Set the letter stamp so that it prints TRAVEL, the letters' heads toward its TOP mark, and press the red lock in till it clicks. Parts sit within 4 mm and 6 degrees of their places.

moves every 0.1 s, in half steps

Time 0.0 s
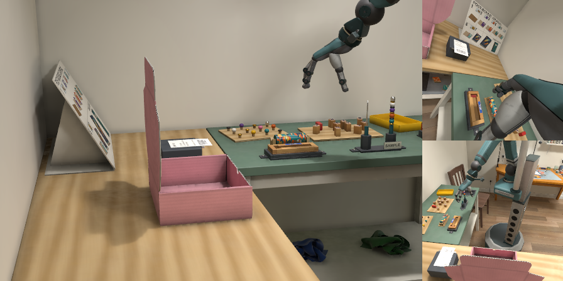C515 R581579693499600499418500558096t515488623i521606624m504606625e663470642

hold
B497500503
B489500512
B477499525
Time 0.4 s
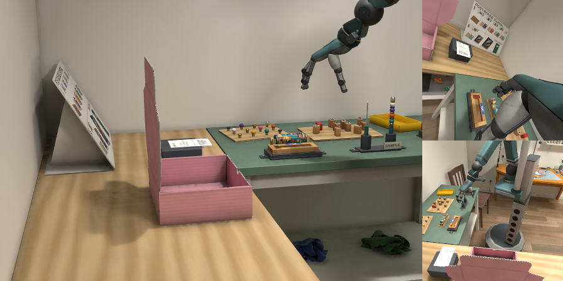C515 R579579688499600499417500556096t515488623i521606624m504606625e662470640

B465499538
R499498494 B455498548
B446497557
R500500498 B439496565
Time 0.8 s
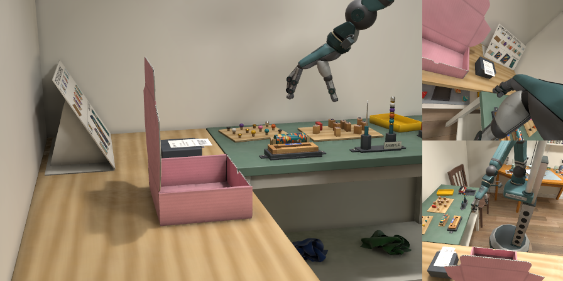C515 R564579652500600499410500543096t515488623i521606624m504606625e655470619

B435496568
R500498498 B433496571
B433496571
B434496571
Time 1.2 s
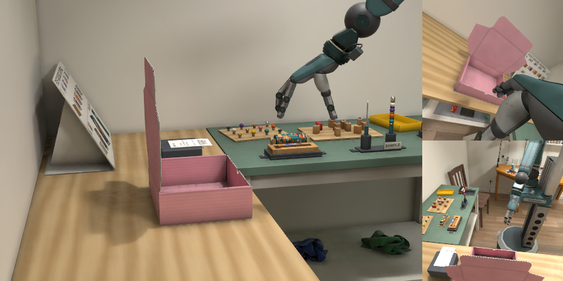C515 R554579598500600499403500523096t515488623i521606624m504606625e649470585

B438496566
B444497559
B452497550
B462498540
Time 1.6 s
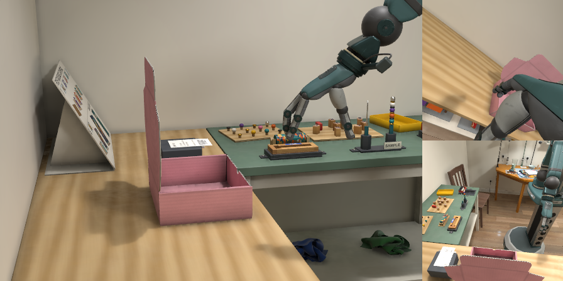C515 R554579554500600499400500506096t515488623i521606624m504606625e651470556

R500500502 B473499528
B485499515
R501502504 B497499507
B509499510
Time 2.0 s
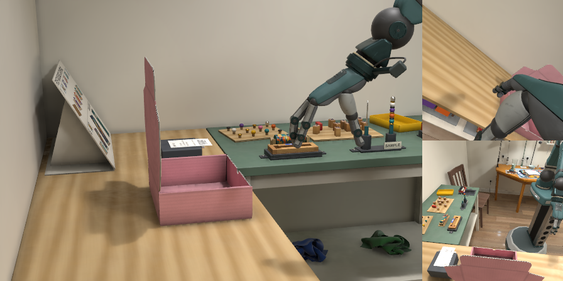C515 R556579544500600499400500502096t515488623i521606624m504606625e652470547

R500500502 B521500521
B532500535
R498500500 B542501546
B550502555
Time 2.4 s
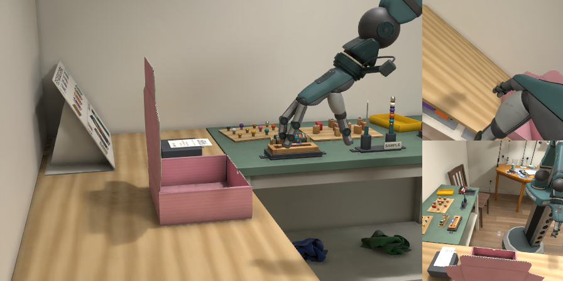C515 R550579545500600499400500493096t515488623i521606624m504606625e647470555

B557503562
B564504567
R500500500 B568504570
B569505571
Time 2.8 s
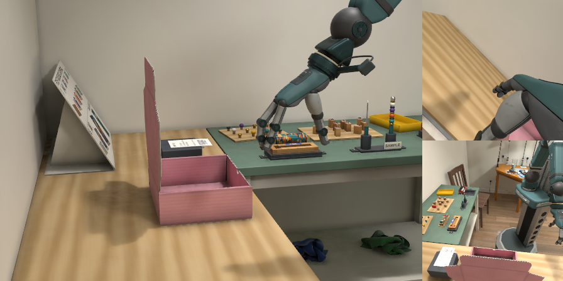C515 R539579543500600499403500474096t515488623i521606624m504606625e632470571

B568505571
B566505568
B562504562
B556504556
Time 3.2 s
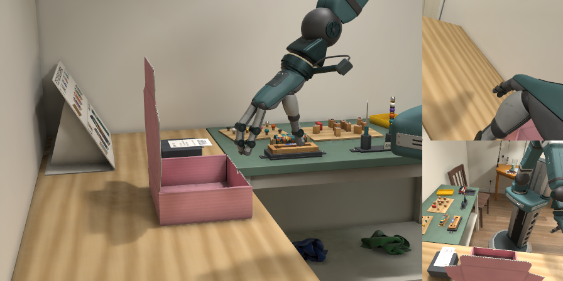C515 R528579539501600499410500456096t515488623i521606624m504606625e614470585

R500500498 B548503548
B539502538
B528502526
B517501516
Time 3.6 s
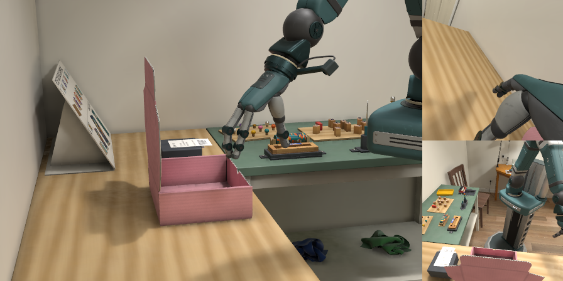C515 R523579536501600499416500446096t515488623i521606624m504606625e602470591

R502498500
hold
hold
hold
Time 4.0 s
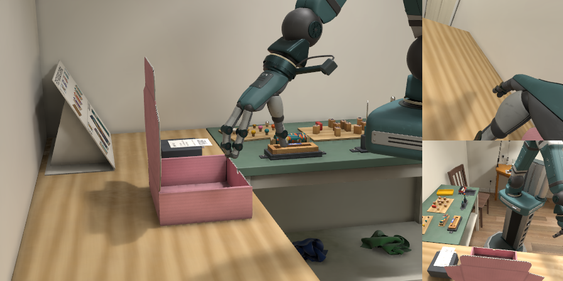C515 R522579536501600499416500446096t515488623i521606624m504606625e601470592

hold
hold
Ri499500500m500490500
Ri497500500m500466493
Ri495500500m501445471
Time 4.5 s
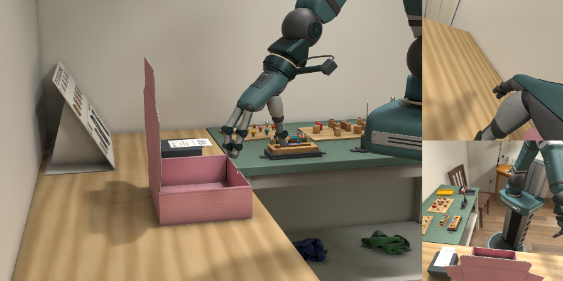C515 R522579536501600499416500446096t515488623i520606624m504594625e601470592

Ri495500500m502450457
Rm502471460
hold
hold
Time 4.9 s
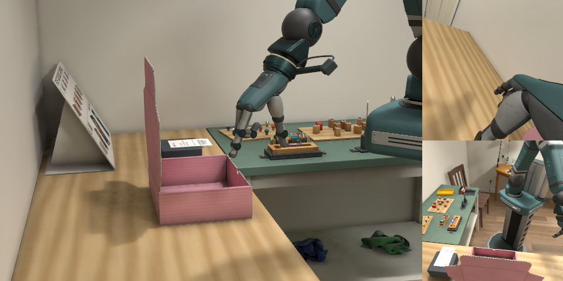C515 R522579536501600499416500446072t515488623i515605624m506544580e601470592

Rm500499495
Rm500500496
hold
hold
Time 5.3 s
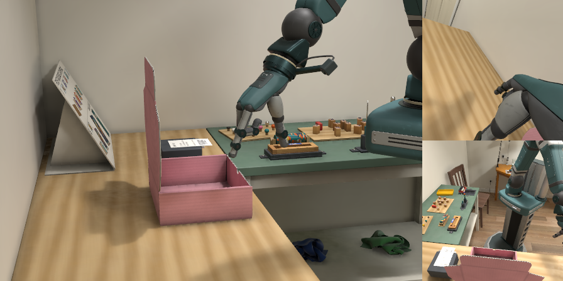C515 R522579536501600499416500446072t515488623i515605624m506544575e601470592

R509502528502510490500t500507502i500488502
R520506560505518481500t500512502i500483502
R527508588509526473500t500511501i500484501
R529510602509530471500t500511500i500489500
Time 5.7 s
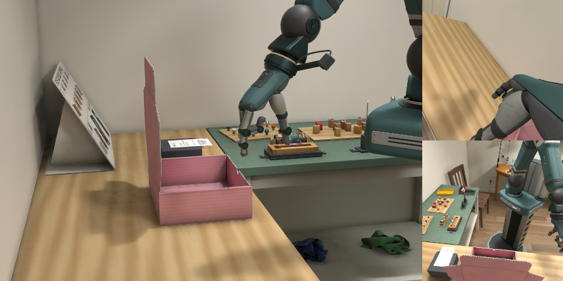C515 R527580546512599501411512456054t515498625i515590626m506544574e603468595

R528512610509534471500t500509499i500489499
R523512614509534473500t500510500i500488500
R522512618509532473500t500511500i500488500
R522512619508532475500t500512500i500495500
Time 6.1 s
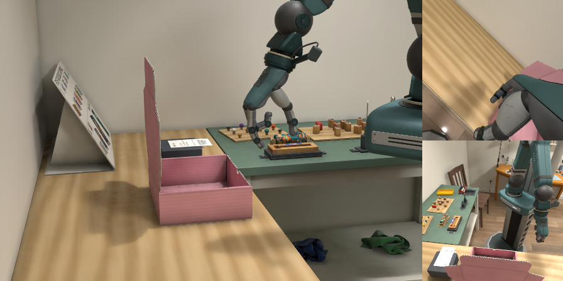C515 R533583569532595501407531480036t515509625i515576625m506544574e606467601

R522512619508530479500t500510500i500495500
R522512621505532481500t500509500
R526512622505532481500t500503499i500492499m500500499
R526514622503532482500t500502500i500498500m501500500
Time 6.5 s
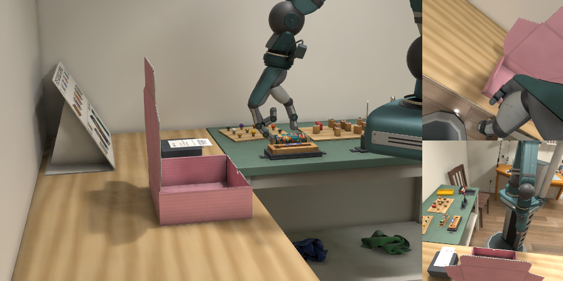C515 R539585592545589495411545502022t515520624i515571625m506544574e607466606

R527514622503532484500t500506499i500493499m500500499
R529514623500532486500t501516497i502486497m500500497
R534514622500534488500t500503500i500498500m499500500
R536514620500534490500t499497501i499507501
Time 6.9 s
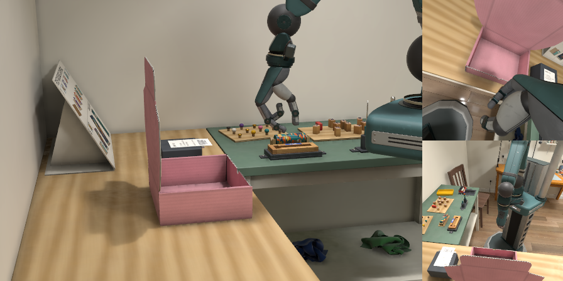C515 R546588615551584484419554523007t516530623i517560623m506544572e607467611

R538512618497534491500t499492502m500500502
R539512616497534491500
R539514616499534496500
R541514615498534498500
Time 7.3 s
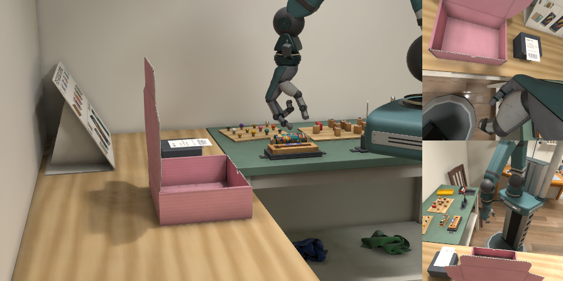C515 R554590639550581470431559542020t515522625i515571625m506544574e605467618

R543512615500536500500
R543512613500536500500
R544512611502534502500
R546514611504534503500
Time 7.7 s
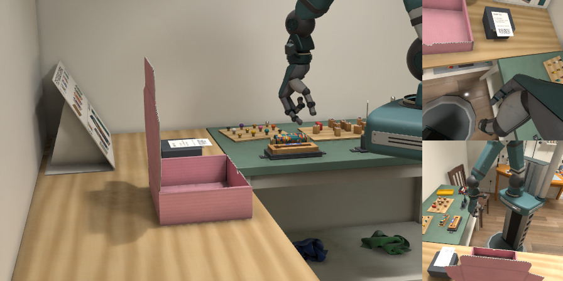C515 R563593661541581457444559558020t515522625i515571625m506544574e605469628

R546512611503534505500
R548512612505534505500
R550512610507534505500
R550512608509534506500
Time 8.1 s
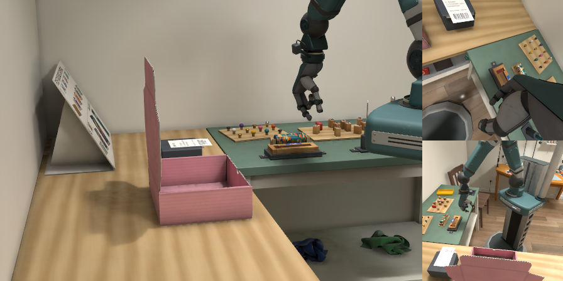C515 R573595683527583451459556572020t515522625i515571625m506544574e607472638

R552510609511532506500
R552510609511532506500
R554512609513532506500
R554512609515532507500
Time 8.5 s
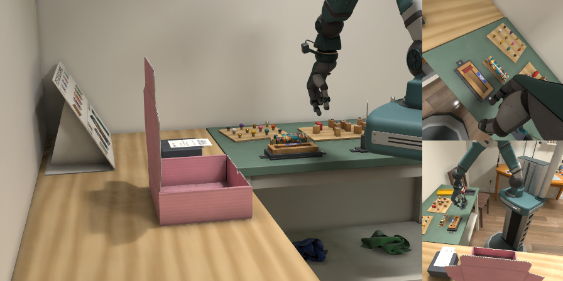C515 R583598705512587452476549584020t515522625i515571625m506544574e610476648

R555512607515532507500
R555510605517532507500
R555512605519530507500
R555512605521530508500
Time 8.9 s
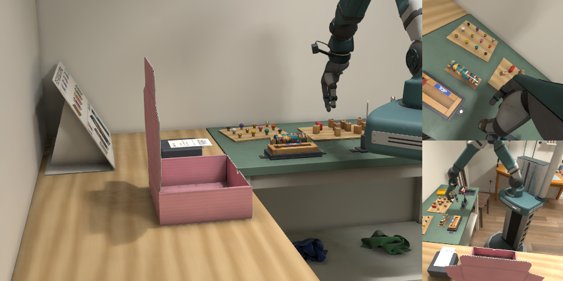C515 R593600727497592461494539592020t515522625i515571625m506544574e614481658

R553512605521530508500
R553510605523530510500
R553512605527530511500
R553512605529530511500
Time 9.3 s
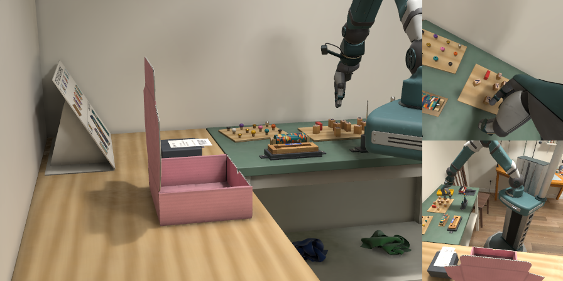C515 R603603749485596477513525596020t515522625i515571625m506544574e619488667

R551512602529528511500
R548510598531526511500
R540510584529522511500
R533508565525518508500
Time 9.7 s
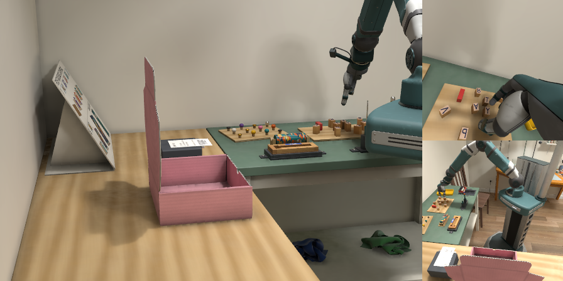C515 R612605770475597500529508595020t515522625i515571625m506544574e623495674

R525504545517512505500
R518502527511508504500
R508502514508504501500
hold
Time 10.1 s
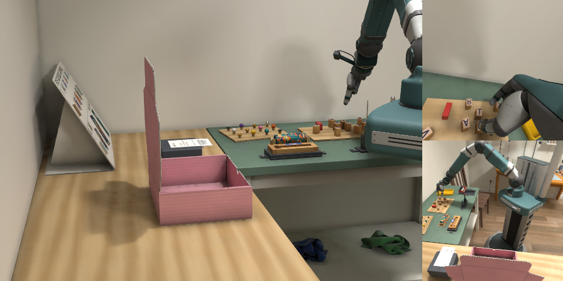C515 R615606776472596510535501594020t515522625i515571625m506544574e624498677

hold
hold
R499528520500500500500
R497556538
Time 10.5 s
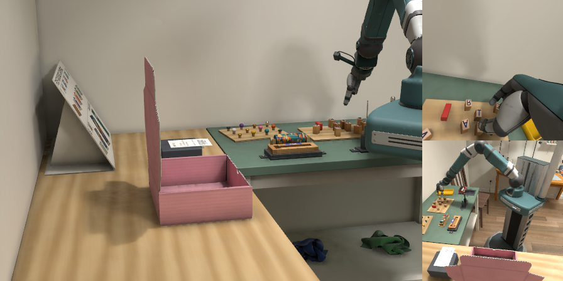C515 R615607778472595511535500594020t515522625i515571625m506544574e624500678

R495568540
R499558530
R501540516
R501524508
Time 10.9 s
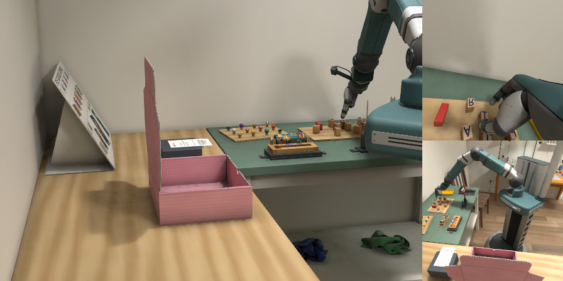C515 R615619784472596510535500594020t515522625i515571625m506544574e624512685

hold
R500502500
hold
hold
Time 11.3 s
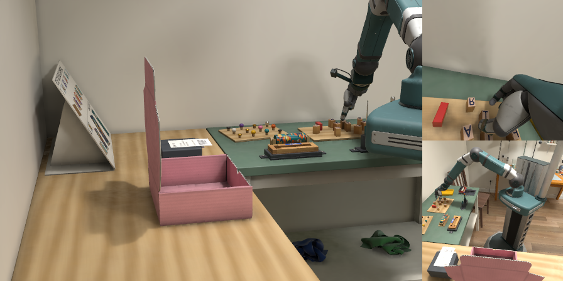C515 R615621785472595510535500594020t515522625i515571625m506544574e624513685

R498510500
R496520499
R498526500
R502522500
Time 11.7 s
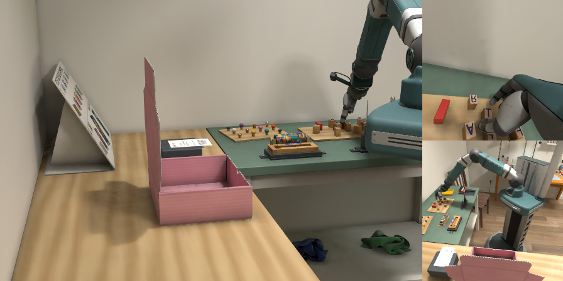C515 R615624785472595510535500594020t515522625i515571625m506544574e624515686

R502512500
hold
hold
Rt500507500i500495500
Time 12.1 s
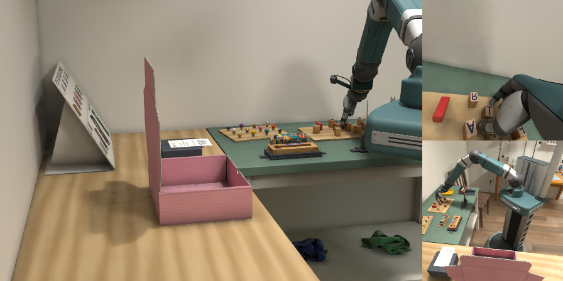C515 R615626785472595510535500594020t515522625i515571625m506544574e624516687

hold
Ri500495500
Rt500506500i500495500
Rt500505500i500495500
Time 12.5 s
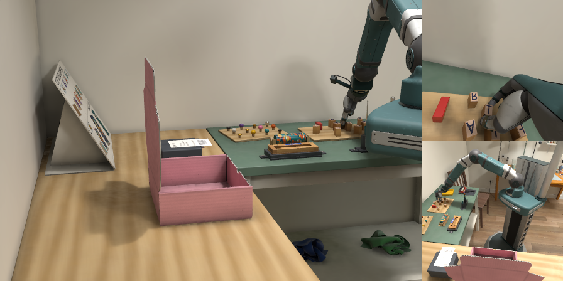C515 R615626785472595510535500594011t515529625i515566625m506544574e624516687

Rt500505500i500495500
Rt500503499i500497499
Rt501507498i501493498m500500498
R500498500m500500497
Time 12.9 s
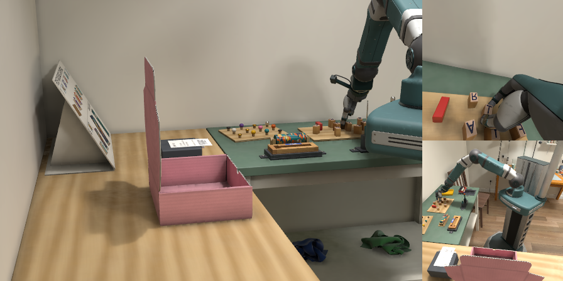C515 R615626785472595510535500594009t515531625i515565626m506544574e624516687

R500484500t500509498i501492498
R500470500t500508498m500500497
R500462498m500500497
R500462498m500500497
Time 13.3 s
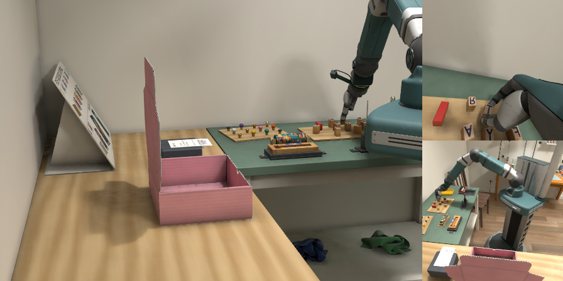C515 R615621785472595511535500594008t515531625i515564625m506544570e624513685

R500476500
Rm500500497
hold
hold
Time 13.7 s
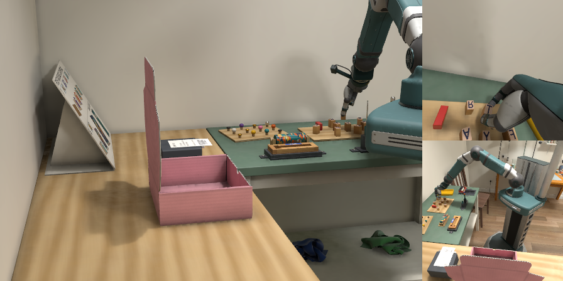C515 R615618785472595510535500594008t515531625i515564625m506544566e624511684

R486480477500496500500m500501498
R472464450502494500500
R458460426508492501500
R451472410514492502500
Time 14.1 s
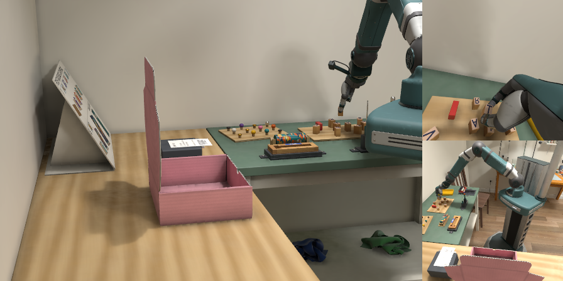C515 R610612776472595512532497595008t515531625i515564625m507545565e622502679

R447484406522490504500
R449492410530490505500
R452496416535490506500
R453500419537492508500
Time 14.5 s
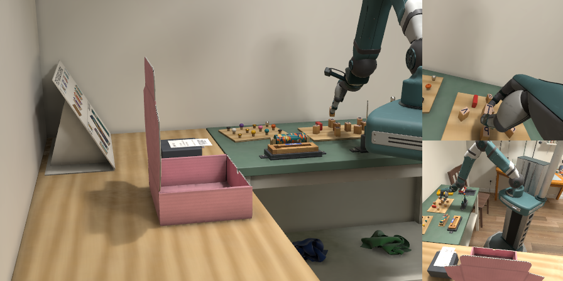C515 R600609758468590529526478594008t515531625i515564625m507545565e618493672

R450504412535490510500
R445504407529488509500
R443508405515486507500
R441510407498484502500
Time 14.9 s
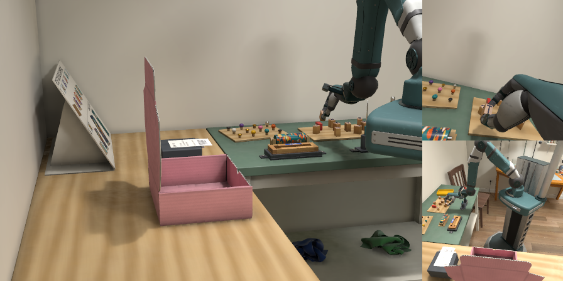C515 R589609740461581543520461590008t515531625i515564625m507545565e612493671

R446510415482484499500
R451510429470486495500
R458512440463488492500
R460514448463488490500
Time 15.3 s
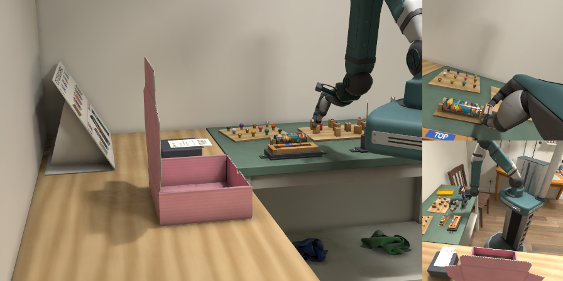C515 R579612724460588524510478597008t515531625i515564625m507545565e607487664

R464518451465490490500
R469520456469490491500
R477522470481494493500
R487518483492496497500
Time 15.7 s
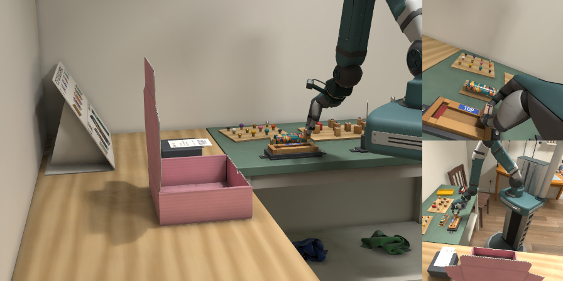C515 R574616714465594503503498600008t515531625i515564625m507545565e604485660

R493514493
R496508497498500500500
hold
R500502500500500500500
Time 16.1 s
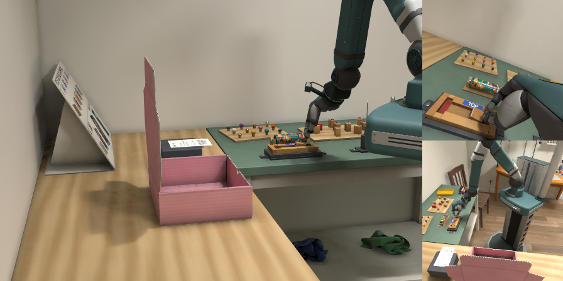C515 R573618713465594502502499600000t515538623i516557624m507545564e603486661

R500500500t500499502i500501502m500499510
Rt500500502
Rt500501501i500500501
Rt500505500i500495500
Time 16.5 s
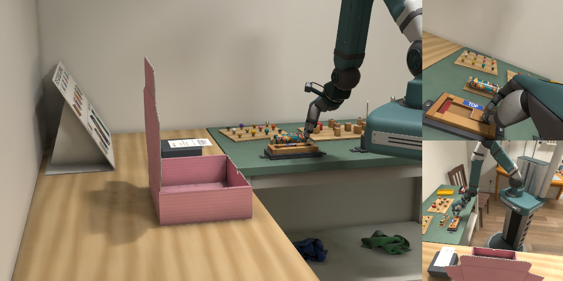C515 R573618713465594502502499600000t515538625i516559626m507544574e603486661

hold
Rt499495502i499504502
Rt499476503i499519503
Rt500459501i499537501
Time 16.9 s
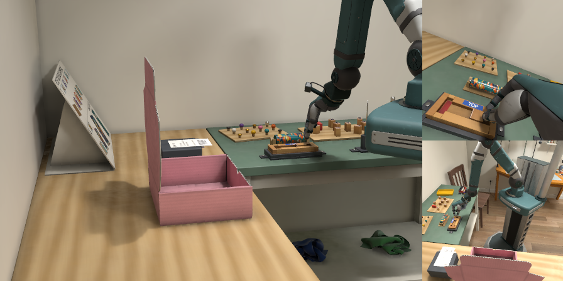C515 R573618713465594502502499600003t515534626i515562627m507544574e603486661

Rt501456498i500539498
Rt501468496
Rt500481496i500518496
hold
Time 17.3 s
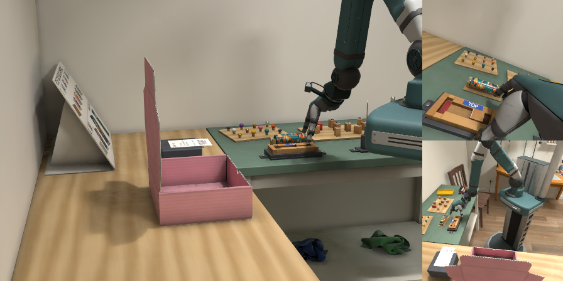C515 R573618713465594502502499600066t515491624i515601625m507544574e603486661

hold
hold
Rt500508501i500490501
Rt500512501i500487501
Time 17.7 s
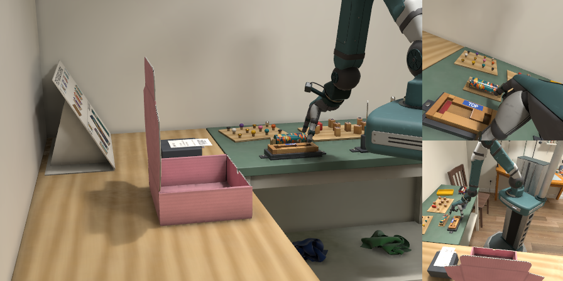C515 R573618713465594502502499600064t515492624i515598626m507544574e603486661

R498502500500498498500t500514501i500488500
R496502499t500511497i500490491
R496502499500496498500t500511491i500488484
R496502499501496496500t501513483i501489484
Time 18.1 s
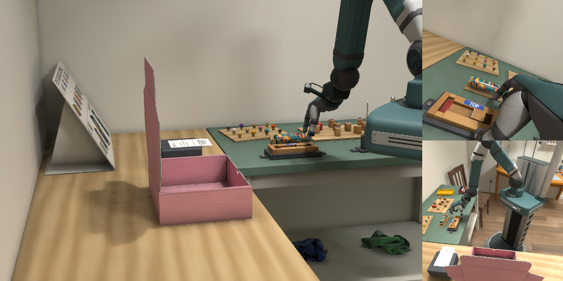C515 R572619713467594501500499600039t515508619i515581614m507544574e603486661

R494502499499496496500i501490489
R494502499499496496500t501511490i501497496
R494502499501494496500t500504496i501497499
R494502501501494496500t500504498i500497500
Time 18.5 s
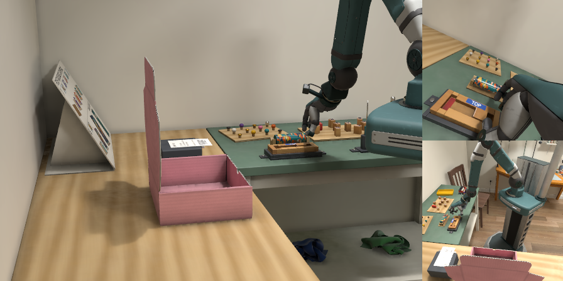C515 R571619713469595500496499600025t517519607i517575607m507544574e602486661

R492502501501494496500i500499500
R492502499501494496500t500502499i500498499m500500499
R492504499501494496500t500503500i500498500m499500500
R492504499499494496500t500500501i500498500m500500499
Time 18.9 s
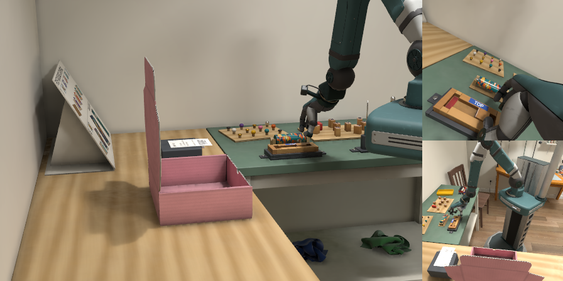C515 R569620713472596499492499600022t516521606i517572607m506544574e601487661

R494502499499494496500t500502500i500497499m500500497
R494502499501494496500t500501500i500499500m500500501
R494502499501494496500i500500501m500500501
R494504501501494496500i500501501
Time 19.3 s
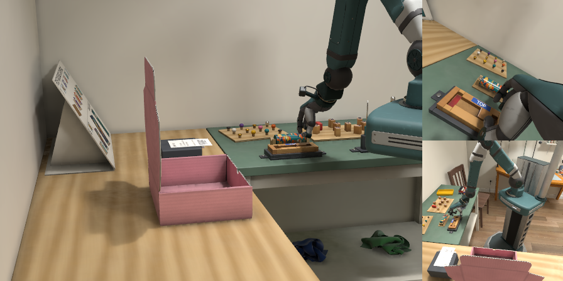C515 R568621713475597497487499599020t516522606i517571608m506544574e601487661

R494502501501494496500
R494502499
R496502499498496498500
R496502499
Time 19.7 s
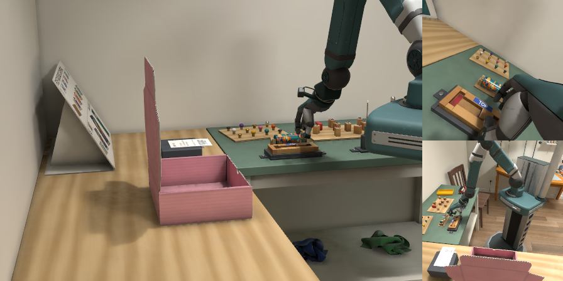C515 R567621713478597496484500599020t516522606i517571608m506544574e600488661

R498500500500498498500
hold
hold
hold
R496516499
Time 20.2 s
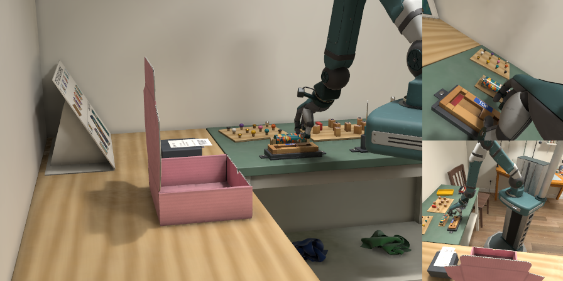C515 R567621713478597496483500599020t516522606i517571608m506544574e600487661

R494532499500498500500
R494534499
R498524500
R500512498
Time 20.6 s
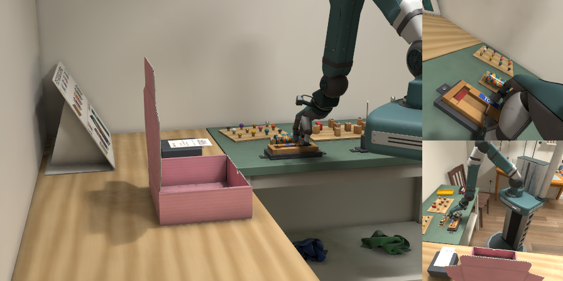C515 R566627713478598496482500598020t516522606i517571608m506544574e598492665

hold
R500500500
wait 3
R500502500
hold
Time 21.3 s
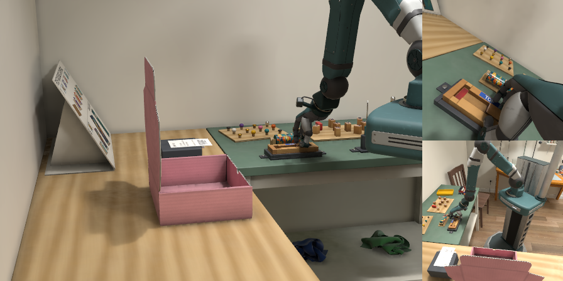C515 R566628713478597496483500598020t516522606i517571608m506544574e597493665

R500502500
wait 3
R500502500
R500504500
R500504500
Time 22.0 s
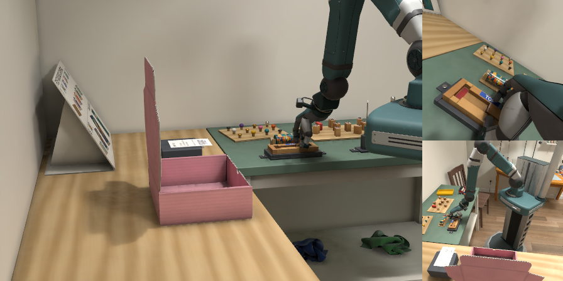C515 R566628713478597496483500598020t516522606i517571608m506544574e597493666

R500504500
hold
R500502500
hold
Rt500500501
Ri499501500
hold
Rt501499501
hold
Rt501505500i500495500
hold
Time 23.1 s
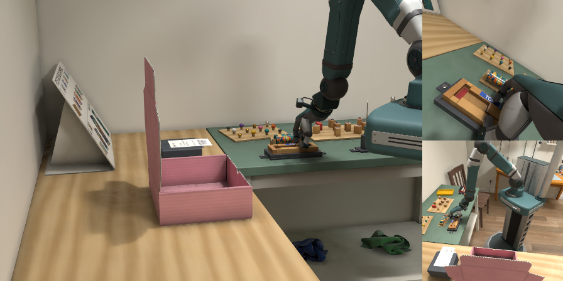C515 R566628713478597496483500598018t517524606i517570608m506544574e597493666

Ri501495500
Ri501495500
Ri501495500
Rt500501500i500495500
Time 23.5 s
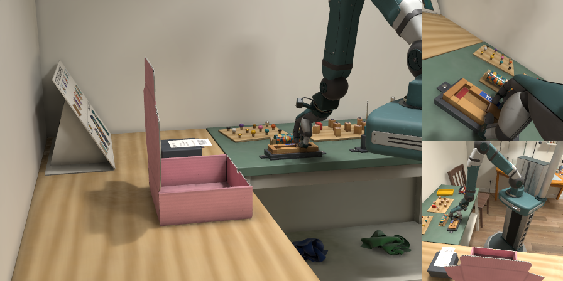C515 R566628713478597496483500598012t518527606i518564608m506544574e597493666

Rt500503500i500495500
Rt500504500i500501500
Rt500504500
Rt500501500i500499500
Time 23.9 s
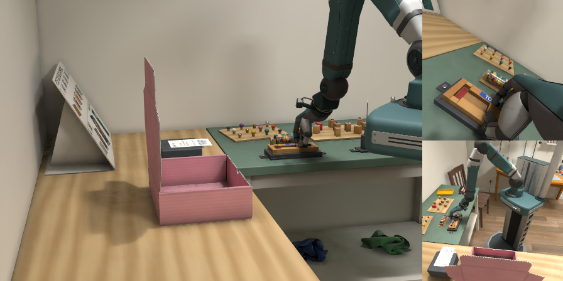C515 R566628713478597496483500598009t518530606i518564608m506544574e597493666

Ri501495499m500500499
Rt500501499i501494498m500500497
hold
Rt500503499m500500497
Rm500500497
Rm500500497
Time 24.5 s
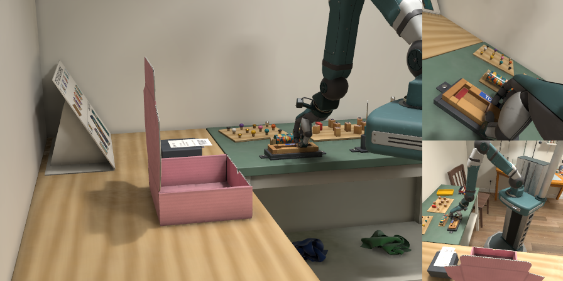C515 R566628713478597496483500598008t518530606i518563608m506544570e597493666

hold
Rt500502499m500500497
hold
hold
R500498500m500501498
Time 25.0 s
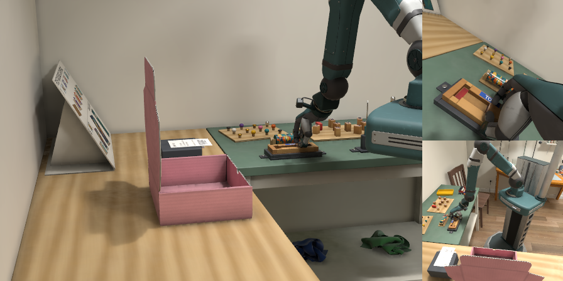C515 R566628713478597496483500598008t518530606i518563608m506544566e597493666

R500494500
R500488500i500495499
R502482500t500501499i500496499m500500501
R500480500m500499502
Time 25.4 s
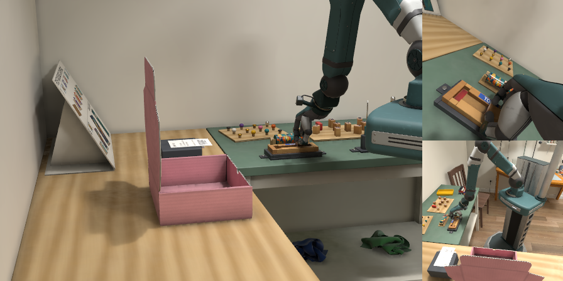C515 R566626713478597496483500598009t518530607i518563609m506545565e598491664

R500484500
R500490500m500499502
hold
hold
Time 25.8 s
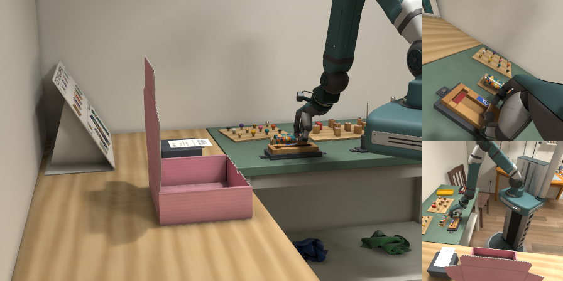C515 R566624713478597496483500598008t518530607i518563609m506544568e599490663

hold
R499500508
R495498517
R494500521
R497502520500500500500
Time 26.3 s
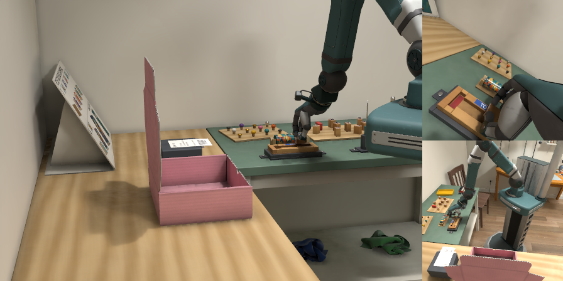C515 R566624715478598496483500598008t518530607i518563609m506544568e599490663

R498504514
R499508508
R500506502500500500500
hold
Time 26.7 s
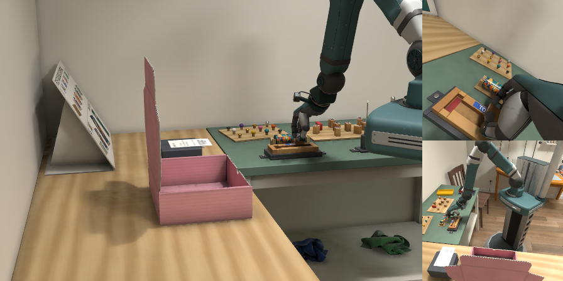C515 R565625717478598496483500599008t518530607i518563609m506544568e598492665

hold
hold
Rt499501499i500497499
R502500502t500500499i500499500
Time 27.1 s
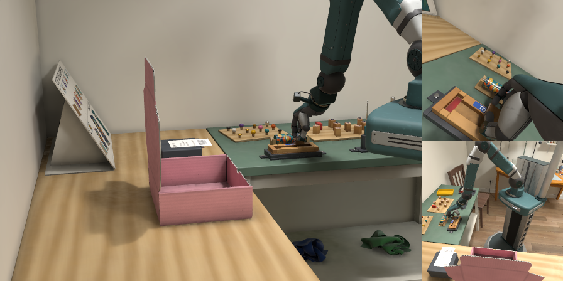C515 R565625717478598496483500599008t518530607i518563609m506544568e598492665

Rt500499500i500501500
Rt500496501i500503500
R500498500t500494501i500506500
R500494498t499493500i499510499m500500503
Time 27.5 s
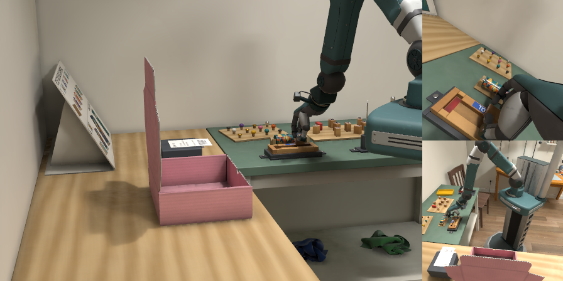C515 R566625718479598496483500599015t518525607i518567609m506544568e598492665

R502484498i499507499m500500505
R504474501m500500505
R506472501500500498500
R508476499m500500502
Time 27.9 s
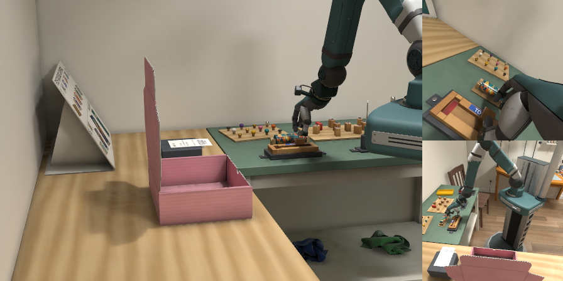C515 R566620717479598497483500599021t517522607i517572608m506543573e600488662

R506484499
R504490501
hold
hold
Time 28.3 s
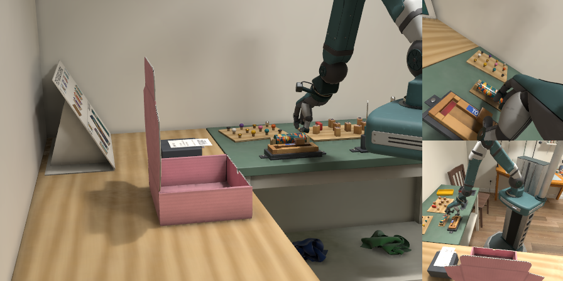C515 R567618717479598497483500599021t517522607i517572608m506543574e601486660

hold
Rt500499501i500501502
Rt501495508i499508510
Rt501484516i498520517
Rt501474516i499527514
Rt498472508i500521506
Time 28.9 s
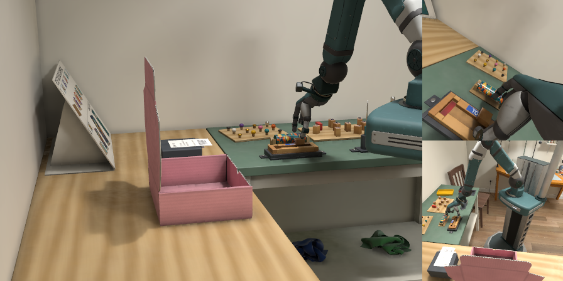C515 R567618717479598497483500599054t518502624i515597625m506543574e601486660

Rt498481501
Rt497491499i500505499
Ri500504499
Rt499499500
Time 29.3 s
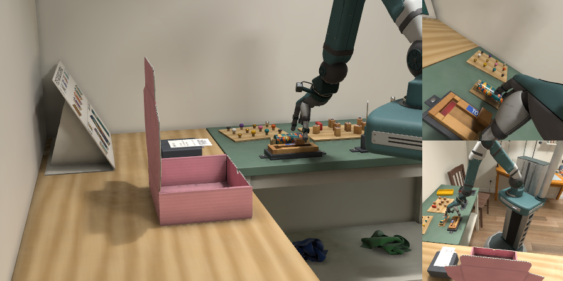C515 R567618717479598497483500599071t515488623i515606624m506543574e601486660

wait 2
Rt500511501i500489502
hold
R502502500t500513501i500488501
R502504500t500512500i500489500
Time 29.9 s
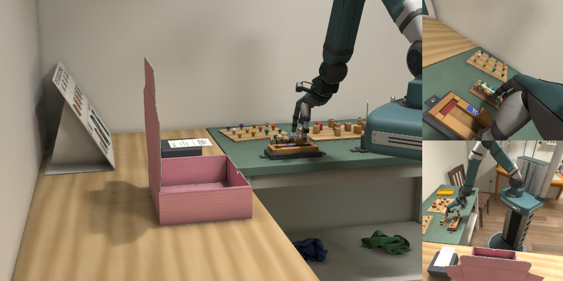C515 R567618718479598497483500599055t515499624i515594626m506543574e601486660

R500506500t500512500i500489500
R500506500t500512500i500489500
R500506498t500512500i500489500
R500508498t500511500i500489500
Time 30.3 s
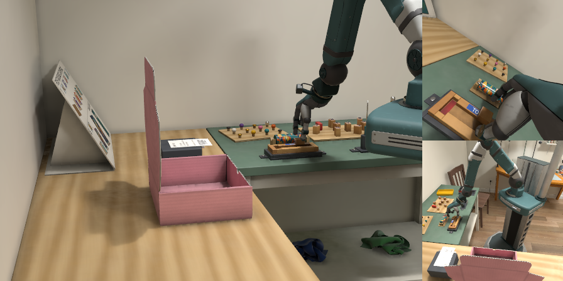C515 R567619717479598497483500599034t515513625i515581626m506543574e601487661

R500508500500502502500t500509500i500489500
R500508500t500507500i500494500
R500508500t500502500i500496500
R500508500t500499500
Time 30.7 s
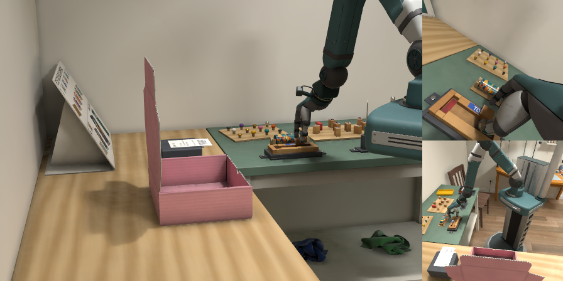C515 R567621717479598497484500599020t515522625i515571626m506543574e600489662

R500506500t501503499i501494499
R500506500t501502500i500499500
R500506500t500502500
R500506500
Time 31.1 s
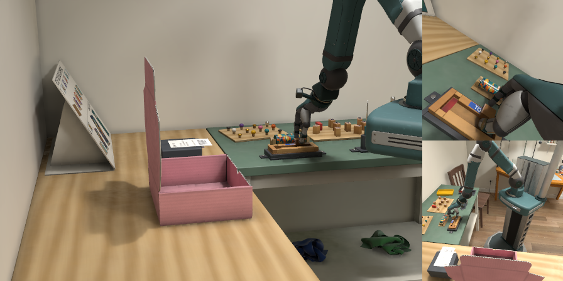C515 R567622717479598497484500599017t515524624i516569626m506543574e600490663

hold
hold
R500500500
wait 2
Rt500505500i500494500
hold
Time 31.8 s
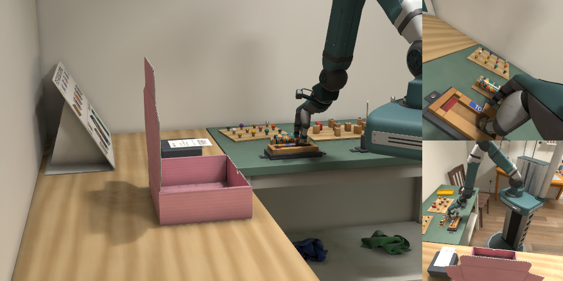C515 R567623717479598497484500599015t515526624i515567626m506543574e600490663

Rt500505500i500494500
Rt500505500i500493500
Rt500504500i500494500
Rt500501500i500497499
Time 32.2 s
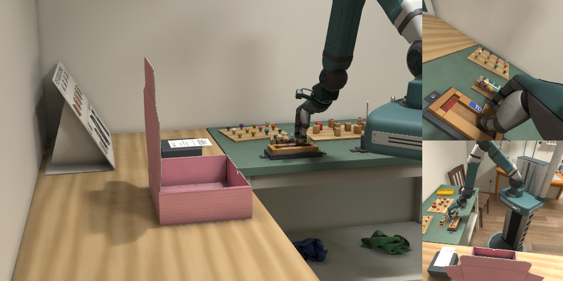C515 R567623717479598497484500599009t515529625i515562626m506543574e600490663

Rt500502499i500496498m500500499
Rm500500498
R504488503500502502500i500498499m500500497
R506466511502504502500
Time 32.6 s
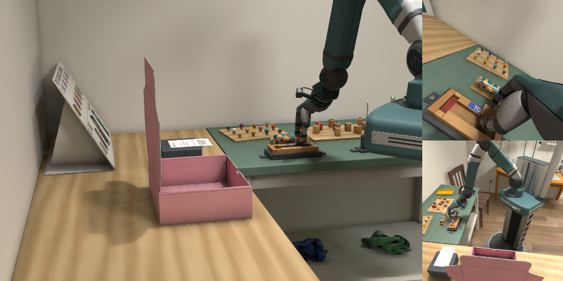C515 R568621718478598497485500599010t515528624i515562625m506544572e600489663

R517458531508508503500
R532466558513512506500
R543482581515516507500
R547494589511518504500
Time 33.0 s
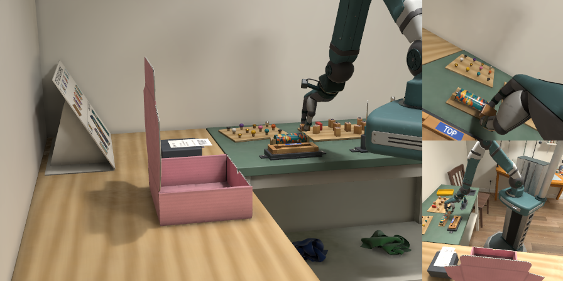C515 R574615731474596508494491599010t515528624i515562625m506544571e605488663

R549502592502516500500
R549508592492516499500
R547516589489514496500
R545524581487512496500
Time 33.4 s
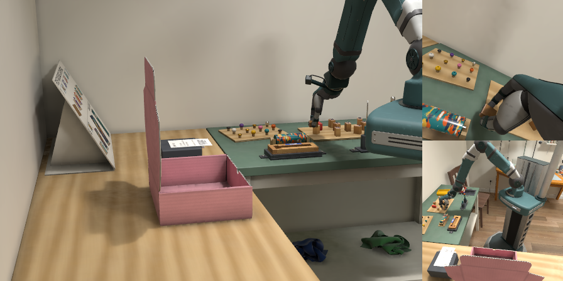C515 R584618750476597505505496600010t515528624i515562625m506544571e609494671

R534532561488510498500
R519540530
R508542510
R504540501
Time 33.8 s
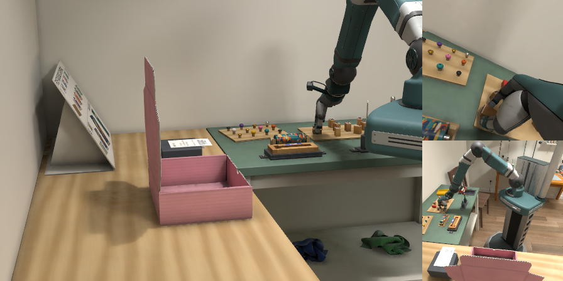C515 R587626755477597501508501600010t515528624i515562625m506544571e611502677

R502530500501494494500
R500514500500484488500
R498504502501476482500
R496500499502472478500
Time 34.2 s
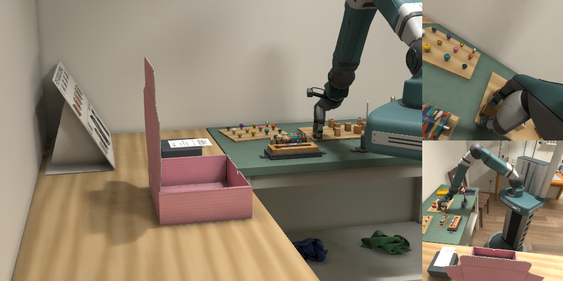C515 R587629755487599499496500600010t515528624i515562625m506544571e610504679

R496500499502470478500
R496500499504470478500
R496500499505470481500
R494500499505470481500
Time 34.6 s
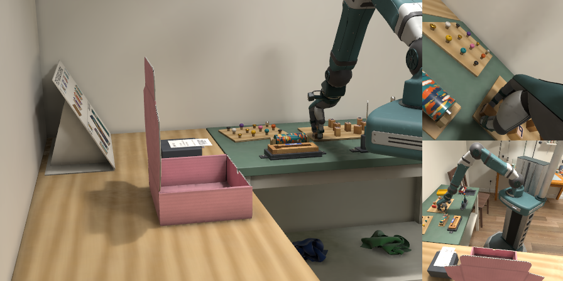C515 R587629755502600501474500597010t515528624i515562625m506544571e609504679

R494502499505470481500
R496502497507470481500
R496502497509470481500
R496502497509470481500
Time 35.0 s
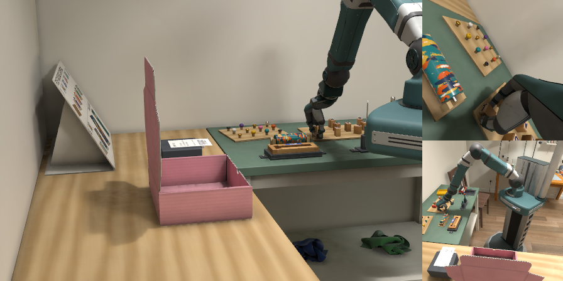C515 R587629755516598509454500589010t515528624i515562625m506544571e608504678

R497502495511470482500
R497502495513472482500
R497502495513472482500
R497504495514472480500
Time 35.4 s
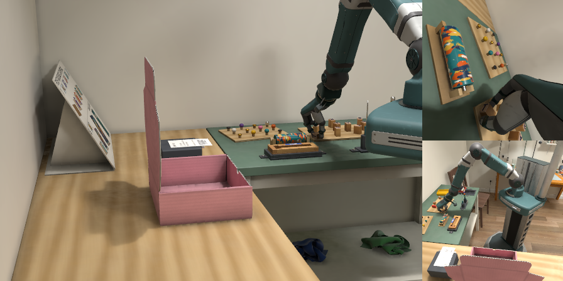C515 R587629755526594522436500577010t515528624i515562625m506544571e607504678

R498504498518474481500
R499504496519474483500
R497504495519476483500
R499504496521476483500
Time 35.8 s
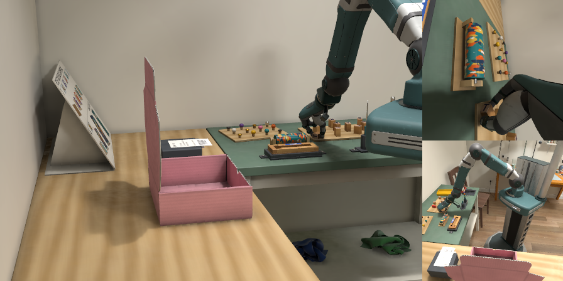C515 R587629755533586539423500564010t515528624i515562625m506544571e606504678

R499504496521478483500
R499504496518482487500
R500502498514490492500
R500502498
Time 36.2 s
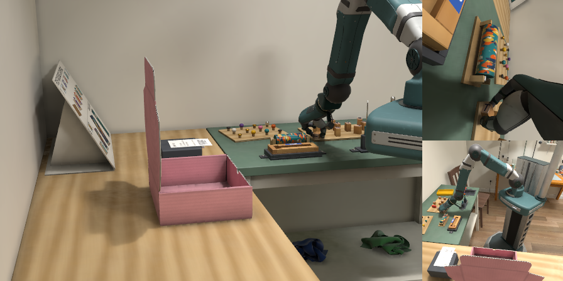C515 R587629755535578553417499555010t515528624i515562625m506544571e605506679

R500500500500498498500
R500500500
R500500500500500500500
R500494500495506505500t500507499i501494499m500500498
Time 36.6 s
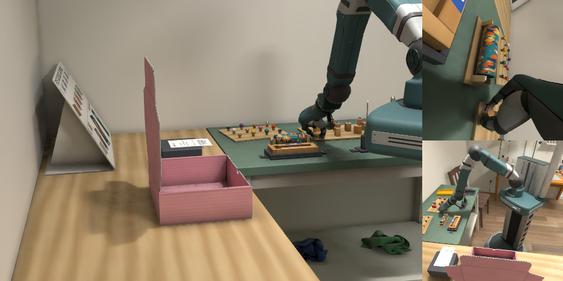C515 R587629755535578552417500555010t515528624i515562625m506544571e605506679

R502482502486514512500t500508498i501492498m500500497
R501476506477524518500m500500497
R501476508470532523500t501509498i501491498m500500497
R503482509469538527500m500500497
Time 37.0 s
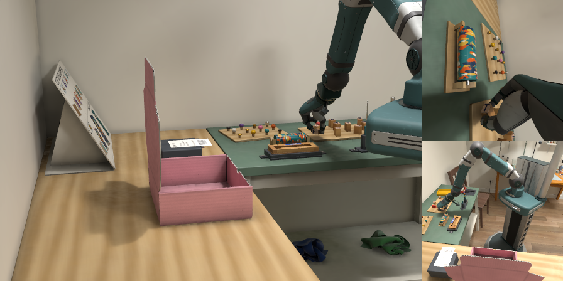C515 R587625755530590531429500570008t514529624i515562626m507544567e606502676

R503490507473542530500m500500497
R503496505476544530500
R503498507478546531500t501508498m500500497
R505500505482546531500
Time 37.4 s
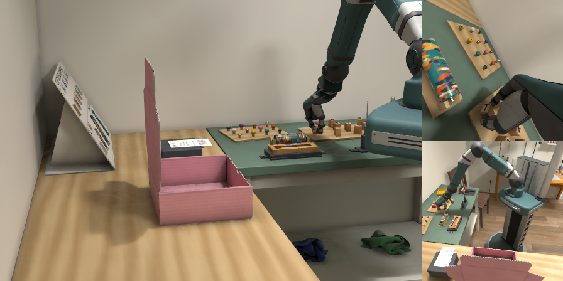C515 R587625755515599508455500589009t514529624i515561626m507544564e608501676

R508500503485546530500
R508500503488548532500m500501499
R506500501492548533500
R506500499496548534500
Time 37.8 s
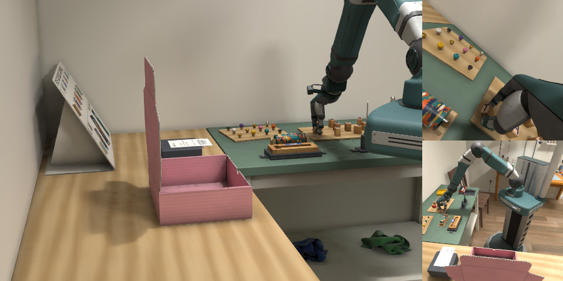C515 R587625755492600499488500599009t514529624i515561626m507545563e610502677

R508500499498546534500
R509502497500546535500
R507502497504544537500
R507502495508544538500
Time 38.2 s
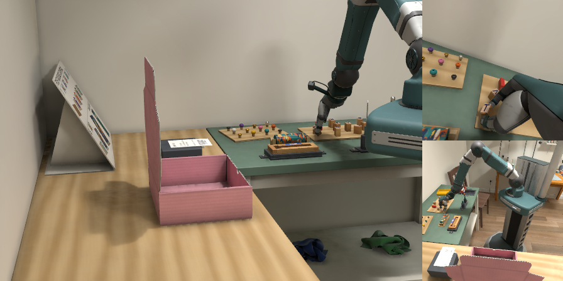C515 R587625755467594508522500598009t514529624i515561626m507545563e611501677

R507504495511542541500
R505504495514536539500
R505504497513528533500
R505502497510520522500
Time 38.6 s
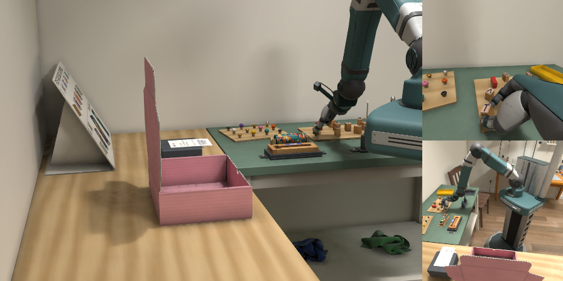C515 R588625755448581526545500589009t514529624i515561626m507545563e612504679

R502502498
R500502500502502502500
hold
hold
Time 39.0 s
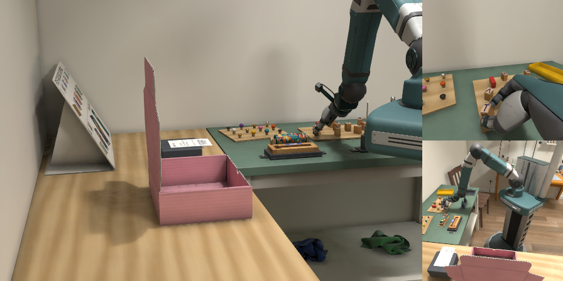C515 R588625755446580528546500589009t514529624i515561626m507545563e612505679

R500508500t502507498i501493498
R500514500i501494498m500500501
R500512500t502506499m500500502
Rt501505499i501495499
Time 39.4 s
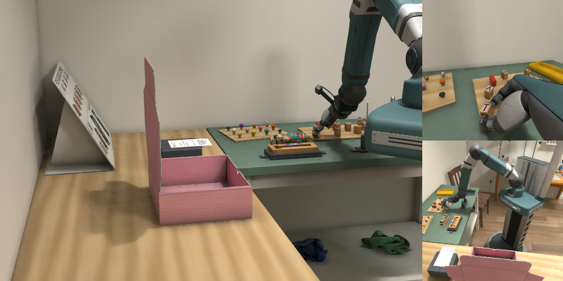C515 R588627755446580528546500589010t516528624i516561625m507545564e611506680

Rm500499502
Ri501496499m500499502
Ri500496499
Rm500500502
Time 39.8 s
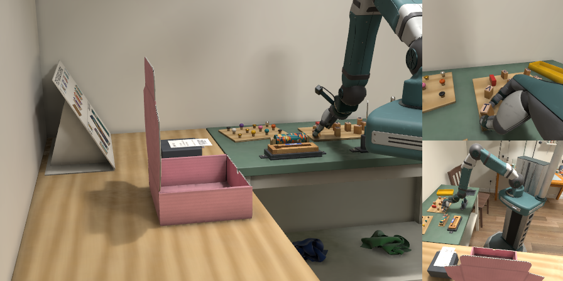C515 R588627755446580528546500589009t516528624i516561626m507544566e611506680

R502502500t500505499i500497499
R504502499500502500500t499504499m500500502
R505502497
R507502497m499500502
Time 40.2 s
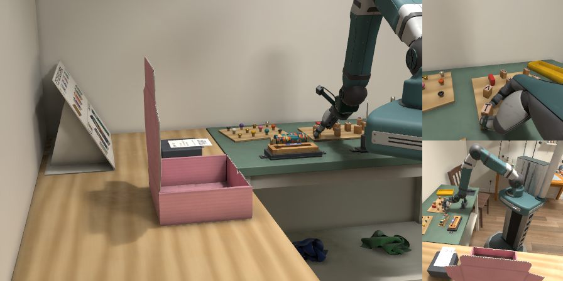C515 R589628754446580528547500588009t515528624i515562626m507544568e612506680

R505502497
hold
Rm500500501
Ri500497499
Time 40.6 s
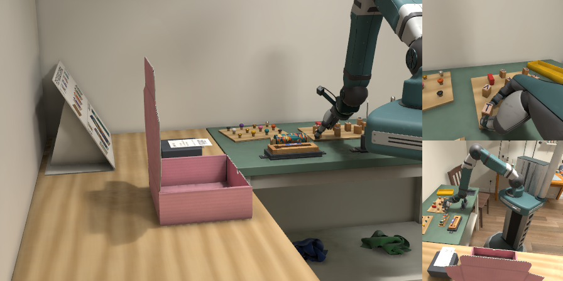C515 R589628754447580528547500588009t515529624i515562626m506544569e612506680

hold
Rt500502500i500498500
Rt500499500i500499500
Rt500498500i500502500
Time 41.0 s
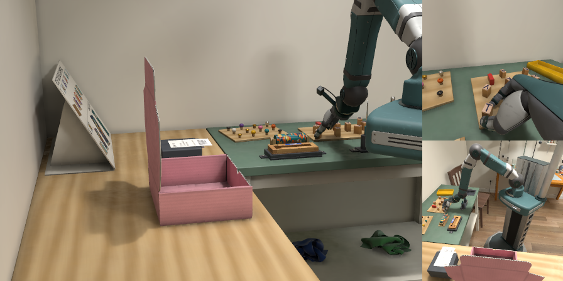C515 R589628754447580528547500588010t515528624i515563626m506544569e612506680

Rt500496500i500504500
Rt500493500i500509500m500500501
Rt500495500i500507500m500500502
Rt501498500m500500502
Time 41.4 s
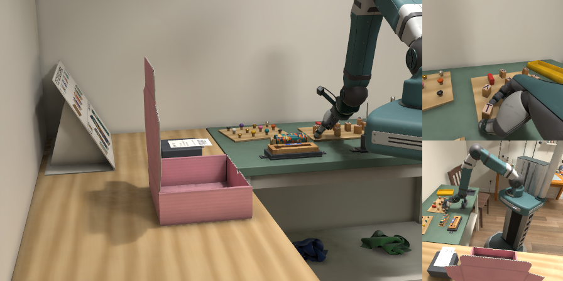C515 R589628754447580528547500588020t515522624i515570626m506544571e612506680

Rm500500502
R500498500m500500502
Rt500501500m500500502
R500498500i500499500m500500502
R500498500
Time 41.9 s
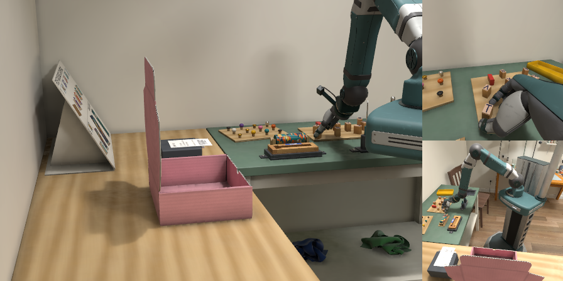C515 R589627754447580528547500588019t515523624i515571626m506543574e612506680

R500486500
R500464500
R500458500498498498500
R498468500495492491500
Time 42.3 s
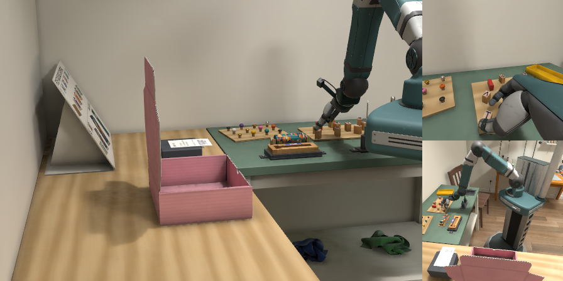C515 R589621754447581527546500589019t515523624i515570626m506543574e613501677

R496484501494490487500
R498498502495492491500
R500504500497496495500
hold
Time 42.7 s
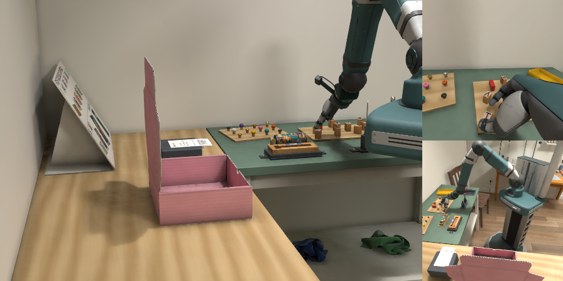C515 R589621754451584522542500591019t515523624i515570626m506543574e613499676

hold
R498512500
R498522498
R498526498
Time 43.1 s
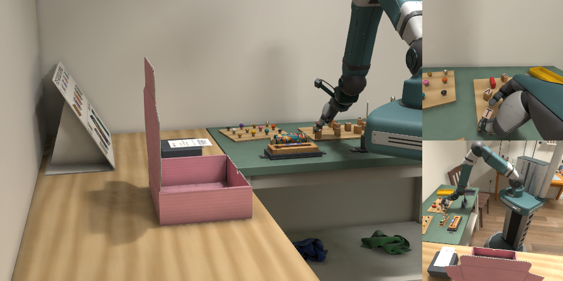C515 R589624754451584522542500591019t515523624i515570626m506543574e612501677

R500522500
hold
R500504502
R500500500
hold
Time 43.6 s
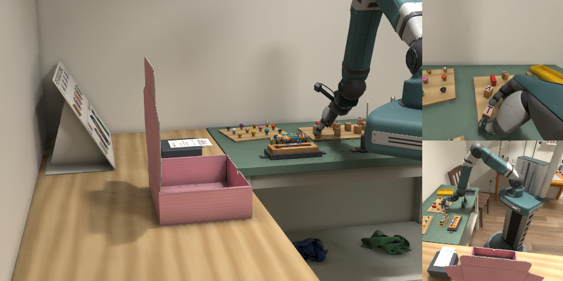C515 R589626754451584522542500591019t515523624i515570626m506543574e612503679

Rt500505500i500494500
hold
Rt500505500i500493500
Rt500504500i500493500
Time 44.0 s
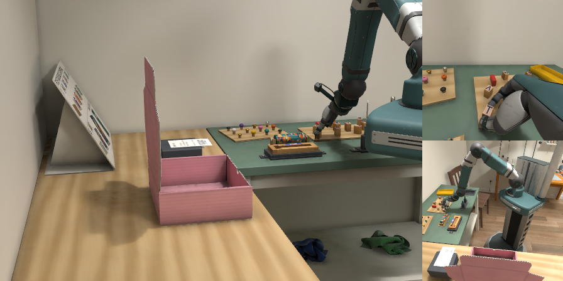C515 R589626754451584522542500591011t515528624i516564626m506543574e612503679

Rt499504500i500493500
Rt500501500i500497499
Rt500505499i501494498m500500499
Rt501507498i501493497m500500497
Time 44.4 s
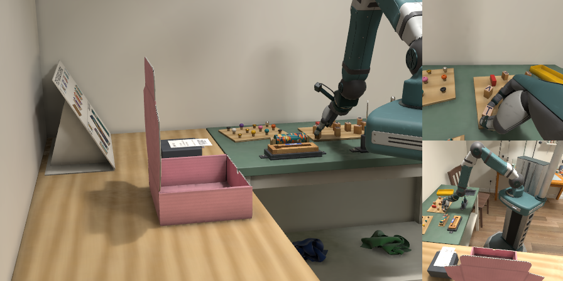C515 R589626754451584522542500591009t515528625i515561626m506544574e612503679

R500498500t500509498i501491498
R500484500t501509498i501492498m500500497
R500468500t500508498m500500497
R500460500t501508498m500500497
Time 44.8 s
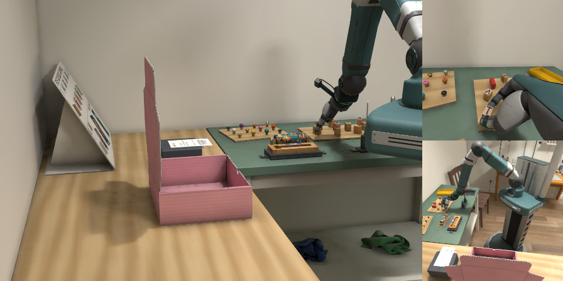C515 R589622754451584522542500591009t515529625i515561626m506544570e612501677

R500464500
R500478500m500500497
hold
hold
Rm500500497
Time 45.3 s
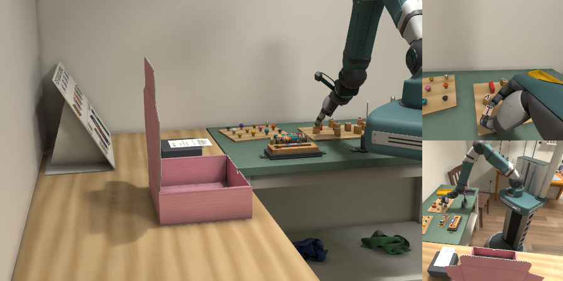C515 R589618754451584522542500591009t515529624i515561626m507544567e613497674

R499498496
R490484478500494498500
R479472456501490494500
R471472434504480489500
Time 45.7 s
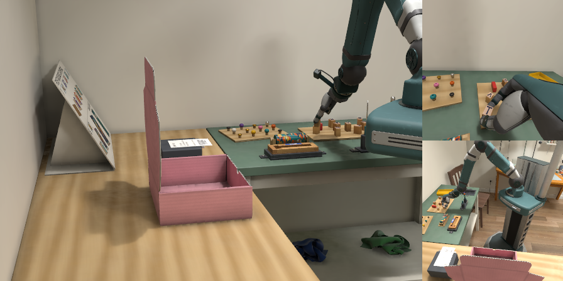C515 R586614747452586520537499593009t515529624i515561626m507544564e612494671

R465482421509474485500
R463492419511470484500
R461498418511468482500
R462504424503468480500
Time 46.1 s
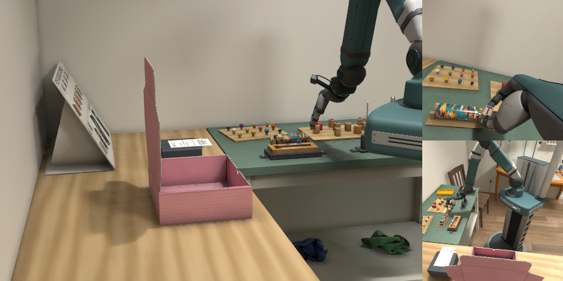C515 R579613730460590517515488598009t515529624i515561626m507544564e609488665

R463506433496470479500
R468508442489472480500
R470510448487474480500
R475514457485474479500
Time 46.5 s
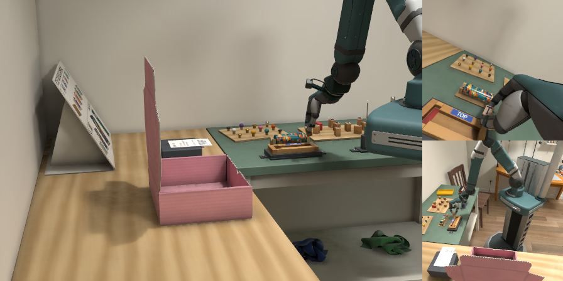C515 R574615718472596504494494600009t515529624i515561626m507544564e605485660

R478516464487476480500
R484516475491482484500
R490512486495488491500
R495510495
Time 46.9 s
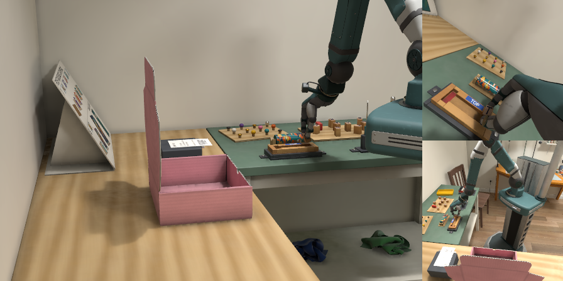C515 R572618714482598496482501598009t515529624i515561626m507544564e603485659

hold
R498502500
hold
hold
R500504500
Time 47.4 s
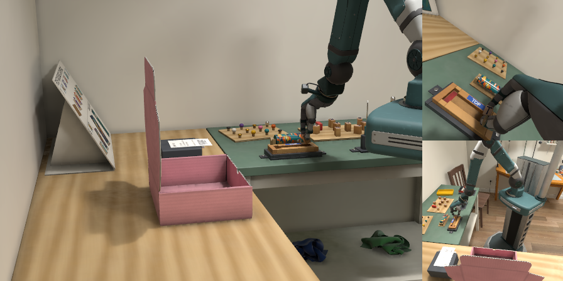C515 R571619714482598496482501598009t515529624i515561626m507544564e603485659

R500508500
R500512500
R500514498
R504514499
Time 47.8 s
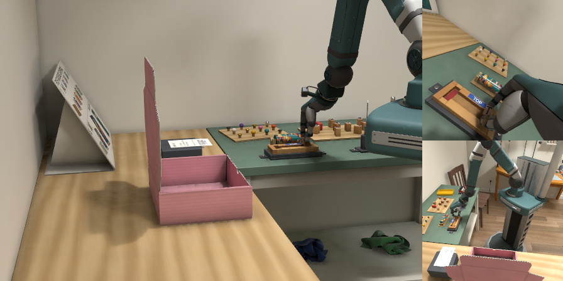C515 R571621714482598496482501598009t515529624i515561626m507544564e602487661

R510514502500500498500
R514510502
R516506503500500498500
hold
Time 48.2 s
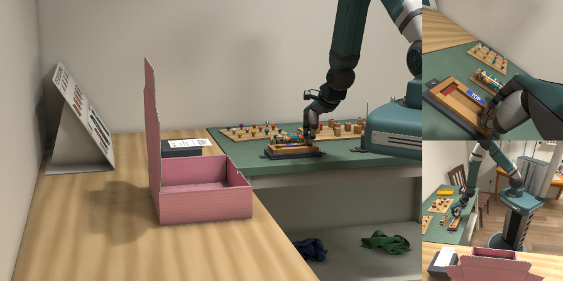C515 R574623714483599496482501598009t515529624i515562626m507544564e602488663

hold
hold
Rt500505499i501494498
Rt500502500i500498500
Rt500499500i500501500
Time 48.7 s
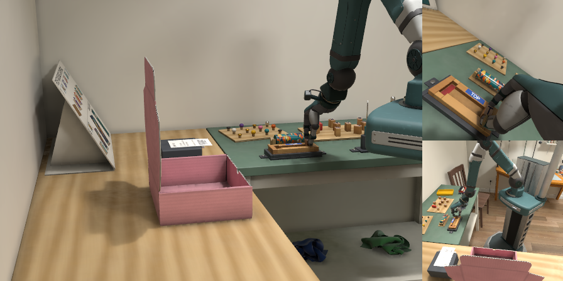C515 R574623714483599496482501598010t515529625i515562626m507544564e602488663

Rt500497500i500503500
Rt500495500i500505500
Rt500492500i500510499m500499503
Rt500496500i500507499m500499507
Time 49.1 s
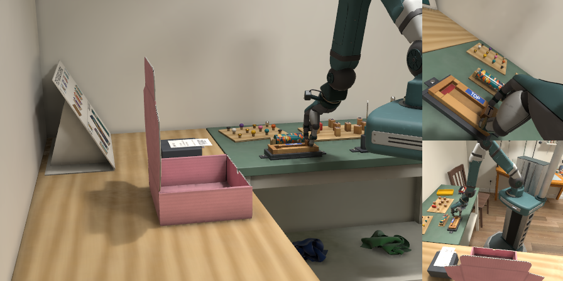C515 R574623714483599496482501598019t515523625i515569626m507543566e602488663

Rt500499500i500503499
Rm500500506
R500498500m500501504
hold
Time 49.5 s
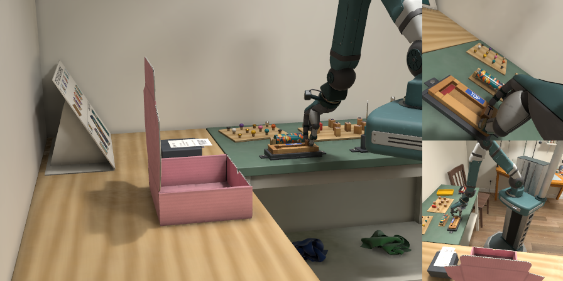C515 R574623714483599496482501598019t515523625i515571625m507543573e602488663

R500498500
R502494500
R503472507504498499500
R507454516509494497500
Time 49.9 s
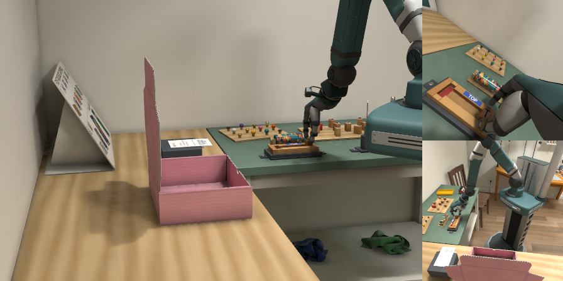C515 R574619715484599498481499598019t515523625i515571625m507544574e603486661

R514452535521494498500
R523466553530498501500
R528480564534500502500
R529486566536500502500
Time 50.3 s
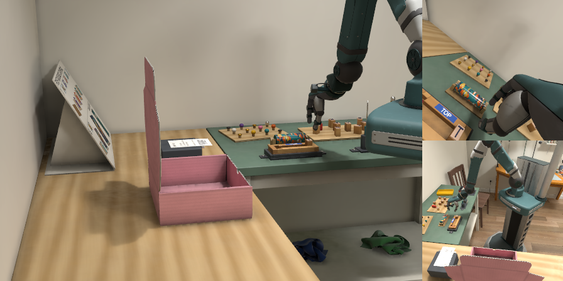C515 R579612727484597518479479595019t515523625i515571625m507544574e607485660

R532490573536502500500
R535492581535504498500
R539496590529504495500
R540498594522504492500
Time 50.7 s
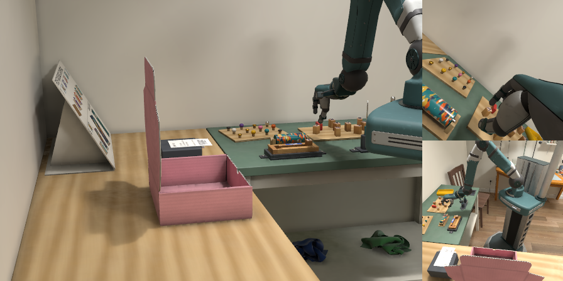C515 R587611745487591540480458589019t515523625i515571625m507544574e610491669

R540500598510504488500
R539502600496504485500
R539504600485502483500
R538508596477502482500
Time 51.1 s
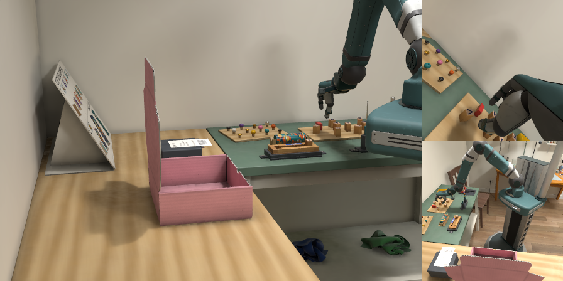C515 R595612766499593536478465591019t515523625i515571625m507544574e613497675

R535510591471500483500
R532512587469498482500
R530516582469496482500
R529520578470494485500
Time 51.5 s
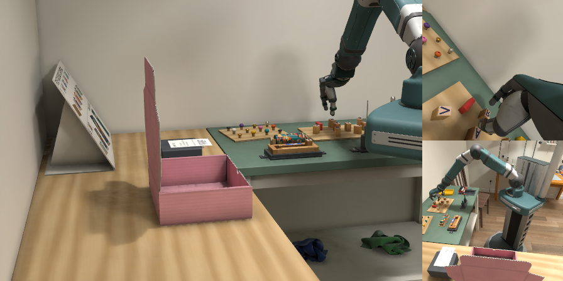C515 R602615783510599513473490596019t515523625i515571625m507544574e616507681

R524522563478494488500
R517524544488494490500
R510520524495496493500
R504514511
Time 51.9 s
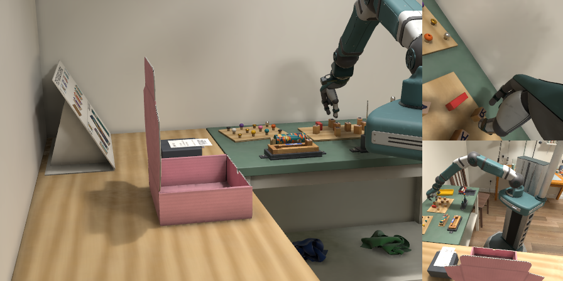C515 R606620790515599504469501595019t515523625i515571625m507544574e617519688

hold
hold
R500500500500500500500
hold
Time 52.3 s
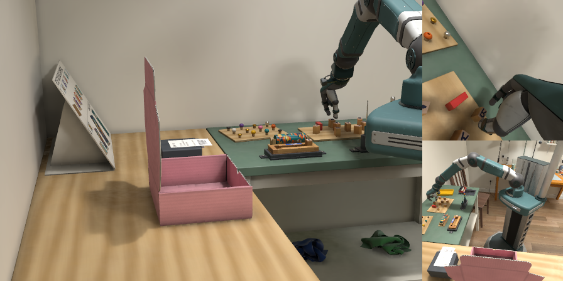C515 R606620791515599505469500595019t515523625i515571625m507544574e617520688

hold
R500510498
R500520498
R500526498
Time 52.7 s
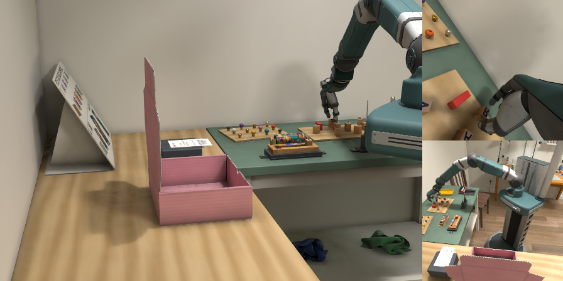C515 R606623791515599505469500595019t515523625i515571625m507544574e617521688

R500522500
R500514500
hold
hold
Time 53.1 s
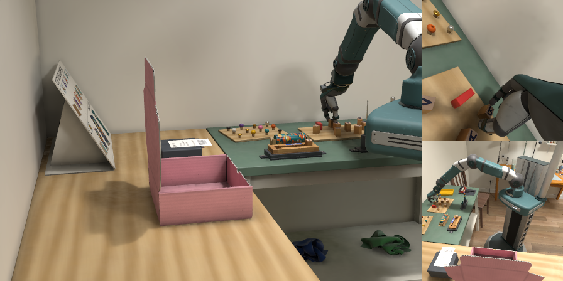C515 R606626791515599505469500595019t515523625i515571625m507544574e617524689

hold
Rt500506500i500496500
hold
Ri500496500
Rt500505500i500496500
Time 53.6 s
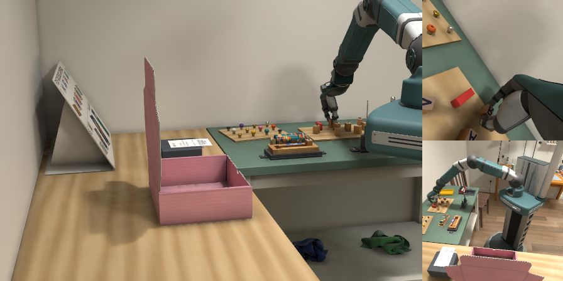C515 R606626791515599505469500595012t515529625i515567625m507544574e617523689

Rt500505500i500496500
Ri500496500
Rt500501500i500499500
Rt500505498i500496499m500500499
Rt500507497i501494498m500500497
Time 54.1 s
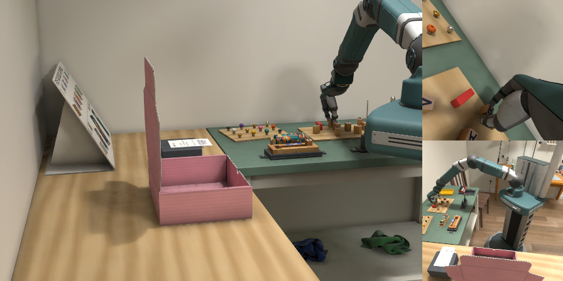C515 R606626791515599505469500595009t515531625i515565626m507544574e617523689

Rt500508498i501492498
R500490500m500500497
R500474500m500500497
R500464500m500500497
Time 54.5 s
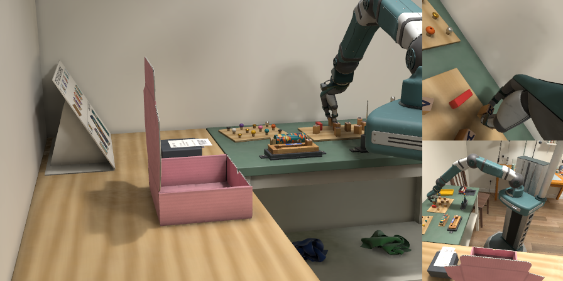C515 R606623791515599505469500595008t515531625i515564625m507544570e617522689

R500460498m500500497
R500470500
R500484500m500500497
hold
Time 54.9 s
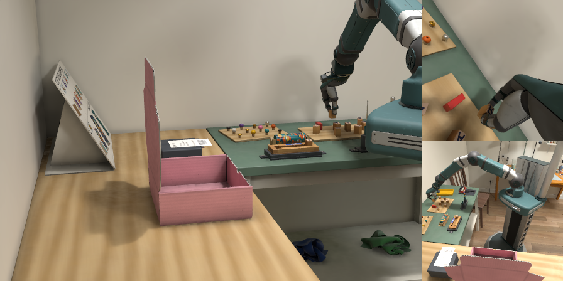C515 R606617790515599505469500595008t515531625i515564625m507544567e618518687

R500500500
hold
R496494497495492493500
R493484493487478483500
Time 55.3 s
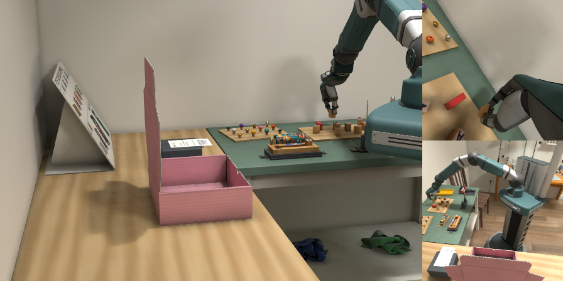C515 R605617790518598503465504594007t515532625i515564625m507544565e617518687

R487476483480462474500
R478476472475452471500
R473478459471448471500
R470480450470444473500
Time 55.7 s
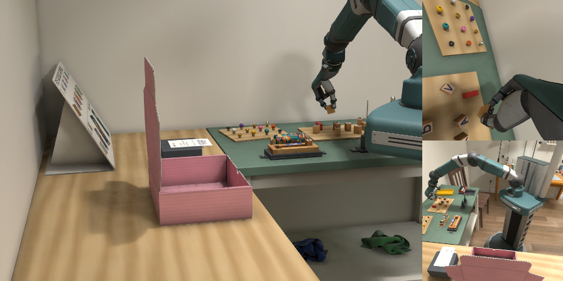C515 R602612783538592495439529573007t515532625i515564625m507544565e614518687

R468482442470442474500
R465484435469442478500
R463488433471442481500
R461490430471440483500
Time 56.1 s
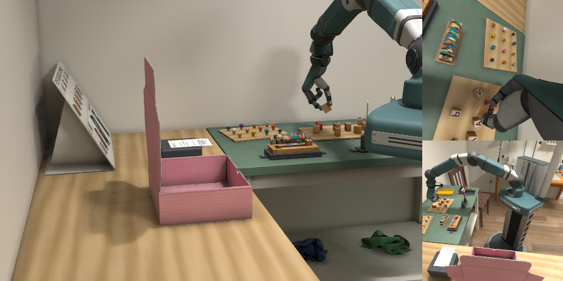C515 R595608770554584497421551535007t515532625i515564625m507544565e609516685

R462492426470440485500
R462494424470440487500
R463494422469440489500
R463496422469438491500
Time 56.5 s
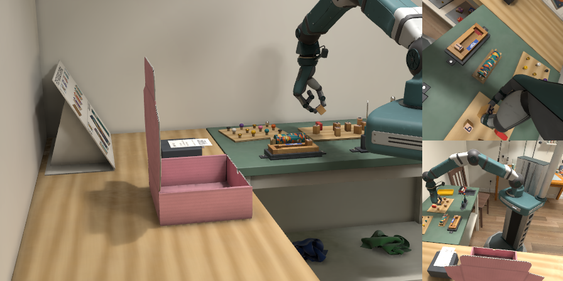C515 R587607755560579506422561487007t515532625i515564625m507544565e603513682

R463500422467438492500
R463500422466440494500
R465502423466440496500
R466502425466440498500
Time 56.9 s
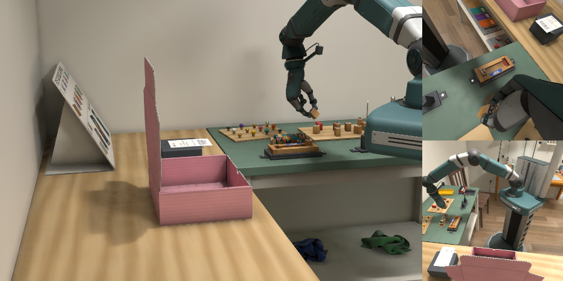C515 R579607739558580514440554441007t515532625i515564625m507544565e596511679

R468506427465440500500
R470508430463442502500t502507498m500501499
R471510434461442501500
R472512438461444503500
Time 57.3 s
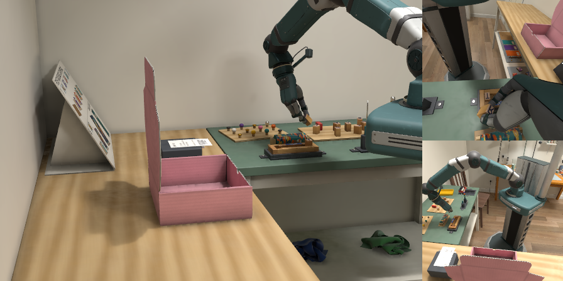C515 R571609725550585516472533410008t516532624i515564625m507545564e589512676

R475514443461446505500
R478518450458448507500
R483522460458452509500
R487528471460460507500
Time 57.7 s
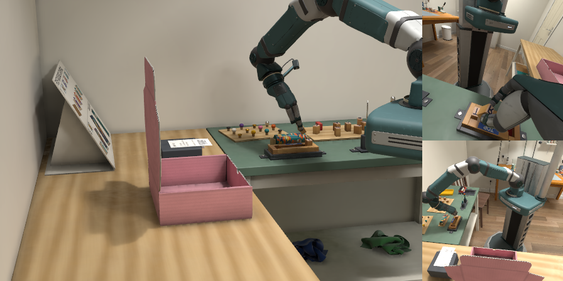C515 R566613714540592506507504400008t516532624i515564625m507545564e583518675

R493530483471474505500
R497530491485488504500
R501524496
R500514500
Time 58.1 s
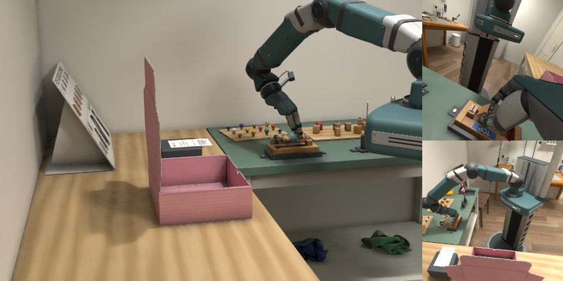C515 R566618712538593500515494401008t516532624i515564625m507545564e580526677

R500508500
hold
hold
hold
R504500503497496504500t500507498
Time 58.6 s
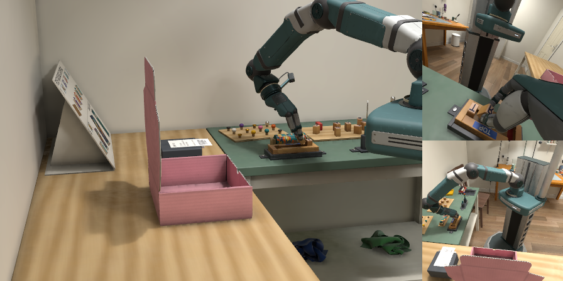C515 R566619713538593501515495401008t516532624i515564625m507545564e580527677

R508502503494492509500
R508504503
R504506503
R502512500500500502500
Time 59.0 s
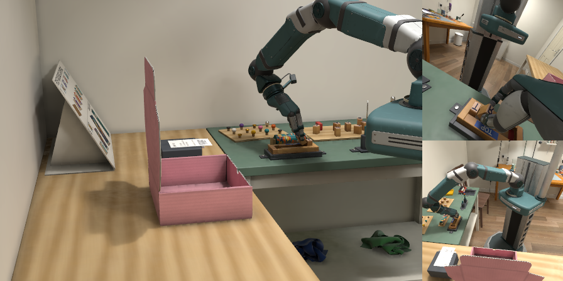C515 R567620713534594500519493402008t516532624i515564625m507545564e581527677

R502516500
R508514501500500502500
R512508502499500504500
R516504503499500504500
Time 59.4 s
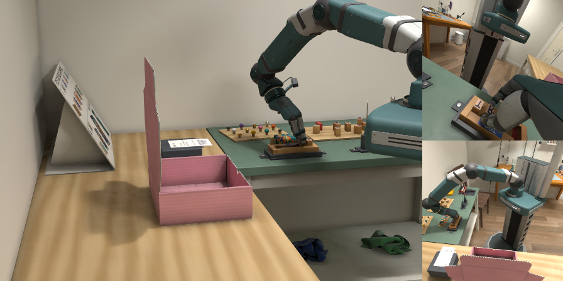C515 R568623713532595499519493402008t515532624i515564625m507545564e582527678

R516502503499500504500
R510502502
hold
hold
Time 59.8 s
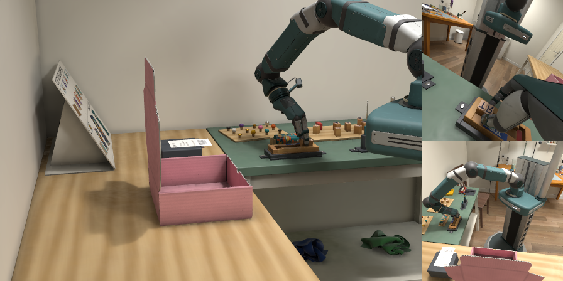C515 R570623714530595499519493402008t515532624i515564625m507545564e583526679

hold
hold
hold
Rt500503499i500496499
Rt500501500i500500501
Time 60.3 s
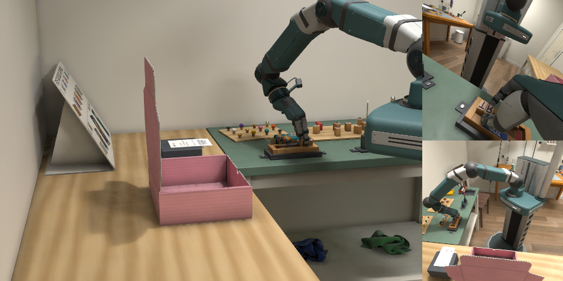C515 R570623714530595499519493402008t515531624i515564625m507545564e583526679

R500498500t500498500i500502500
Rt500496500i500504500
Rt500492500i500506499m500500502
Rm500498504
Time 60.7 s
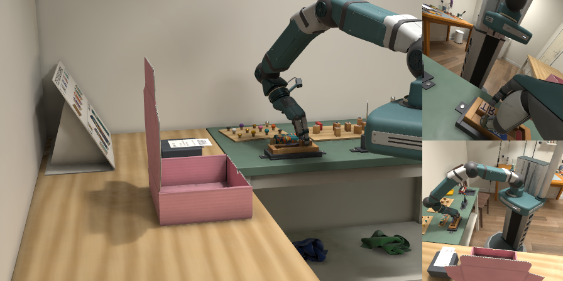C515 R570623714531595499519493402014t515528624i515568625m507545564e583526679

Ri500502500m499500506
Rm499500506
Rm499500506
Rm500499504
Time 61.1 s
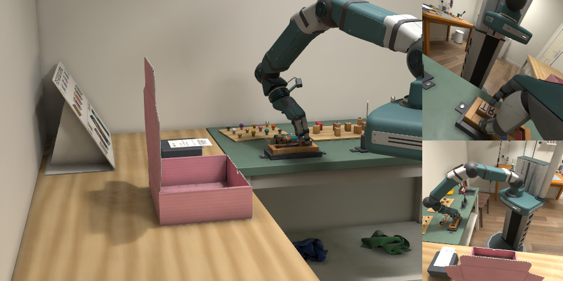C515 R570623714531595499519493402019t515523624i515571625m506544571e583526679

R500498500m500500502
Rm500500501
R500486500504504499500
R502468500511510496500m500500501
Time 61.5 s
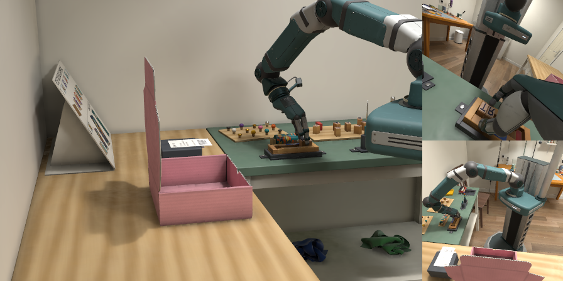C515 R570622714531595500518494402019t515523624i515571625m506543574e583525678

R505460507523522494500
R509468516538536490500
R516478527544548489500
R520484536544554491500
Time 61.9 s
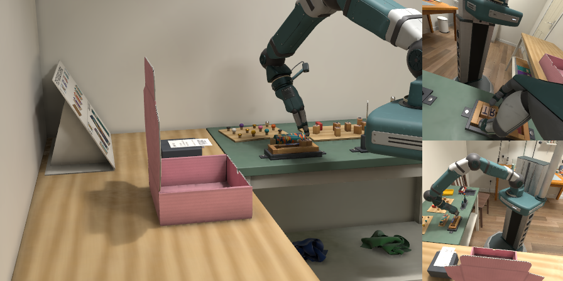C515 R572615717539591514495517402019t515523624i515571625m506543574e587514675

R523486545542556493500
R526488549539558495500
R530490552539560497500
R531492556537560498500
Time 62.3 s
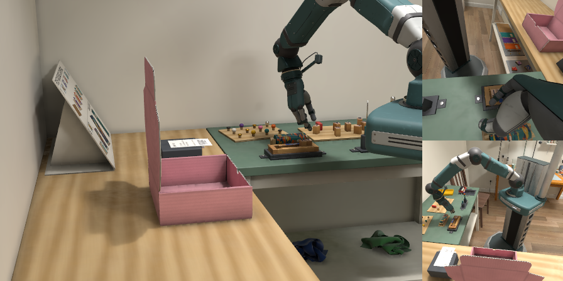C515 R578612727551584520458545421019t515523624i515571625m506543574e593507675

R531494558535560500500
R530496560534562502500
R532498560534562504500
R534498563533562508500
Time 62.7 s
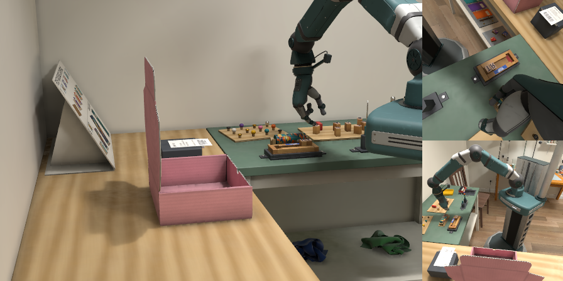C515 R585611740559580515430559461019t515523624i515571625m506543574e600505677

R533500565531562509500
R535500565531562511500
R536502563530564513500
R536504563530562515500
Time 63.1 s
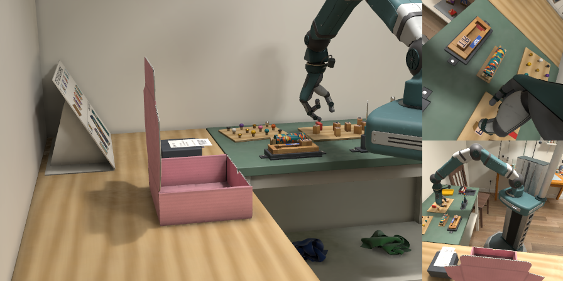C515 R593612753558581505419557510019t515523624i515571625m506543574e606505678

R536506561529562517500
R536508561529562519500
R535510557529560521500
R533512554530558524500
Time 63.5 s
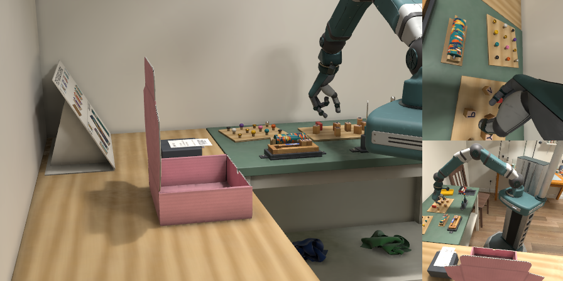C515 R600613765547588498427540556019t515523624i515571625m506543574e612506680

R532516550530558527500
R529518544529556529500
R525518533527550529500
R519518521524540526500
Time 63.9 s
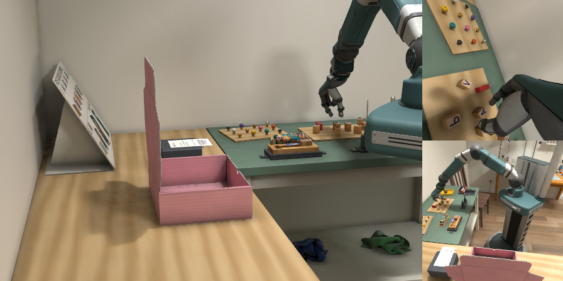C515 R606617775528596502452512587019t515523624i515571625m506543574e616507682

R512516512517528519500
R505514507510514512500
R502510502505506505500
hold
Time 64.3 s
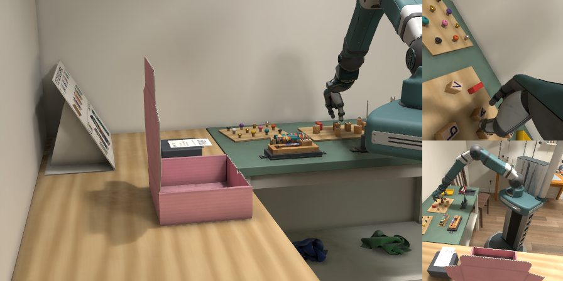C515 R607620777519598507464500593019t515523624i515571625m506543574e618508683

hold
hold
R500512500
R502522498
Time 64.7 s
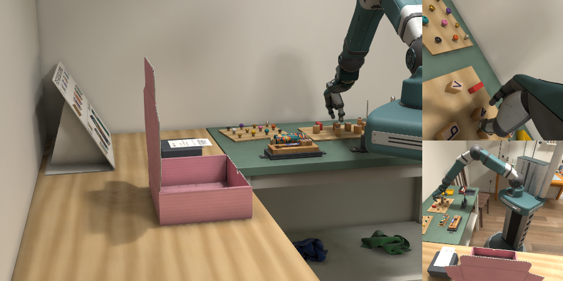C515 R607621777519598507464500593019t515523624i515571625m506543574e618509683

R502526498
R500522500
hold
R500506500
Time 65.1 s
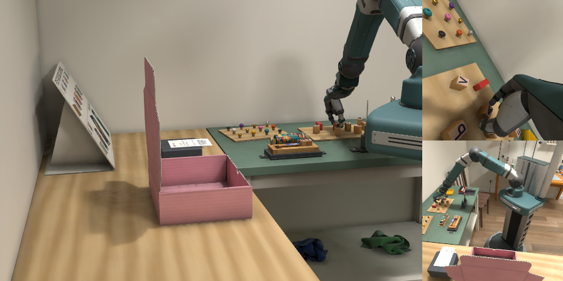C515 R607625777519598507464500593019t515523624i515571625m506543574e618511684

hold
hold
Rt500505500i500495500
hold
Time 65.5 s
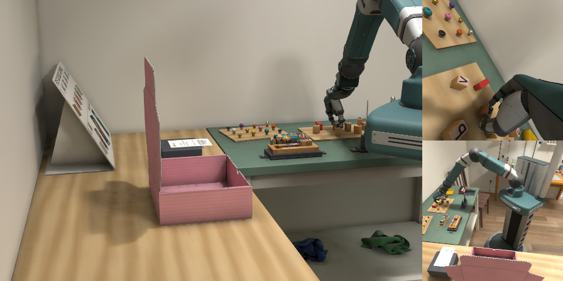C515 R607625777519598507464500593016t515525624i515569626m506543574e618512684

Rt500505500i500494500
Rt500505500i500494500
Rt500504500i500494500
Rt500504500i500494500
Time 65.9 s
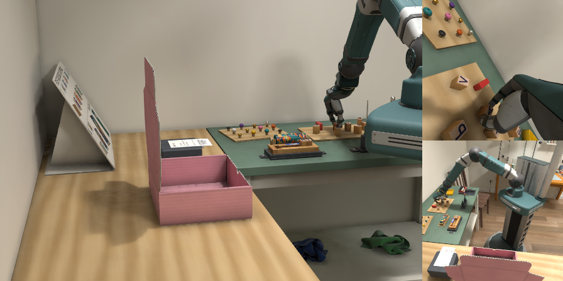C515 R607625777519598507464500593009t515529625i515564626m506543574e618512684

Rt500502499i500496499
Rm500500498
R500500500500502502500m500500497
R500500500497510508500i500498499
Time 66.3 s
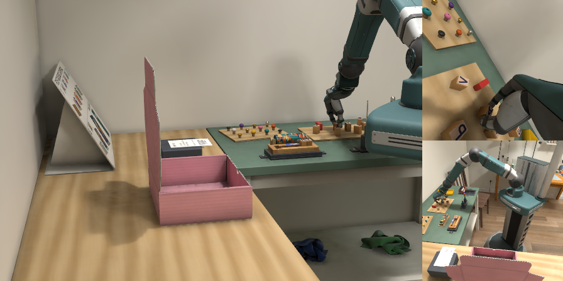C515 R607625777518598507466500594010t515528624i515562626m506544572e618512684

R502500500495520515500
R504502501495528519500
R504502503495530519500
R504500501497530520500
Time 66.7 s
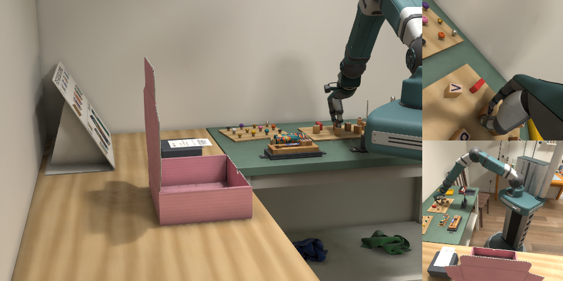C515 R607626777505600501484500599009t515529624i515563625m506543571e618512685

R504500501497530520500
R504500501499528520500
R504500501501528520500
R504500499501530520500
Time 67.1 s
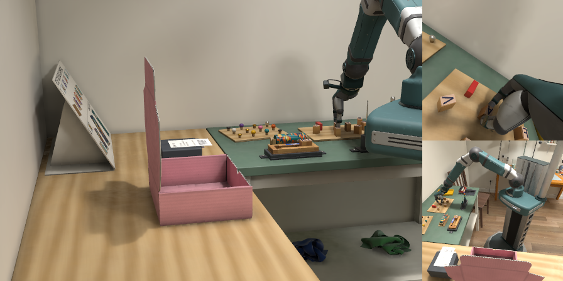C515 R607626777490599501506500600009t515529624i515563625m506543571e620512685

R504502499500530522500
R502502498502528521500
R502500498505524519500
R502486498502516513500
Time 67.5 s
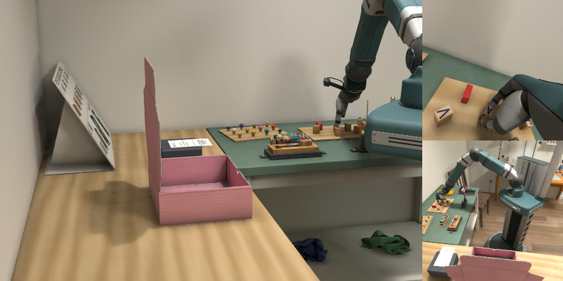C515 R607626776476597506525500597009t515529624i515563625m506543571e620511684

R502470498
R502462498500500500500
R500462500
R500476500
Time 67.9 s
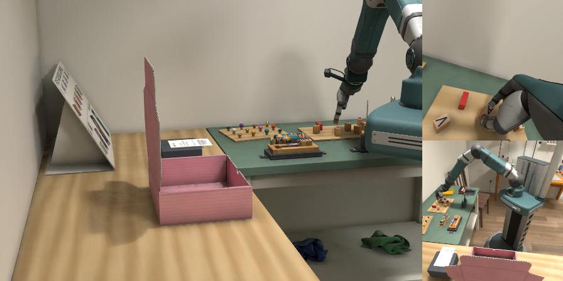C515 R608618776475597507526500597009t515529624i515563625m506543571e621507682

hold
R500500500
hold
R498498500498498498500t501504499i501496499m500500499
R496490499492484488500t501507499i501494499m500500497
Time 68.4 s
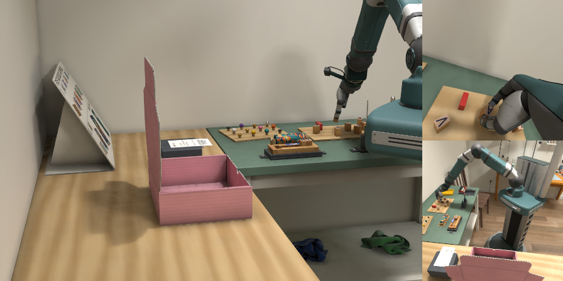C515 R607618776477597505524501597009t515529624i515563625m506544571e621506682

R490480496486470477500
R484476489479456470500i501494498m500500497
R477476480477448468500i501493498m500500497
R472480473475444469500m500500497
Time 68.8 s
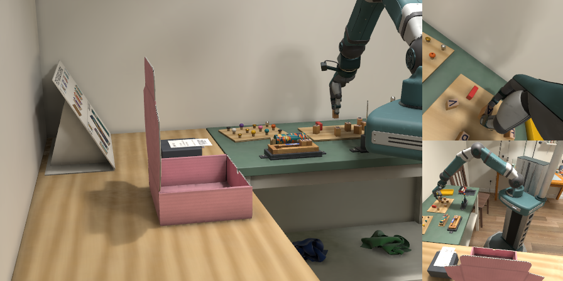C515 R605613773499599486493514599009t515529624i516562625m506544567e619505681

R469482468475442471500
R466486462476440474500m500501498
R463488457476438476500
R461488455475436477500
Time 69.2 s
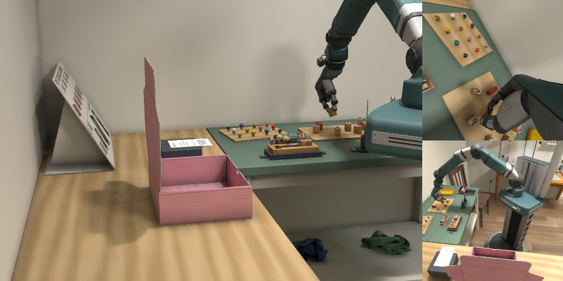C515 R599610764527593475456535582009t515529624i516562625m506545565e614505680

R462492453475436479500
R460494450476436484500
R460494448476436486500
R461496446476436488500
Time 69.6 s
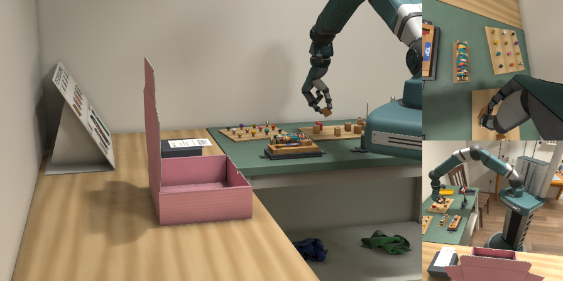C515 R591608754549584478430553547009t515529624i516562625m506545565e608506679

R461498445476436488500
R461500445475436490500
R463500445473436491500
R463500445473434493500
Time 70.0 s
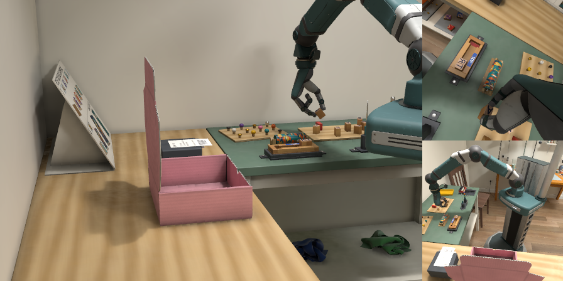C515 R584607743562578491422563500009t515529624i516562625m506545565e601507678

R465502445472436495500
R465502443472436497500
R467502446472436499500
R468504448471436501500
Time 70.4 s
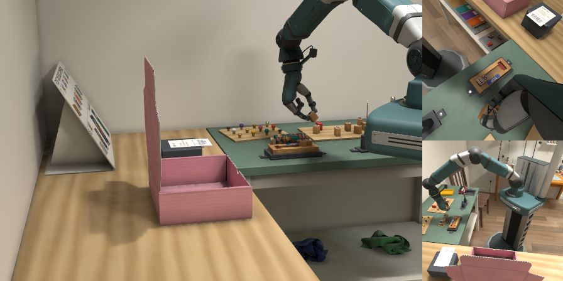C515 R576608732564577506434558453009t515529624i516562625m506545565e594508676

R470506448469438501500
R470506448467438502500
R472508452467440504500
R473508455464440506500
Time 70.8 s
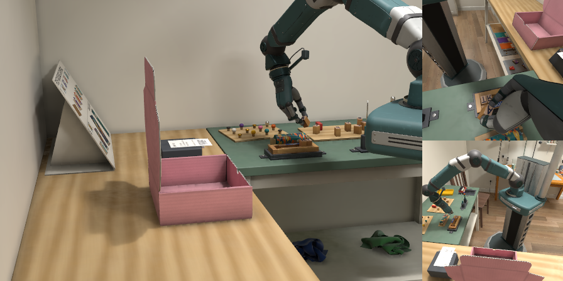C515 R569609722556581515463541417009t515529624i516562625m506545565e588510674

R477510457462442508500
R478514462460444509500
R479516468459446511500
R484520475459452511500
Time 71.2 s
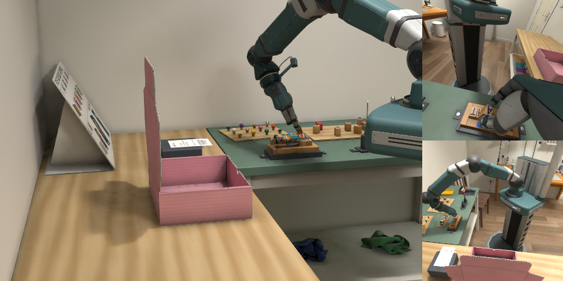C515 R564612714544589511499513401009t515529624i516562625m506545565e582516673

R491524482464460510500
R495528491479476506500
R498528498491492503500
R500520500
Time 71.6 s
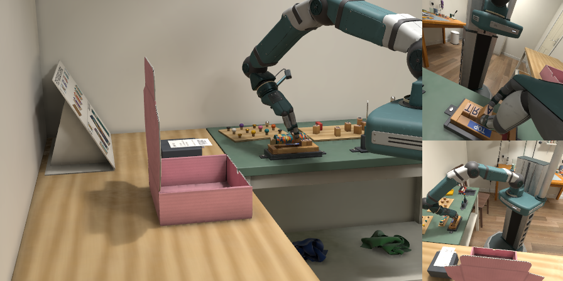C515 R563618712539592505513499401009t515529624i516562625m506545565e579524675

R500512500
hold
hold
hold
R500504500502500500500
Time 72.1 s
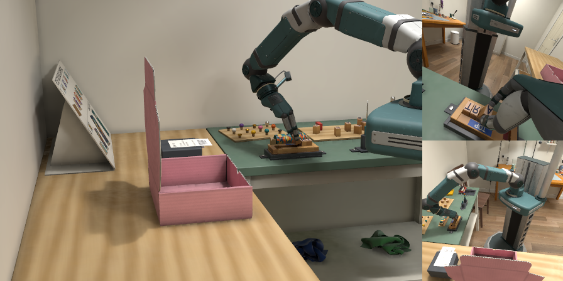C515 R563619712539592505513500401009t515529624i516562625m506545565e579525675

R498508498
R498512498
R500514500
R506514501500500502500
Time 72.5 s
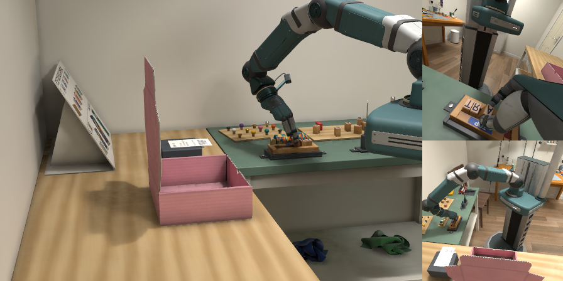C515 R563622712539592506513501401009t516529625i516562625m506545565e578526675

R514514500499500504500i500495499
R516508503
R516504503499500504500
R512502502
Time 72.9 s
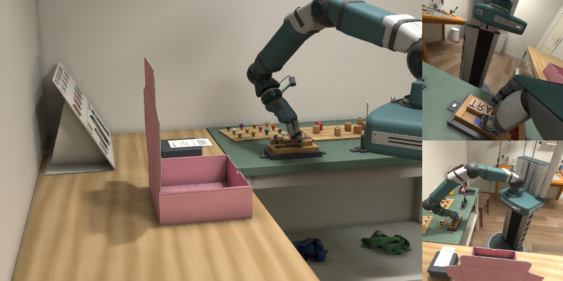C515 R566623712536593505513500401009t515529625i515562626m506545565e580525676

hold
hold
hold
Rt501504499i500497499
R500498500t499500500i500499500
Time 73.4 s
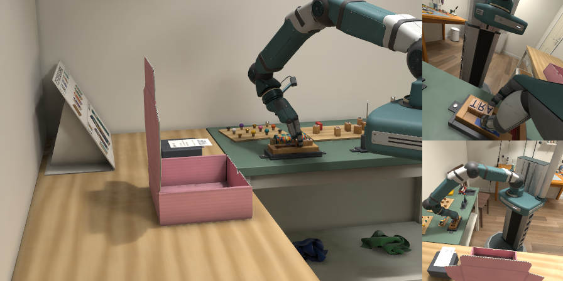C515 R566623712536593505513500401009t515529624i515563626m506545565e580525676

Rt500498500i500502500
Rt500496500i500504500
Rt501492500i500509500m500500502
Rt501494500
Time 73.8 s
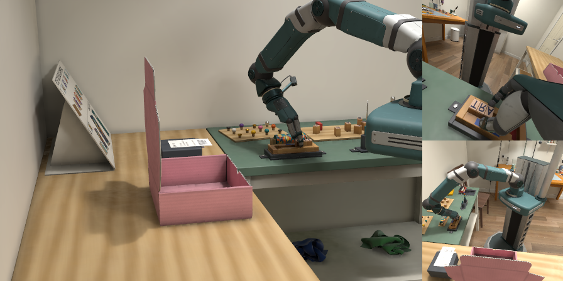C515 R566623712536593505513500401018t515524625i515569626m506545566e580525676

Rt501497500i500504500m500498505
Rm500500506
Rt500501500m500500506
Rm500500505
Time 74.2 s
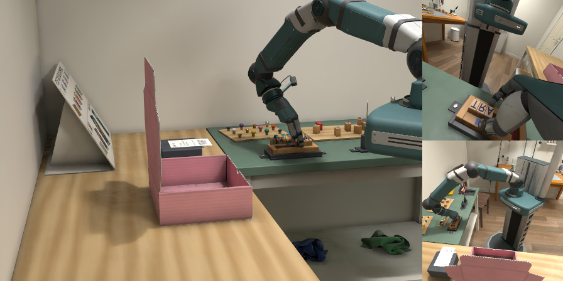C515 R566623712536593505513500401020t515523625i515571626m506544572e580525676

Rm500500502
Rm500500501
R500498500m500500501
hold
R500488500504504499500
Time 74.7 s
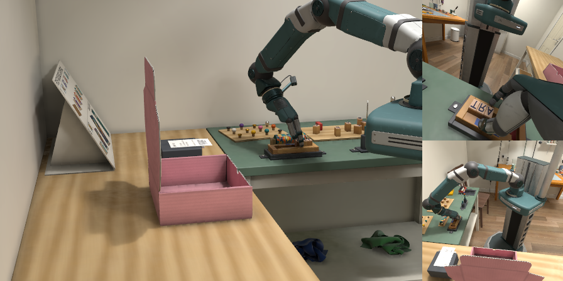C515 R566623712536593505513501401019t515523625i515571626m507543574e580524676

R500470500513512496500
R501464504524526492500
R502472511537542488500
R505484517543552487500
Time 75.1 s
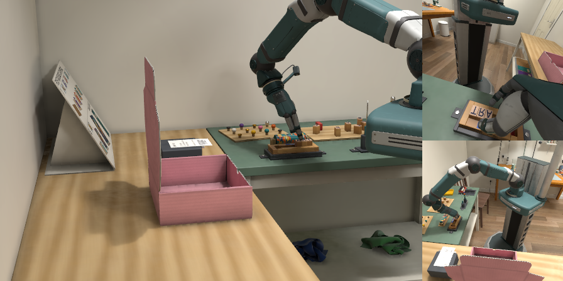C515 R566617713543589513496517402019t515523625i515571626m507543574e582517674

R508488524542558489500
R509490528540560491500
R512490535538562492500
R514492537536564494500
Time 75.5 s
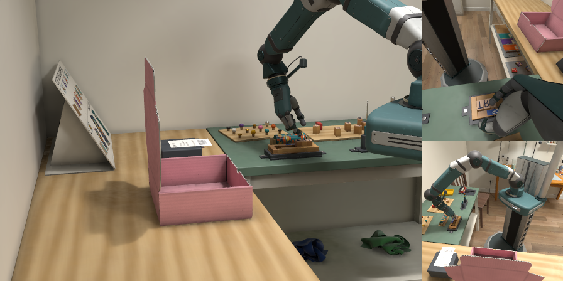C515 R568614719557580517459546421019t515523625i515571626m507543574e586510673

R514494539535564498500
R515494541535564500500
R515494543532566502500
R516494545530568503500
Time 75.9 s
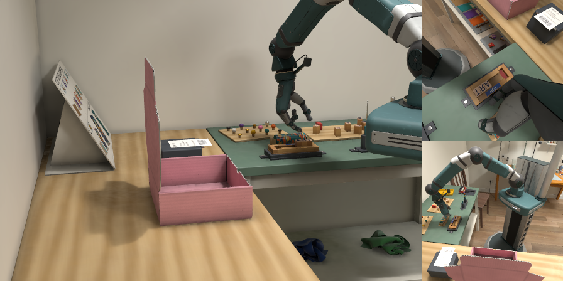C515 R572613727564576506431561462019t515523625i515571626m507543574e591506673

R516496545528568505500
R518498546525566506500
R518498546525566508500
R520498546527568511500
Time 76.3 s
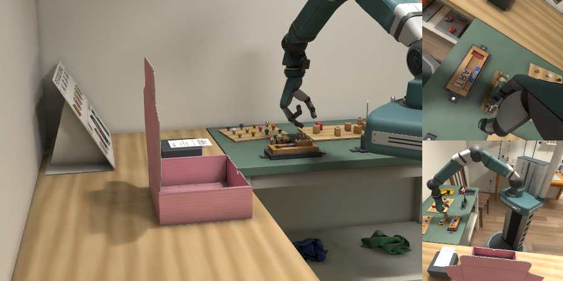C515 R576613736560579489422561511019t515523625i515571626m507543574e597504675

R520498546526568513500
R522500547524568516500
R522500547523566518500
R523500545523566520500
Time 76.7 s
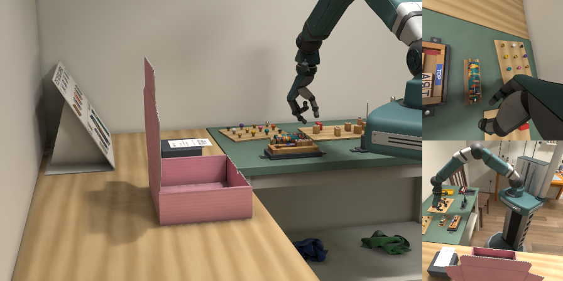C515 R580613746543588478434547558019t515523625i515571626m507543574e602502675

R523502543521566522500
R523504543520566524500
R523504543522564526500
R523506541521564530500
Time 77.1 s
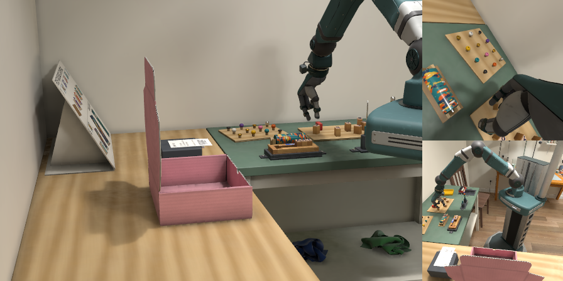C515 R583614755515596477464527589019t515523625i515571626m507543574e607500676

R524508537521562532500
R524510535520560534500
R523512532522558538500
R522514528521558540500
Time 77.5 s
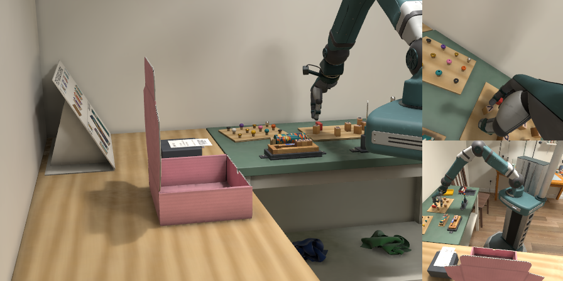C515 R587616763484598493503508600019t515523625i515571626m507543574e611500676

R520516524521556542500
R517518519519550542500
R514518513518540538500
R509516508513528529500
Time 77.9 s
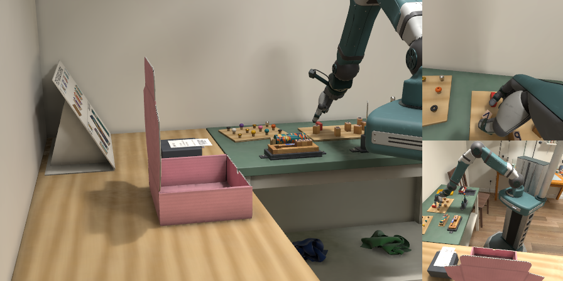C515 R589619768457589517537500593019t515523625i515571626m507543574e613503679

R505512505507516517500
R504510503503508509500
R502504500
hold
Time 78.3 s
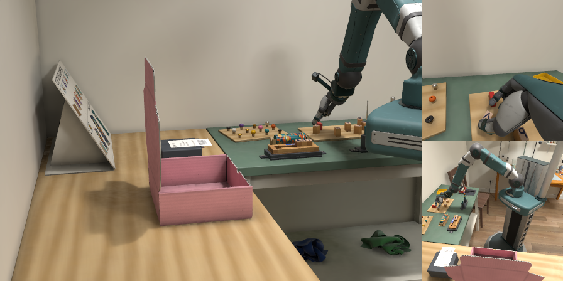C515 R590621769451584524544501590019t515523625i515571626m507543574e613505680

hold
hold
R502510502
R502522502
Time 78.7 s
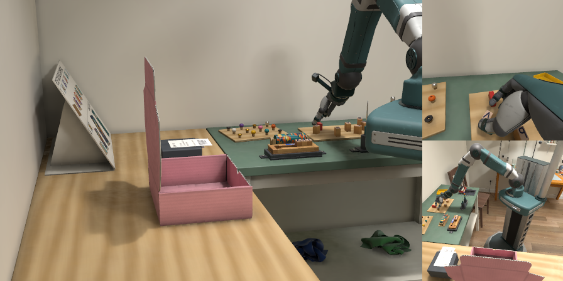C515 R590622769451584524544500590019t515523625i515571626m507543574e613506681

R500526500
R500522500
R500512500
hold
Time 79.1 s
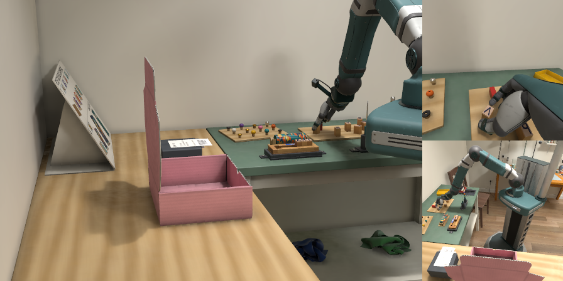C515 R590626769451584523544500590019t515523625i515571626m507543574e613509682

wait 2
R500500500t500506500i500493500
hold
Ri500493500
Rt500505500i501492500
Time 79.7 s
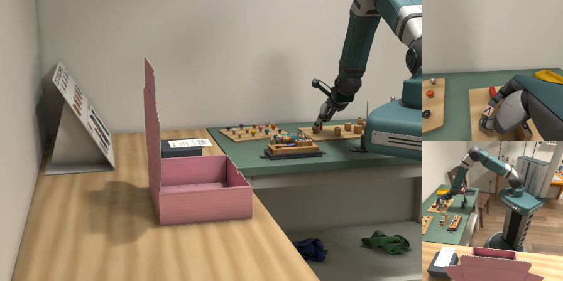C515 R590626769451584524544500590011t516528625i515565626m507543574e613509682

Rt500505500i501492500
Rt500502499i500496498
Rt500502499i500496498m500500498
Rm500500497
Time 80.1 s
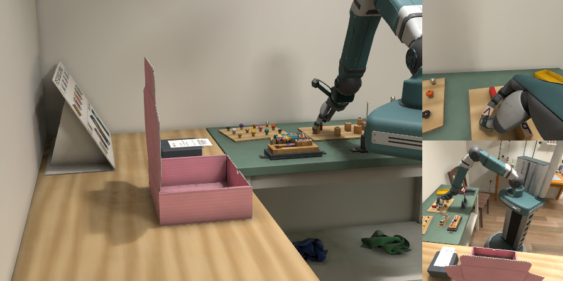C515 R590626769451584524544500590010t515528625i515562626m507544574e613509682

R500500500499496496500
R498500502495486485500m500500498
R497500504492478476500
R497500504490474474500
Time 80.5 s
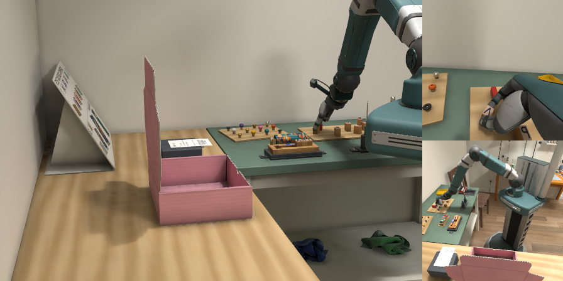C515 R590626769458589517536500593010t516528625i515562626m507544571e613509682

R497500504490474474500
R495498503492472474500
R495498503494472475500
R496500501496472477500
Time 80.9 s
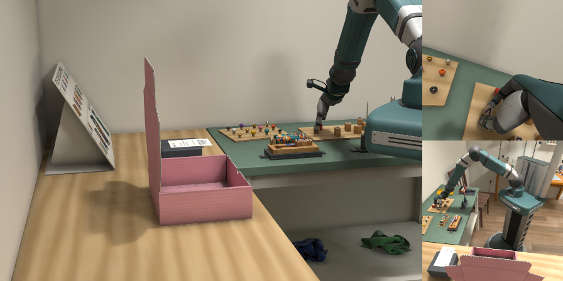C515 R590626770473596504517500599010t516528625i515562626m507544571e612509682

R496500501498470477500
R496500501500468476500
R496500501502468478500
R496500499502470478500
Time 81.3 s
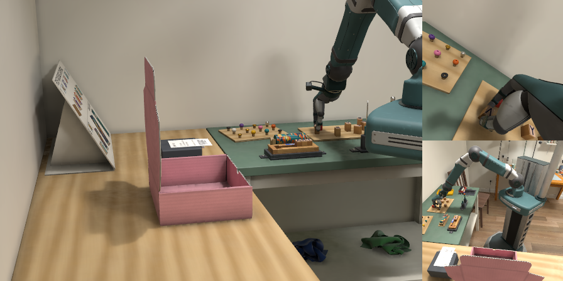C515 R589626770490599500494500600010t516528625i515562626m507544571e611509682

R496500499502470478500
R496500499504470478500
R496492499505478485500
R498476500503490492500
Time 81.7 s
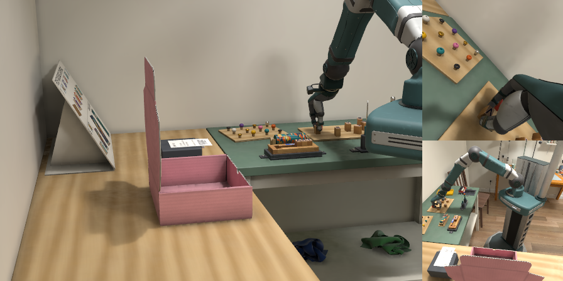C515 R589625769504600501474500597010t515528625i515562626m507544571e611509682

R500464500500498498500
R500460500
R498468500
hold
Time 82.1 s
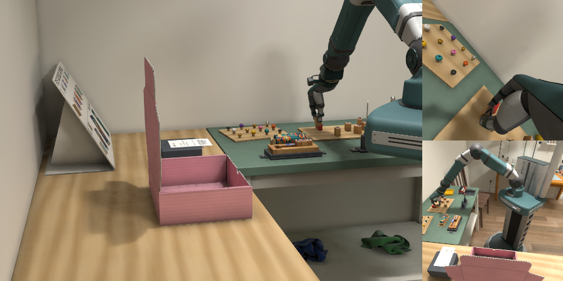C515 R589618769505600501473500596010t515528625i515562626m507544571e611505679

R500496500
hold
hold
R496490497492484486500t500507498i501495499m500500498
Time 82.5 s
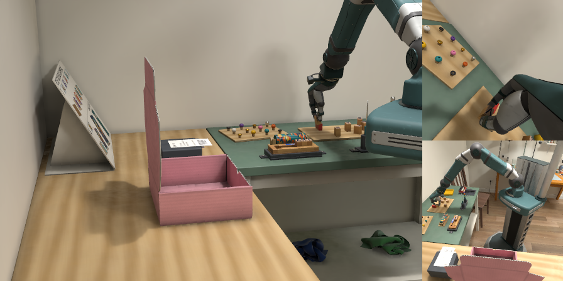C515 R589618769506600501472501596010t515528625i515562626m507544571e611504679

R491482492486466475500t500508498m500500497
R484478485481452468500t501509498i501494498m500500497
R480480474478446466500t501507498i501493498m500500497
R477484468477442468500m500500497
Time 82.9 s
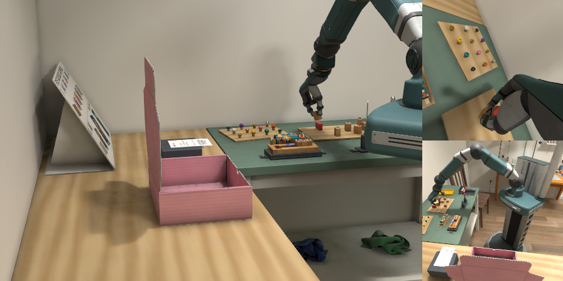C515 R587613765530595493443524579009t515529624i516562626m507544568e609504679

R476486461477440470500m500500497
R475488455476438474500
R472488450476438476500
R470492448475436477500
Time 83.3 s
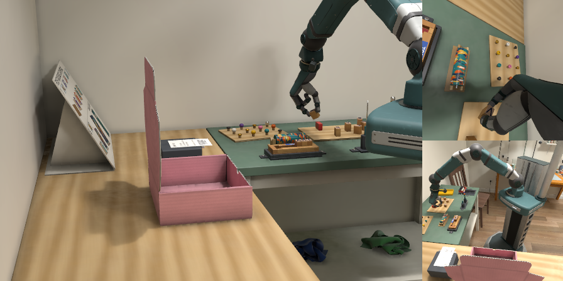C515 R582610756550587496422547541009t515529624i516562626m507544565e604505678

R471492446475434479500
R473494445475436481500
R473494445474436485500
R473498443474436487500
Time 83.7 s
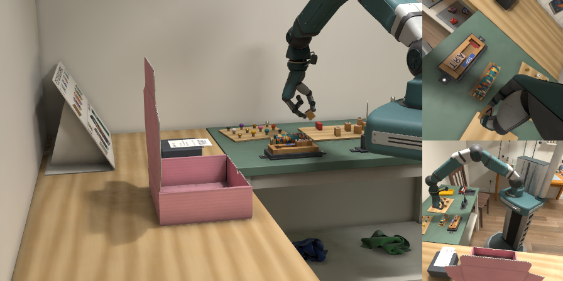C515 R577609745559580508420560493009t515529624i516562626m507544565e599505676

R473498443471434489500
R474500441471434491500
R475500443471436493500
R475502443468436495500
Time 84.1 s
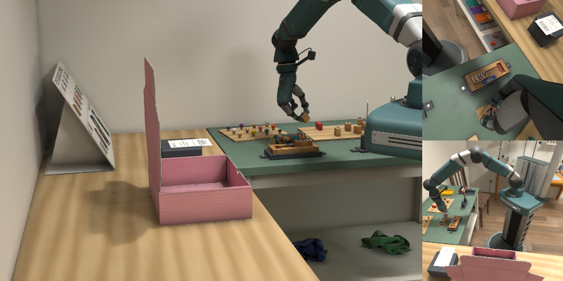C515 R571609733557580520439557446009t515529624i516562626m507544565e593506674

R475502445468436497500
R477504445466436498500
R481506448465438500500
R482508452463440502500
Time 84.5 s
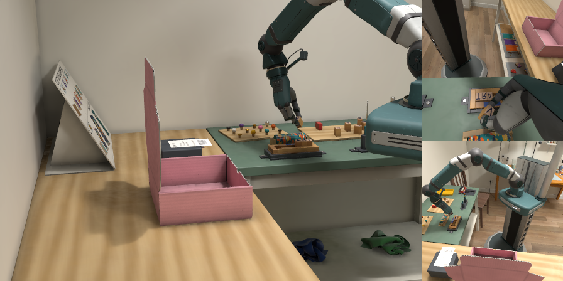C515 R566610722546585524473540412009t515529624i516562626m507544565e587508672

R482508454461440503500
R483510458459442505500
R484514465456444507500
R488518474458450509500
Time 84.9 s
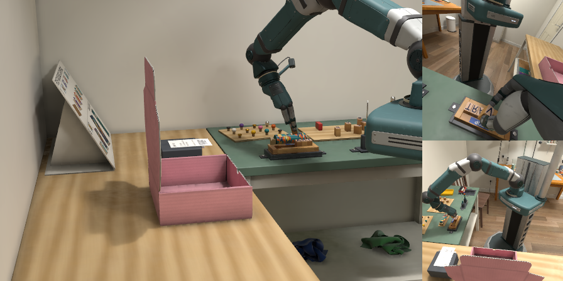C515 R561612713533593514512511401009t515529624i516562626m507544565e581514672

R491522480460458509500
R496526489475476506500
R499530496
R500522500
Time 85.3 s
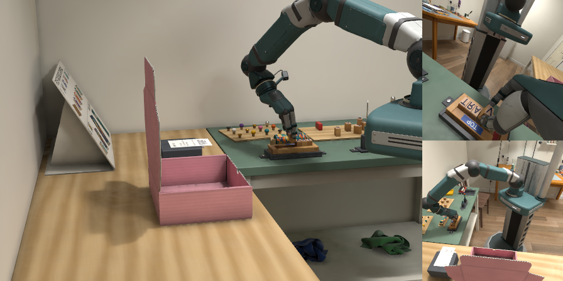C515 R560618711529596505527497404009t515529624i516562626m507544565e578522674

R500512500500500500500
hold
R500502500
hold
hold
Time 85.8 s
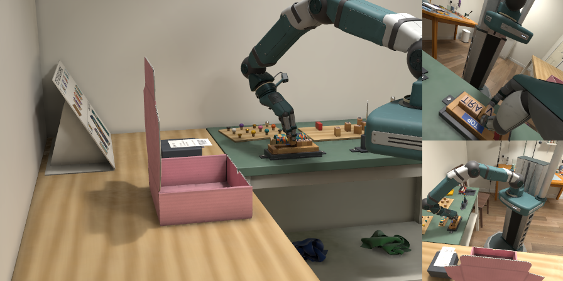C515 R560619711529596505527497404009t515529624i516562626m507544565e578523674

R498502502497504493500
R495506503496508487500t502507499m500501499
R495510503498506489500
R500512500
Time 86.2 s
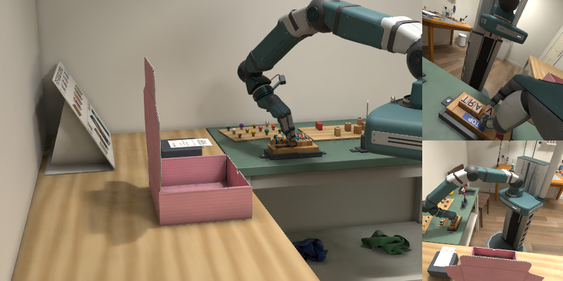C515 R560620711535594502523493403009t516529624i516562626m507545564e577529675

R504514499
R506516501500500500500
R511512504500500502500
R514506502499500504500
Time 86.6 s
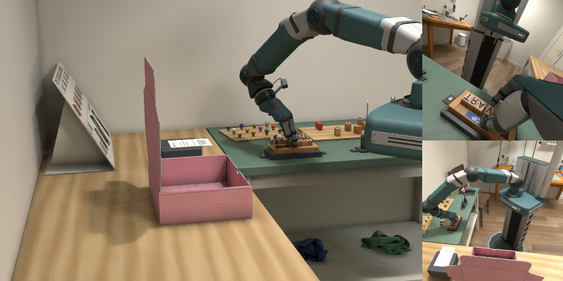C515 R562623712534594501523493403009t516529624i516562626m507545564e577530676

R512502502
hold
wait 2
Rt500503499i500496499
R500500500t501500500i500499500
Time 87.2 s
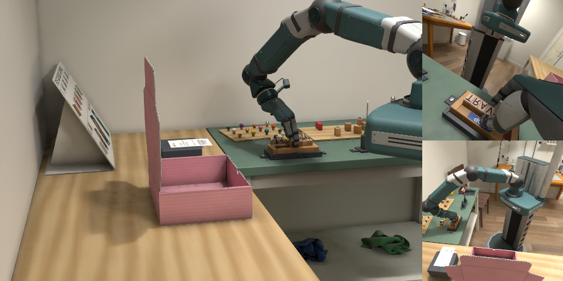C515 R562623712533594501523493403010t516529624i515562626m507545564e578529676

Rt500498500i500502500
Rt500496500i500504500
R500498500t500493500i500508500m500500502
R500494500t500492500m500499505
R502478500509508497500t500495500m500500504
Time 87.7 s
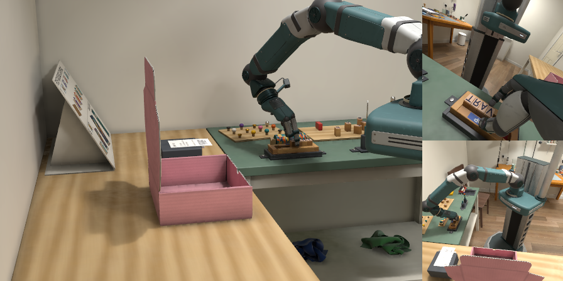C515 R562623712533594501523493403019t516523624i515569626m507545566e578529676

R504462503517516493500t499500500i500501499m499499507
R510460512530532489500t500502500
R518472523541546489500m500499504
R528480535542554489500t500501500m500500502
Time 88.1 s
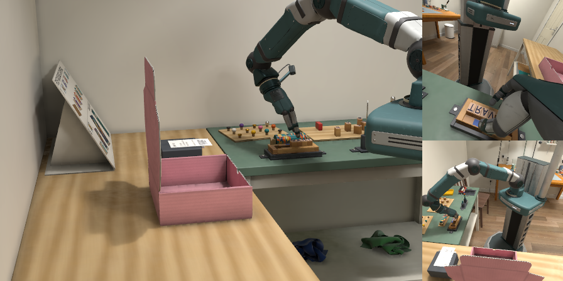C515 R565616715541590512502512401019t515523624i515571625m506543573e581519674

R535482543541558489500
R538486549538560490500
R539490554536562492500m500500501
R543490556536562494500
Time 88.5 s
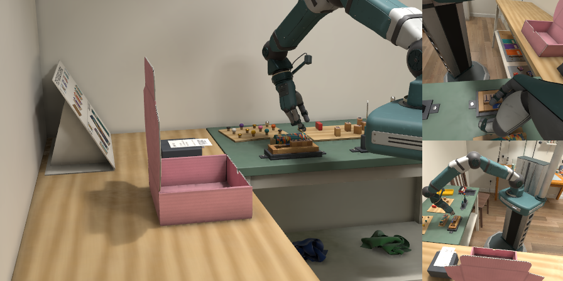C515 R573612725554583515463540416019t515523624i515571625m506543574e589513676

R546492561533564496500
R548492563531566495500
R550494565531566497500
R550496565531566499500
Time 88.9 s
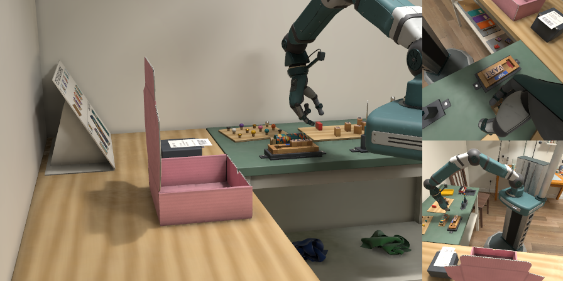C515 R584611737562578506432557454019t515523624i515571625m506543574e598511679

R551496568528566501500
R553498568526566501500
R555500570526566502500
R555500570528566505500
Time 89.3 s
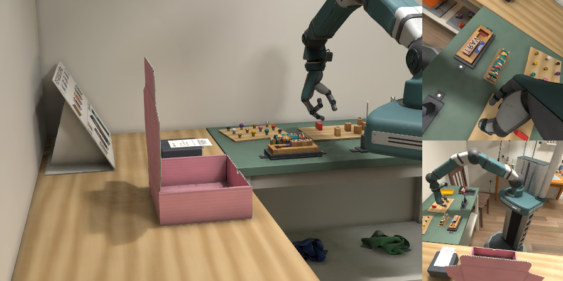C515 R595610751561578490421562503019t515523624i515571625m506543574e606512682

R557500571527566507500
R557502569527566509500
R559504571527566511500
R559506569527566511500
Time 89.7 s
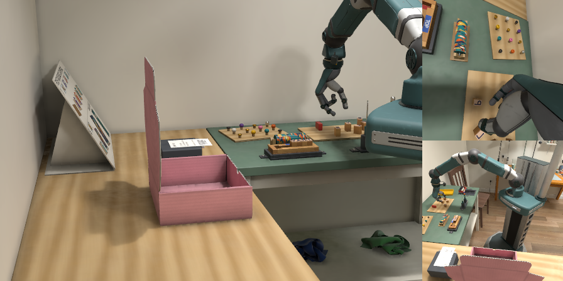C515 R607611765549584478432553551019t515523624i515571625m506543574e615515685

R559506567526566513500
R558508565528566515500
R556510563528564517500
R555512560529562519500
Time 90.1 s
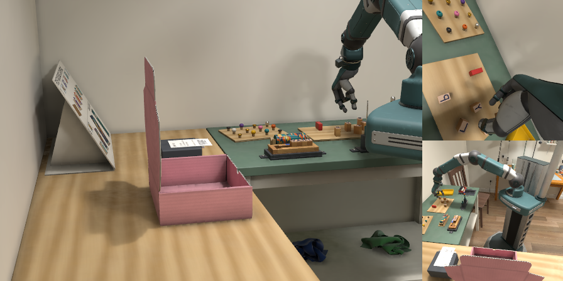C515 R619613779527593476461534586019t515523624i515571625m506543574e622518688

R551516556531562522500
R549518547530560526500
R544520540530558527500
R531520530526548525500
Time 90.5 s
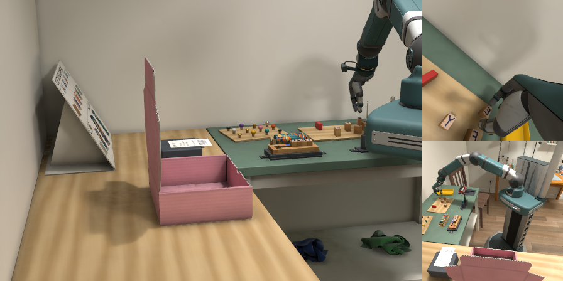C515 R628616790502599489500511599019t515523624i515571625m506543574e628520688

R523520518523538520500
R513516508514522513500
R506512503507510507500
R502508502504504503500
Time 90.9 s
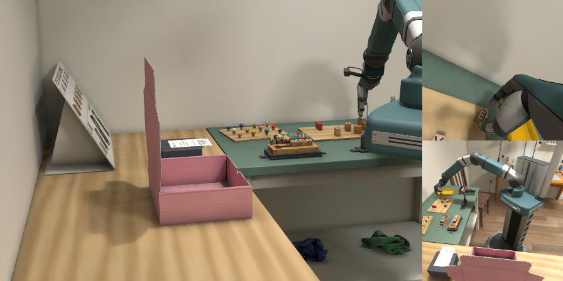C515 R631620793490600501518501598019t515523624i515571625m506543574e630521689

hold
hold
hold
R500510498
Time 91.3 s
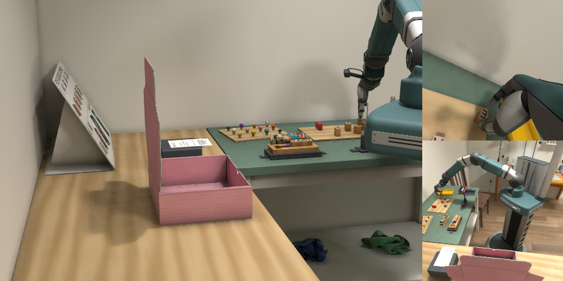C515 R631620793490599502519500598019t515523624i515571625m506543574e630521689

R500522498
R500526500
R500520500
R498512500
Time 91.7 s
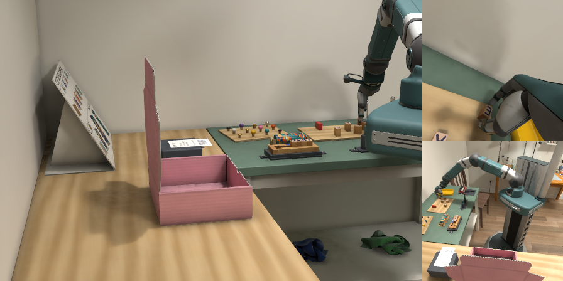C515 R631625793490600502519500598019t515523624i515571625m506543574e630524690

hold
R500500500
hold
Rt500505500i500497500
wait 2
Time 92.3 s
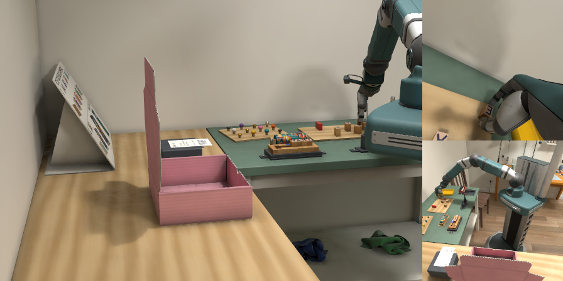C515 R631625793490600502519500598015t515526624i515569625m506543574e630524690

Rt500504500i500497500
Rt500504500i500497500
Rt500504500i500497500
Rt500504500i500496500
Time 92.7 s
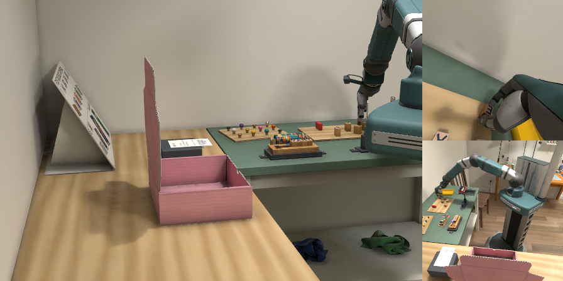C515 R631625793490600502519500598009t516530624i516566625m506543574e630524690

Rt500499500
Rt500502499i500499499m500500499
Rm500500498
R500500500500502502500t500505499i500499500m500500497
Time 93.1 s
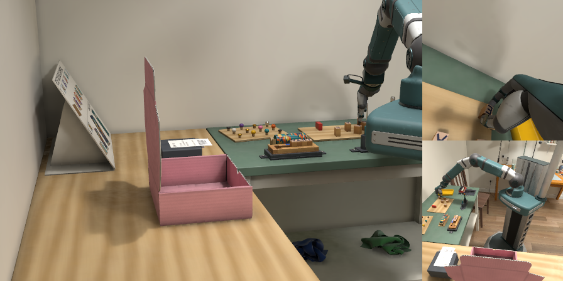C515 R631625793490600502519500598009t516531624i515565625m506543573e630524690

R502502498501512508500i500498500
R502502498504522515500t500503500i500497500m500500498
R502502498507528519500t500502500
R502502498508530522500
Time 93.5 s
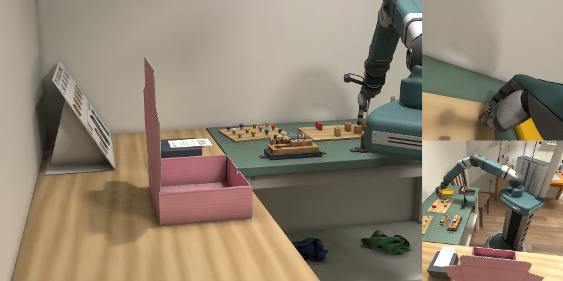C515 R631626793479598508534500594008t515532624i515566625m506543571e631523689

R505504497508528522500
R505504497508528522500
R503502496510528522500
R503502496512526522500
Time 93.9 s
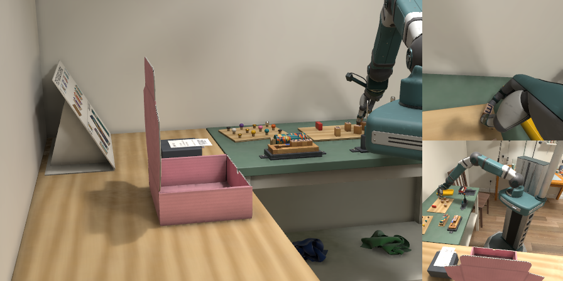C515 R631626793468593518550500586008t515531625i515566625m506543571e631522689

R503502494514526523500
R501504494516524523500
R501504496519522521500
R501502496517520519500
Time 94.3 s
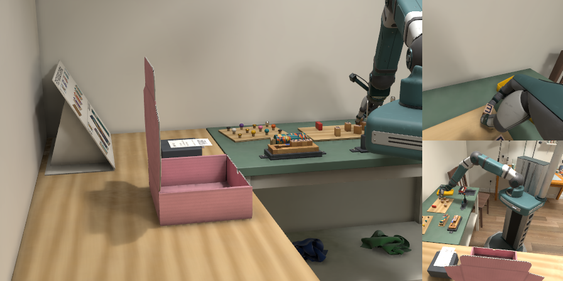C515 R631626793458584536565500576008t515531625i515566625m506543571e632521689

R501488496510512514500
R500472498
R500462500502500500500
R500462502
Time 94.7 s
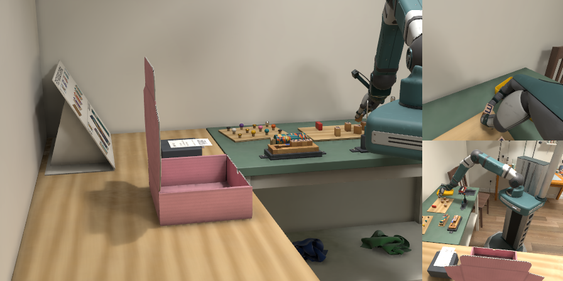C515 R631621792456579542569500572008t515531625i515566625m506543571e632517687

R500476500
hold
hold
hold
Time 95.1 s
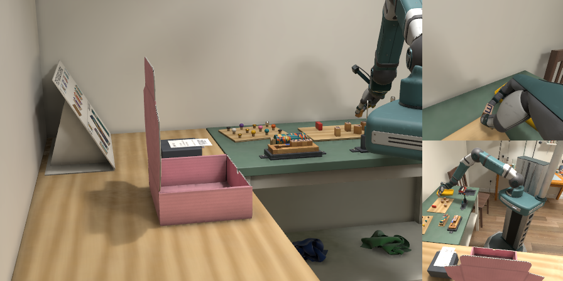C515 R631618792456579542569500573008t515531625i515566625m506543571e632515686

R488474486500498500500t500506499i501494499m500500499
R473450469500496500500t500506498m500500497
R454442447500492498500t500507498i501493498
R439454431501488496500m500500497
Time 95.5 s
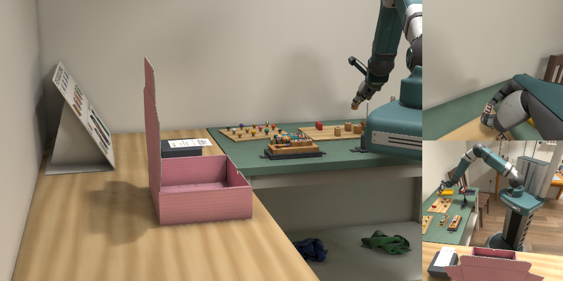C515 R624609785455579541566499575007t515532624i516565625m507543568e629506682

R430464423505484495500m500500497
R425474418512482492500
R423482416520480491500
R424486414526480492500m500501499
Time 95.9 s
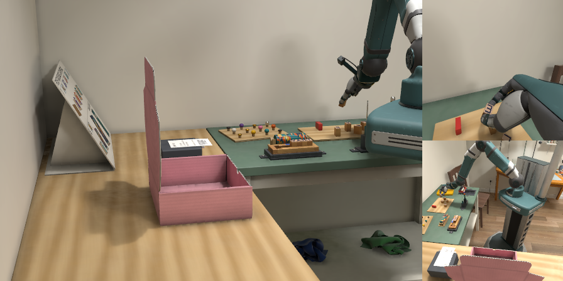C515 R610604767454578543555487583007t515532624i516565625m507543565e623495674

R423490416529480495500
R423494416531480495500
R421500415529478495500
R420502413525478494500
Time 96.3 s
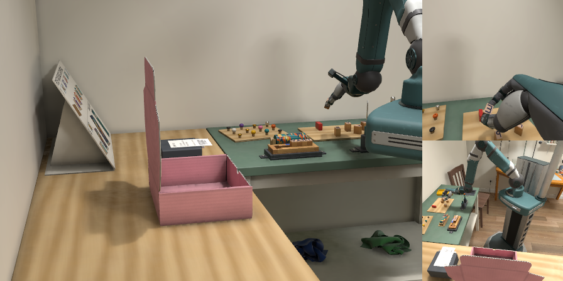C515 R592602748450569552539465585007t515532624i515565625m507544565e614493671

R420504413516476493500
R421506415504476489500
R424506422492476486500
R427508427484476485500
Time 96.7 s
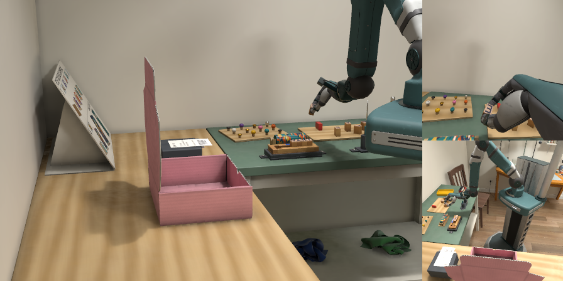C515 R579603733448574543524464590007t515532624i515565625m507544565e609491668

R434510434477478482500
R441510443475478481500
R448512450473480481500
R451514455471480481500
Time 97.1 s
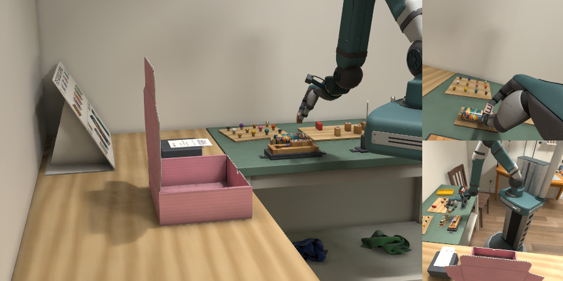C515 R568606721454586522506479598007t515532624i515565625m507544565e604485659

R453516457473480479500
R455522458475480479500
R458534462479480480500
R465544468485482483500
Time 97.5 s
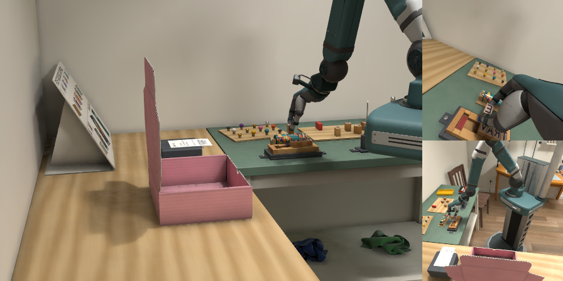C515 R560613712466594501490496599007t515532624i515565625m507544565e600483655

R477542480492488490500
R491534492
R498522500
R500512500
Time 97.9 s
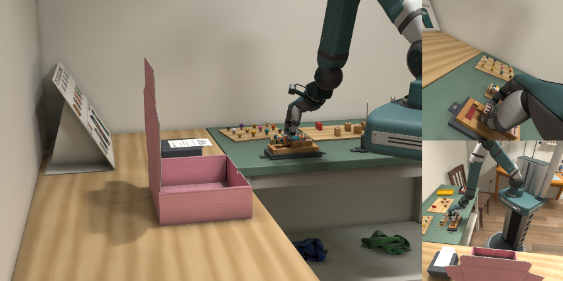C515 R558619711469595497486498599007t515532624i515565625m507544565e597487659

hold
Rt502507499
R500500500
hold
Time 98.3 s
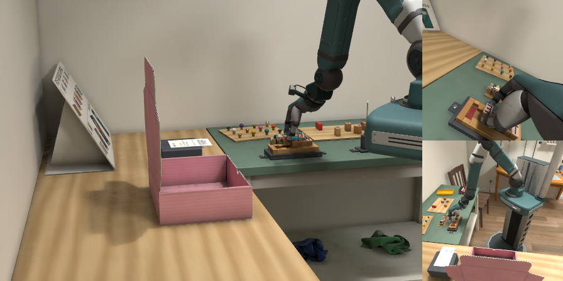C515 R558619711469595497487498599007t516532625i515565625m507544565e596488659

hold
R500504498500502502500
R499508496497504504500
R498514498497504504500
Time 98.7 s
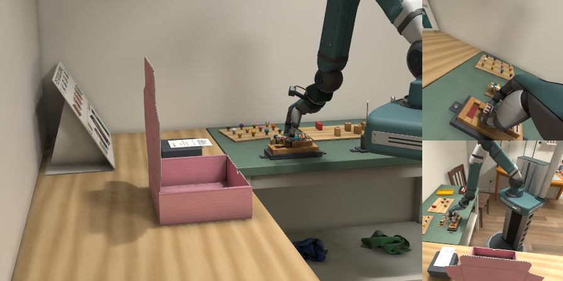C515 R558620710467594497488499599007t516532625i515565625m507544565e596488660

R500514500
R506514501500500500500t500507498
R510514502500500498500
R508510501
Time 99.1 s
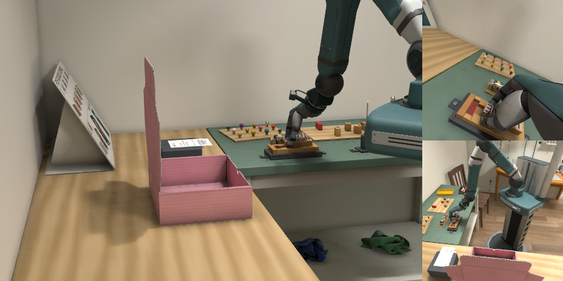C515 R559623711467594497489499599007t516533625i515565625m507544565e595490662

hold
hold
Rt500505498i501495499
Rt500501500i500498500
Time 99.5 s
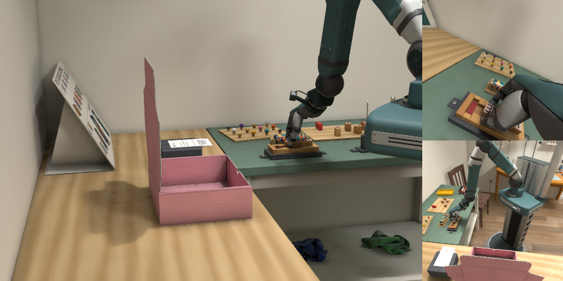C515 R559623711467595497489499599007t516533624i516566625m507544565e595491662

Rt500499500i500501500
Rt500497500i500503500
Rt500495500i500505500
hold
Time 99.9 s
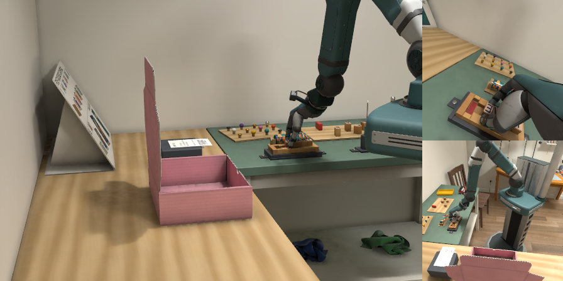C515 R559623711468595497489499599012t516530624i515570625m507544565e595491662

R500498500t500496500i500501500
Rt500497500i500497500
Rt500496500i500497500m500500502
Ri500499500m500499505
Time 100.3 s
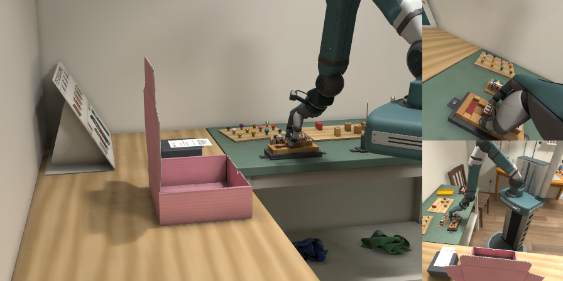C515 R559623711468595497489499599016t516526624i515568625m507544566e595491662

Rt499498500m500499507
R500498500m500500503
R500492500502498500500m500500502
R504474503505494497500m500500502
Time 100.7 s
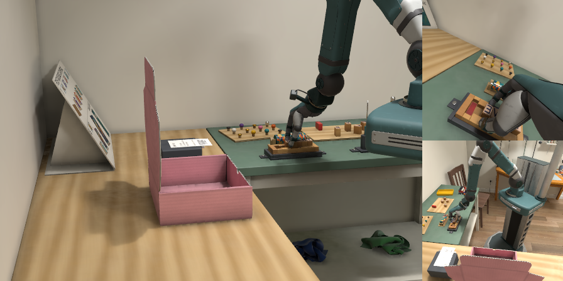C515 R559622711468595498488498599017t515524624i515569625m507543571e596490661

R511454508512490492500
R536450529530486491500m500500502
R559460549551486488500m500500502
R573474559557490488500
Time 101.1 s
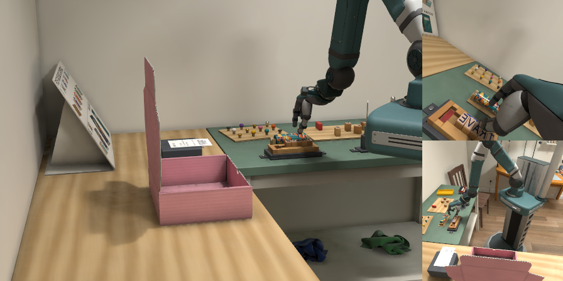C515 R568613718475595520478475594017t515524624i515569625m507543573e601486659

R578484564557496486500
R582492567550500482500
R583496569543504477500
R583500573529506473500
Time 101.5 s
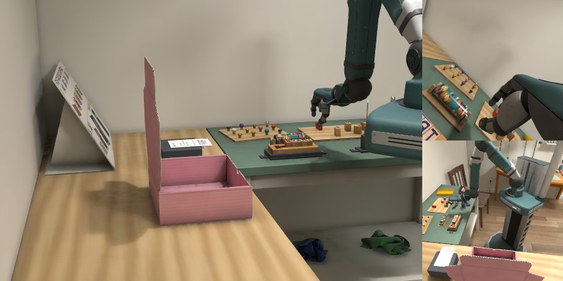C515 R585610733488586549472449582017t515524624i515569625m507543574e607492668

R581502573515506470500
R580504575500504465500
R580506575488502463500
R580508577476500461500
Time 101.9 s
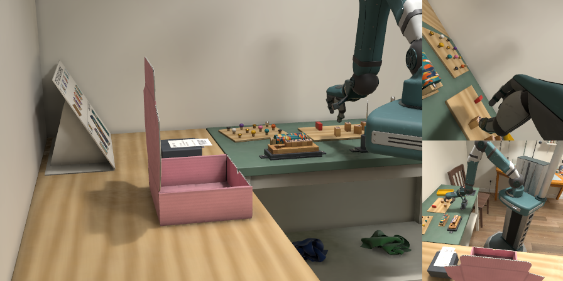C515 R602612749511587547462460583017t515524624i515569625m507543574e614493672

R580512577468496462500
R576516574466492462500
R572522567468488464500
R554526552477486470500
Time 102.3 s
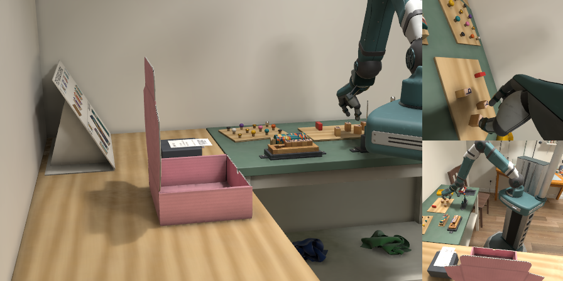C515 R619617764534590527448494585017t515524624i515569625m507543574e622498676

R535526532486486477500
R520520516494490487500
R509512506499496494500
R504508501
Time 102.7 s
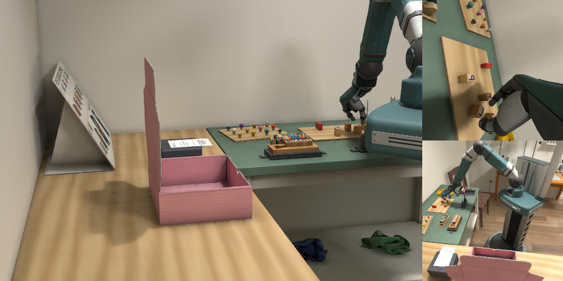C515 R622620766539589526444500583017t515524624i515569625m507543574e623500678

hold
R500500500
hold
R500500500t500501500
R500510502
R500520502
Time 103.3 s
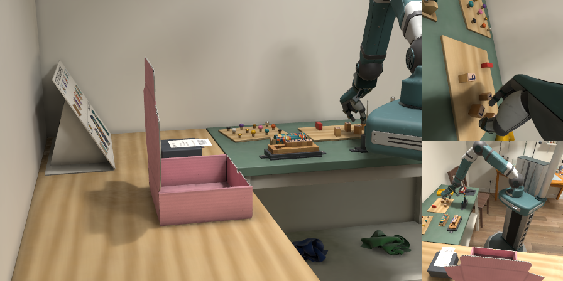C515 R622621766539589526444500583016t515525624i515569625m507543574e623501679

R500526500
R500522500
R500512500
hold
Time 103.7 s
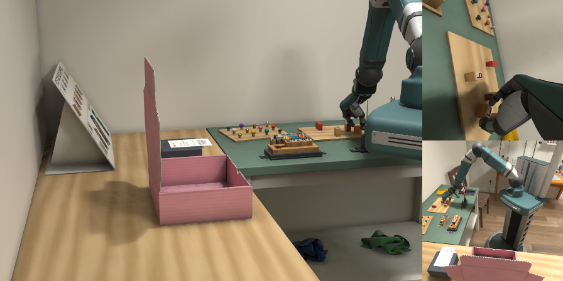C515 R622625766539589526444500583016t515525624i515569625m507543574e623504681

hold
hold
Rt500505500i500495500
hold
Rt500505500i500495500
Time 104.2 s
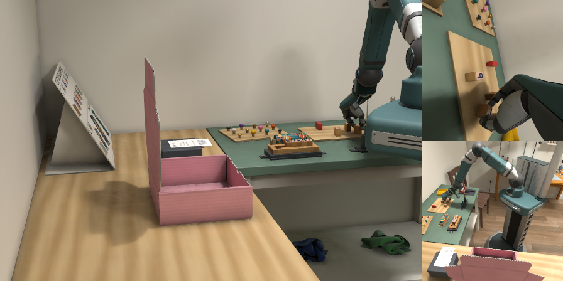C515 R622625766539589526444500583010t516529625i516565626m507543574e623504681

Rt500504500i500495500
Rt500502499i500497499
Rm500500498
R500488500
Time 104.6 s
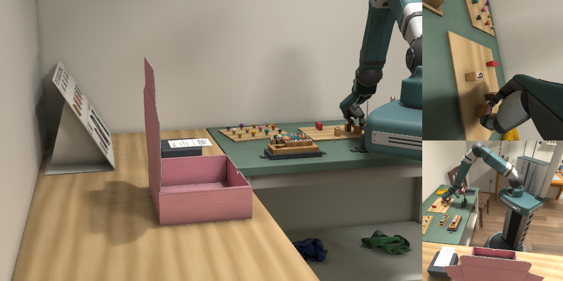C515 R622625766539589526444500583010t516529624i515564625m507543573e623504681

R500466500m500500497
R484456501502496500500
R455464500508492499500
R429480502510488500500
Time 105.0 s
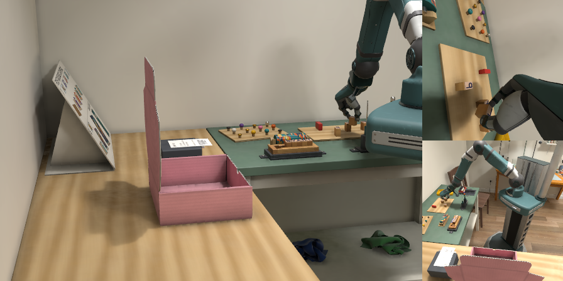C515 R616618766537588531441497581010t516529624i515564625m507543571e621500677

R412490503510484502500
R402496505504482501500
R398500505498482500500
R400502505494484499500
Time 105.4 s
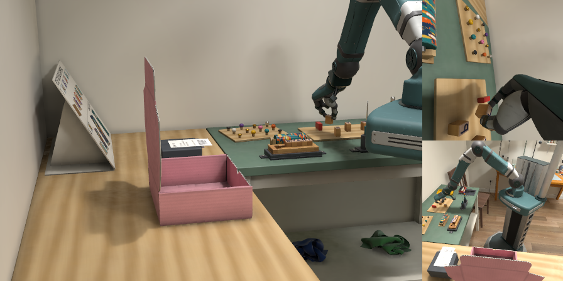C515 R596617768533587536431496573010t516529624i515564625m507543571e613501677

R408502504490486498500
R431512502492488499500
R459526501496494499500
R484536499
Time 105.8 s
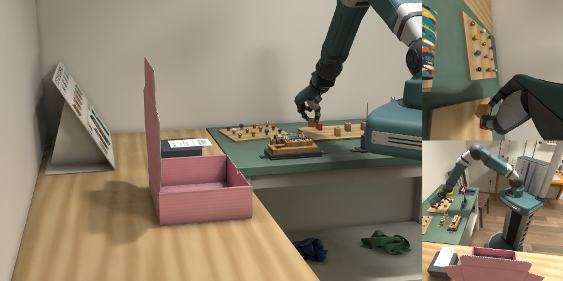C515 R585621769532588534427500568010t516529624i515564625m507543571e607505678

R494538499
R498528500497504504500
R500512502490514510500
R502502502485522516500
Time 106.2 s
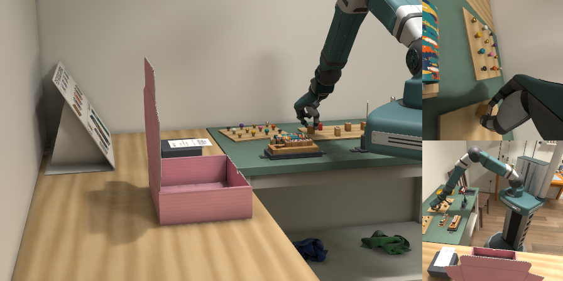C515 R584625769529591528431500573010t516529624i515564625m507543571e606509681

R501500504483526517500
R501500504484526520500
R501500504486528520500
R504500503486528520500
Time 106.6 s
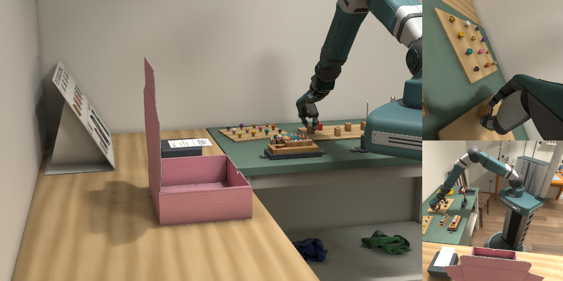C515 R584626769520597513447500585009t515529624i515564625m507543571e607509681

R504500503488528520500
R504500503489530518500
R504500503490530521500
R504500501492530521500
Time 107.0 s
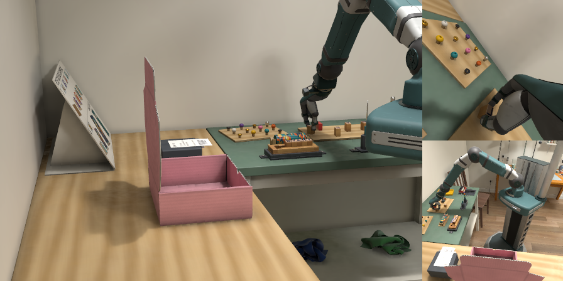C515 R584626769507600503467500594009t515529624i515564625m507543571e608510682

R504500501495530519500
R504500501495530519500
R504500501496530522500
R504502501496530522500
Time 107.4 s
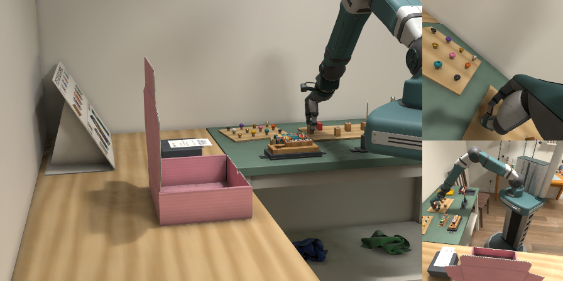C515 R584626769492600499489500599009t515529624i515564625m507543571e609510682

R504502501498530522500
R504502499498530522500
R504500499500530522500
R504502499502528523500
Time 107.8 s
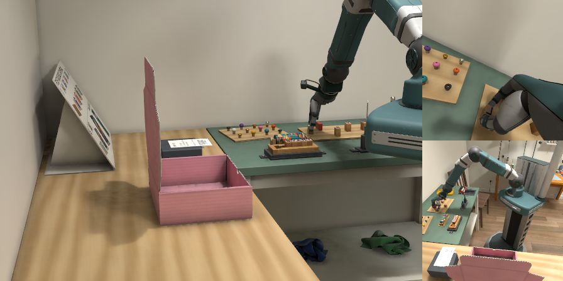C515 R584626769476597502511500599009t515529624i515564625m507543571e610509682

R505502497504528523500
R505502497504528523500
R505502497506526525500
R503504496508526526500
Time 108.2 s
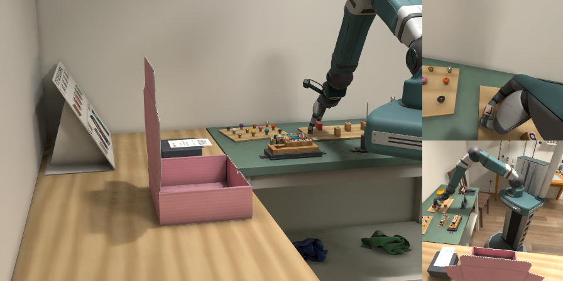C515 R585626769460591513530500595009t515529624i515564625m507543571e611509682

R503504496508524526500
R505504497510522526500
R505504497510520524500
R502494498509514518500
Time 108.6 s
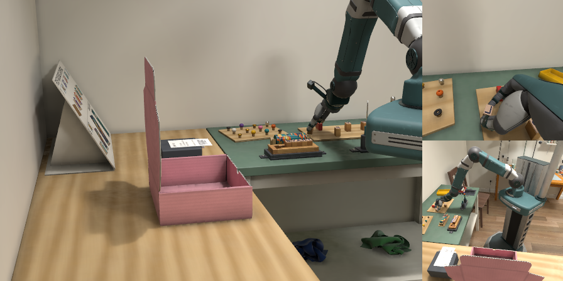C515 R585626769448581526545500589009t515529624i515564625m507543571e611510683

R500478498505508509500
R500464500
R500460500
R500470500
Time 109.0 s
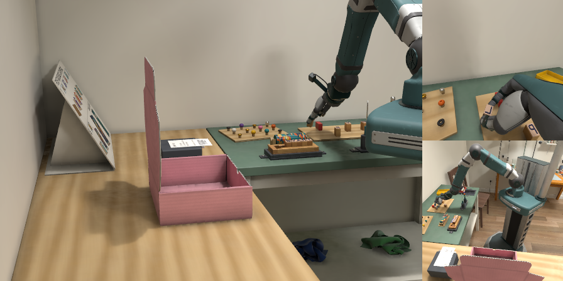C515 R585619769446580528546500589009t515529624i515564625m507543571e611506680

hold
hold
R500500500500500500500
hold
R494488489500498500500t500505499i500495499m500500498
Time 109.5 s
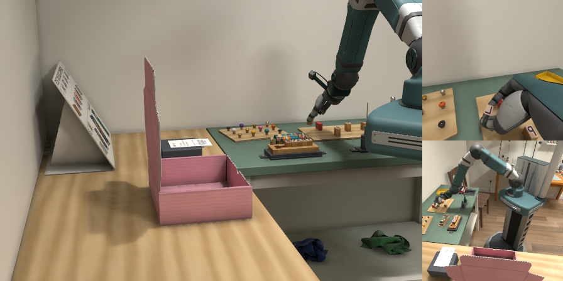C515 R585618769446580528546500589009t515529624i515564625m507543571e612505680

R483470471500496500500t500506499m500500497
R471460446502492498500i501495499
R459464422509486497500t500506499i501495499m500500497
R453476411519482497500i501494499m500500497
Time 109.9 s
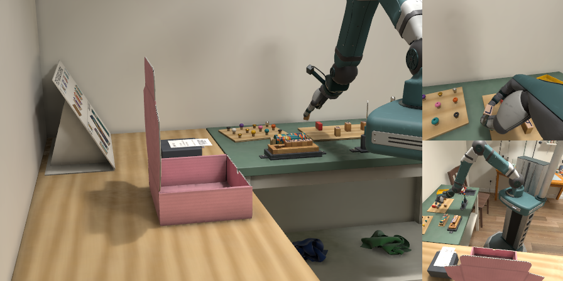C515 R580611758446579527541497591008t515530624i515563625m507543568e610497673

R453486411527480499500
R453492411530480501500m500501498
R451496410530480501500
R449500408523478498500
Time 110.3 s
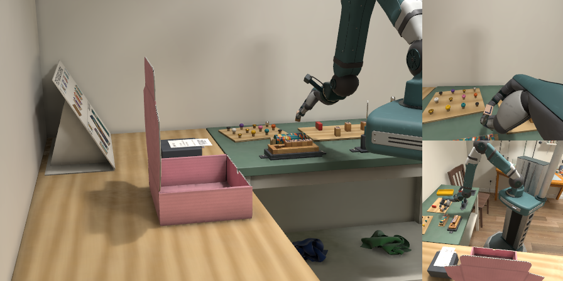C515 R570609740442574535528478593009t515530624i515563625m507544565e604494670

R447504408510476492500
R448504414494478487500
R454506427483480483500
R462508441475482479500
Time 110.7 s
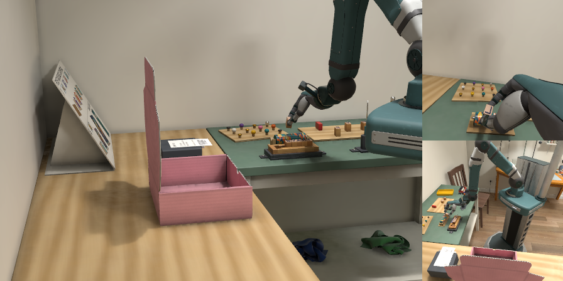C515 R561610723444579525511477597009t515530624i515563625m507544565e599491664

R466510449474484477500
R469514454475484477500
R471522458479482478500
R477530470485486483500
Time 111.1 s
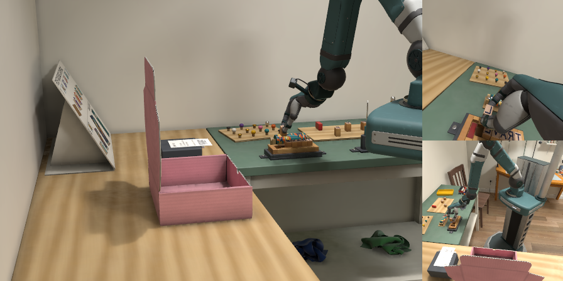C515 R555614712456590504497494600009t515530624i515563625m507544565e597486658

R489532484
R497526495
R498516500
R498506500
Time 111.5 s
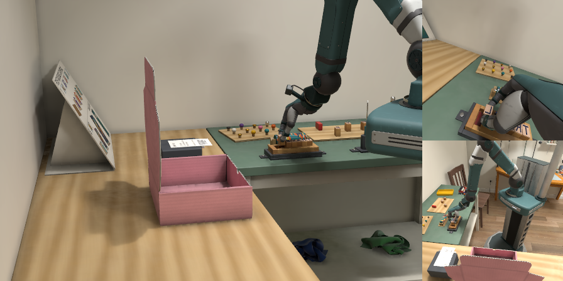C515 R554619710459591500494497600009t515530624i515563625m507544565e594489660

hold
R500502500
hold
R500500500
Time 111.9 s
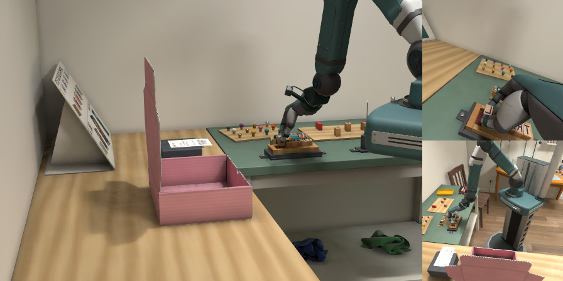C515 R553620710459591500494497600009t515530624i515563625m507544565e594490660

R500500500
R502504500502500500500
R502510500
R500516498
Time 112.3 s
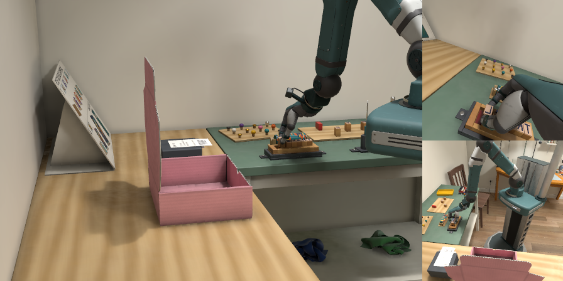C515 R554621710458591500494497600009t515530624i515563625m507544565e593490661

R502514500
R508512501500500498500
R510508502
hold
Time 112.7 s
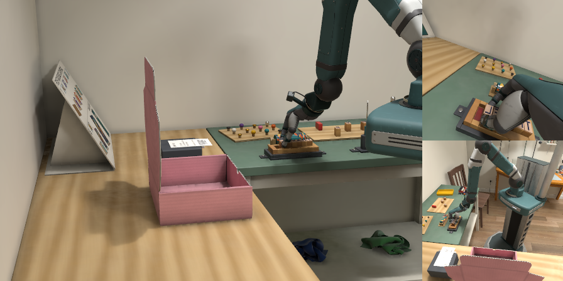C515 R555623710459591501494496600009t515530624i515563626m507544565e593492662

hold
R502500500
hold
Rt502506498
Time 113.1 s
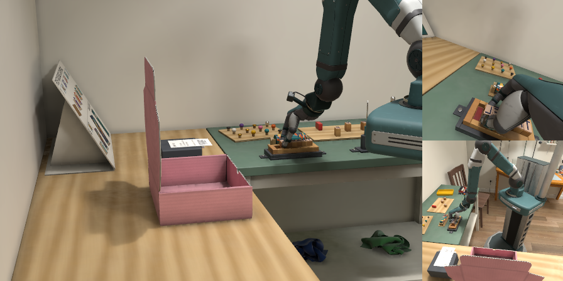C515 R555623710459591501494496600009t515530624i515563626m507544565e593492663

Rt501504499i500496499
Rt500501500i500499500
Rt499499500i500501500
Rt499497500i500503500
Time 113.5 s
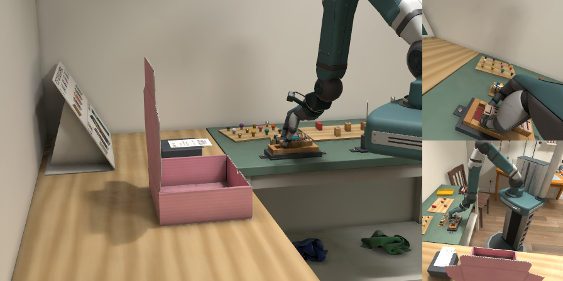C515 R555623710459591501494496600010t515529624i515565626m507544565e593492663

Rt500495500i500505500
R500498500t500486500i500514500m500499503
Rt500489500i500512500m500498504
Ri500508500m499499507
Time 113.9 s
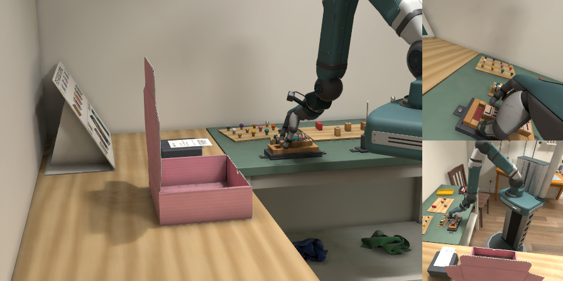C515 R555623710459591501494496600027t515518624i515577626m507543568e593492662

Rm499500506
Rm499501505
hold
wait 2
R500498500
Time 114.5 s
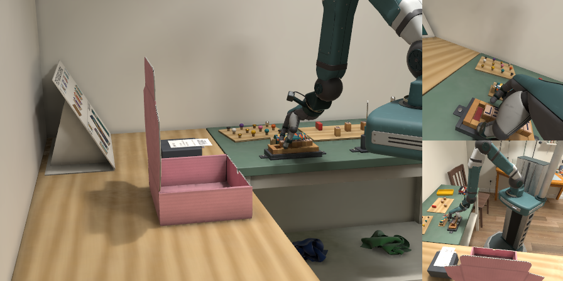C515 R555623710459591501494496600029t515516624i515578626m506544574e593492662

R500492500
R503472507502498498500
R509452516507496497500
R522452536518498499500
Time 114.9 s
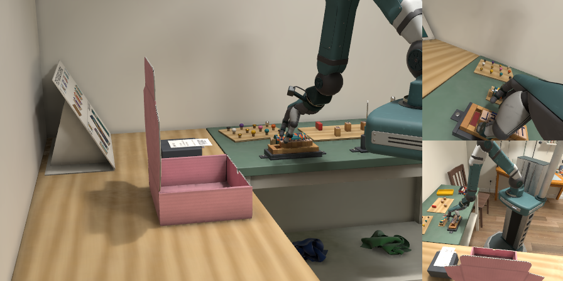C515 R556618712460592502492494600029t515516624i515578626m506544574e596488659

R533464556530502503500
R537478567536504504500
R539486570536506504500
R544490577534508502500
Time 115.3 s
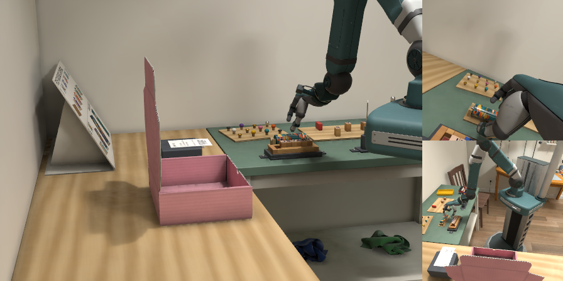C515 R563612725459588524495471596029t515516624i515578626m506544574e600490664

R548494585531510499500
R549498592523510496500
R549500592514510490500
R549502594500508486500
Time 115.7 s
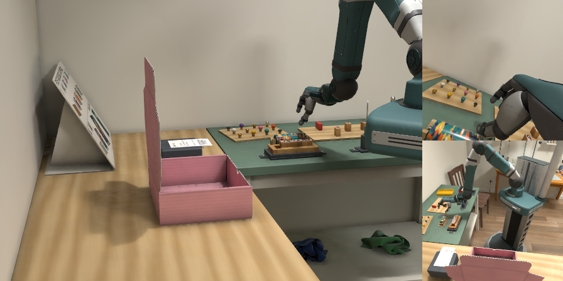C515 R573611744464584541499456590029t515516624i515578626m506544574e604497672

R548504596489508482500
R547506591477506480500
R544506585471504481500
R541508580469502480500
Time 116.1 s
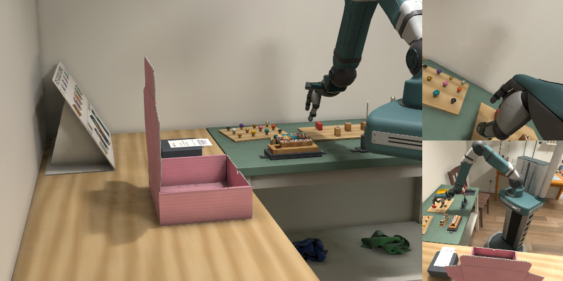C515 R583613763477593529498469595029t515516624i515578626m506544574e610499675

R538512576469500482500
R536516573469500482500
R535520569470498485500
R529524556476496486500
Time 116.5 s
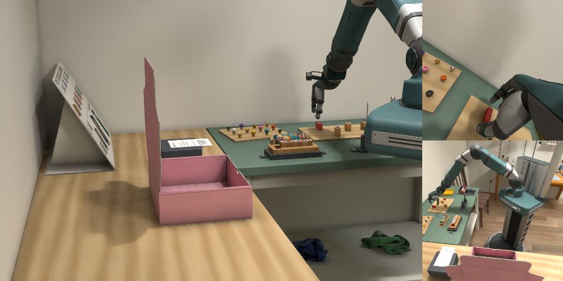C515 R590616777489599507495492600029t515516624i515578626m506544574e613507681

R521526540486496489500
R514520523493496495500
R508514510498498498500
hold
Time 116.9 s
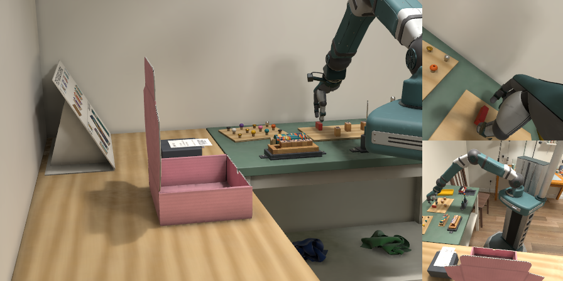C515 R594621783494600499493501600029t515516624i515578626m506544574e614515685

R500502500
R500500500
hold
R500502500
R498512500
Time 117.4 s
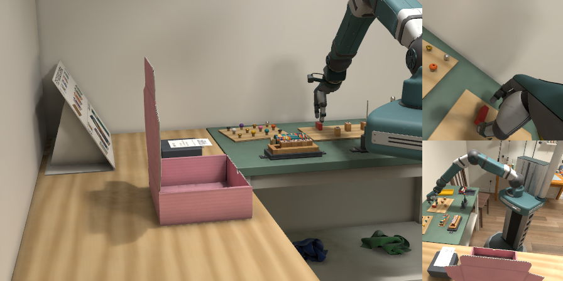C515 R594621783494600500493500600029t515516624i515578626m506544574e614515686

R498522500
R498526500
R500522500
R500512500
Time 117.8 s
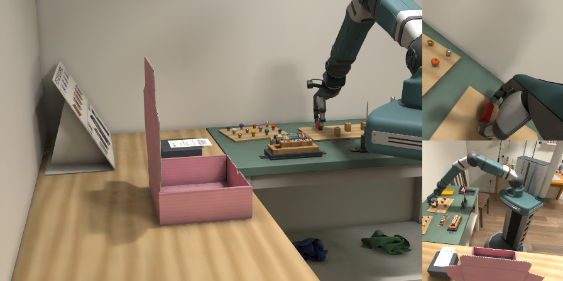C515 R593626783494600499493500600029t515516624i515578626m506544574e613518687

hold
hold
Rt500505500i500494499
hold
Rt500505500i500494500
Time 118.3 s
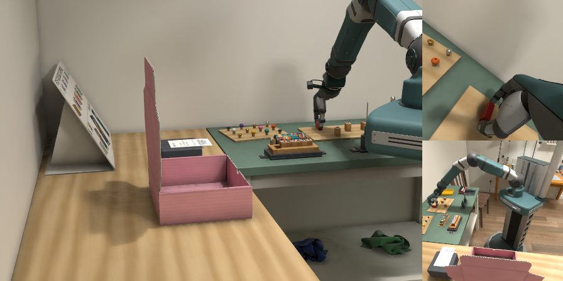C515 R593626783494600500493500600023t515520624i515573625m506544574e613519687

Rt500504500i500496500
Rt500504500i500496500
Ri500495500
Rt500501500i500499500
Ri500498500m500500499
R500500500500502500500t500501499i500498499m500500498
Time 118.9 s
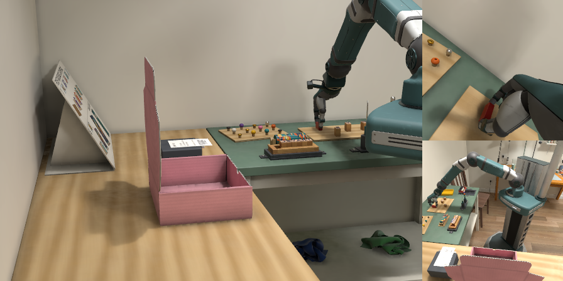C515 R593626783494600500493500600020t515522625i515571626m506544573e613519687

R502502500499510508500t500503499i500496499m500500497
R504502499499522516500
R504502499501528520500t500504500
R502502498500528522500
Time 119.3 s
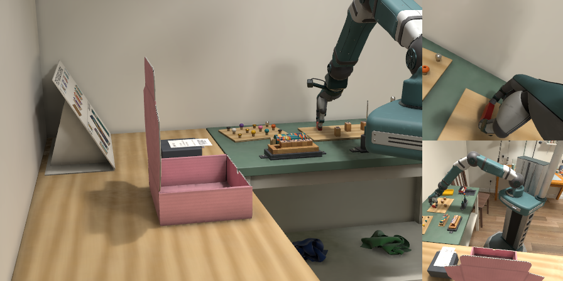C515 R594627783482598501508500600020t515522624i515570625m506544571e614518687

R502504498502528521500
R504504499504528523500
R505504497504528523500
R503504496506526523500
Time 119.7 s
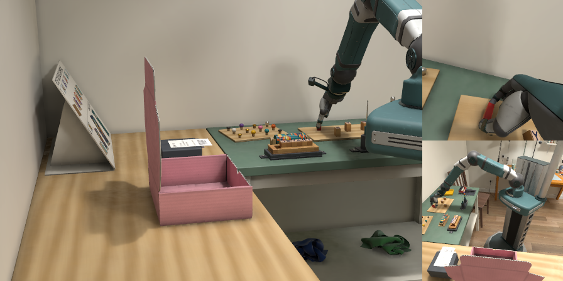C515 R594627783467594509528500596019t514523624i515570625m506544571e615517687

R503504496508526524500
R503504496508524524500
R505504497510524524500
R505502497510520522500
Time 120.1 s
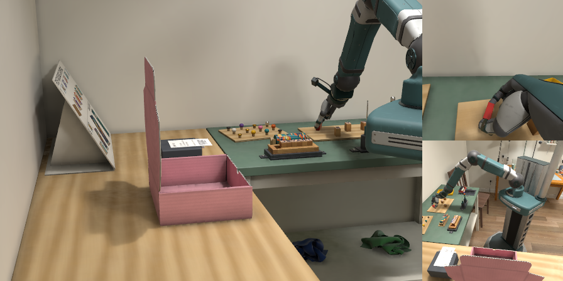C515 R594627783454586523545500590019t515523624i515570625m506544571e615517686

R503488496506512513500
R500472498
R500460502
R500462500500500500500
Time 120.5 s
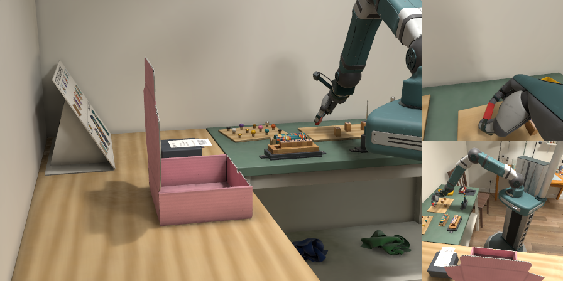C515 R594621783452584526548500588019t515522624i515570625m506544571e615513685

R500478500
R500492500
hold
hold
R487478480500498500500t501505499i500495499
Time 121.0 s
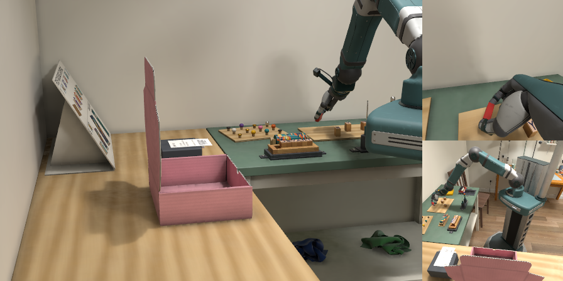C515 R594619782452584526548500588019t515522624i515570625m506544571e616511684

R475458457502494500500t502507499i501493499m500500498
R459454430504490499500m501500497
R448466412510486500500t501507499
R444478403520484499500m500500497
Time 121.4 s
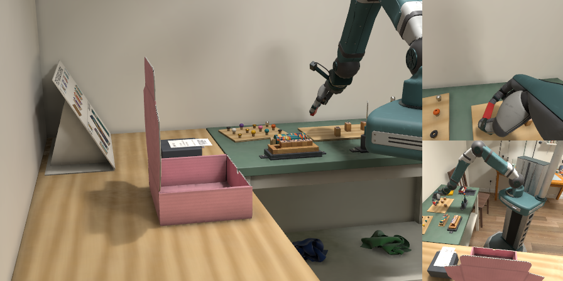C515 R587611770451583526542496591019t516523624i516570625m507544568e613500677

R440486398532482502500m500500497
R439492396540480505500
R437498396541480507500
R437502398534480506500
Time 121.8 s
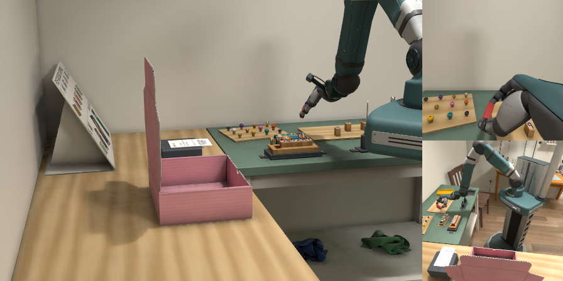C515 R575608749445574540530473592019t516523624i516570625m507544565e606497673

R437504398522478502500
R438504400503478494500
R436506404484476485500
R435512409464476475500
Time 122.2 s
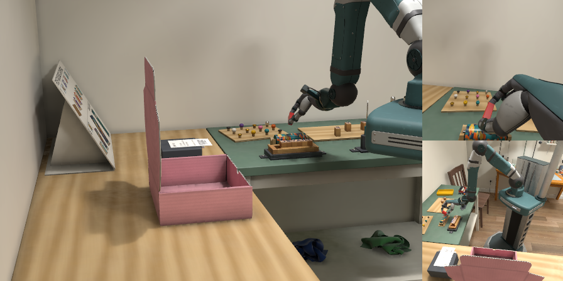C515 R562609729442574534514468594019t516523624i516570625m507544565e599495668

R436518414453474467500
R446524424455476466500
R456530438464478471500
R470532462479486482500t499507499m500501499
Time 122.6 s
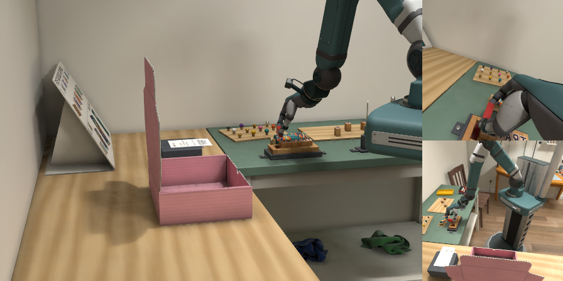C515 R552615712457590501494496600019t516523624i516570625m507544565e595487658

R485530483
R495522495
R498512500
hold
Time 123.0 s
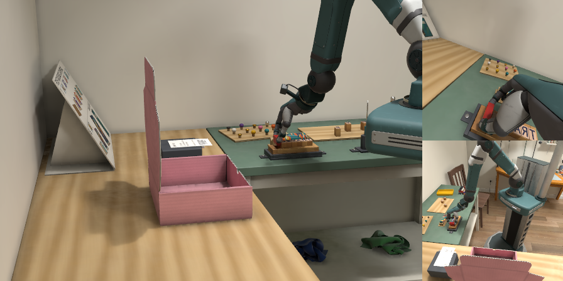C515 R550619710460592496491500600019t515523625i516570625m507545564e593489659

hold
hold
R502506498
R502512498
R502514500
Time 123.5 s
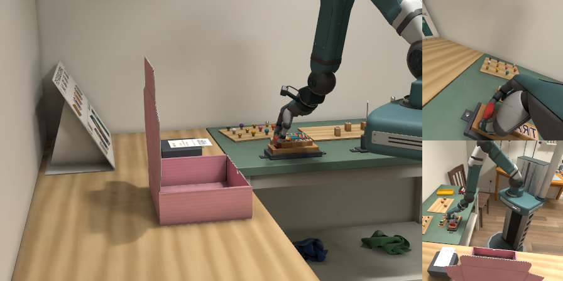C515 R551621710460592496491500600019t515523625i516570625m507545564e592490660

R500512500
R500510500
R500510500
Rt501507499
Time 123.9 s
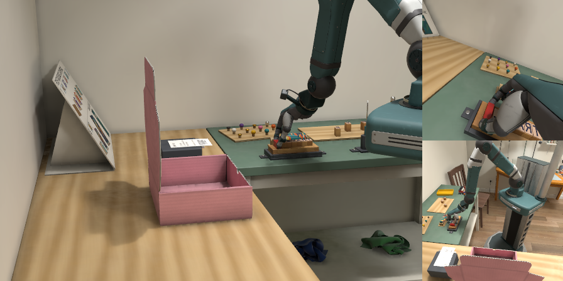C515 R551623710460592496491500600019t514523625i516570625m507545564e591492661

R500502500
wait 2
Rt501503499i500497499
Rt499500500i500499500
Rt500498500i500502500
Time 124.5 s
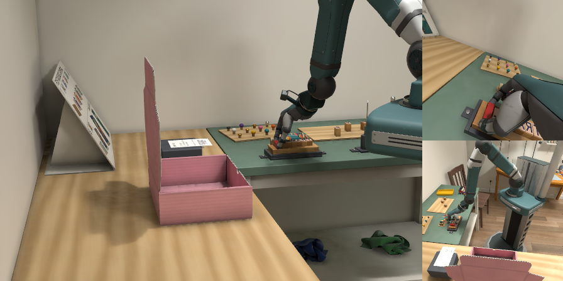C515 R551623710460592496491500600020t515523624i515571625m507545564e591492661

Rt500496500i500504500
Rt500493500i500506500m500499502
Rt501495500m500499505
Rm500500506
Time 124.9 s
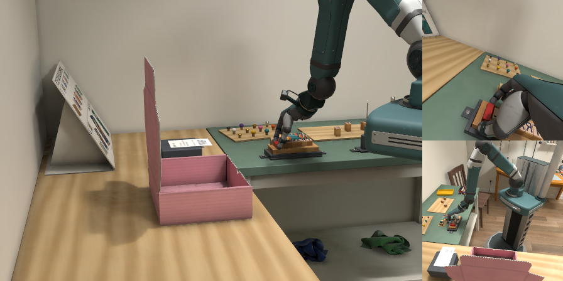C515 R551623710460592496491500600028t515517625i515576625m507544567e591492661

Rt501500500m500500506
R500498500m500500505
hold
R500498500m500500502
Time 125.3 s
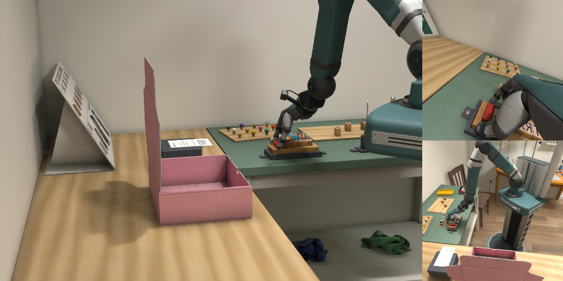C515 R551623710460592497491500600028t515517625i515577625m507544573e591492661

R500498500
R500490500
R500478500501496496500
R500474500501492492500
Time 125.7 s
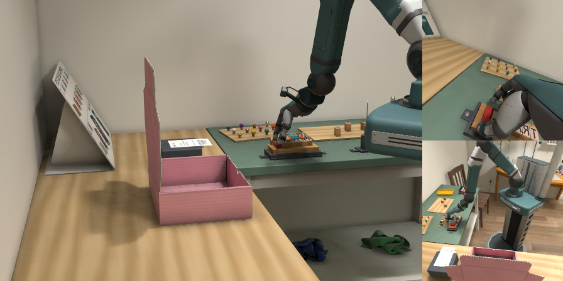C515 R551620710463593496489500599028t515517625i515577625m507544574e593489659

R498480500502488488500
R498490500500490490500
R498496500499494494500
hold
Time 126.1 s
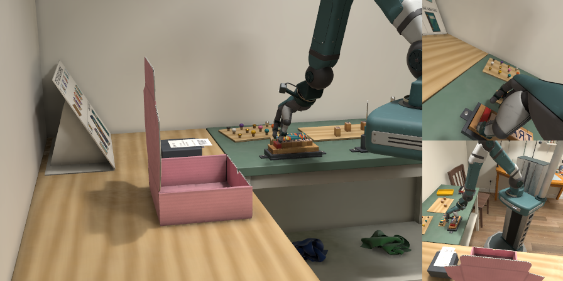C515 R551618710468594494484500599028t515517625i515577625m507544574e593488658

hold
R500502500t500506500i500494500
Rt500513500i500488500
R500502500i500488500
R500502500t500512500i501487500
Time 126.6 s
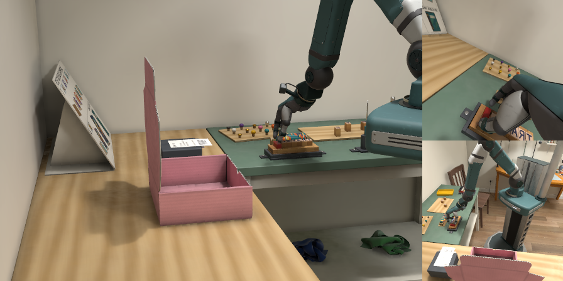C515 R551619710468594494484501599014t515527625i515567626m507544574e593488658

R500504500t500506500i501493500
Rt500504499i500495499
R500502500t500504500i500496500
Rt500503499i500496499
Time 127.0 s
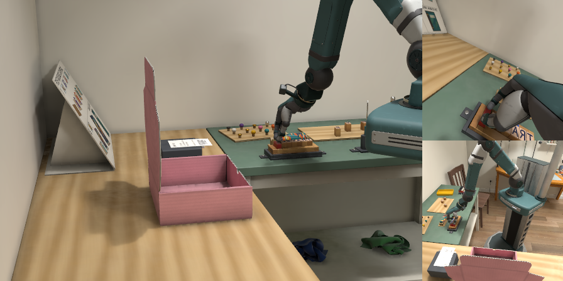C515 R550619710468594494484501599003t516533624i516559625m507544574e593488658

R500502500t500507498i501492498m500500498
R500502500t500501499i500498499m500500501
R500502500t500505499i501496499m500500499
R500502500t500498501i500503501m500500501
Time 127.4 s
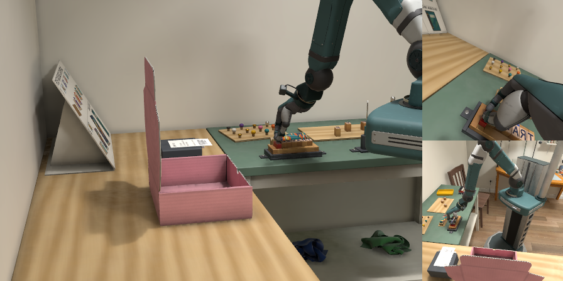C515 R550620710468594494484501599000t516538623i516554624m507544574e593489658

R500504500t500503499i500497499m500500499
R500504500t499496501i499504501m500500501
R500506500t500502500i500498500m499500500
R500508500t501506498i501495498m500500497
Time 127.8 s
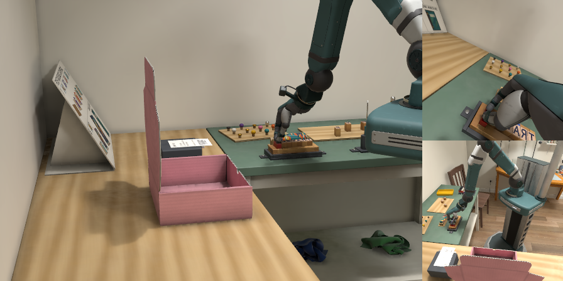C515 R550620710468594494484500599000t515537624i516555625m506544574e593489659

R500512500t501511496i502490496
R500516500t500508498i501493498m500500497
R500516502t500507498m500500497
R500520502t500508498i501494498m500500497
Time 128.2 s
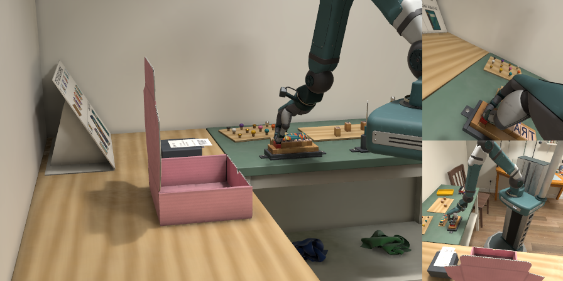C515 R551621709467594494484500599000t517540623i517551624m506544570e592490659

Rt500507498i501495498m500500497
Rt499505499i500497499m500500497
Rt499503499i500498499m500500497
Rt499502500i500499500m500500497
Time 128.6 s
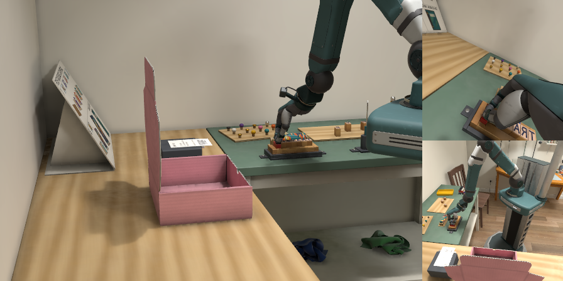C515 R551621709467594494484500599000t517540623i517551624m506544566e592490659

R500518502t499501500i500501500
R500500502500500500500t498489503i498513503m500500501
R500480500502500500500t498465504i497536504m500500505
R500456500509500506500t499453501i497544501m500498506
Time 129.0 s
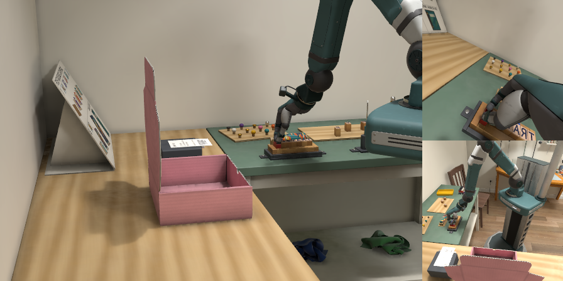C515 R550620710467594494484500599009t515530626i515564627m506544566e593489658

R503438496518500511500t500461498i499539497m500500507
R503440494527500519500t500475496i501524496m500500505
R503446494536500525500m500501504
R503450494542500530500
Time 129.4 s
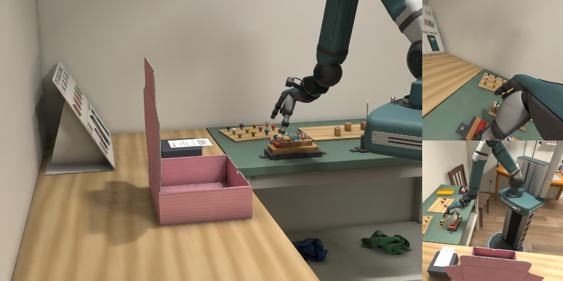C515 R551607710456589512485480597070t515489624i515605624m506543573e596484654

R503452494544500530500
R503456494542500530500
R501458494540500527500
R501466496534500524500
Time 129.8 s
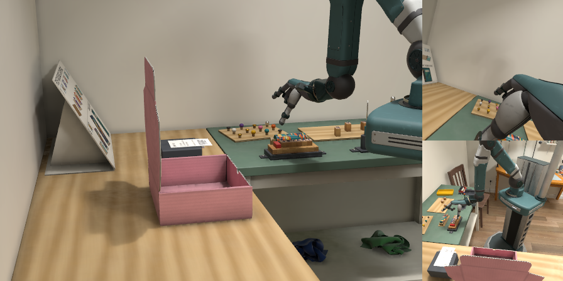C515 R551596709440571536492449586071t515488623i515604624m506544574e594487657

R501476496525500519500
R500488498514500511500
hold
hold
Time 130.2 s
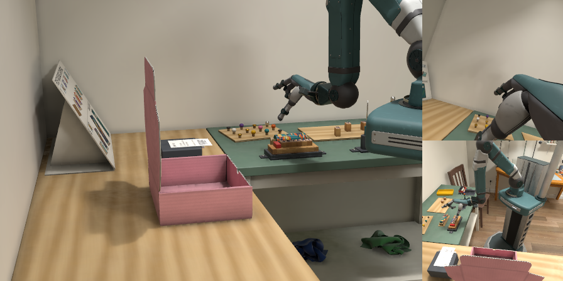C515 R551593709435561544496439579071t515488623i515604624m506544574e592491660

R500500500
hold
hold
hold
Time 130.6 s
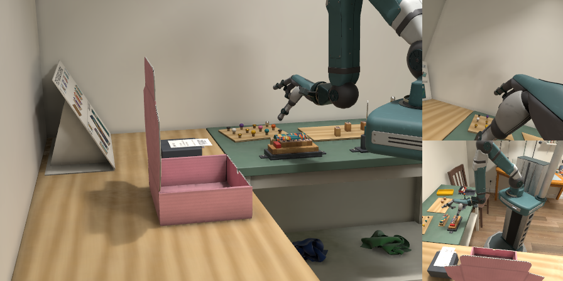C515 R551593709435561544496439579071t515488623i515604624m506544574e592491660

hold
hold
hold
hold
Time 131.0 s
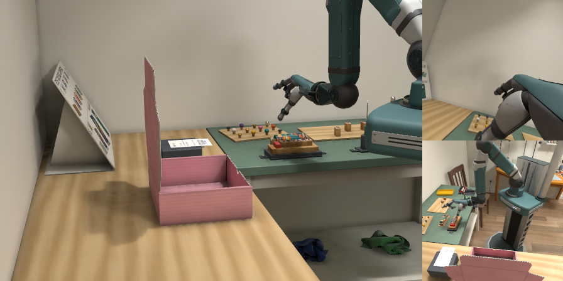C515 R551593709435561544496439579071t515488623i515604624m506544574e592491660

done
